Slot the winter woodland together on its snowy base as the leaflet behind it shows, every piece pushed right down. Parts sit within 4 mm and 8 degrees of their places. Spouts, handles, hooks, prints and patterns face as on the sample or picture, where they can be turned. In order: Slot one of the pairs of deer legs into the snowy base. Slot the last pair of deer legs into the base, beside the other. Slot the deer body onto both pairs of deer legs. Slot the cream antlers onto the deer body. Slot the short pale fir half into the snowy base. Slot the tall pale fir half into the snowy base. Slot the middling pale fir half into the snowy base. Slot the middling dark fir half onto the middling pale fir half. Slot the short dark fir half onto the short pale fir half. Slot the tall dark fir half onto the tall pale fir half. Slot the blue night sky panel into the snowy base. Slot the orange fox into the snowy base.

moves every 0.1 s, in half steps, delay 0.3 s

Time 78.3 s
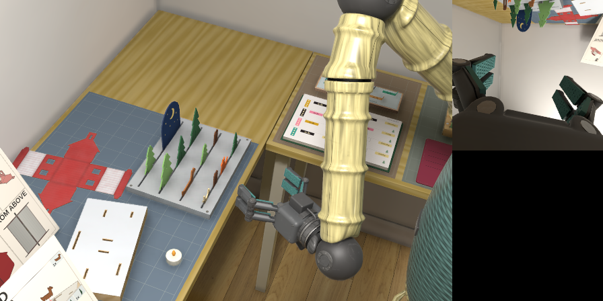C543 R535737476443506582418486444112e574638502

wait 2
R498502501499500498500
R494504500499498496500
R490506501497496492500
R488508502497496491500
R484510501496494489500
R479512501495492485500e502498525
R475514500492490484500e504496530
R472516499492486482500e502498535
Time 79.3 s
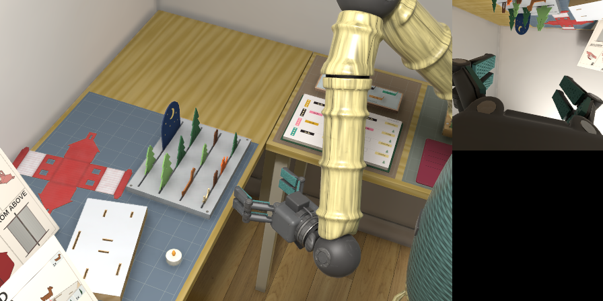C543 R533739477441512580419490442112e573639505

R470518498493484479500e502500542
R467518496493482479500e501502546
R465518495492478477500e502502550
R462516494493476475500
R461516490494472477500
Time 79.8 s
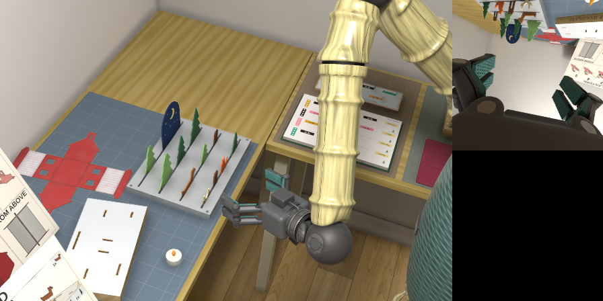C543 R525744476436527572426500433112e573639515

R458514487494468477500
R457512485494464477500
R457508485495460479500
R458506483497458480500
R457502481499454484500
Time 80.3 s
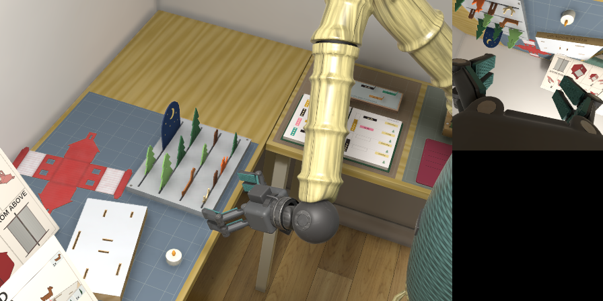C543 R515748474429544555443510418112e574639527

R459496480500450487500e515518581
R463490483503446490500e517522585
R465486484504444492500e521524586
R469482483506442498500e523524585
R471476484508440504500e525528585
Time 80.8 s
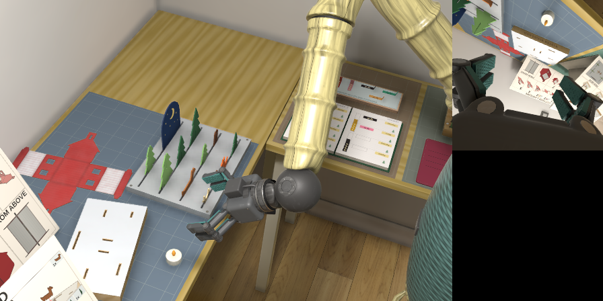C543 R503749469422558524483516403112e577642546

R475470489509440508500e529530583
R478464493511438513500e531532584
R482456496513436521500e532534582
R483450500516438528500e534538579
R485446505519438536500e535540577
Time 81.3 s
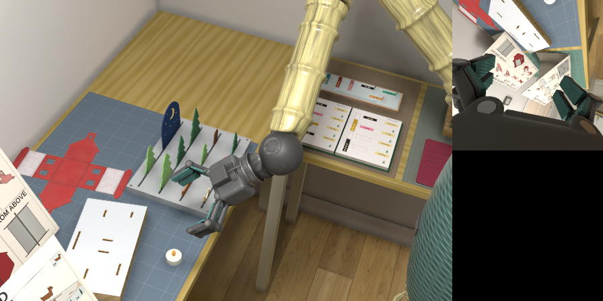C543 R494743465421558481540525412112e585650572

R485440512522438541500e535540572
R488436519526440546500e535542571
R492436526528444552500
R495440534530446557500
R498446543533448559500
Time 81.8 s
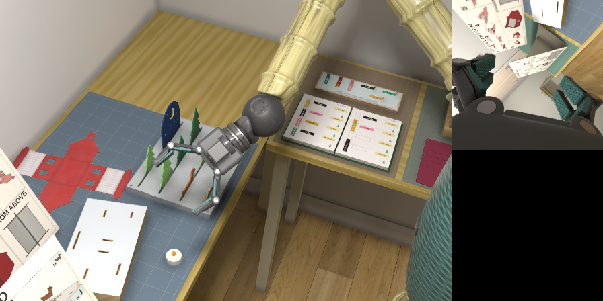C543 R490729466428543445568557454112e595659591

R501456552535452560500
R504466560537454559500
R508478567539456558500e537538546
R511490575540458556500e540532541
R513496580542462553500e539534540
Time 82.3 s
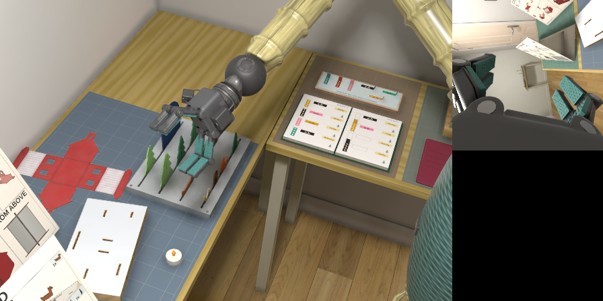C543 R489715476440529425541591503112e603667603

R513508587543464551500e538534538
R514516590542464549500
R515524594543466545500
R517528598541468539500
R517530600540468535500e534528526
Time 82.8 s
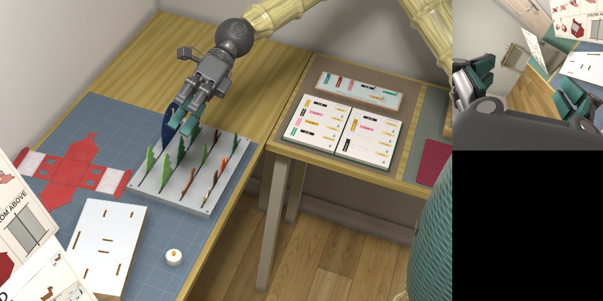C543 R492713497455533417482587545112e614676615

R518534602540470531500e536528526
R520538601539472527500e535522522
R521536598536474524500e532520519
R522534594534474520500e529520517
R521534592533476516500e529520516
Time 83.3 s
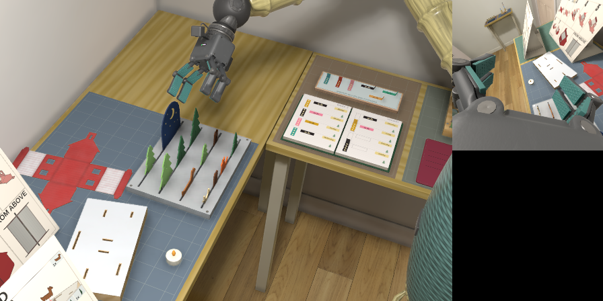C543 R497721525466550421438551559112e624685623

R522532588530478515500e525516512
R522528581527480512500e523514511
R522524575526482508500e520512510
R519524568523484505500e520510508
R518522559518486504500e517508507
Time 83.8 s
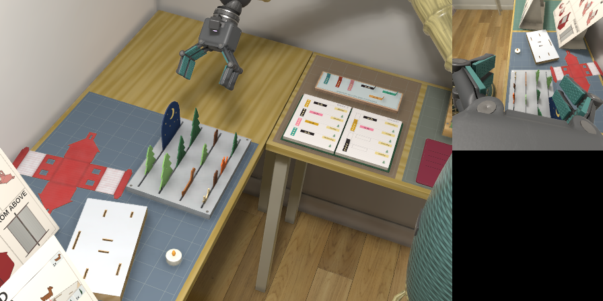C543 R504731552472568432417518552112e634691628

R518518553516488503500e515508506
R515512544513490502500e512506504
R512510534511492501500e512506504
R508508525509494501500e505504502
R506506517506496500500
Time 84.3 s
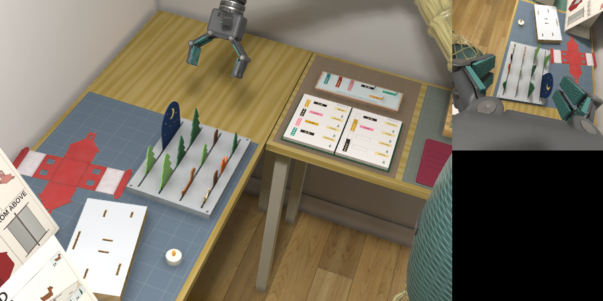C543 R510738572477579443409503540112e640695631

R504502507
hold
R499498498
hold
hold
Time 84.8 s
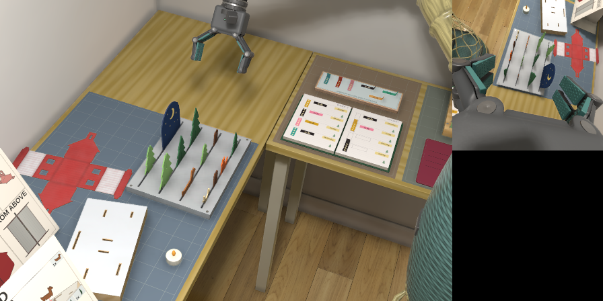C543 R512740577479582446407500536112e641696631

hold
hold
R501498496
hold
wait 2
R501514497500500500460
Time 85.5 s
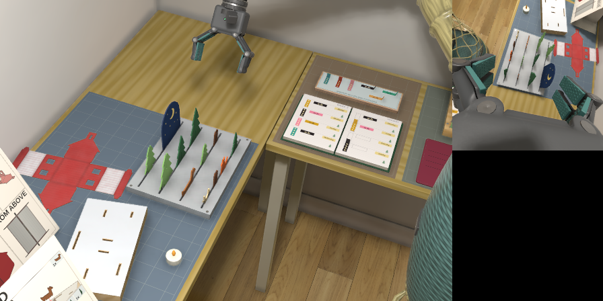C543 R512739577479582446407500537112e641696631

R503532497500500500460
R503554497500500500460
R505570496500500500460
R507588496500500500460e503534508
R507596496500500500465e505538509
R505594496e500534506
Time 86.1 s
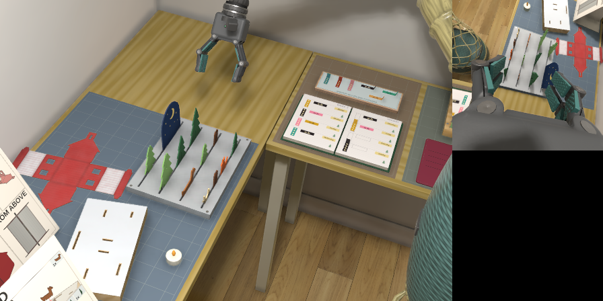C543 R512748576479582446407500537067e641699632

R504584494500502500500e499528504
R504568492e497526503
R504554494
R501540496
R498526494
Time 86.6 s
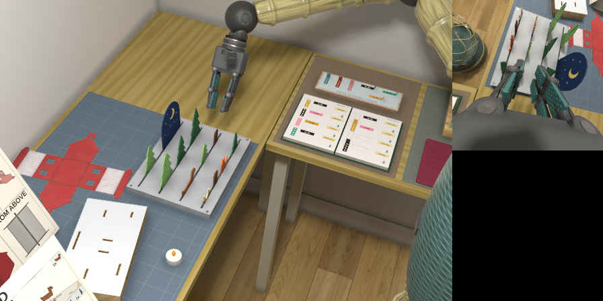C543 R514771575479582446407501537024e641706633

R499512496
hold
hold
R499498498
R499500496
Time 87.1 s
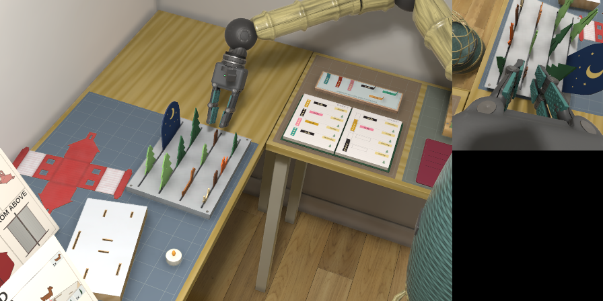C543 R514781574479582446407501537024e640710634

R499510492
R498520488
R497524486500498500500
R497522484
R497522486
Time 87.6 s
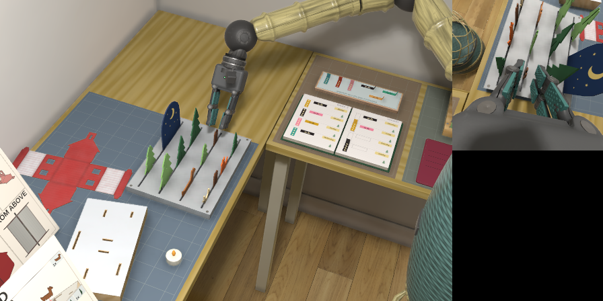C543 R514782573479582446407501537024e640710634

R498522488
R497516492
R499508496
R499504498
R501500497500500500476
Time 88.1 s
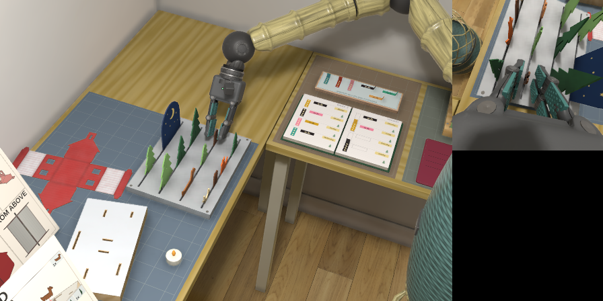C543 R513789570479582446407501536024e636712633

hold
hold
hold
R499500498
hold
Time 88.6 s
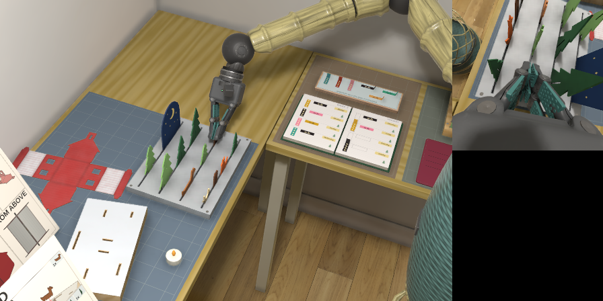C543 R513789570479582446407501536002e636712633

hold
R500482500
R499460498e509490501
R494436489500502500500e504480499
R488422477500506500500e496470495
R472418455502514499500e483456489
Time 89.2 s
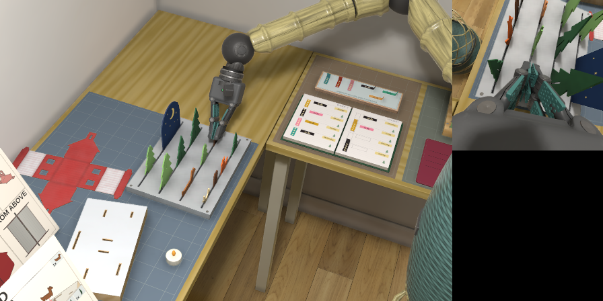C543 R513788570479582446407501536002e636711633

R461426435502520499500e466454482
R451440424500528500500
R447456419500534500500
R446468415500536500500
R445476413501538502500e439436457
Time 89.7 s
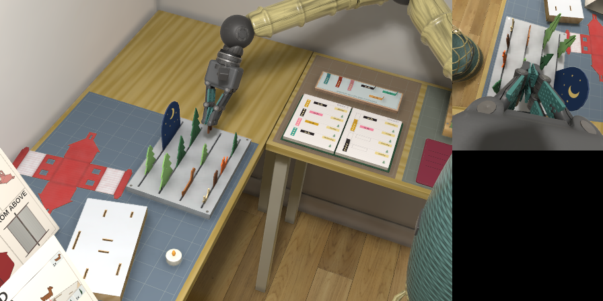C543 R506767559473582450412501548002e630699629

R444484411501538502500e434434449
R446490411498538501500e427422434
R444496411500538500500e422414419
R444500411501538502500e416410404
R444504411501538502500e416412389
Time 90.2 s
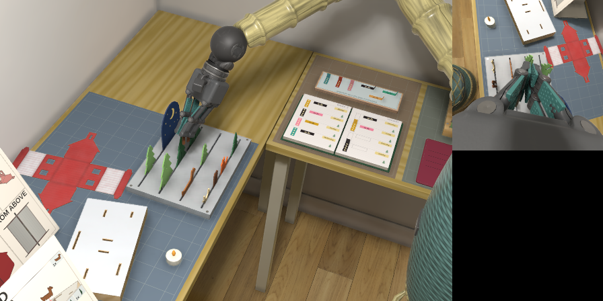C543 R492760538459582461431500573002e616685619

R446508411500538500500e414422379
R446512411502540499500e416436372
R445516413502540499500e417452370
R445520413501538502500e420470371
R447524413501538502500e424486376
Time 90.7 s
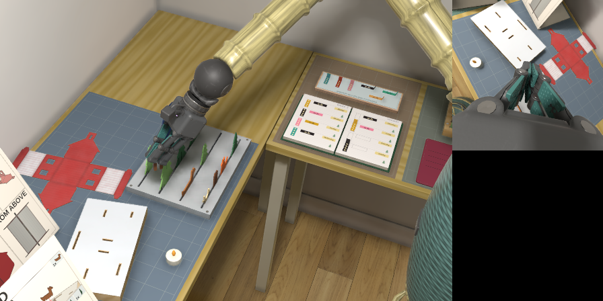C543 R477760514448582477461501592002e594662592

R449530412500536500500e424504378
R447536413500534500500e428518381
R449542418501528502500e433530392
R456548426501520502500e443538408
R466550444500512500500e455540431
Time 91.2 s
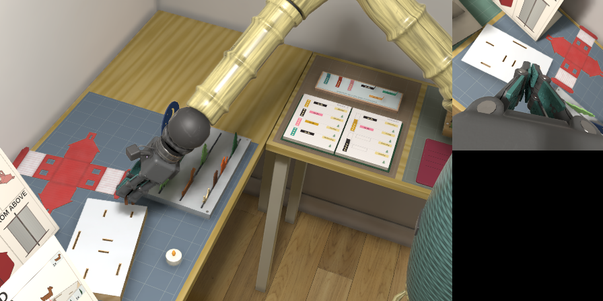C543 R462766491443582497496501600002e572656558

R476550462500508500500e465540453
R487540481e476530474
R496532493e487520487
R499516498e494510496
hold
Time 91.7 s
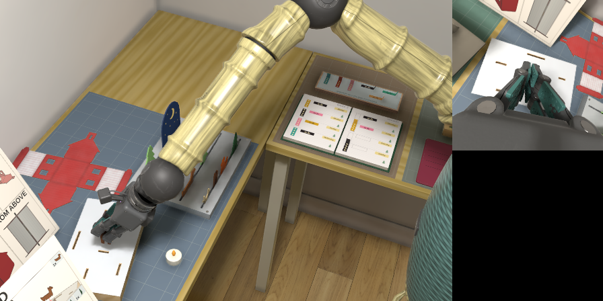C543 R451779473444582508513500599002e558666536

hold
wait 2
R500502500
R501502502
hold
hold
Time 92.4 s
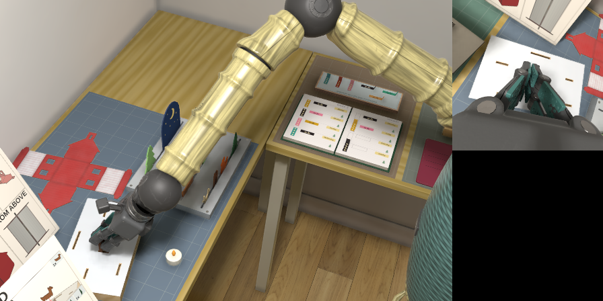C543 R451783472444582508514500599002e556668534

hold
R499498504
R496498508501500502500
hold
R498502501
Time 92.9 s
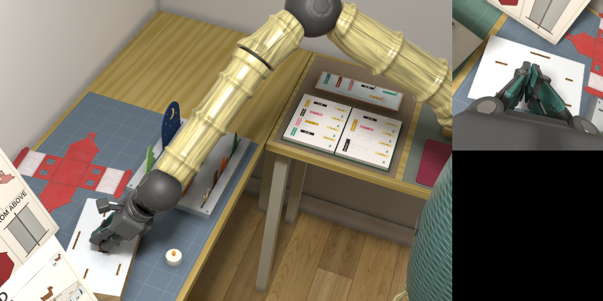C543 R451783473444582508514500599002e556668535

R500506500
R500508500
R502508499
R501510497
R499510498
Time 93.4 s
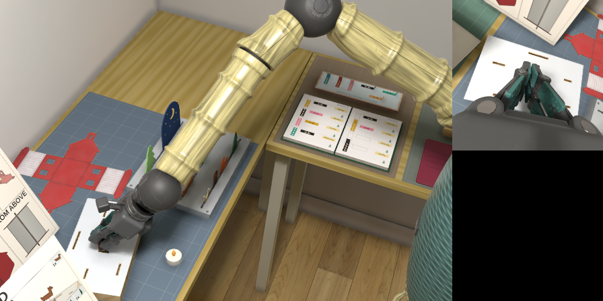C543 R450784474443582508514500599002e556668535

R500514500
R500516500
R500516500
R500518500
R500518500e495514504
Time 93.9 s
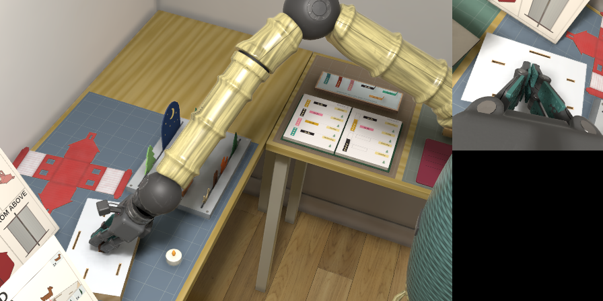C543 R450786474443582508514500599002e556669534

R500520500
hold
hold
R500510500
R500504500499500498510
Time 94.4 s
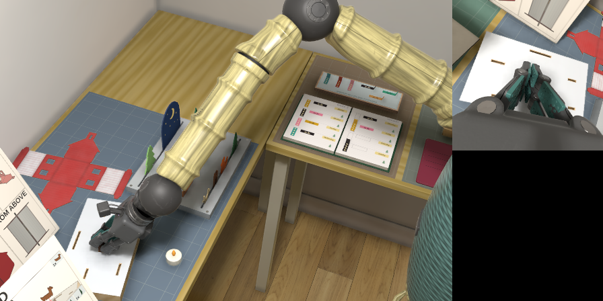C543 R450787474442581508514500599002e555671534

R500502500500500500508
hold
hold
R502494499
R506484500
R513468500500498500510
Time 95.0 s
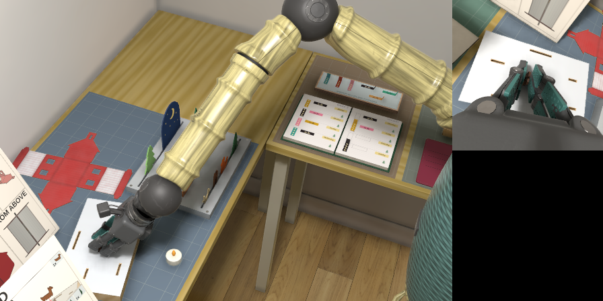C543 R450788474443581508514500599014e555671534

R522446501499496498500e522464520
R527430504499492498500e532456531
R538424512500484500500e544448548
R548426524500476500500e552450567
R552436533500468500500e556460582
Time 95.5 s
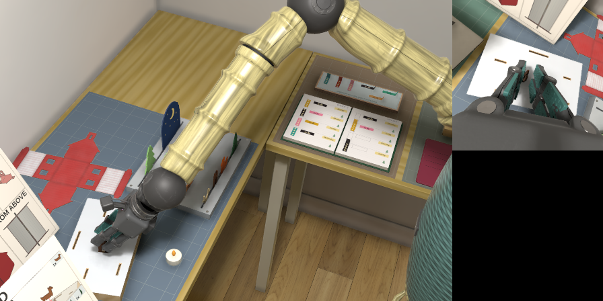C543 R454778474443582506512500599024e560662538

R552454539499466498500e556476589
R551472544499464498500e553490592
R552482548500464500500e552500596
R554488551500464500500e553512598
R554496553501464497500e553524600
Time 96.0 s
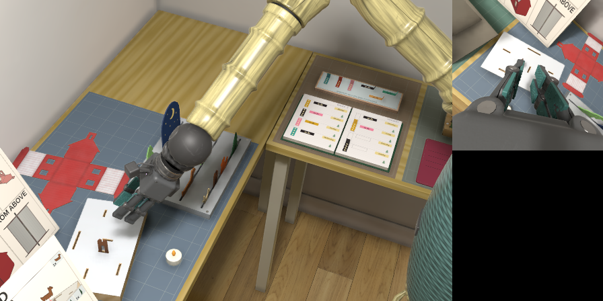C543 R465763480443582493489500599024e572653555

R553504556501464497500e551538601
R551510556499464498500e550550603
R551514556499464498500e550562603
R551516556499464498500e551572599
R551522556501464497500e551582593
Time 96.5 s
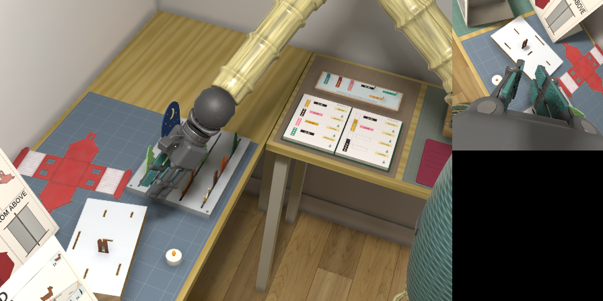C543 R480760494448582475456500590024e587657581

R549524555500464500500e550586584
R547526556500464500500e552584577
R547528558499464498500e551582567
R547532558501464497500e550578559
R547534558501466497500e550574553
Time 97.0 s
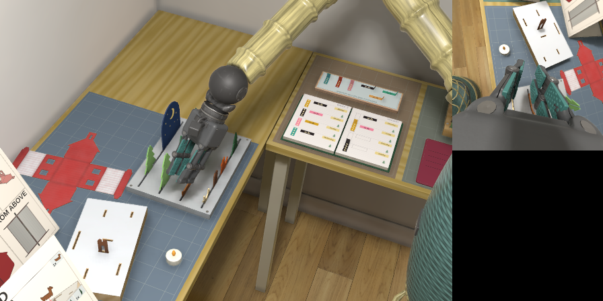C543 R494764509460582460429500570024e601676607

R548538560500470500500
R545540558500476500500
R538538550501484497500
R528532539501492497500
R519528523500496500500
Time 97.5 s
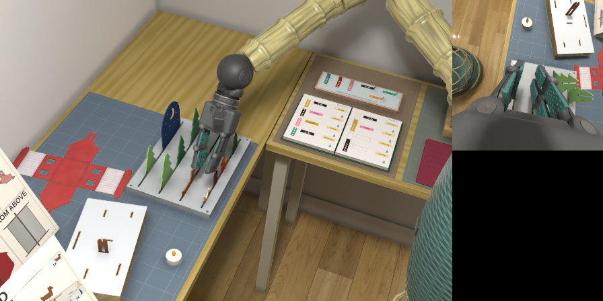C543 R507773525475583449410500544024e616696623

R510522509
R503512503
hold
hold
hold
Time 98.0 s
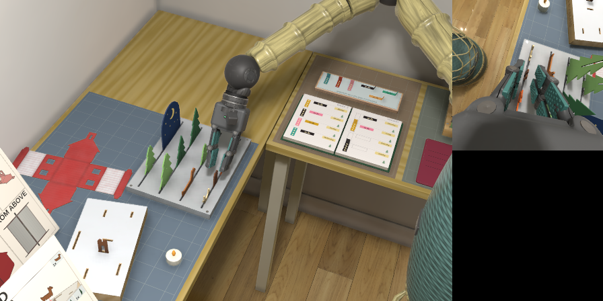C543 R515782534480582447407500536024e623702627

hold
R499500498
R499500496
hold
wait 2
R498514494
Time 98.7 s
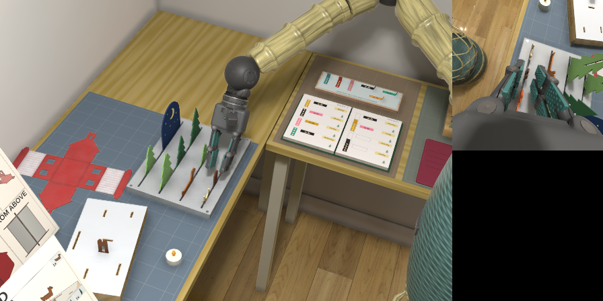C543 R515782534480583447407500536024e623702627

R496528489e484514495
R495532487e487516498
R496526489e486512496
R497516492e490506497
R499508496e495502498
Re500500500
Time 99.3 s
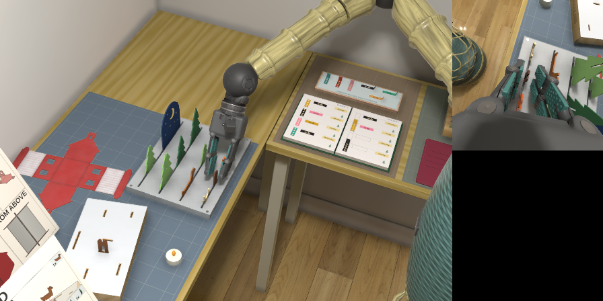C543 R514788532480583447407501536024e620705626

R500500500
R500500500500500500476
hold
hold
hold
hold
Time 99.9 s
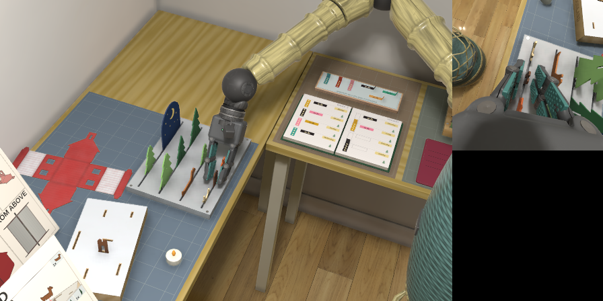C543 R513789532480583447407501536024e619705626

hold
hold
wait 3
R499482498
R497466497
R484456484502504499500
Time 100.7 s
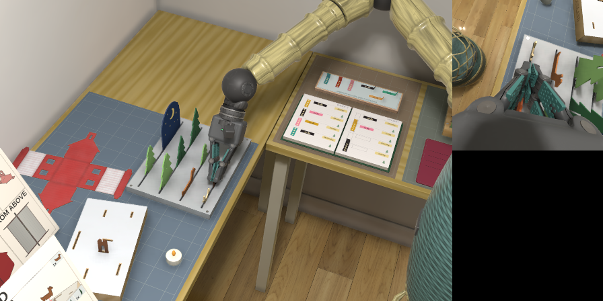C543 R513789532480583447407501536002e619705626

R469454471500510500500e473472482
R452464457500520500500e459468474
R441476451500530500500e447456463
R443486452501536502500e447444457
R447488455501538502500
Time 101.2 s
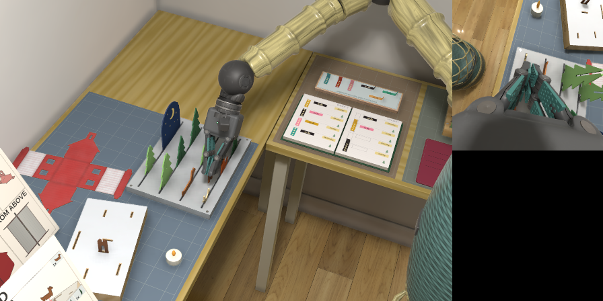C543 R508780527477583449409501542002e617700624

R450492458500538500500
R450496460500536500500
R450498460501536502500e443430426
R450498460501538502500e442430418
R452498459501538502500e442432412
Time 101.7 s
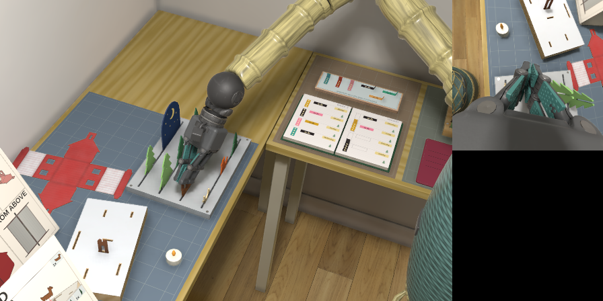C543 R492777514461583460430501572002e599681608

R450500460501538502500e444444411
R450502460500538500500e446460415
R453504461500538500500e447476421
R453502461503538501500e448490427
R453504461503538501500e448498429
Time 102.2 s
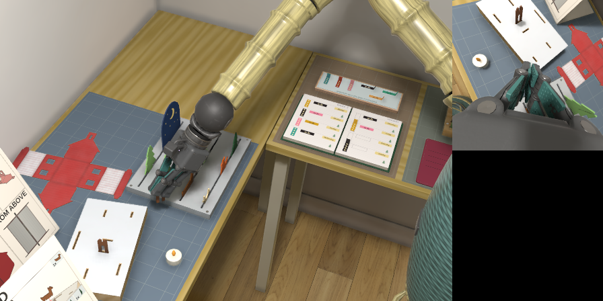C543 R478777504449583477459501591002e583666585

R453504461500538500500
R452508459500538500500
R449508456500536500500
R446510453501532502500e449520420
R448512454501524502500e456526433
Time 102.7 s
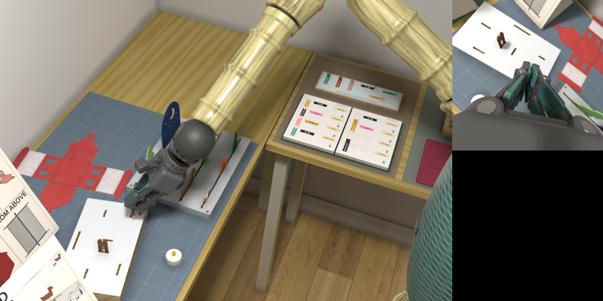C543 R466778494444583495491500600002e572665569

R457514460500514500500e464526445
R472514474500506500500e475520464
R485514486e485516482
R494510496e494510494
hold
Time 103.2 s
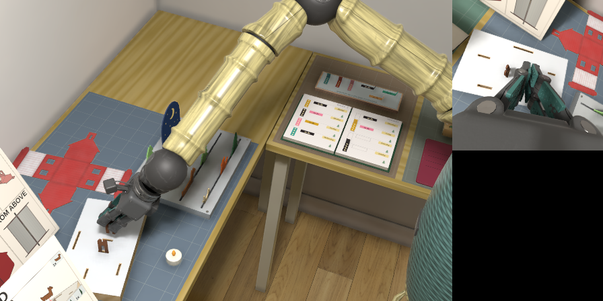C543 R453781483445583508513500599002e560670550

hold
hold
hold
hold
R500504500500502500500
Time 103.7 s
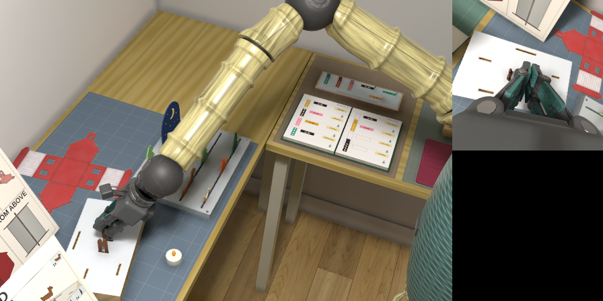C543 R451783482444583508513500599002e558673547

R500506500
R500508500
R500508500
R502508499
R502508499
R499510498
R500514500
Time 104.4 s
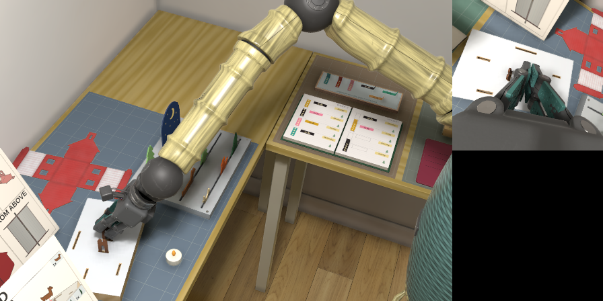C543 R451784482444583508514500599002e557673547

R500518500
R500520500
R500522500
R500526500
hold
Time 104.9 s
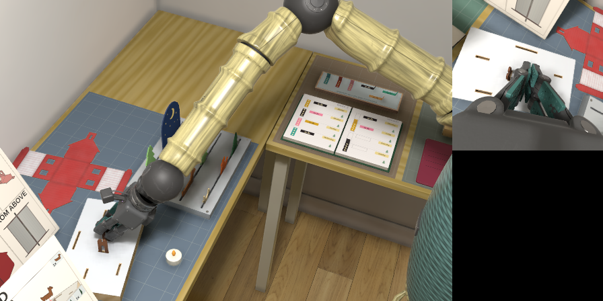C543 R452786482444582508514500599002e557674546

hold
R500510500e498510507
R500504500499500498510
R500502500500500500508
hold
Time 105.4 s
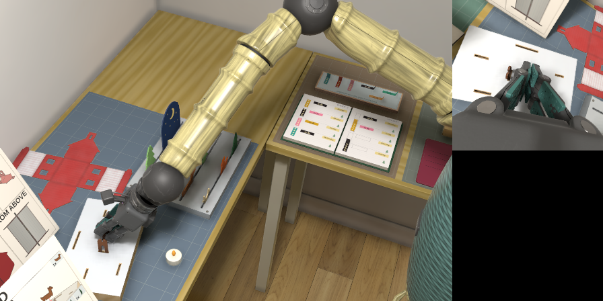C543 R452787482444582508514500599002e557675547

hold
R502496499
R506484500
R512468498499498498510
R521446499500494500500
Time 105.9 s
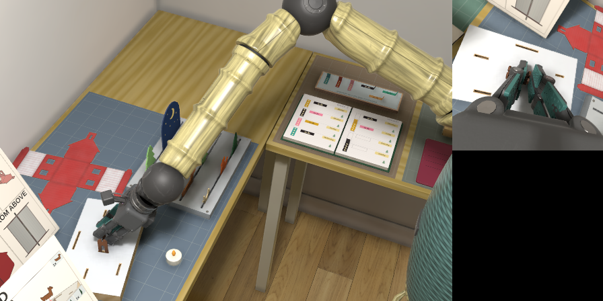C543 R452787482444582508514500599014e556675547

R527430505500486500500e536456536
R534432514500476500500e543462557
R536444524500470500500e547470569
R538458529500466500500e549482574
R536468532500464500500
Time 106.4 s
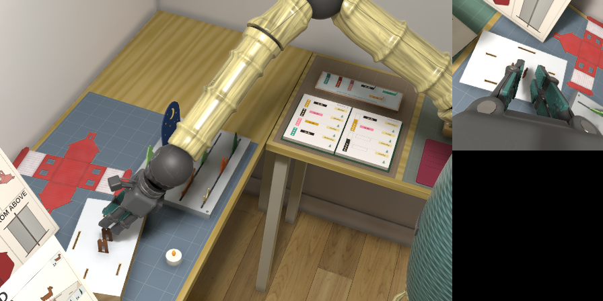C543 R457774482443582504506500600024e562667551

R538480538500462500500
R539488540499462498500
R538496542499464498500
R536500545500464500500e542538587
R538506544500464500500e543552589
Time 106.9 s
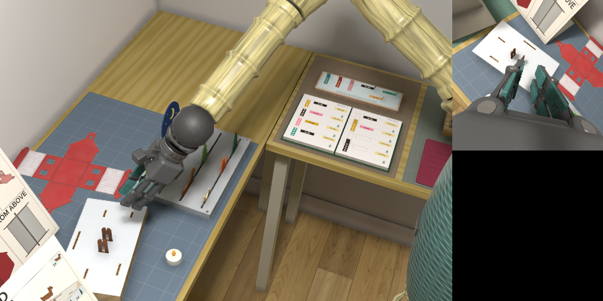C543 R467765491445582485473500596024e575663570

R536510545498464501500
R534512543497462499500
R535516545499462498500
R535518545500464500500
R534520543500464500500e536578562
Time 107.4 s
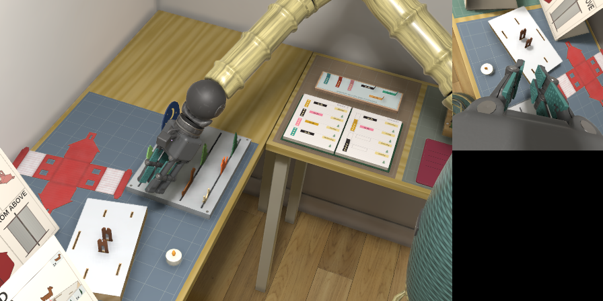C543 R478766503453582467442500582024e587673593

R534522543500462500500e534582556
R534526543500464500500e533572546
R535530547500464500500
R536532551500466500500
R531534548500476500500
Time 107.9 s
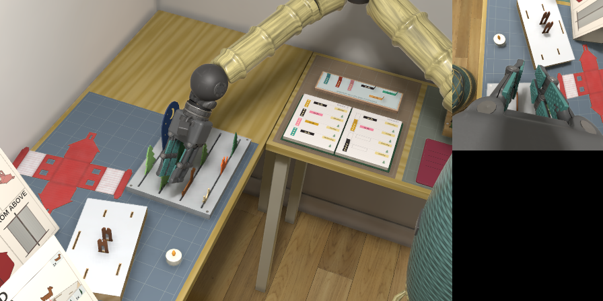C543 R488772516469582452416500554024e599696613

R526534540500486500500
R517530524
R508524510499498498500e507522508
hold
R500504500
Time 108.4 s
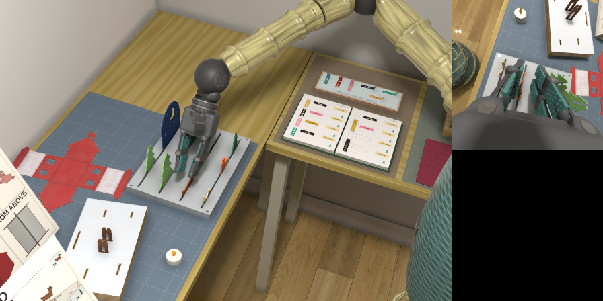C543 R496781527479582447407500537024e607707620

hold
hold
R497514492
R495528487
R494532487
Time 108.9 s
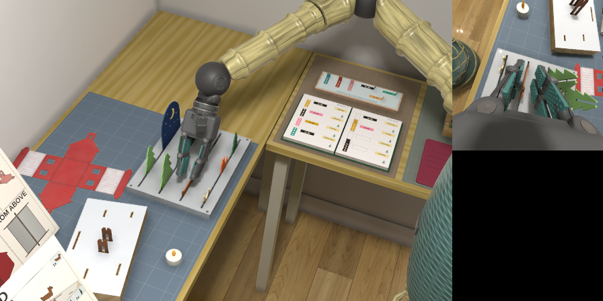C543 R496783528479582446407501537024e607709621

R494524489501500502500
R497516492
R501508496
R499504498
hold
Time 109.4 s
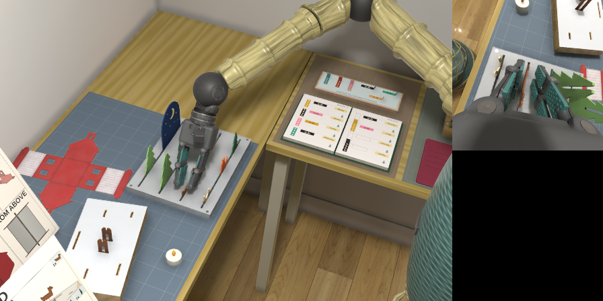C543 R495789525479582446407500537024e604711619

hold
R500498500502500499476
hold
hold
hold
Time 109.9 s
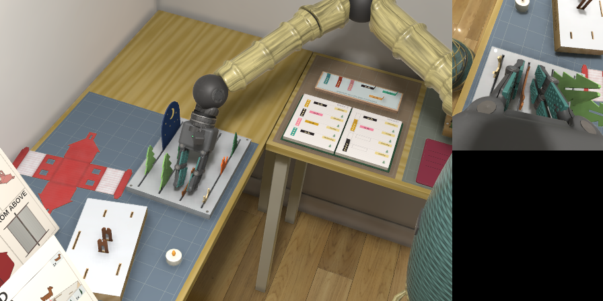C543 R495790525479582447407500537024e604711619

hold
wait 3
R501484497
R499464496
R492444488500498500500e496484495
R481436475
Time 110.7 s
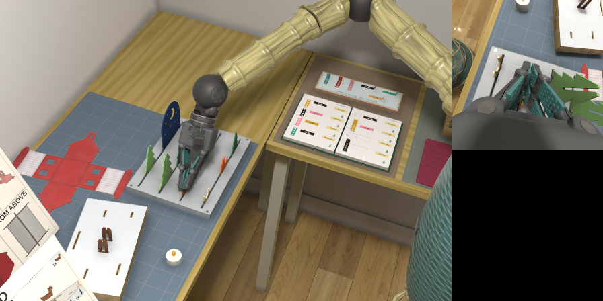C543 R495789525479582447407500537002e604710619

R461440454500494500500
R443446437500490500500
R434462425499488498500e420494441
R431472422500488500500e419506437
R431482422501488502500
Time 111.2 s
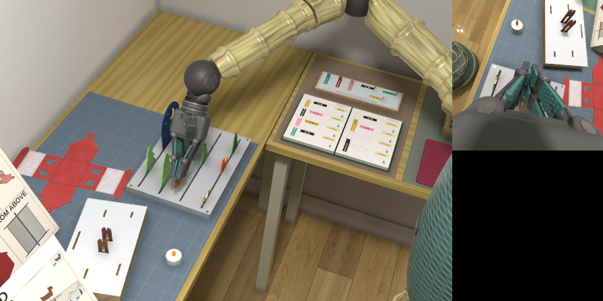C543 R487773516482582446405500532002e595704612

R431486422501488502500
R430494420500488500500e425512422
R430498420500488500500e425522418
R434504425501490502500
R441506432499492503500
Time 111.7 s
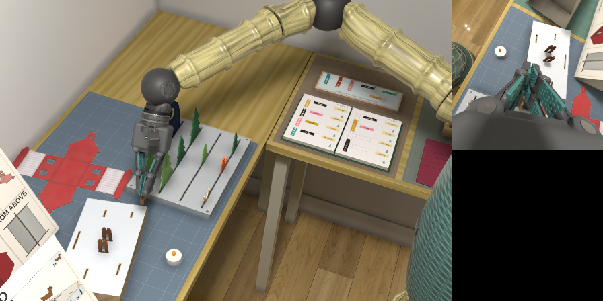C543 R468768495489582444402501520002e573705592

R451508443
R460510457501498502500
R474514473
R486516484e490516484
R494510494
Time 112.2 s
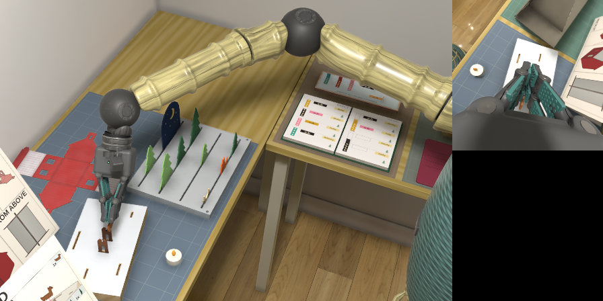C543 R452770478493582444401501513002e558710572

hold
hold
hold
hold
hold
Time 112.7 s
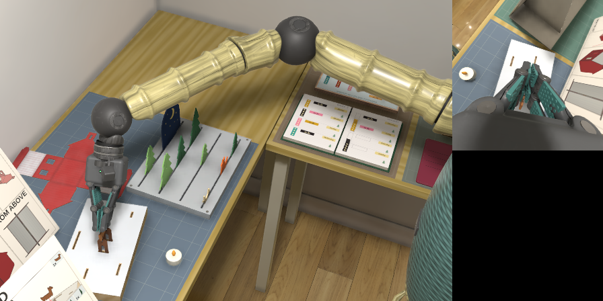C543 R450772476493582444401500513002e556712570

R501500502
hold
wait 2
R500504500
R500506500
R498508501
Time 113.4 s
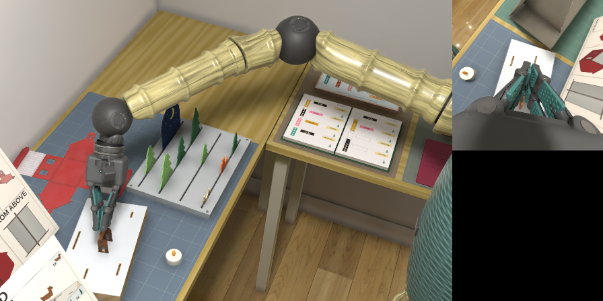C543 R450772476493582444401500513002e556712570

R500508500
R500508500
R500508500
R500512500
R501514497
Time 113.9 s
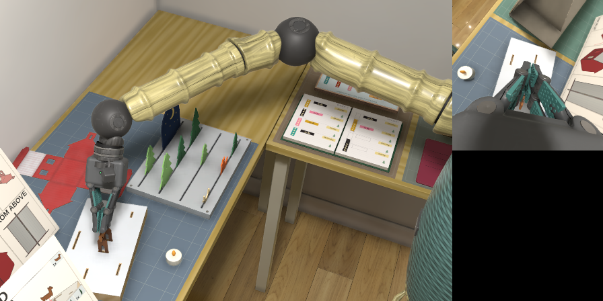C543 R450774476493582444401500513002e556713570

R501514497
R500514500
R500510500
hold
hold
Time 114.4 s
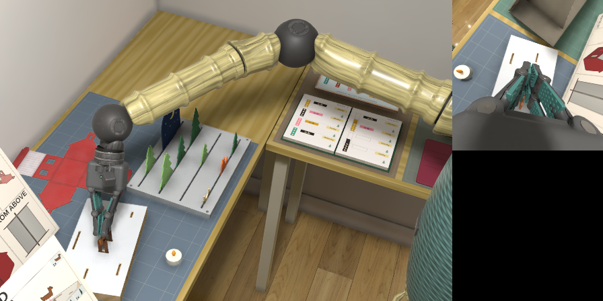C543 R450777476492583444401500513002e556714570

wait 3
R501498497
hold
hold
R501504497
R502508499
R500512500
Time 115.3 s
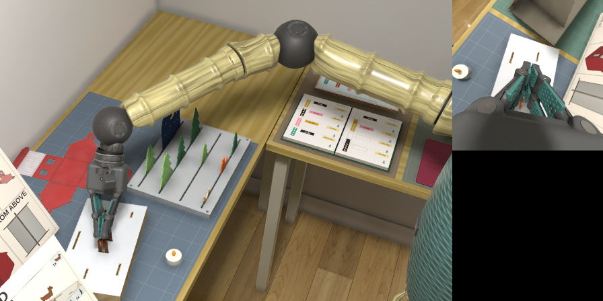C543 R450778476492583444401500513002e556714570

R500514500
R500516500
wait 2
R500508500
R500502500500500500510
R500500500500500500508
hold
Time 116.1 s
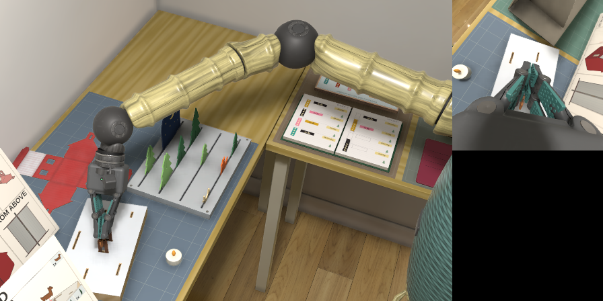C543 R450778476492582444401500513002e556715570

hold
R500498500
R501486504e504502507
R504470511500500500510
R510450522
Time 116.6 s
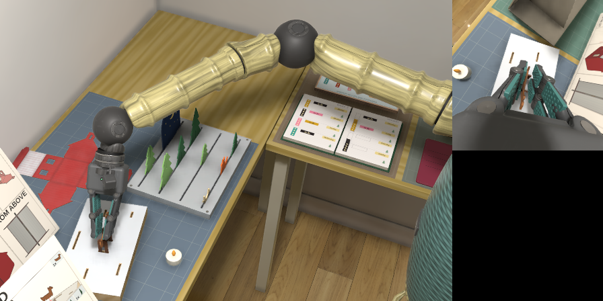C543 R450778476492582444401500513014e556714570

R521438531
R541440545502502499500
R559454556506504498500e549454563
R572470562508508497500e558458571
R580488561512510498500e564458571
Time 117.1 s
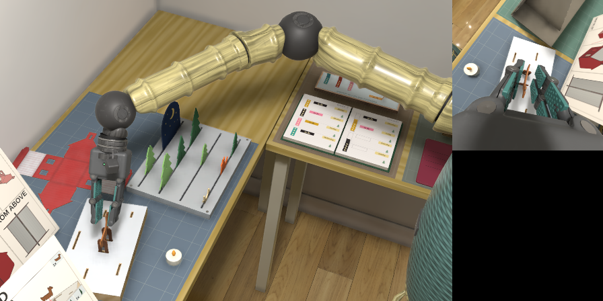C543 R453769480492582444401500514024e559709574

R584504560513512495500
R585514557513512495500
R585524556513510495500
R584530554515510495500e558472546
R583536552514512493500e554478541
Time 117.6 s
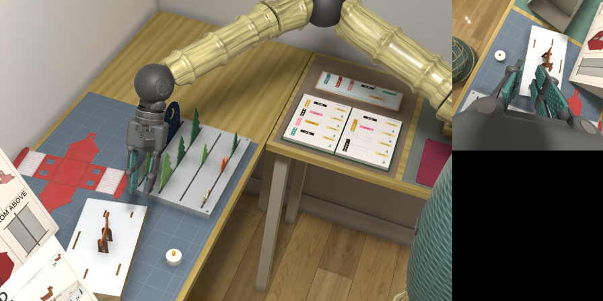C543 R472762496489587452402500522024e575697593

R581540551513512494500e553480537
R574542544511510494500e547484532
R566542539509508495500e541490528
R552540529507504496500e531500523
R539538521e520508516
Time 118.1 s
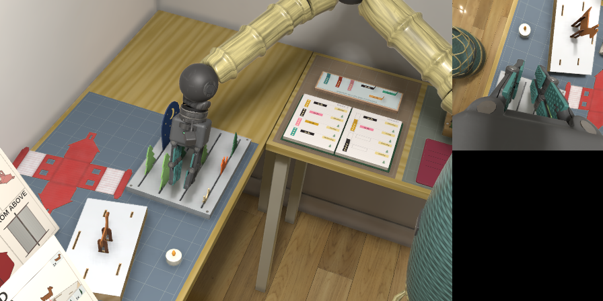C543 R495771511487592464406500533024e592689606

R521534512502500499500e510508509
R510526503e499510503
R503514497
hold
hold
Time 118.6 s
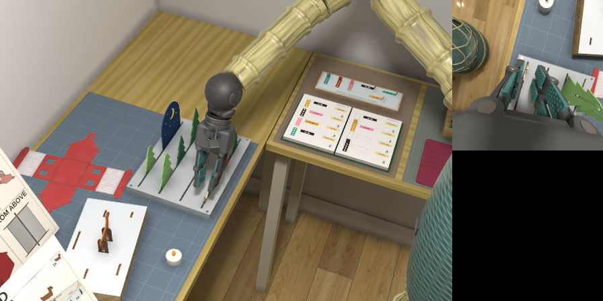C543 R508781518488594469407500537024e600689611

hold
R497516497
R496532495502500499500
R496534495
R498526494
R501518496
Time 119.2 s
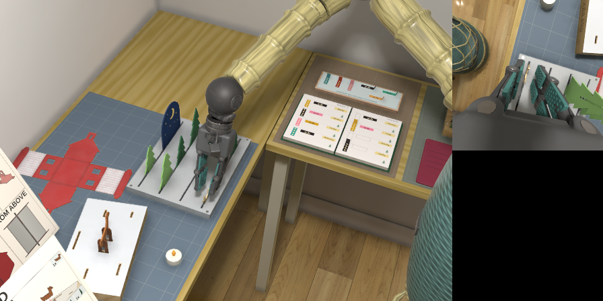C543 R508784518488594469407500537024e599690611

R499510498
Re501508504
hold
R500500500
R500500500500500500476
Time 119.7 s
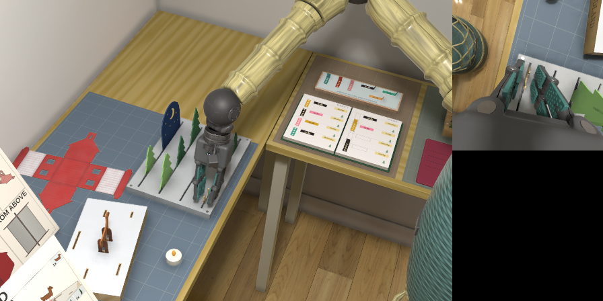C543 R508791517489595470407500536024e596692610

hold
hold
hold
hold
hold
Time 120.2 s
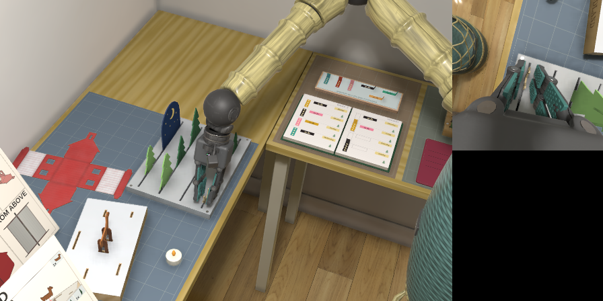C543 R507791517488595470407500536012e596693610

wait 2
R499484498
R499466496500502500500
R486450490500506500500
R473444482500512500500e490472482
R459450474500522500500e478470472
R452462470500530500500e471466464
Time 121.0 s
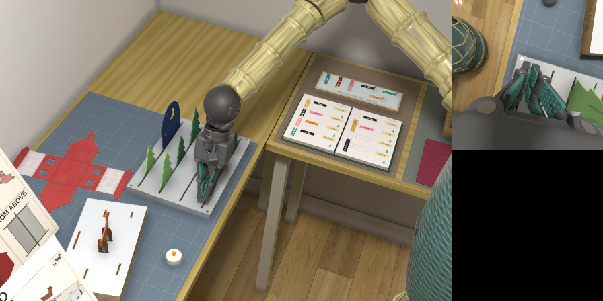C543 R507787517488595470407500537003e597691610

R452470472500536500500e469464460
R455474473500536500500
R457478474500536500500
R456480475501536502500
R457482474501536502500e471468453
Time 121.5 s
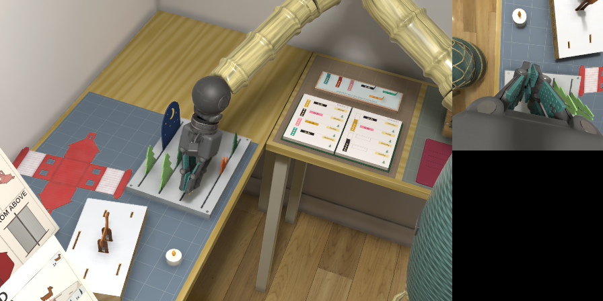C543 R496775511482595473418501557003e591682602

R457482474501536502500
R456484475500536500500
R455486473500536500500
R457486473501534502500e470474445
R457486474501536502500e472476444
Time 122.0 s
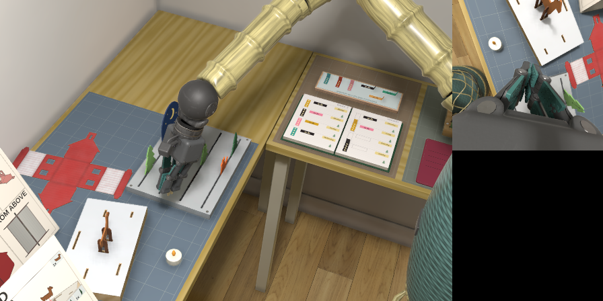C543 R484770504474595481442500582003e583673589

R456488477500536500500e471478440
R456488475500536500500e472480438
R457486473501536502500e472480436
R457488474501536502500
R452490472500534500500
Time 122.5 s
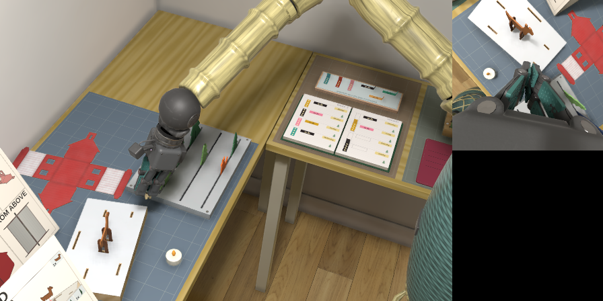C543 R472767497469595491473500596003e574666573

R447492468500532500500
R448494467500524500500
R454496471501516502500e470516451
R468504481501508502500
R482510489
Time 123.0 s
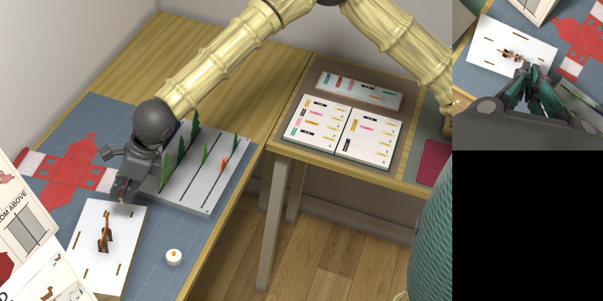C543 R457763489468595502508500600003e564663551

R492506494
hold
R502500499
hold
hold
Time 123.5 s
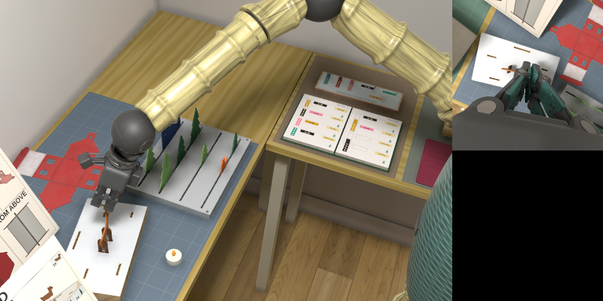C543 R451765485468595505514500599003e561666546

R500504500
R501508502500502500500
R501508502
R500508500
R502508499
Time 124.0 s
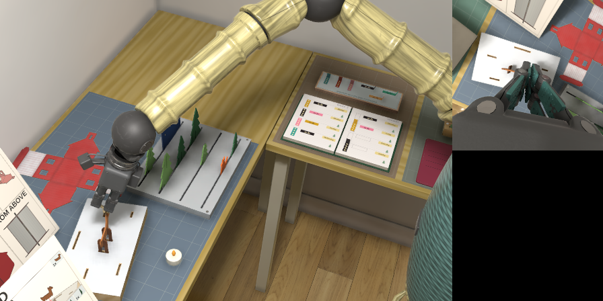C543 R451765485468595504514500599003e560666546

R500510500
R500512500
R500514500
R500516500
R499518498
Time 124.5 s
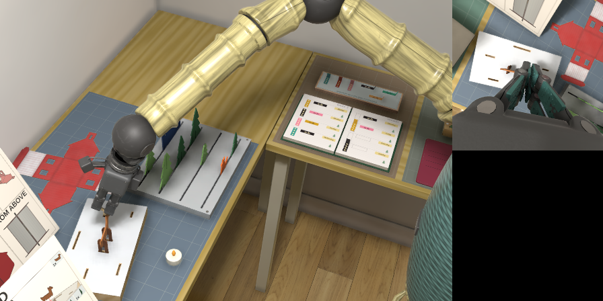C543 R451768485468595505514500599003e560667546

R499516498
hold
hold
R501506496512500498500e492502477
R500506494522500497500
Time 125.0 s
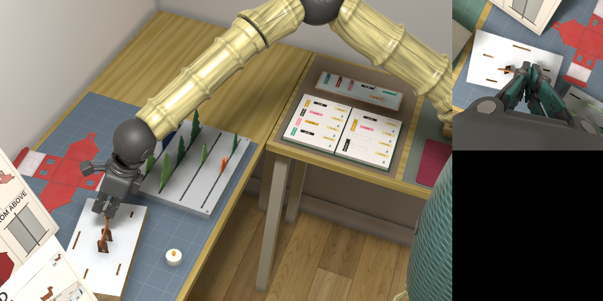C543 R451770485468594505514500599003e559668545

R499506492520500495500
R501506496516500497500
R501506502
R501504502502500499500
R499502504485500501500
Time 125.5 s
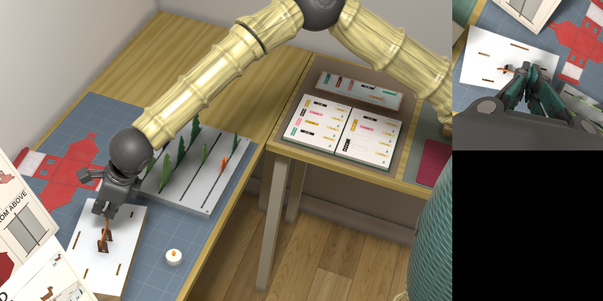C543 R451770484469594516514488598003e558667539

R501502508473500503500
R501500508478500503500
hold
hold
hold
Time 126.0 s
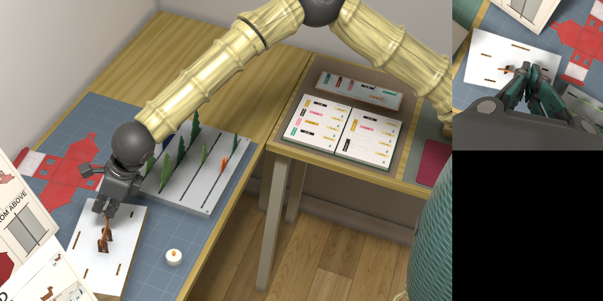C543 R451770486468595506515498599003e559667543

hold
hold
R500500500500500500510
R500500500500500500508
hold
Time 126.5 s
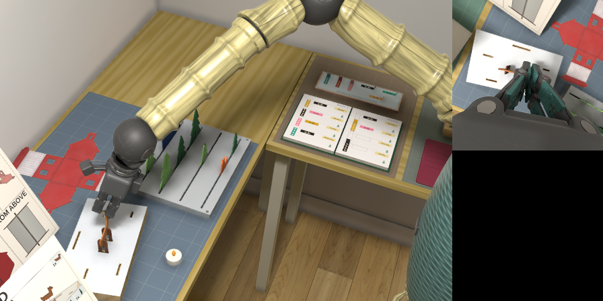C543 R451770485468594505514500599003e560668546

R500500500
R501496497
R504484499
R509468501500498500510e510488509
R519454512500496500500e521478524
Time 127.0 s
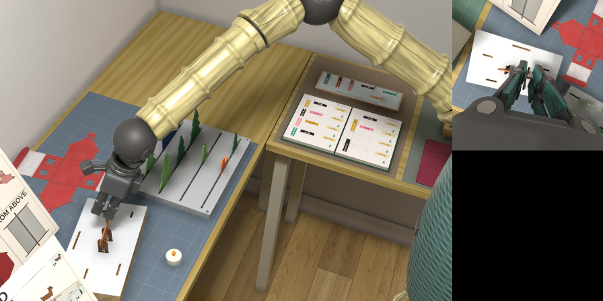C543 R451770486468594505514500599014e560668546

R529448528501492502500e534466539
R542452547501484504500e547466564
R550466561499474504500e555476587
R550480565499468504500e558488594
R546490560500466506500e555502593
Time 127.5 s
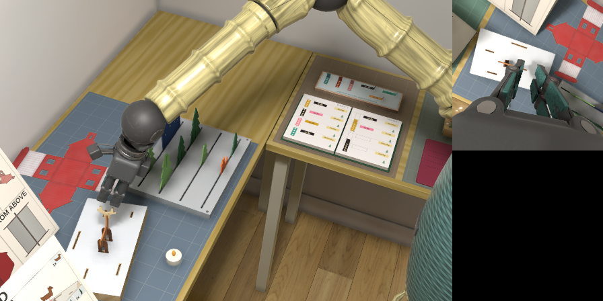C543 R456760490466594503510500600024e565662551

R542496555500466506500e553514592
R542498555498466507500
R543502557498466505500
R542506555498464505500
R542508553498464505500e556548589
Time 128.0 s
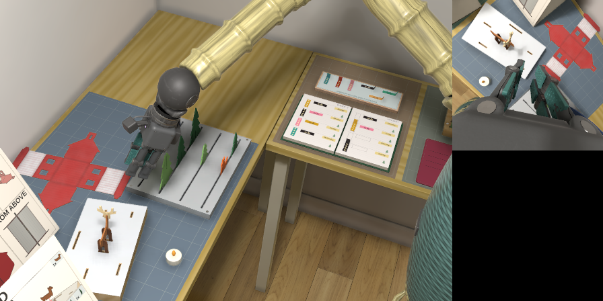C543 R469756506461592492479500598024e580660575

R542510555496466506500e558556588
R543512557496466506500e560558583
R542514555496466506500e558560575
R542516553496464506500e558564569
R542518553496464506500e558566565
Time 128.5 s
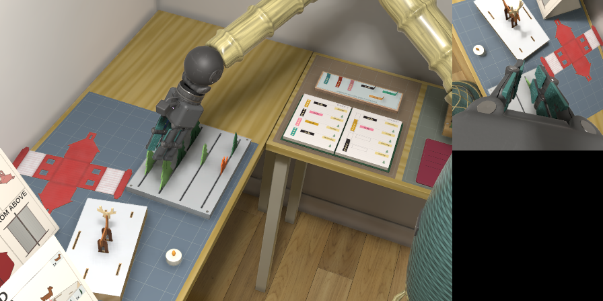C543 R482758523461589474445500584024e599674604

R544520555495466504500e556566557
R544522555494466502500e554568551
R542528553493464504500
R541534552493464504500
R543542553494468502500
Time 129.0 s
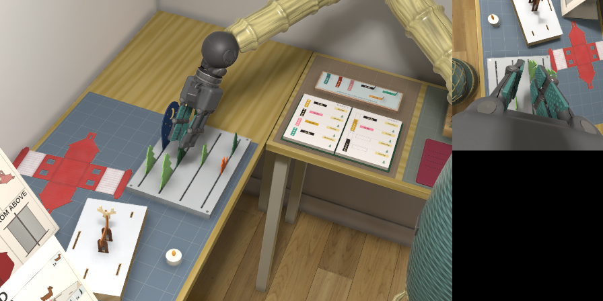C543 R493762536467586460423500564024e611687618

R540550550496474501500
R529552535496484501500
R517550519498492501500e512536511
R508540504500496500500
R502530495
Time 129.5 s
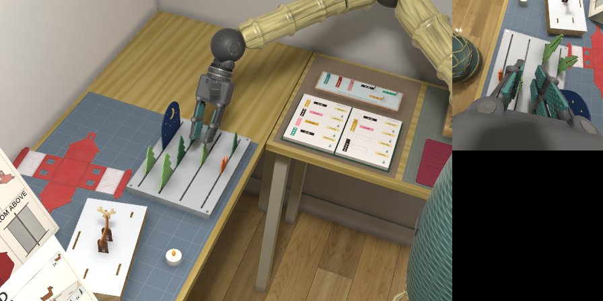C543 R504774551478582447408500539024e624704628

R500516494
hold
hold
hold
hold
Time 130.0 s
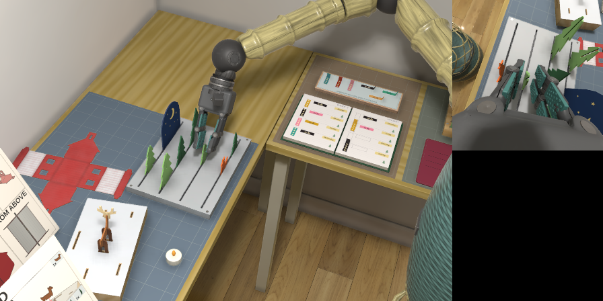C543 R506782551479582446407501537024e625710629

R496514493
R492528488500498500500
R494532487
R494526489
R497516492
R498508494
hold
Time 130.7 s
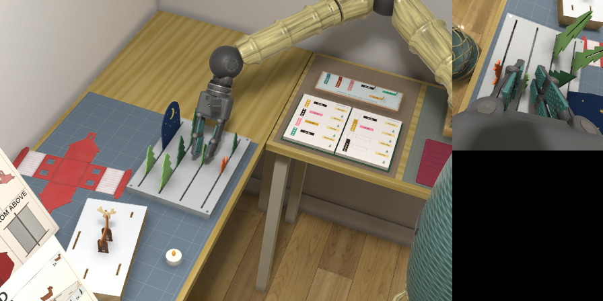C543 R505787549480582446407501536024e622712628

hold
R502500499500500500476
hold
R500500500
hold
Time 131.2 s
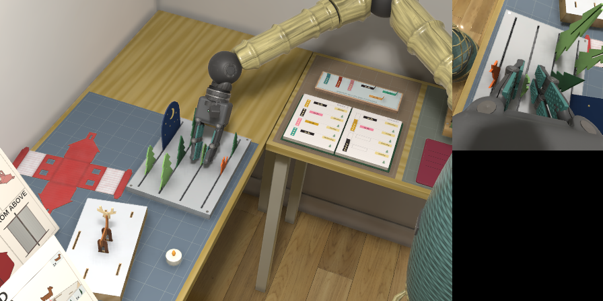C543 R504789549480582446407501536024e621712628

hold
hold
R499482498
R499460498e504490501
R496436495e506480500
R491420486e498468494
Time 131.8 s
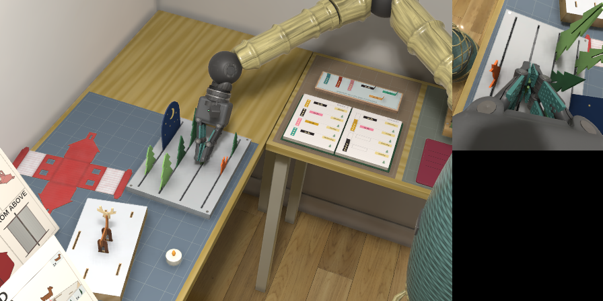C543 R504788549480582446407501536002e622711628

R477412470e480460486
R463414454500498500500e460460476
R450428439500494500500e437466464
R441448427500490500500e421474455
R434470419500490500500e413486449
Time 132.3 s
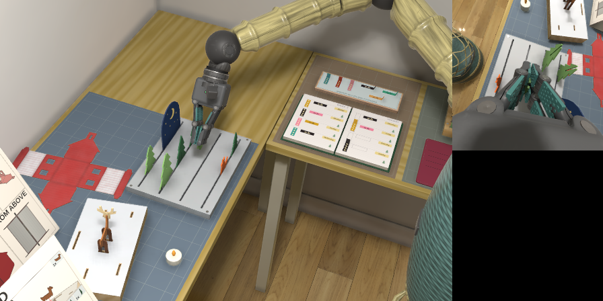C543 R501769544479582446407500536002e621705627

R431488416500488500500e409500444
R431504416500488500500e410508440
R432516418501488502500e413512437
R434530419501488502500e417520436
R437540422499488503500e420526434
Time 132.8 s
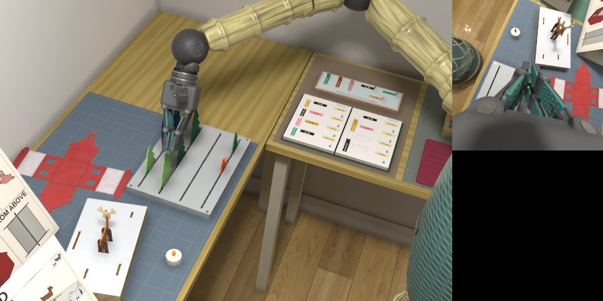C543 R482760522487582445403501525002e594700610

R443552433499490503500e431538441
R453560444501492502500
R467562460
R479556476
R490544489
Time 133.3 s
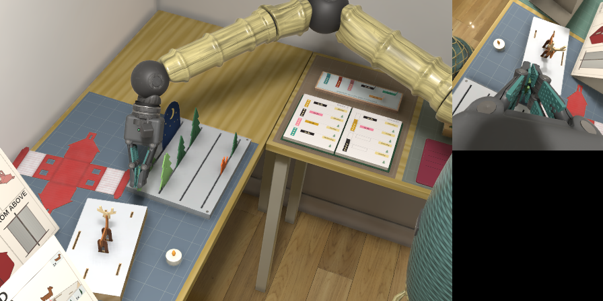C543 R465772502493582443401501514002e573708593

R499532496500500500500
R500518500
hold
hold
hold
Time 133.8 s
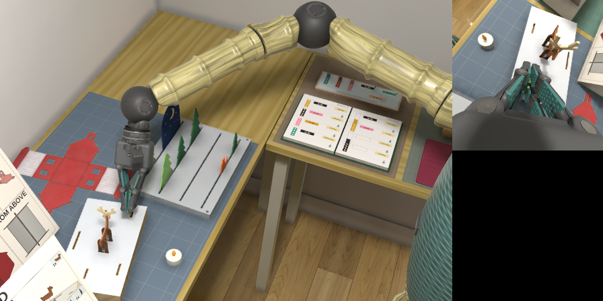C543 R462782498493582443401501514002e569713589

R503502501
R503506501501500502500
R501508502
R500508500
R499508498e501514502
R499510498e501516502
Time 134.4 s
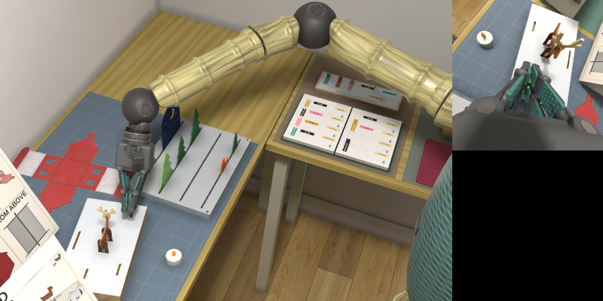C543 R463783499492582444401500514002e569713589

R500512500e500506500
R502512499
R502512499
R500514500
R500514500
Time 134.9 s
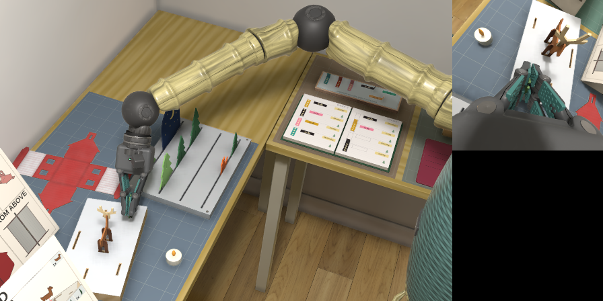C543 R462786499492582444401500514002e569716590

R500518500
hold
hold
R500510500
R500502500500500500510
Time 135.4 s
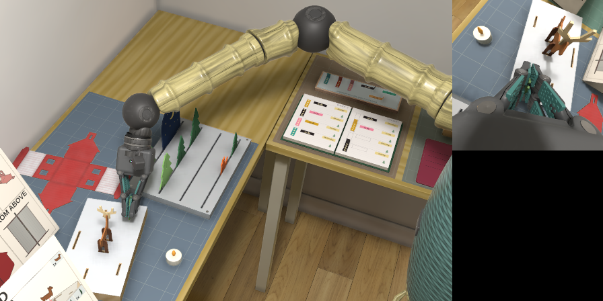C543 R463787499492582443401499514002e569716590

R500500500500500500508
hold
hold
R500496500
R501486504
R504470511500500500510
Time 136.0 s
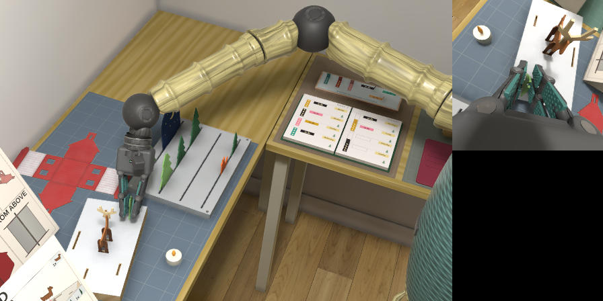C543 R463787499492582443401500514014e569716590

R507450521e513480514
R511436532e520474521
R521430548500502500500e535466534
R533432560500504500500e547466545
R541440570500510500500e561468555
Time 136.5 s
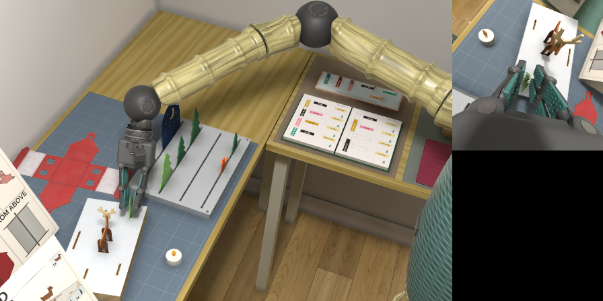C543 R463781501492582443401499514023e571713592

R545454576497516499500
R548470579497520499500
R549490576497520499500
R543512564497516499500e565500548
R531532547499514498500e548516536
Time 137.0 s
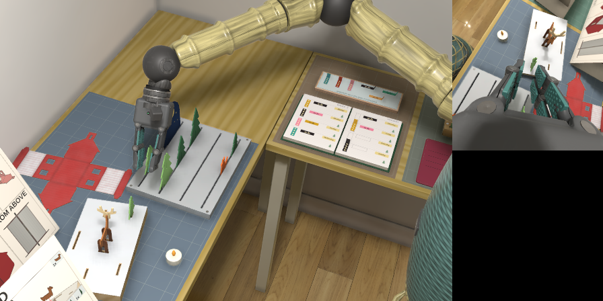C543 R474764520486581444403499524024e590702608

R519548525
R508550506500504500500
R501540496
R499526492
R498512494
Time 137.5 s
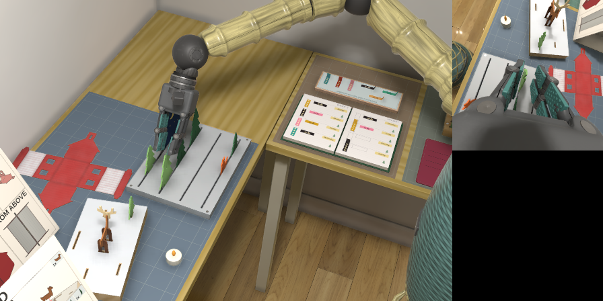C543 R483769533479581445407500536024e601704616

R499504496
hold
hold
R498514494
R494530487
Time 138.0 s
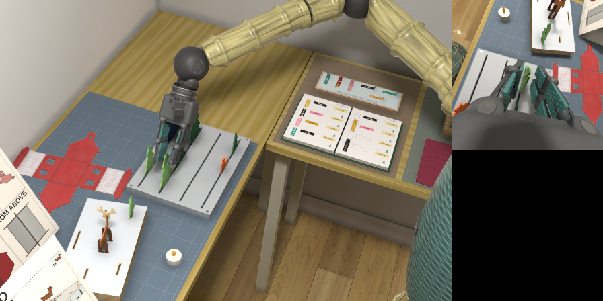C543 R483775532479581445407500537024e600707616

R493534486
R496526489
R499516492
R499508496
hold
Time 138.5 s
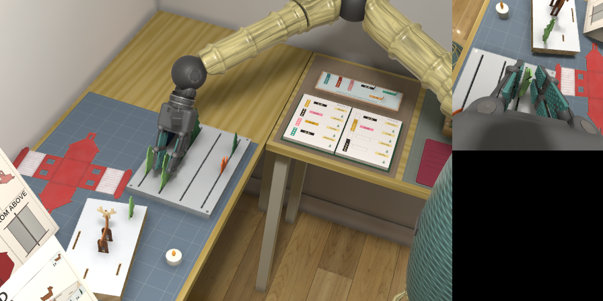C543 R481781530479581445407500537024e598708615

R499500498
R501500497500500500476
hold
R500498500
hold
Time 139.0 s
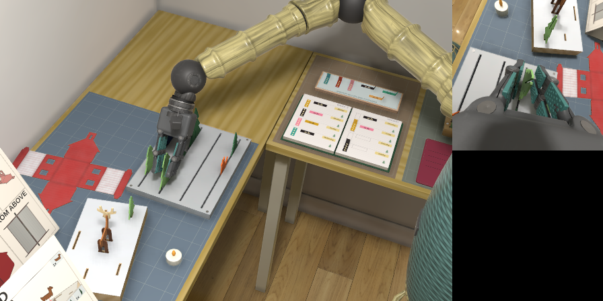C543 R481783529479581445407500537021e597709615

hold
hold
R500482500e503502503
R499462496
R493442486
R485430469
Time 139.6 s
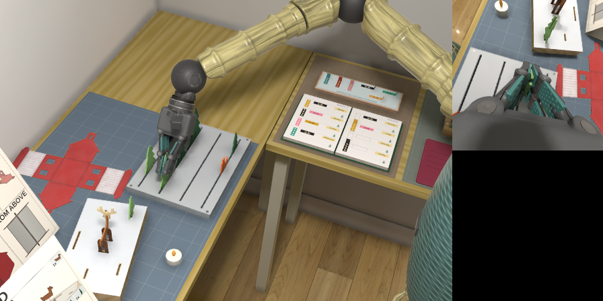C543 R481783529479581445407500537003e597709615

R474424450502496499500
R465426436500494500500e457470460
R461434424500494500500e448478452
R458444419500494500500
R456450414500492500500
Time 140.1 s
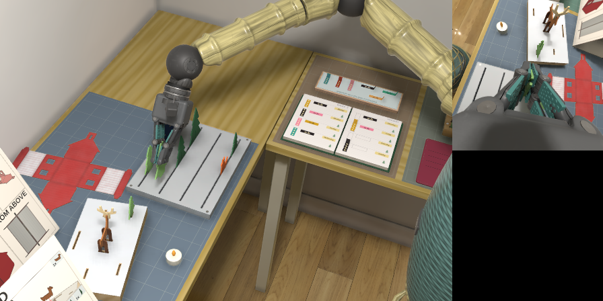C543 R478767523479581445407500536003e594702611

R454458410500490500500
R452464409498492501500e438492430
R452472409499492503500e437500427
R451482407501492502500e437506422
R450492405500492500500
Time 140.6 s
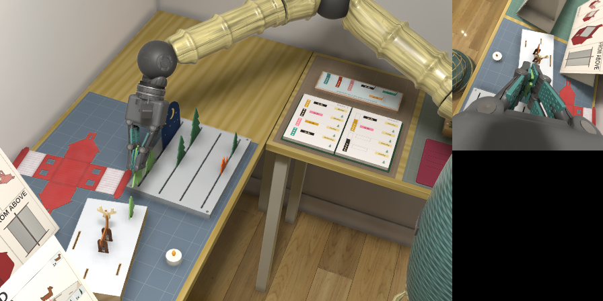C543 R466752501484581444404501528003e578695595

R450506405500492500500
R451520407499492503500
R454540416499492503500e449536418
R460558427501494502500e456548426
R470576443501496502500
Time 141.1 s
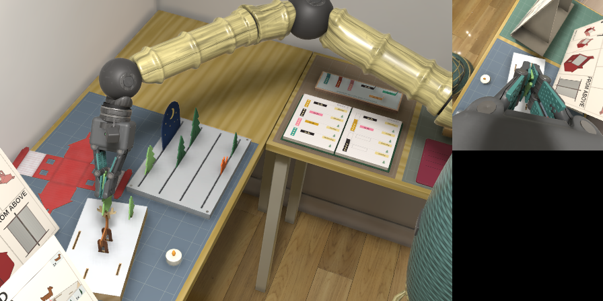C543 R452748476489581443402501520003e560697572

R478582461
R489574480498498501500
R495564491
R497548499
R499532498
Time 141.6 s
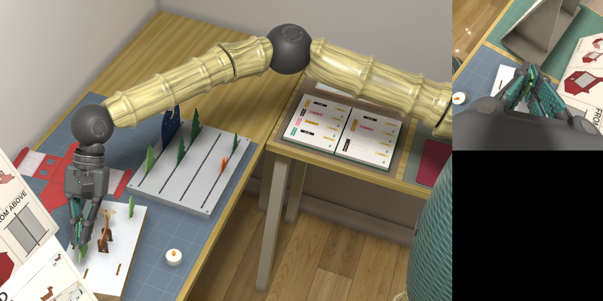C543 R442764457492581442401500514003e549708553

R502514499
hold
hold
R500500500
hold
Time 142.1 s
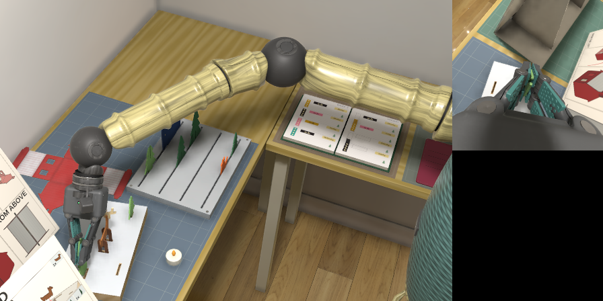C543 R442776456492581441401500514003e548714551

R500504500502500499500
R500508500e500510500
R500510500
R500510500
R500506500
R501506497
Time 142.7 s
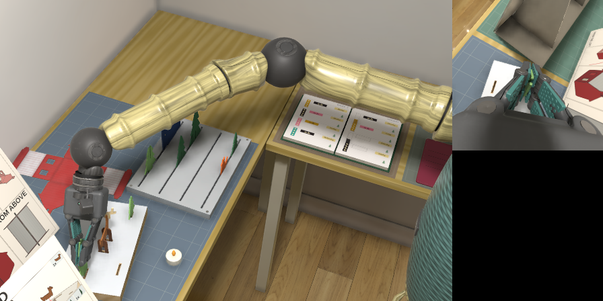C543 R442777456493581442401501514003e548715551

R499510498
R500514500
R500514500
R500514500
R500514500
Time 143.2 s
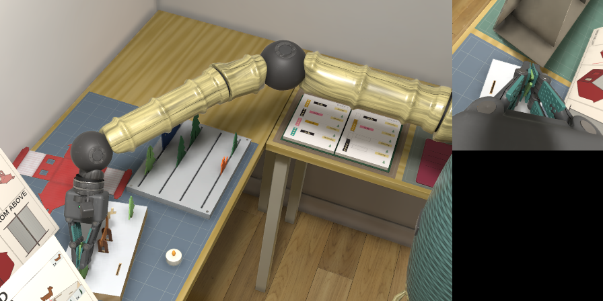C543 R442779456493581442401501514003e547717551

R500518500
R500520500
hold
hold
R500512500
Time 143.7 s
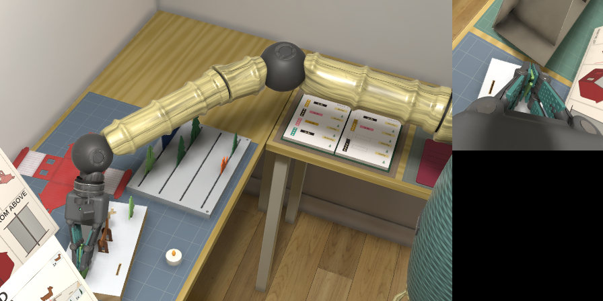C543 R442781456492581442401500514003e547718551

R500504500502498499510
R500502500502498499508
R500502500500500500500
hold
R502496499
R502484506
R503466514500500500510
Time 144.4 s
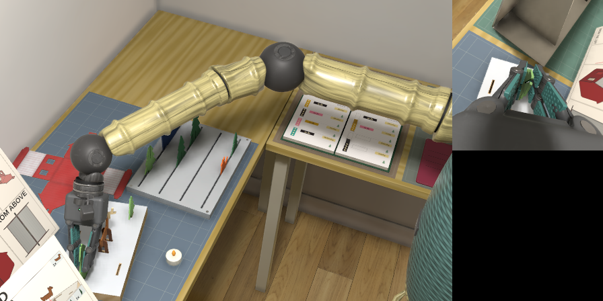C543 R441781456493581442401501513014e547718551

R505444526
R509430539e515462531
R516428558502504499500e526460550
R523436574502506499500e535460566
R528450588502508499500e540464573
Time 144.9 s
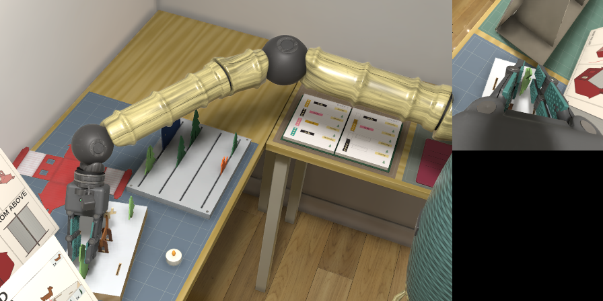C543 R442772460492581442401500513024e550711556

R531464595502508499500e546472577
R532478599502508499500e550476578
R532490601504510499500e551484575
R535500602503510497500e554486572
R535506602503510497500e553492569
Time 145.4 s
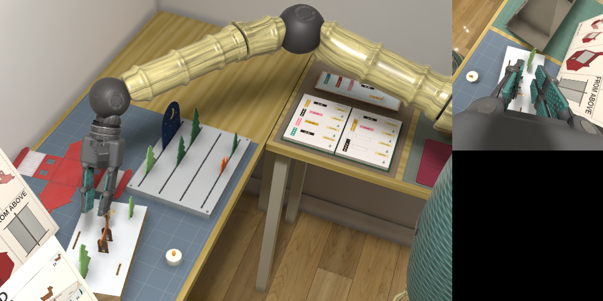C543 R449759480489582444402500519024e559703572

R534512600504510499500
R536518598502508499500
R536524598502508499500e557506561
R536526598504510499500e556508557
R533528590503508497500e551512550
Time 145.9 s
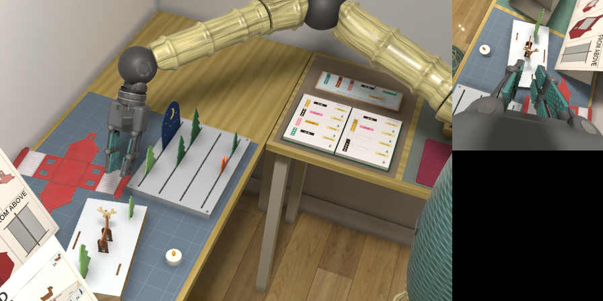C543 R459759511484584448405500530024e577699595

R530528581501504497500
R523532568502502499500
R519528555
R513524532
R507520514
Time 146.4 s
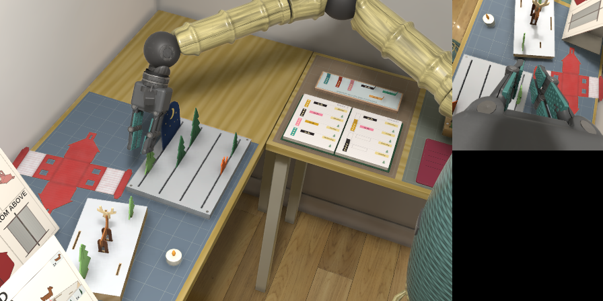C543 R468766533481585450407500536024e588702607

R501514504
hold
hold
hold
R498514494
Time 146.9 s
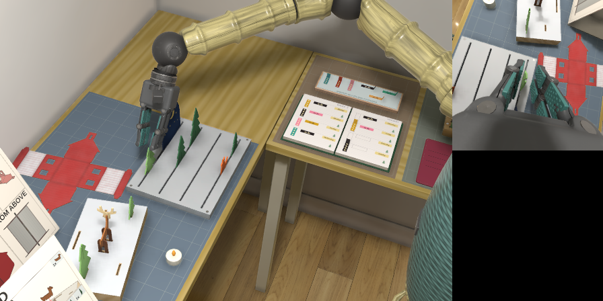C543 R471772542481585451407500536024e593704611

R496528489e493520498
R495532487
R496526489
R497516492
R499508496
hold
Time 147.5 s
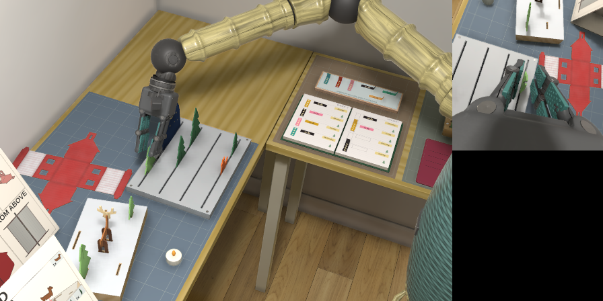C543 R470777540481585451407500536024e591707610

hold
R501498497500502500476
hold
R500500500500500500500
hold
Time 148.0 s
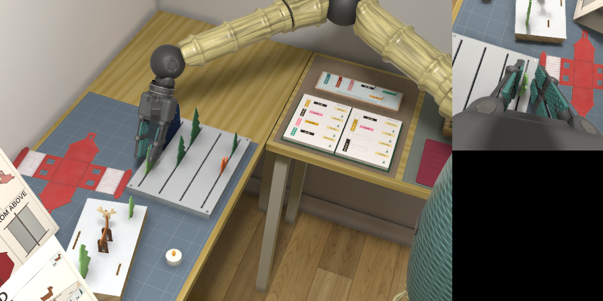C543 R470780539481585451407500536024e590708610

hold
hold
R499484498
R499468496
R491460480
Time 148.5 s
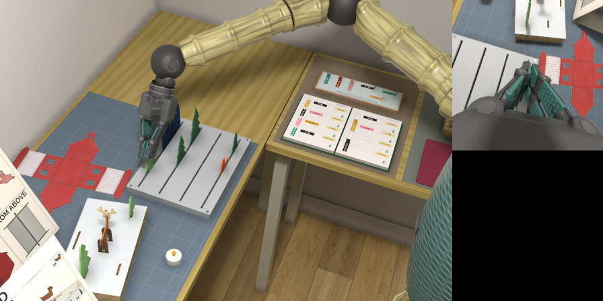C543 R470780539481585451407500537002e591708610

R480464460500496500500
R463472436500490500500e452494457
R453478419500486500500e436506444
R449488407500482500500e428510432
R449494406500480500500e425510422
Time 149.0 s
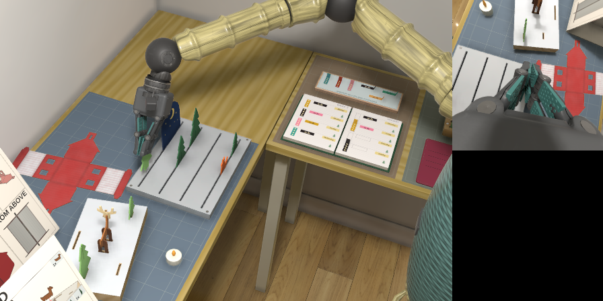C543 R466771534482585450406500535002e588704607

R450500409501480502500e429514421
R452504417501484502500e438514424
R461508431501490502500e451516437
R470510445500494500500
R481514464
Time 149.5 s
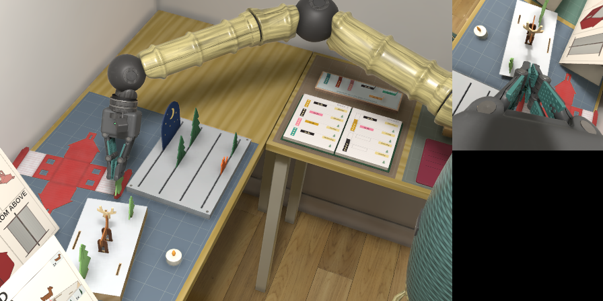C543 R452769509491585448402501517002e569707588

R490516482
R496510493
hold
hold
R501502502
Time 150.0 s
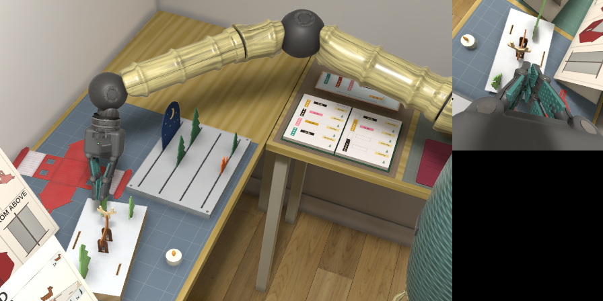C543 R446773498494585448401501514002e560710575

R501506502501500502500
R500508500
R500506500
R500508500
R502510499
R502510499
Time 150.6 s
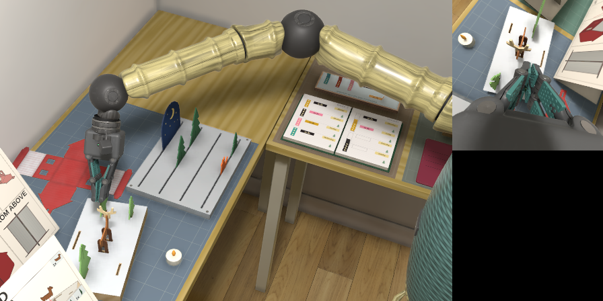C543 R446774498493585448401500514002e560711575

R500512500
R500514500
R500514500
R500514500
R500518500
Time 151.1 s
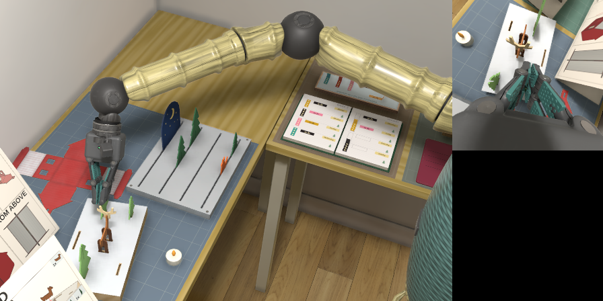C543 R446777498493585448401500514002e559712575

R500520500
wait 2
R500510500
R500502500499500498510
R500502500499500498508
hold
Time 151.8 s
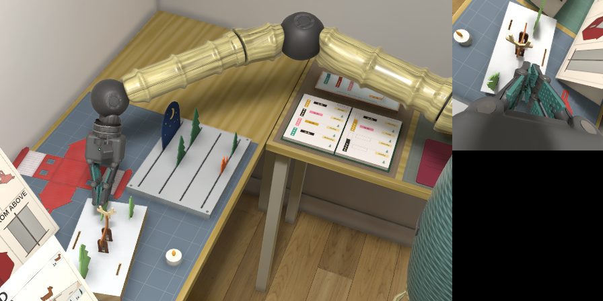C543 R446777498492585448401499514002e559712575

hold
R500494500
R501484504
R503470509500500500510e507488508
R510452522502502499500e512480517
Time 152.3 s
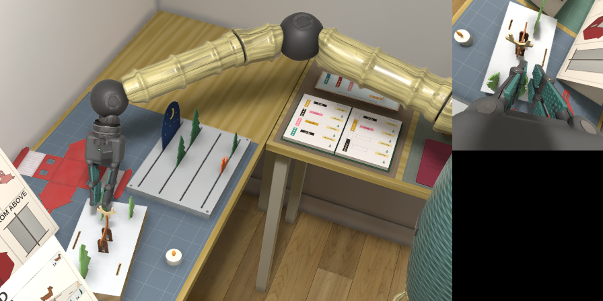C543 R446778499493585448401500514014e559712575

R518442534506502500500
R534442550512504498500
R549448562518508496500
R558458569521510495500e549436544
R561470574523510494500
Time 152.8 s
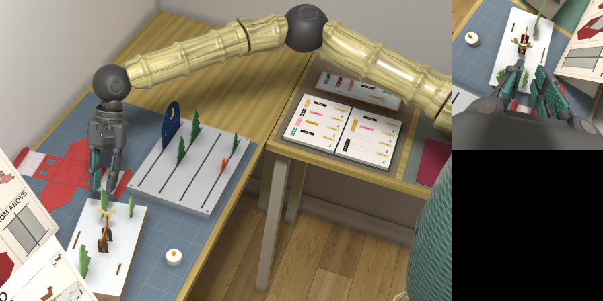C543 R448768503493586449401500515024e562707579

R565484577525510493500
R566490577525510493500e552446535
R568500576525510492500e550458534
R569508578526510491500e548458528
R566518577526510491500e544462523
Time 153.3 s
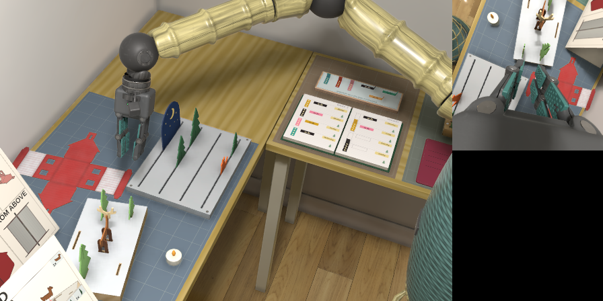C543 R466758525492595470403500525024e579686593

R564526571524510490500e539472521
R557538561520510491500e530484519
R545548552516508492500e520496516
R531552536511504494500e510506511
R519548519e503512508
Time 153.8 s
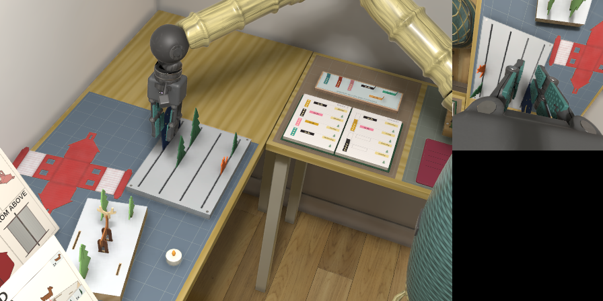C543 R482761543497600491406500533024e590679599

R509536508504500499500e497512503
R505526502
R500514500
R499506498
hold
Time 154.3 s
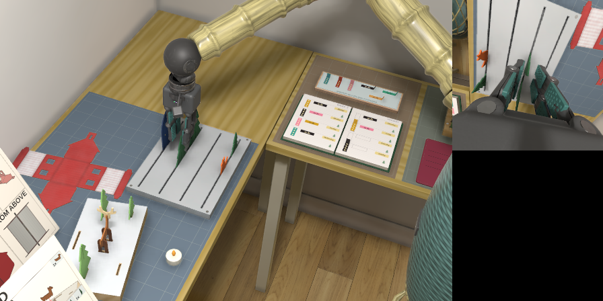C543 R490774552500600499407500537024e593680602

hold
R498514501
R498530501
R499534498
R499526498
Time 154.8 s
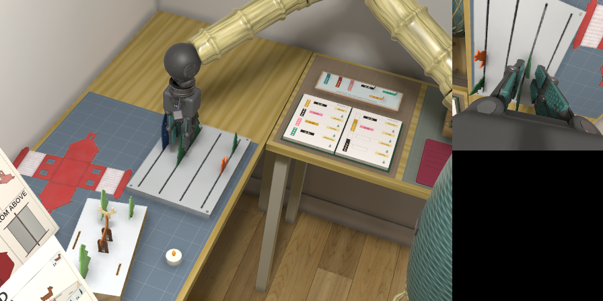C543 R490776552500600500407500537024e592681602

R500516500
R500510500e499510504
hold
hold
hold
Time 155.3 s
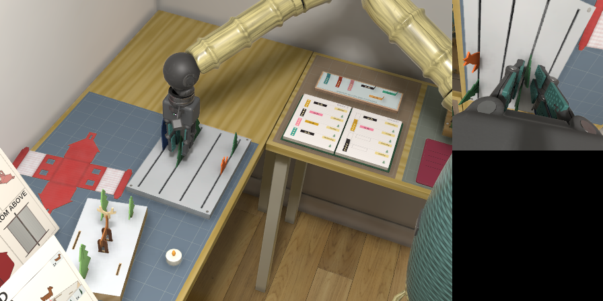C543 R490783552500600500407500537024e590684602

R499498498500500500476
hold
hold
hold
hold
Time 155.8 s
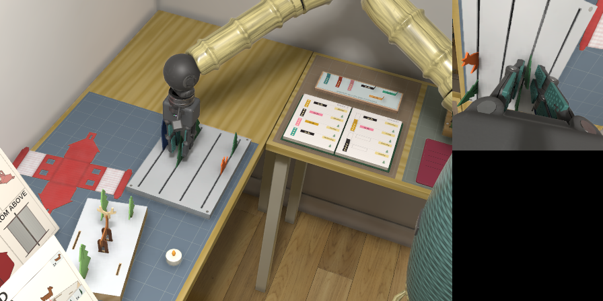C543 R490783552500600500407500537023e590685602

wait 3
R502482499
R499466498
R488450485500506500500
R478444472500514500500e486478477
R468448462500522500500e476478468
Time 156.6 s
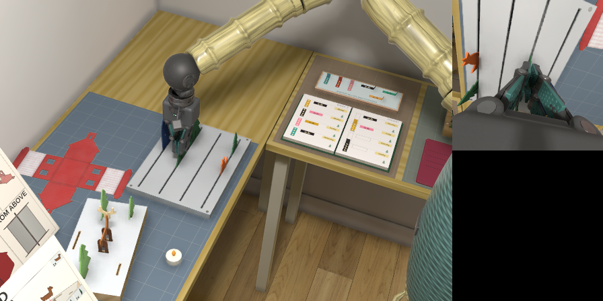C543 R490782552500600500407500537002e591684602

R464460457500530500500e469478460
R464470457500534500500e467482459
R467476459500536500500e469484460
R467478460500536500500e472486461
R467480460500536500500e471486459
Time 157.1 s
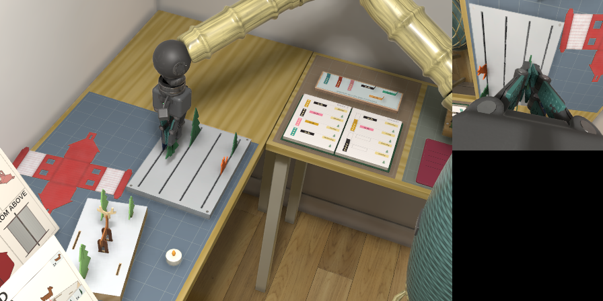C543 R482768543500600500416500554002e585677593

R466482461501536502500e471488459
R465482459501536502500
R466482461500536500500
R466484461500536500500
R467486460500536500500
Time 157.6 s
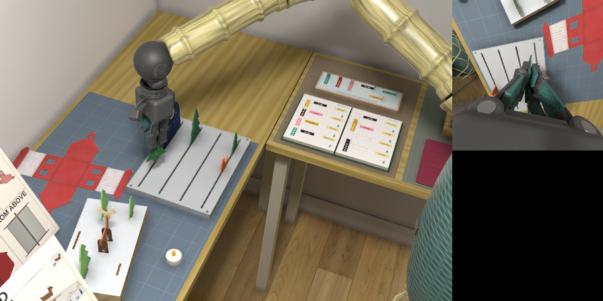C543 R474763534500600500437500578002e578674584

R467486459501536502500e475496458
R466486461501534502500
R466488461500534500500
R467490459498536501500
R467490459501536502500
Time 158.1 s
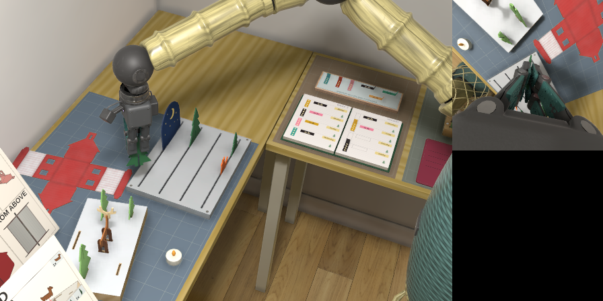C543 R463758522500600500470500596002e568671569

R462488456501536502500
R458490451500532500500e470512443
R460494450500524500500e469518445
R464498457500516500500e473520452
R475502470
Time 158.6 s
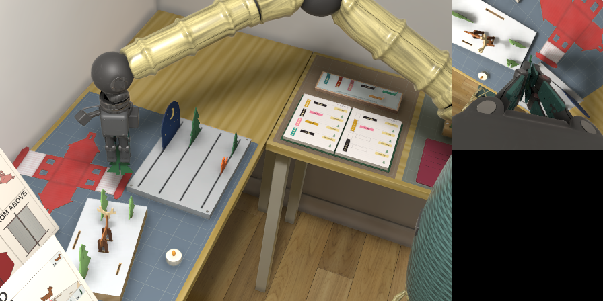C543 R455756512499600500501500600002e562670556

R488510483
R496508493
R499502498
hold
hold
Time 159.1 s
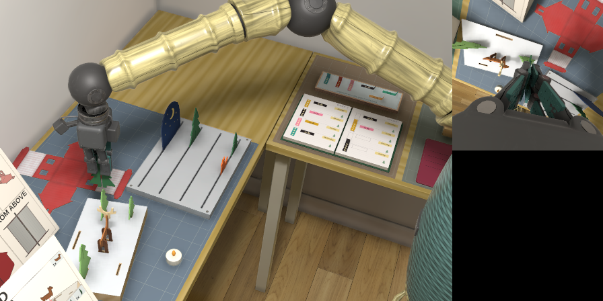C543 R446756502500600500514500599002e556675545

R500504500500502500500
R502508499
R502510499
R502510499
R500512500
R500516500
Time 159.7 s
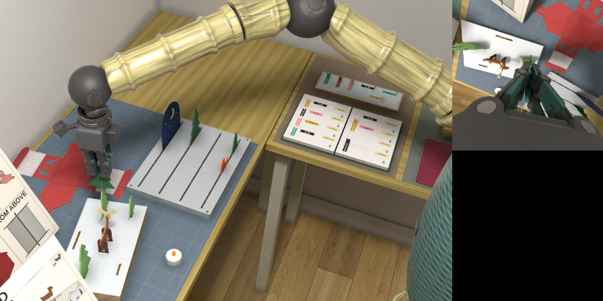C543 R446757502500600500515500599002e556676545

R500524500
R499532498
R499536498
R500538500
R500532500
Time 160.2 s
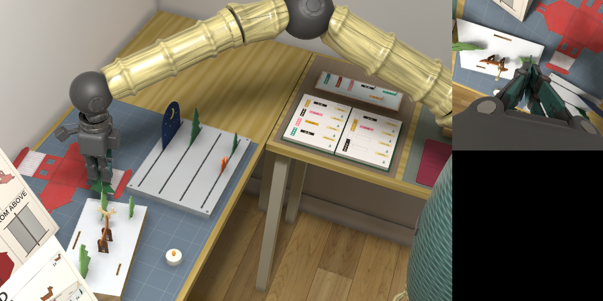C543 R446761502500600500515500599002e555677545

R500524500
R502520499e498512505
R502518499e498512507
R500512500
hold
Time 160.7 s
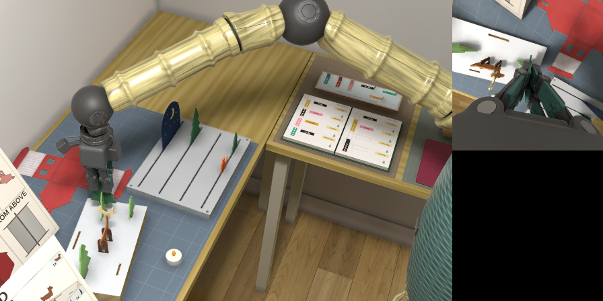C543 R446770502500600500515500599002e554681545

hold
hold
R500514500
R500528500
R499526498
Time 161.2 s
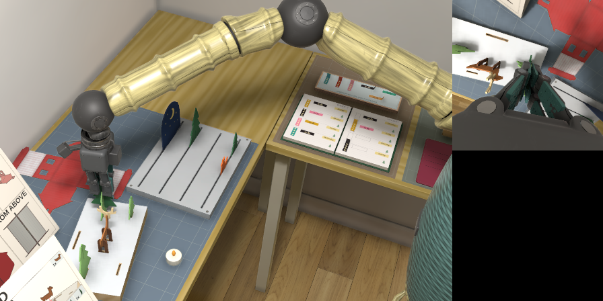C543 R446772502500600500515500599002e553682546

R500514500
R500506500
R500506500501500502500
R500510500
R500512500
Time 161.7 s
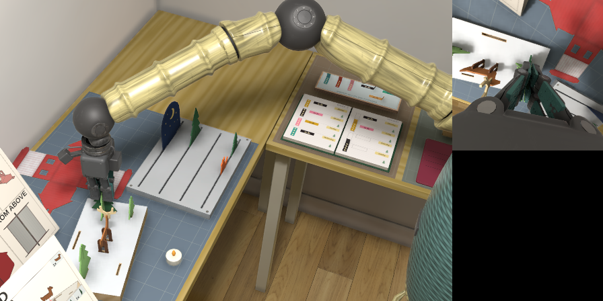C543 R446777502500600500515500599002e552684546

R500514500
R500514500
R500516500
hold
hold
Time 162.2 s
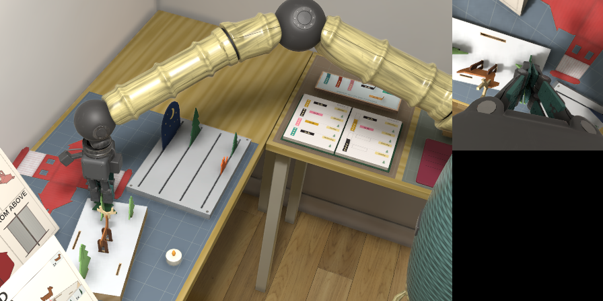C543 R446778502499600500515500599002e552685545

R500508500
R500502500500500500510
R500500500500500500508
hold
hold
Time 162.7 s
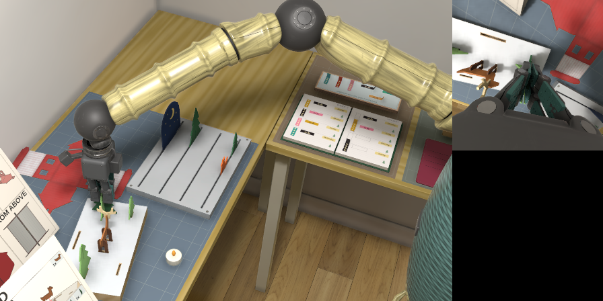C543 R446778502499600500515500599002e552685545

R500496500
R500482500e501496504
R503464501500500500510e506486506
R508442506500498500500e514470510
R517426511500492500500e523458518
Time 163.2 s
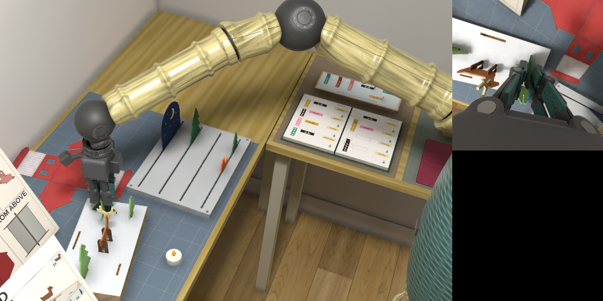C543 R446778502499600500514500599014e552685545

R535424528500484500500e536448538
R553432543500478500500e548446560
R564450550499470498500e552456571
R568468551499466498500e553466575
R568484551499464498500e553476575
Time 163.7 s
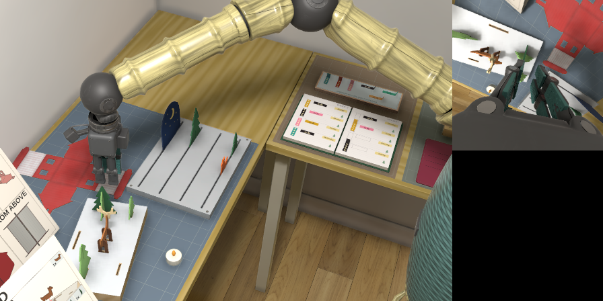C543 R454759508499600501504499600024e561672554

R567490553499462498500e552484573
R569498554499462498500e554490572
R569504554500464500500e554494570
R569508553500464500500e553498568
R569512553501464497500e552504567
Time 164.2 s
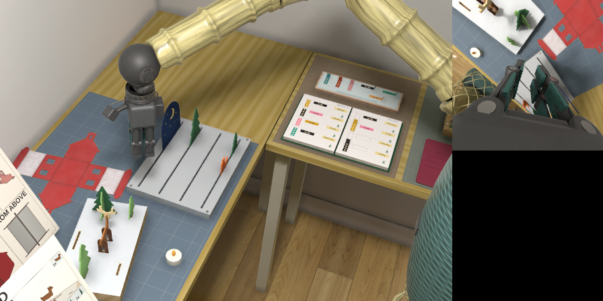C543 R471754520499600500473500596024e573666571

R569516553501464497500e554508564
R568518551499464498500e557510563
R566518551499464498500e557514561
R566520551501464497500e556516559
R566526551501464497500e557518556
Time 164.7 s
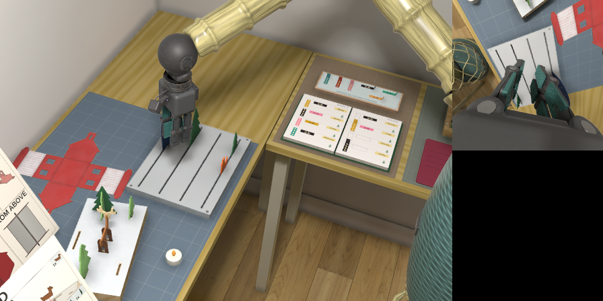C543 R492758536499600499439500579024e592666593

R566530551500464500500e559520554
R569532553500464500500e563524554
R569536553501466497500e562528553
R564542552501472497500e559530548
R559544548499478498500e557528542
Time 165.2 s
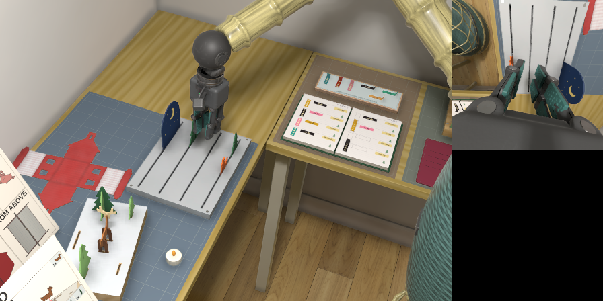C543 R508764549499600499417500557024e605670606

R549544538500486500500e543526532
R537542528502494499500e529522522
R520534514
R508528504
R502514499500500500500
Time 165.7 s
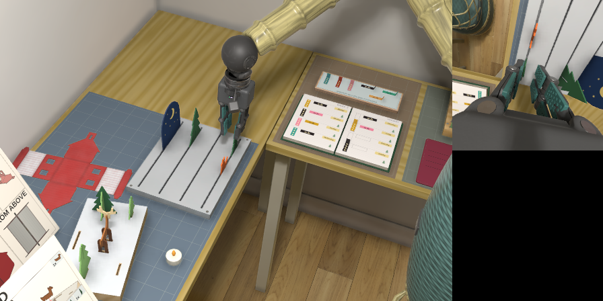C543 R524776562500600499407500538024e621678619

hold
hold
R499500498
hold
hold
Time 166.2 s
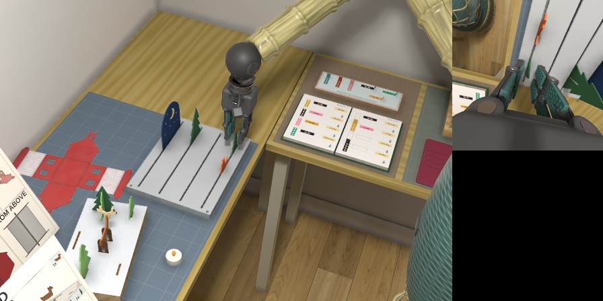C543 R526781563500600500407500537024e622680620

R500516500
R498532501500498500500
R498534501
R500526500e492516503
R502516499
R500510500
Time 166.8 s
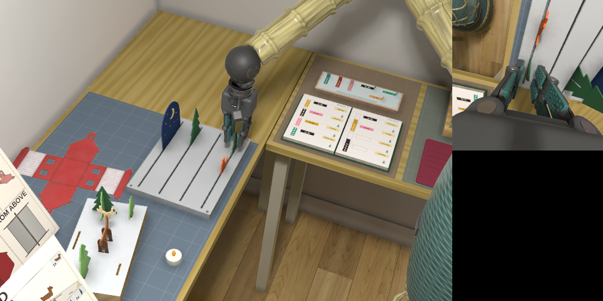C543 R526785563500600500407500537024e621681620

R499504498
hold
R501500497500500500476
R500500500
hold
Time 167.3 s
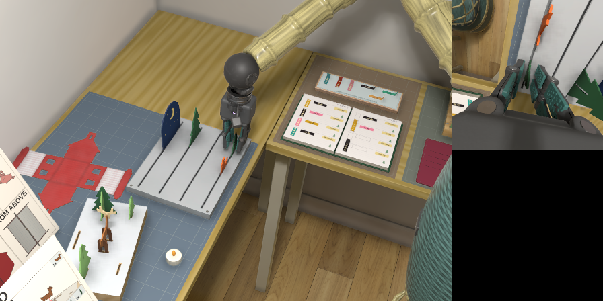C543 R526789563500600500407500537024e619684620

hold
hold
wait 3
R499482498
R499462496
R485450482500504500500
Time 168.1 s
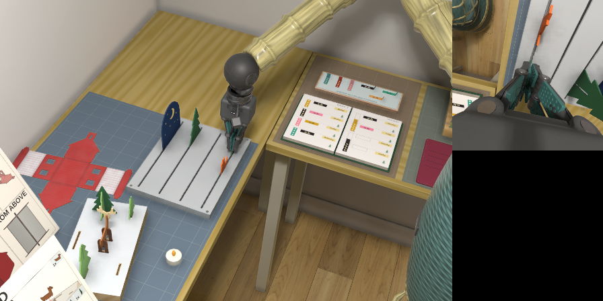C543 R526789563500600500407500537002e619684620

R467448465500510500500e473474477
R449454450500520500500e450476466
R442464442499530498500e439476458
R445472443500534500500e440476453
R448478448500536500500e447478455
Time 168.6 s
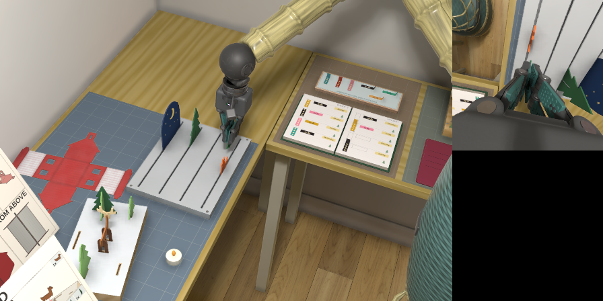C543 R521778558500600499409500542002e618679618

R449480450501538502500e449480456
R449484450501538502500
R449486450500538500500
R451486449498536501500
R452486451499536503500e455490454
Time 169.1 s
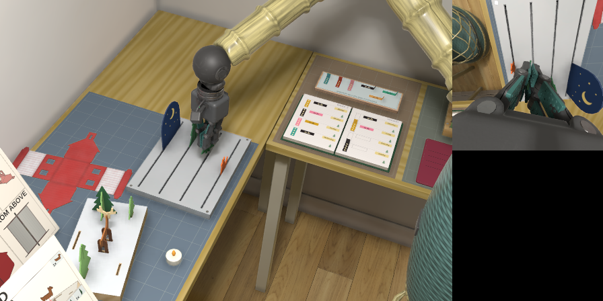C543 R506771544500600500429500570002e602673605

R450488452501538502500e454494452
R449490450500538500500e453492449
R451490449500536500500e454490446
R452490451501536502500e458490445
R452492451501538502500e458496445
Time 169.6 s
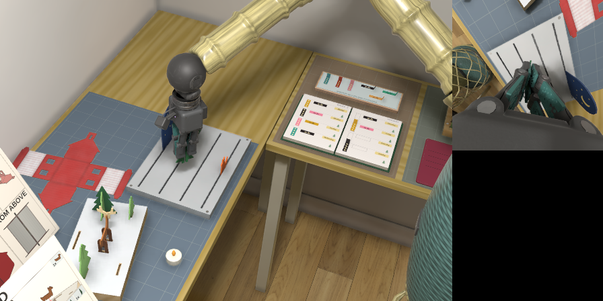C543 R492768530500600500458500591002e588669592

R449492450500538500500
R448494448500536500500
R447494444501534502500
R444494441501530502500e457508436
R448498446498522501500
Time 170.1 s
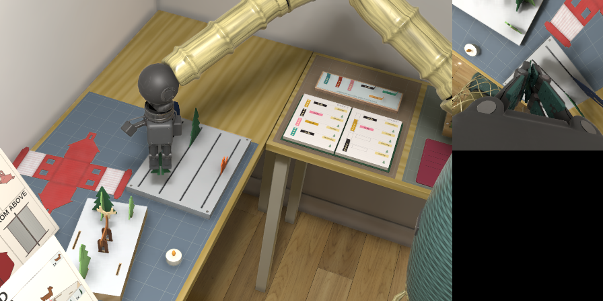C543 R476766515501600500496500600002e573667572

R455504456498512501500
R471508470501506502500
R485510482
R493508492
hold
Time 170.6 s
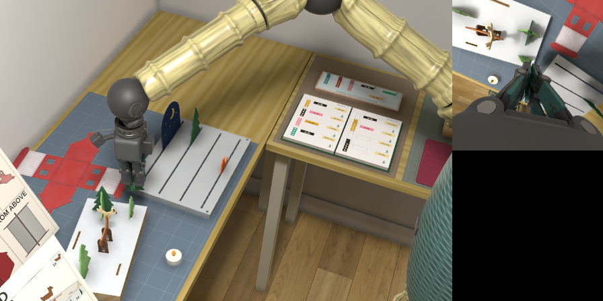C543 R464765503500600500514500599002e564670559

hold
hold
R502502499
R502508499
R502510499
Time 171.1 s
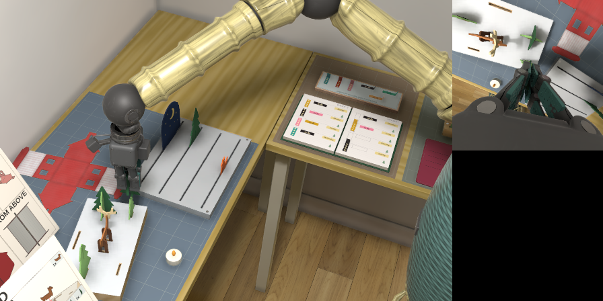C543 R463767502500600500514500599002e562671556

R500512500
R500514500
R500516500e497512503
R502520499e497512503
R502522499e496510501
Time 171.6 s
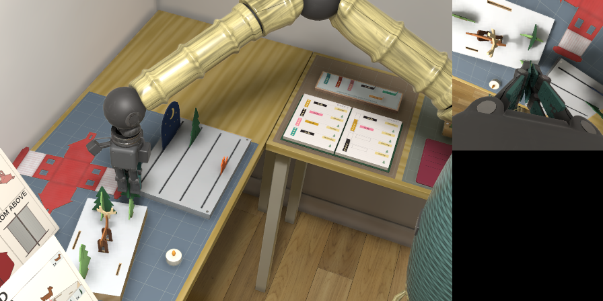C543 R463769502500600500514500599002e562671556

R500524500e494510500
R500524500e494512500
R500524500e496512501
R500522500e496512499
R500520500e496510499
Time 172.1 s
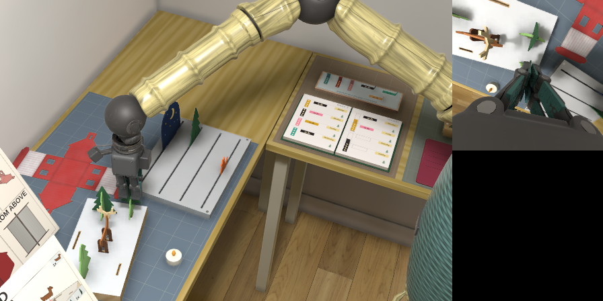C543 R463776502500600500514500599002e560675556

R499518498e496510499
R499512498e497504499
Re498502501
hold
hold
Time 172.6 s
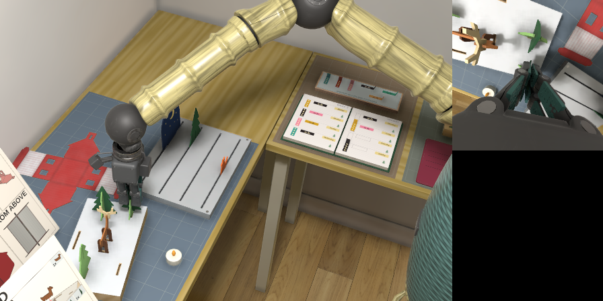C543 R463781502500600500514500599002e559677556

R500506500
R500512500
R502512499
R502510499
R500508500
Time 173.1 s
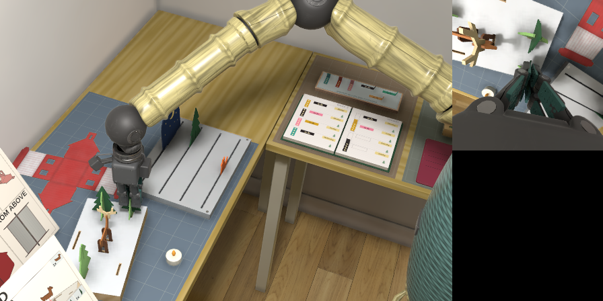C543 R463781502500600500514500599002e559678556

R500508500
R500510500
R500512500
R500512500
R500516500
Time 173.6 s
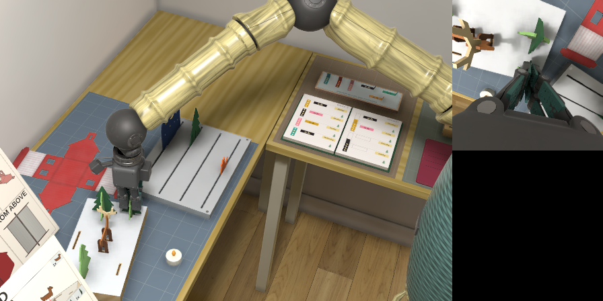C543 R463784501500600500514500599002e558679556

hold
hold
R500508500
R500502500500500500510
R500500500500500500508
hold
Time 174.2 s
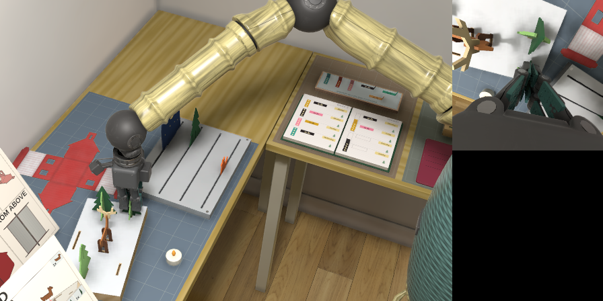C543 R463784501500600500514500599002e558679556

hold
R501496502
R501482502e506494504
R500462500500500500510e510486505
R503436503500496500500e515472507
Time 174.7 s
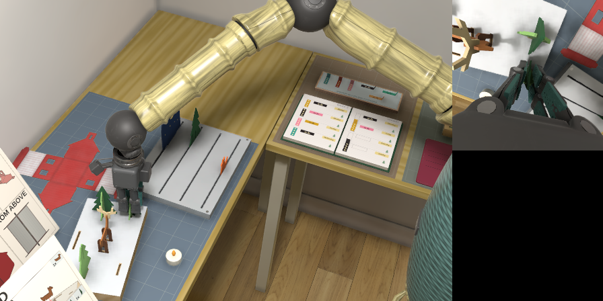C543 R463784501500600500514500599014e558679556

R506418511500488500500e522462514
R512412523500478500500e530462526
R517418537500470500500e536468536
R521432548500466500500e536476545
R527450554500464500500e536484551
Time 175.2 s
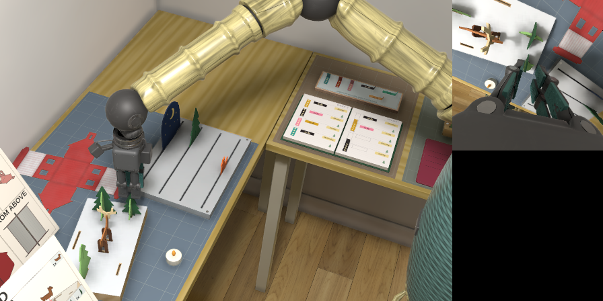C543 R464769503500600500508500600024e562673558

R528464558500462500500e538492555
R532476563499462498500e538498557
R532486567499462498500e539502558
R533492567502462499500e539506558
R533500567502464499500
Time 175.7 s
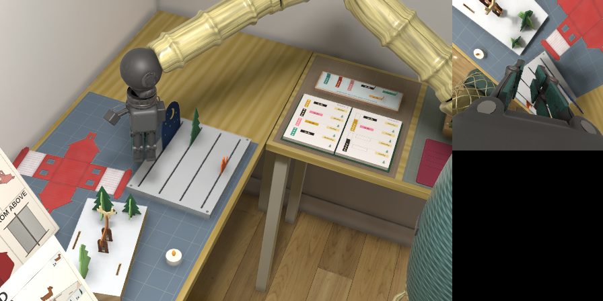C543 R471754517499600500474500597024e572667571

R534506569500464500500
R534510569499462498500
R534512569499462498500e540520554
R535516566500462500500e540524554
R535518566502464499500e541524552
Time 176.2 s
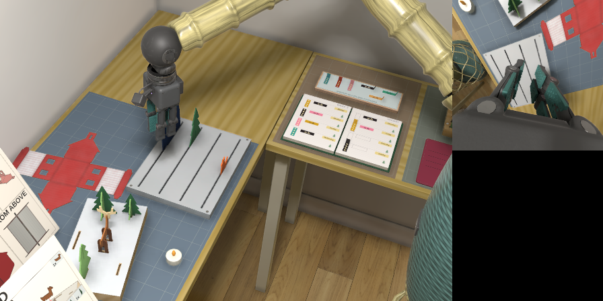C543 R480754536499600500442500581024e584668587

R535522566502464499500
R533526567500464500500
R535530571499466498500e543528546
R536532574502470499500e543532546
R531532566502480499500
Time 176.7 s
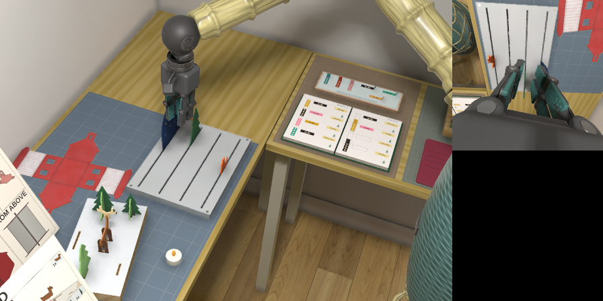C543 R490759555500600500417500555024e595674601

R526530552500490500500
R517526532500496500500
R508522516
R502514506
hold
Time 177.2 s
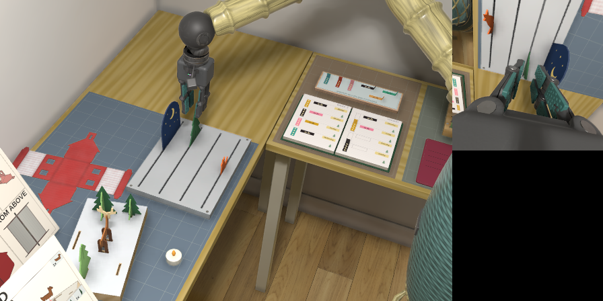C543 R498767572500600499407500538024e606681612

hold
hold
R500516500500498500500
R500532500
R499534498e492520503
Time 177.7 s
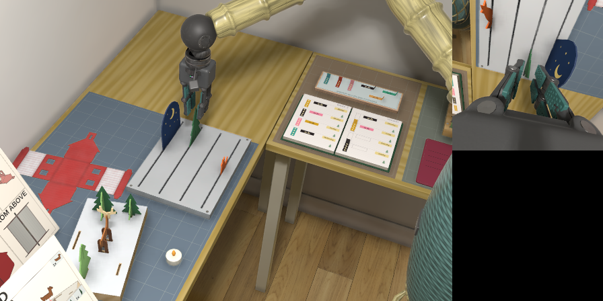C543 R499770573500600500407500537024e607682614

R499526498
R502518499
R500508500
R499502498
hold
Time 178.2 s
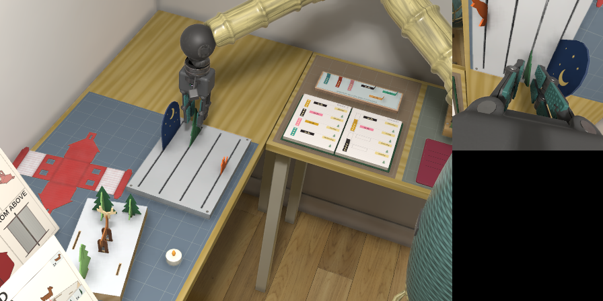C543 R499777574500600500407500537024e606685614

R499500498500500500476
hold
hold
hold
hold
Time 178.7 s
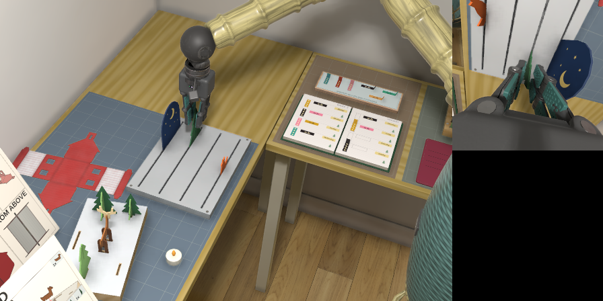C543 R499778573500600500407500537008e606686614

hold
R502482499
R499462498
R495442485e499478492
R487432468502504499500e490474484
R476432447502510499500
R465438428500514500500
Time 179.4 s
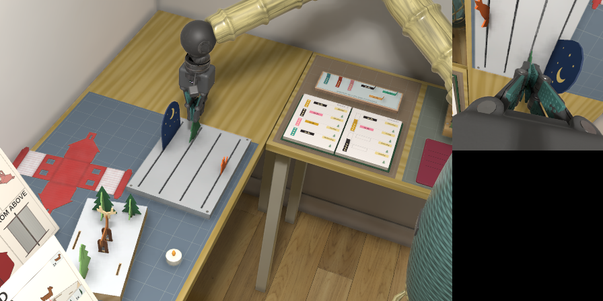C543 R498773573500600499407500537002e607684614

R459448417500522500500e451466449
R458458413500530500500e448472446
R458468413500534500500e448472442
R459472412498534501500e448476440
R458474413498536501500e450478439
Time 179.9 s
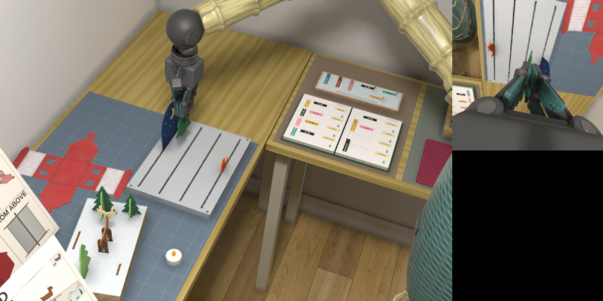C543 R490756556500600500413500550002e599675604

R457478413500536500500e450480435
R458482413500536500500e449482431
R457484411501536502500e453484431
R457484411499536503500e454486429
R459486412499534503500e454490427
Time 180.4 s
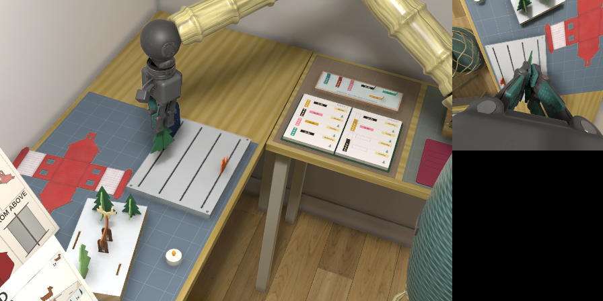C543 R477749530501600500438500578002e581667583

R458488413500534500500e457492424
R458490413500536500500e456496420
R459492411501536502500e458498419
R459492412501536502500e461502418
R458494413501536502500e463506416
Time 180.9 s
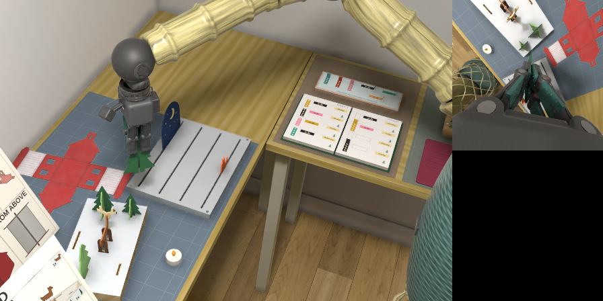C543 R466745508500600500464500593002e571665566

R458496413498536501500
R456498409498532501500
R458498409501528502500
R459500412501522502500e466528408
R461502418501514502500e470538417
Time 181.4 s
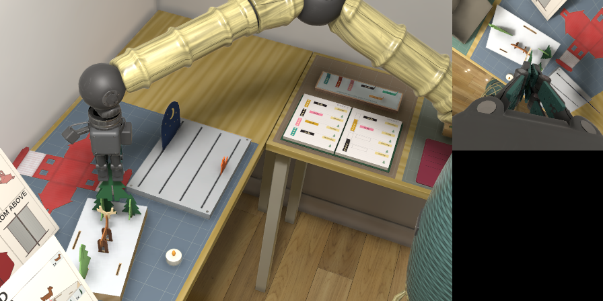C543 R454743484500600500498500600002e559666543

R468504431501508502500
R475506445500504500500
R483508463
R490514478
R495510491
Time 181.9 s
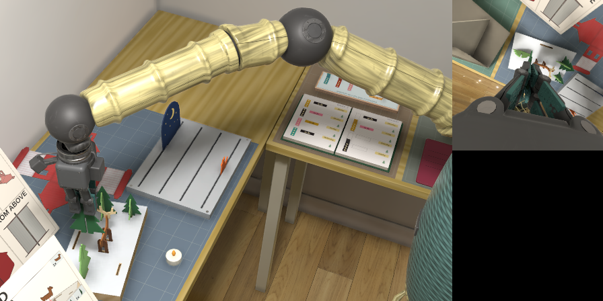C543 R444744462500600501514499599002e551674518

hold
hold
hold
hold
hold
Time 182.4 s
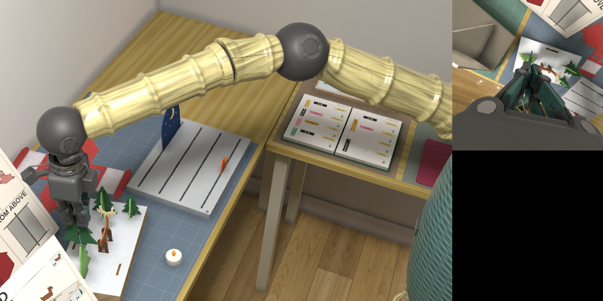C543 R442746458500600501514499599002e549678511

R500502500
R501506502498502501500
R501510502
R500512500
R501514497
R501518497
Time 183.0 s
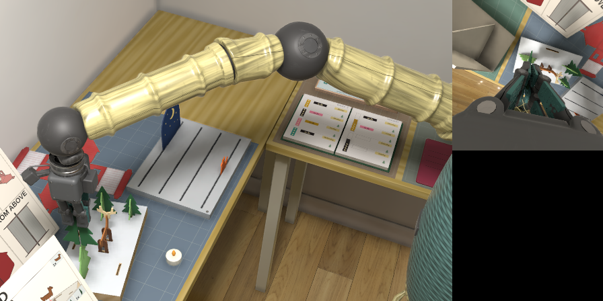C543 R442747458499600500515500599002e549679512

R500524500
R500530500
R500532500
R500532500e494516508
R500532500e496516508
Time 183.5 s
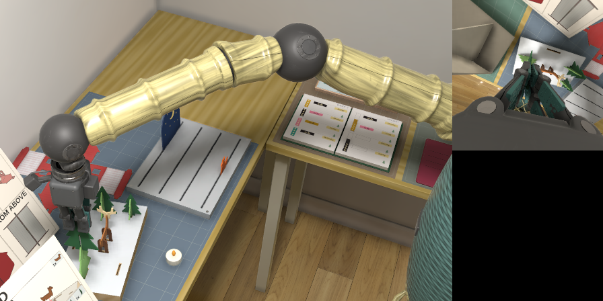C543 R442753458499600500515500599002e548681512

R500532500e496516506
R502528499
R502524499
R500522500
R500520500
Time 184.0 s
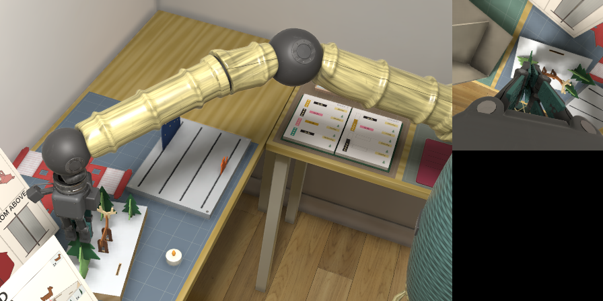C543 R442761458499600500515500599002e547684514

R500512500
R500504500
hold
hold
R499512498
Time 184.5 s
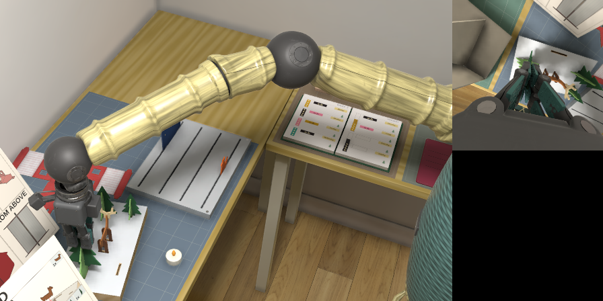C543 R442765458499600500515500599002e546686514

R499522498
R500528500
R500528500
R500522500
R500514500
R500510500
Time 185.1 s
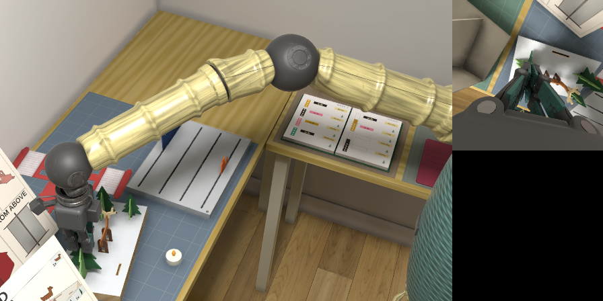C543 R442769458499600500515500599002e546687514

R500508500
R500508500
R500510500
R500512500
R500512500
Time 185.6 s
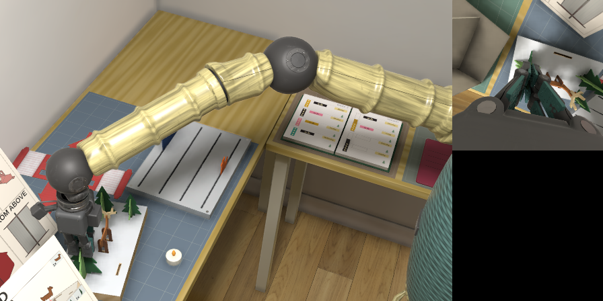C543 R442772458499600500515500599002e545689514

R500512500
R500516500
hold
hold
R499510498
R499502498500498500510
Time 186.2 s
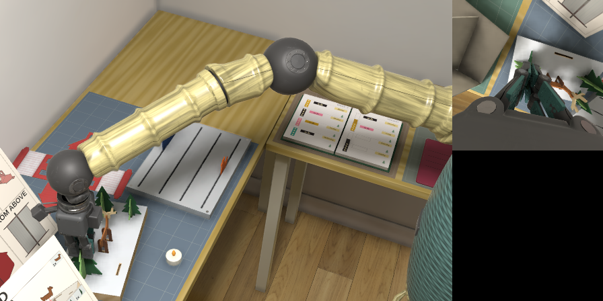C543 R442773458499600500515500599002e545690514

R500502500500500500508
R500500500
R500496500501500502500
R500494500
R500482500e501496504
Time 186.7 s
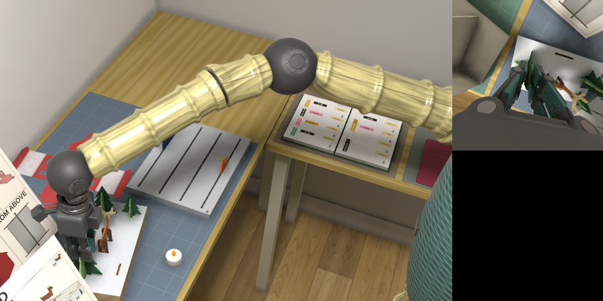C543 R442774458499600500515500599014e545690514

R501462502500500500510e504488505
R502438506500498500500e508472504
R502420512500496500500e513462506
R500408525501492504500e520452521
R500408544500488506500
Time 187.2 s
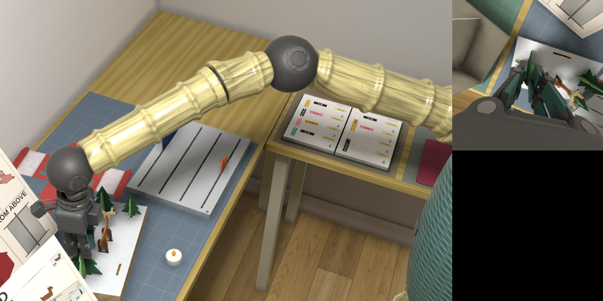C543 R441767459499600500514500599023e546686515

R501416565499480509500
R505430576500474513500
R508446586501470515500e535456590
R510458592499468515500e537468602
R513472595496468514500e541476607
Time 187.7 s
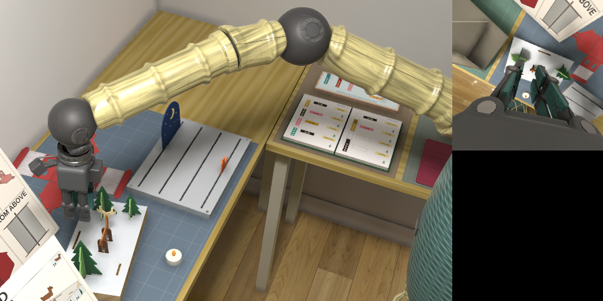C543 R442744470493600500501501600024e553671527

R517482598496468514500e544484610
R520492597496466514500e547498613
R523498598494466515500e549506612
R525504597494468515500e553514611
R527508597494468513500e553528611
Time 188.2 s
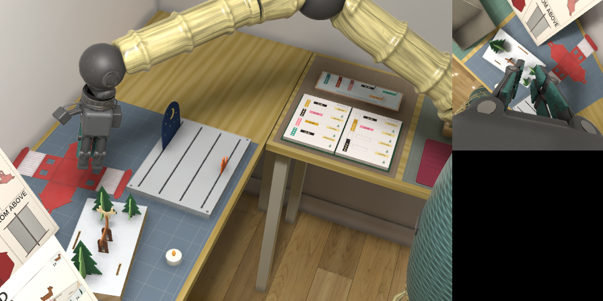C543 R445736493480598494474500597024e562665550

R530514593492468513500e555540610
R532518593490468514500e557546605
R536520591489466512500e557554599
R537522589489466510500e555562593
R539528588489468510500e554566585
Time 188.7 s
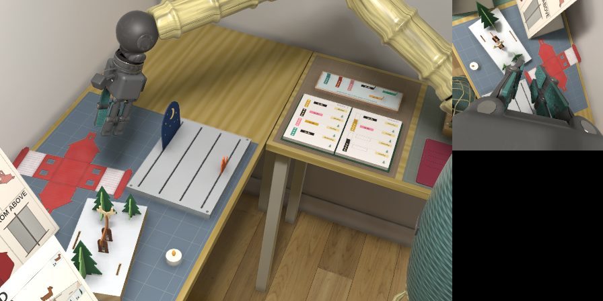C543 R453738522470593479443500582024e580673587

R541532588489468510500e556568578
R546534584488466508500e554572570
R547536583488466508500e553570562
R549542582487470506500e550572555
R551546580489476504500
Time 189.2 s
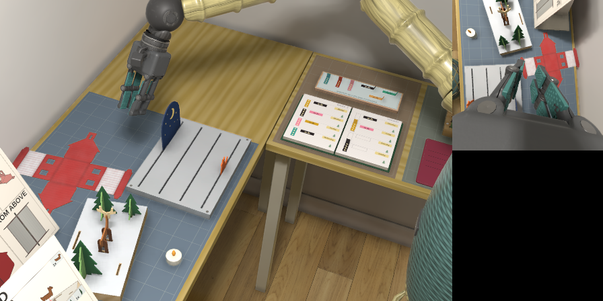C543 R463744544470587462422500562024e593687606

R549548574492482503500
R545548563494486502500
R537546546496492501500
R531546534e525530519
R518538517500498500500
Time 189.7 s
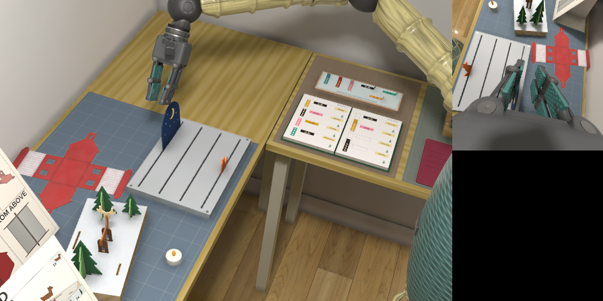C543 R477756566476581446409500540024e608704620

R507530502
R499514496
R499504498
hold
hold
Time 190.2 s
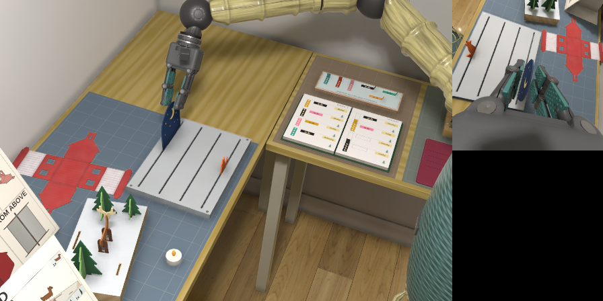C543 R483767574478580444407500536024e614711625

R497514491
R492528484
R493532486
R496526489
R499516492
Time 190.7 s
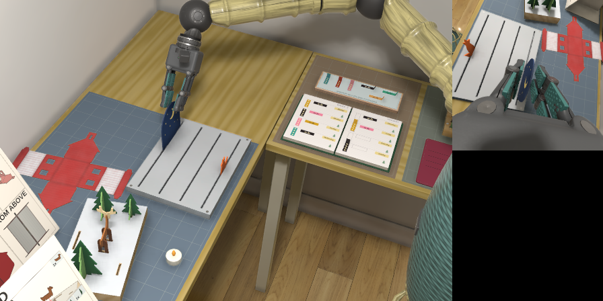C543 R483770573478580444407500536024e613712624

R498506494
R499502498
hold
R500500500502500499476
R499498498
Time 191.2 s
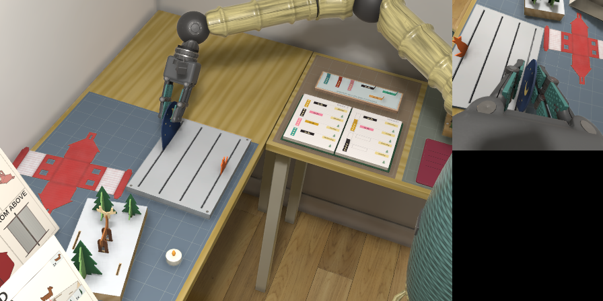C543 R482775571478580444407500536024e612714624

R499498498500500500500
hold
hold
hold
R499484498
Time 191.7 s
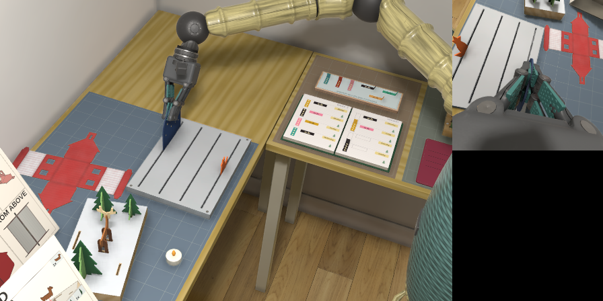C543 R482775571478580444407500536002e611713624

R498466494e502490499
R492448482e492486494
R483440463
R472440442
R463444428
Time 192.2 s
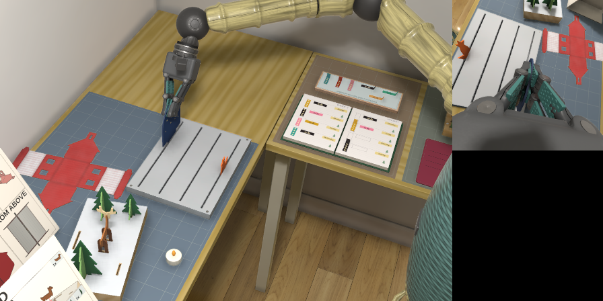C543 R482770570478580444407500537002e612712624

R458448421500498500500e448476465
R458452419
R456458416500496500500
R456460414501494502500
R455466412500492500500e440488449
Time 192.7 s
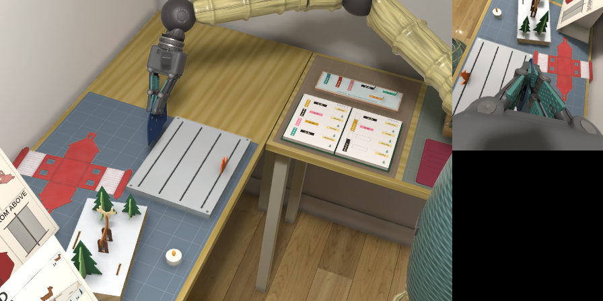C543 R471754551479580444407501536002e599703615

R454468414500492500500e439492445
R454474414498492501500e438492441
R454476410499492503500e439492439
R454480408501492502500e439494434
R454486410500492500500e440496430
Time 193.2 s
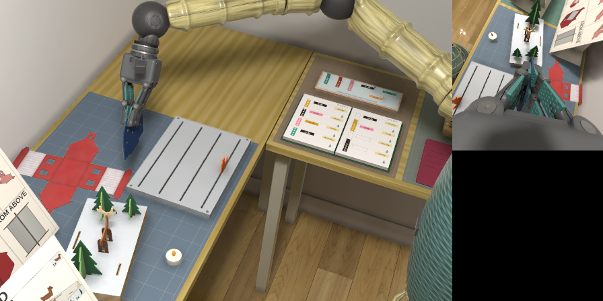C543 R460745530483580443404501529002e585700603

R452494411500492500500e441502425
R452502411501494502500e440510423
R454512410501494502500
R455522412500492500500
R457538418500492500500
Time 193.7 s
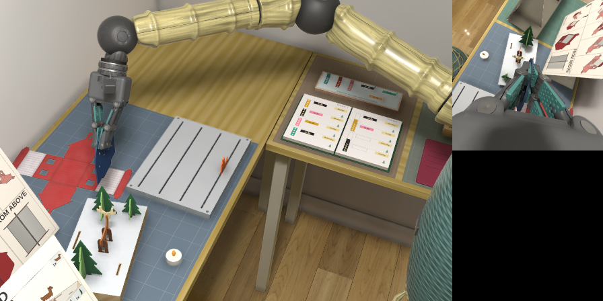C543 R447742505488580442402501521002e567698583

R460554427501494502500
R470566445499496503500
R481570462e479550469
R488568479
R494558489500500500500
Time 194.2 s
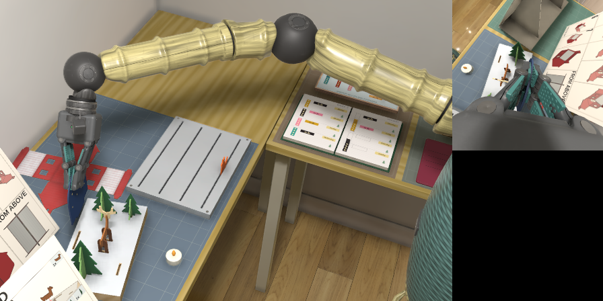C543 R435752483492580441401501514002e553704561

R499542496
R501530497
R500516500
hold
hold
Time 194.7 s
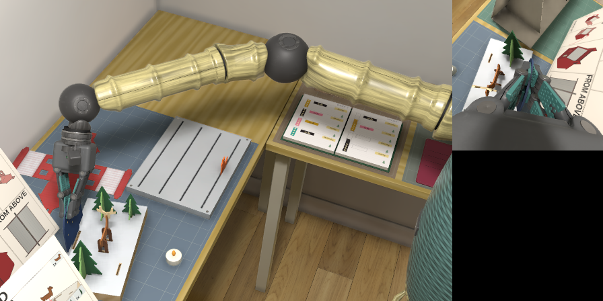C543 R432767479492580441401500514002e549714555

R502498499
hold
R502502499501500502500
R502504499
R503506501503500501500
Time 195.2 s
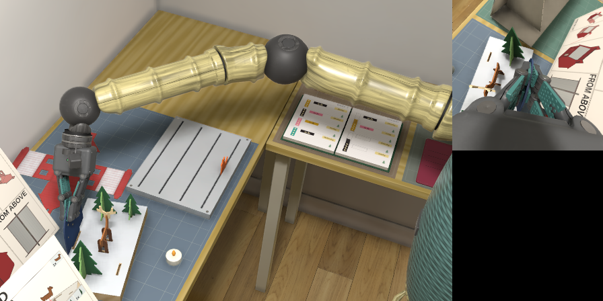C543 R433768479492580441401500514002e549715555

R501508502
R500508500
R500510500
R500510500
R500512500
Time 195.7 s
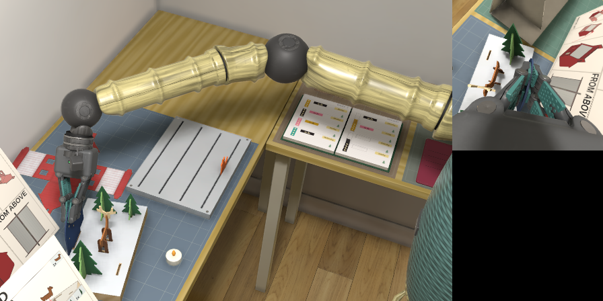C543 R433770479491581442401499514002e549715556

R500516500
R500520500
R500518500
R500518500
hold
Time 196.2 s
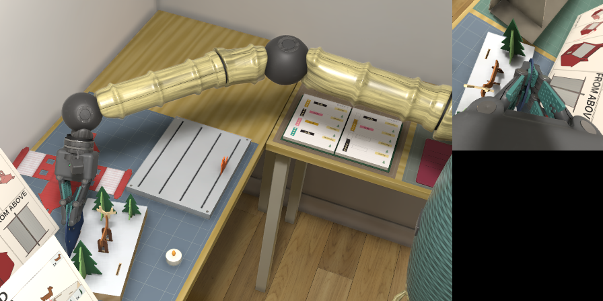C543 R433773479491581441401499514002e549717556

hold
R500510500
R500502500502500499510
R500500500502500499508
hold
hold
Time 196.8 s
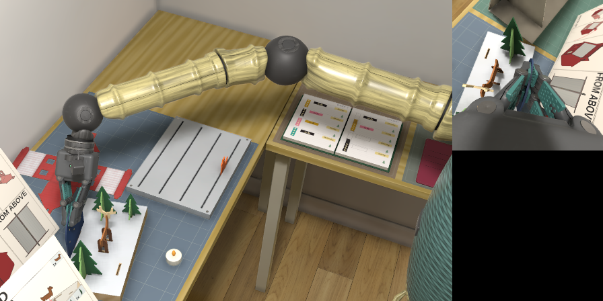C543 R433773479491580441401499514002e549717556

R500496500
R502484506
R504466511500500500510
R507444521e511480520
R512428530
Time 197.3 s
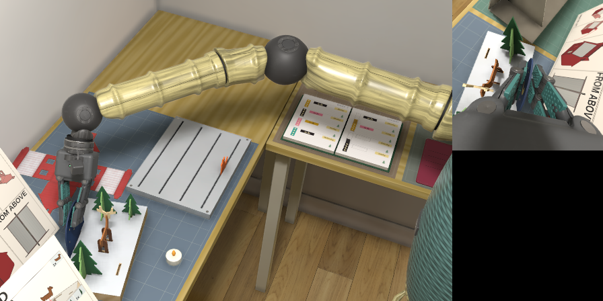C543 R433772480491581442401499514014e550715556

R520420540500502500500
R531416548500504500500
R547426556499504498500
R557442563501506497500e552460577
R568462568502506499500e562470589
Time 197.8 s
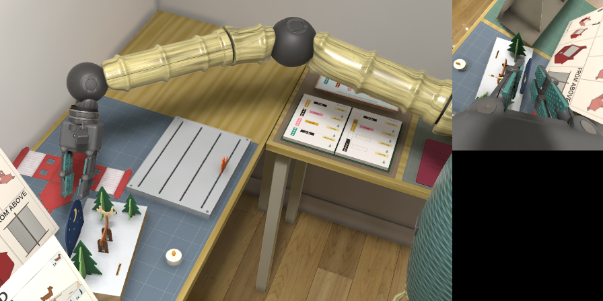C543 R437755487490581442401499515024e553708562

R576478567502506499500e569474590
R582494567501506497500e573482589
R583508564501506497500e573492585
R583520563501506497500
R584528560501506497500
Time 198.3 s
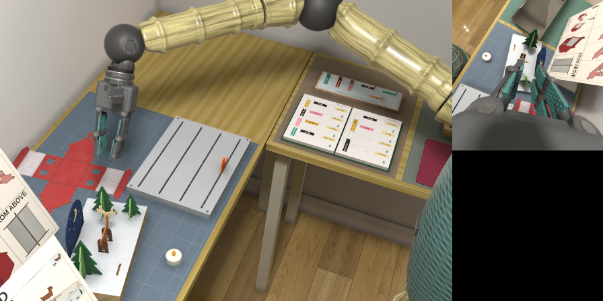C543 R457743506486582444402499522024e573696590

R583534558501506497500
R582538554501506497500e577510565
R580544553501506497500e576518561
R580548553501506497500e576518556
R579552551502506499500e576512550
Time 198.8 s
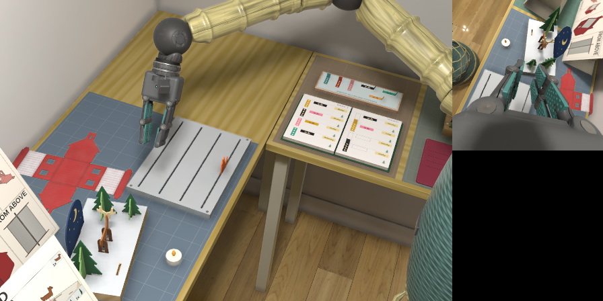C543 R477750521484582446404499528024e590695606

R579554547504506499500e575516546
R577554546501506497500
R574556544501504497500
R569556542501504497500
R564554537
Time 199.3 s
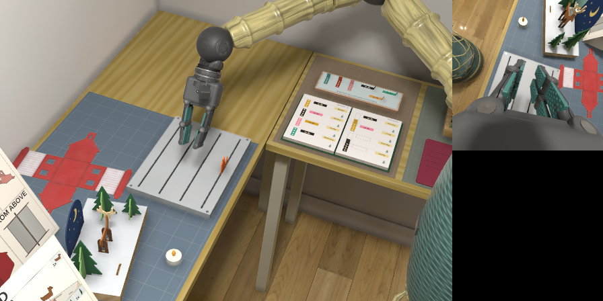C543 R502765536480583448406500535024e616700624

R553548531e552526522
R541540522e540528518
R525534512502500499500
R514524504
R506514500
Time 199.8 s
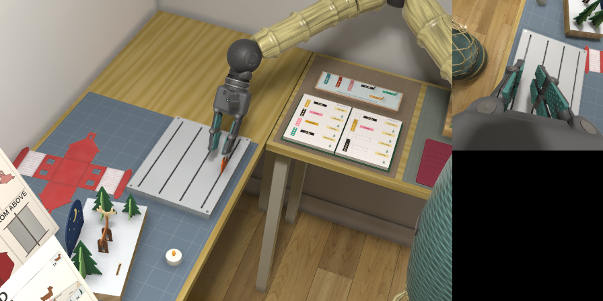C543 R517778545480583449407500537024e630705630

hold
hold
R499500498
hold
hold
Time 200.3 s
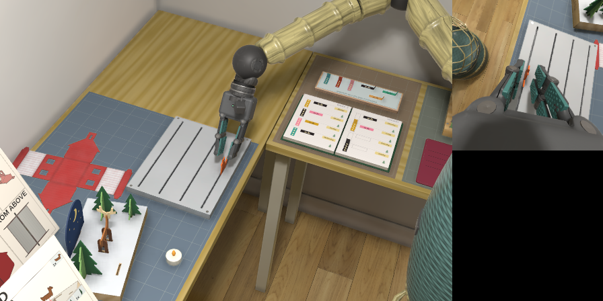C543 R520782547480584449407500537024e634708632

R497514492
R494530487
R493534486
R494526489
R497514492
R499508496
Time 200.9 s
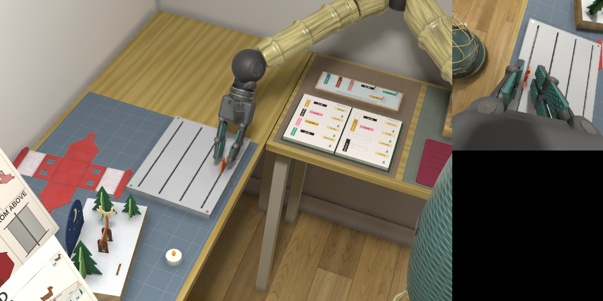C543 R519787545480584449407500536024e631709631

hold
hold
R500500500500500500476
hold
hold
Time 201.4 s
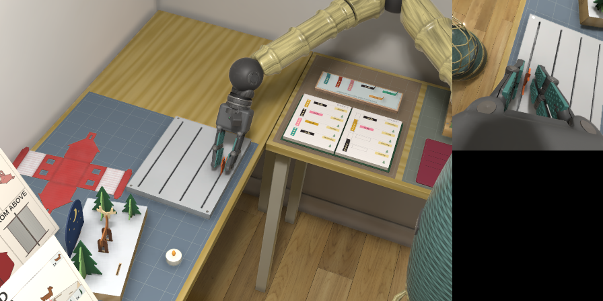C543 R518790544480584449407500537024e629710631

hold
hold
hold
hold
hold
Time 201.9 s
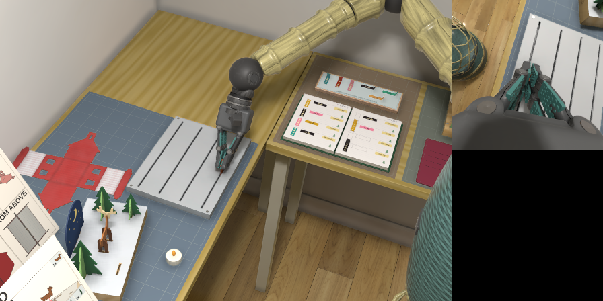C543 R518790544480584449407500536002e629710631

R499482498
R498466494
R489456480e490488495
R477456464
R460462444499498498500
R447470425500496500500
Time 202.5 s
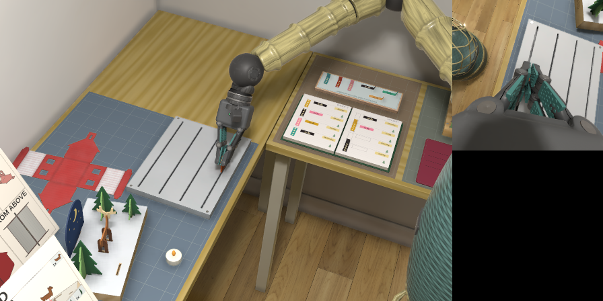C543 R518785543480584449407500537003e630708631

R442478416500494500500e414484458
R441484414500492500500e412492454
R441488414499492503500e413494449
R441492414499492503500e417498448
R441494415501492502500e417500444
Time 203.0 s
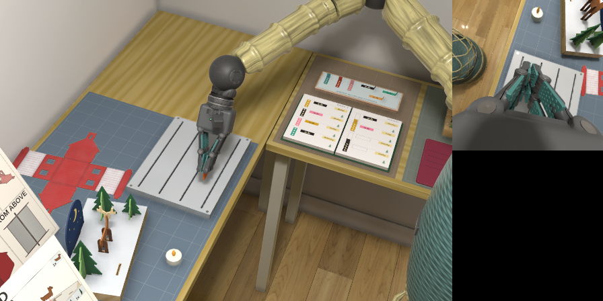C543 R503776523484584449405501532003e608703620

R441496415500492500500e418502439
R441498414500492500500e421504436
R441500414501492502500e424506433
R441502414499492503500e425510429
R441504414499492503500e429514427
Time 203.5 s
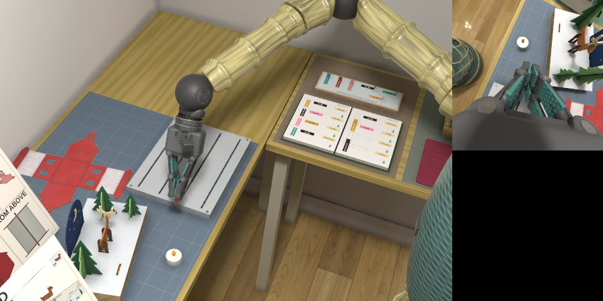C543 R488775502487584447403501525003e589702607

R439508415501492502500e432520424
R442510416501492502500
R446512421500494500500
R450514428
R459518442499498503500
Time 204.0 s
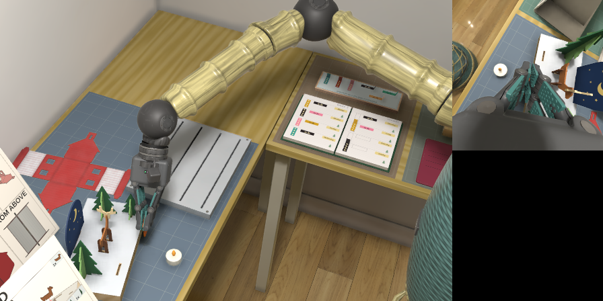C543 R470777476492584447401501515003e565707583

R468518456e469522453
R480520473e482520472
R491522486e491514486
Re497508497
R498502501
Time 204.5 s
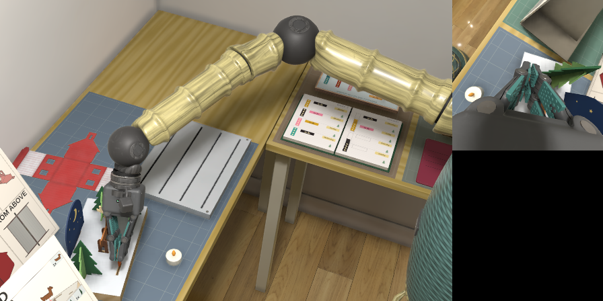C543 R460781462493584446401500513003e556711569

hold
hold
R502504499503502501500
R504508501
R502508499
R500510500
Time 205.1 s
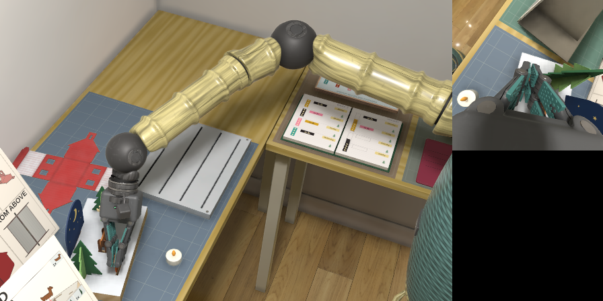C543 R459783461492584446401500514003e555712567

R500510500
R500510500
R500510500
R502512499
R502512499
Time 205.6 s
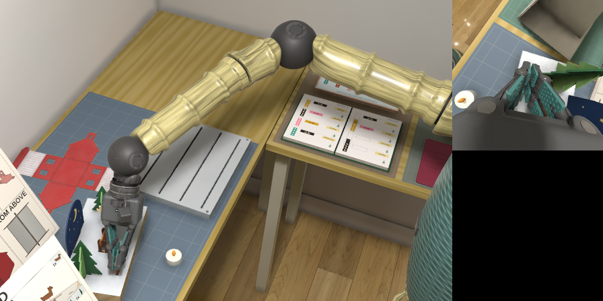C543 R460786461492584447401499514003e555713567

R500512500
R500514500
R500518500
R500520500
hold
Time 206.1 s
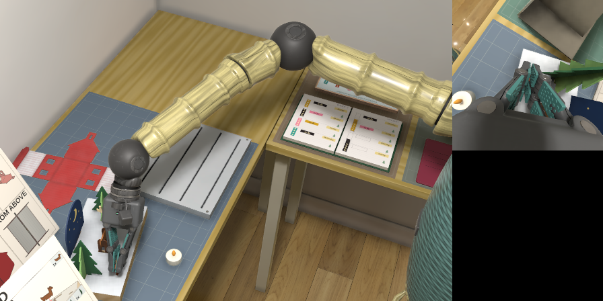C543 R460788461491584447401499514003e554714567

hold
R500510500
R500504500502500499510e500502500
R500502500500500500508e501504502
R500502500500500500500e501506502
hold
R502496499
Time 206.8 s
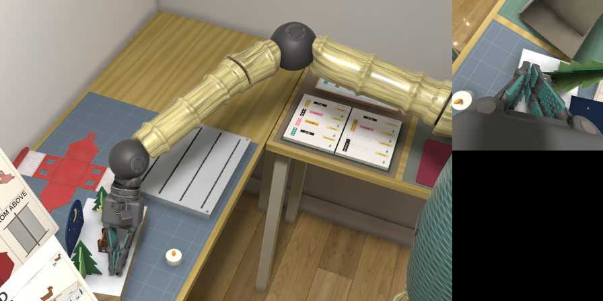C543 R460788461491584447401499514009e555714567

R501486504
R503472509500500500540
R507454514500500500540
R513440519500500500540
R520426523500500500526e523460530
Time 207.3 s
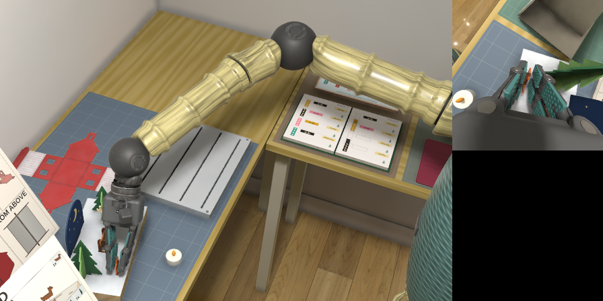C543 R460786462491584447401499514014e555714567

R526418525e526456531
R526414527e527454531
R526414525e529456530
R524422526e526460525
R522432522499500498540e525466523
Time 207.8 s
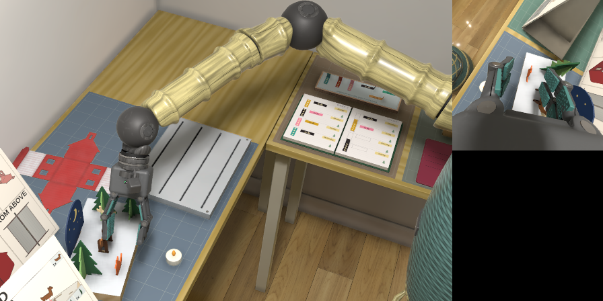C543 R465767468491584447401498515060e560704574

R519442519500500500540e521472518
R516456516500498500540
R511468513
R507480508
R505490502
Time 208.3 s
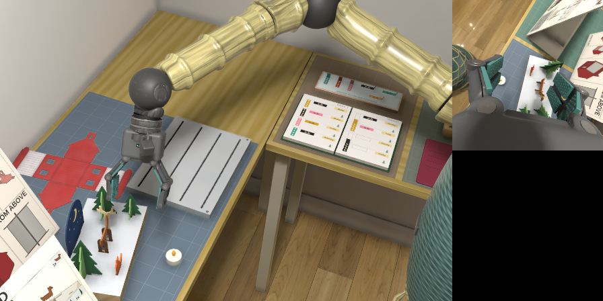C543 R471748474491584447401498515102e567693581

hold
hold
hold
hold
hold
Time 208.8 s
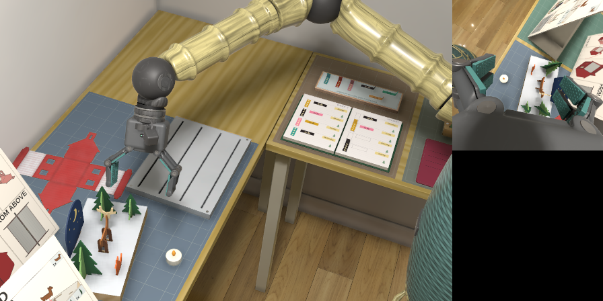C543 R472744476491584447401499514112e570690583

hold
hold
hold
hold
hold
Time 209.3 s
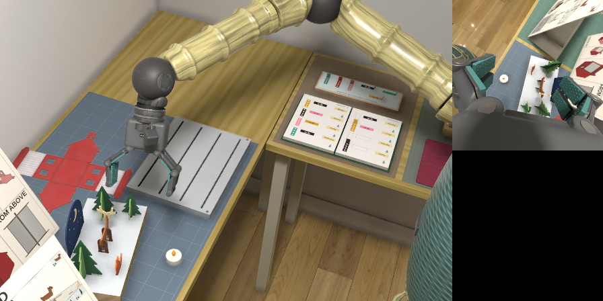C543 R472744476491584447401499514112e570691583

hold
hold
hold
hold
hold
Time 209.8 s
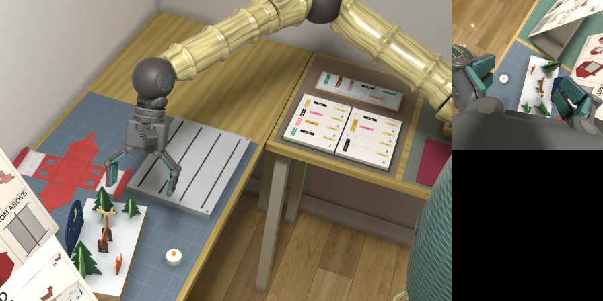C543 R472744476491584447401499514112e570691583

done
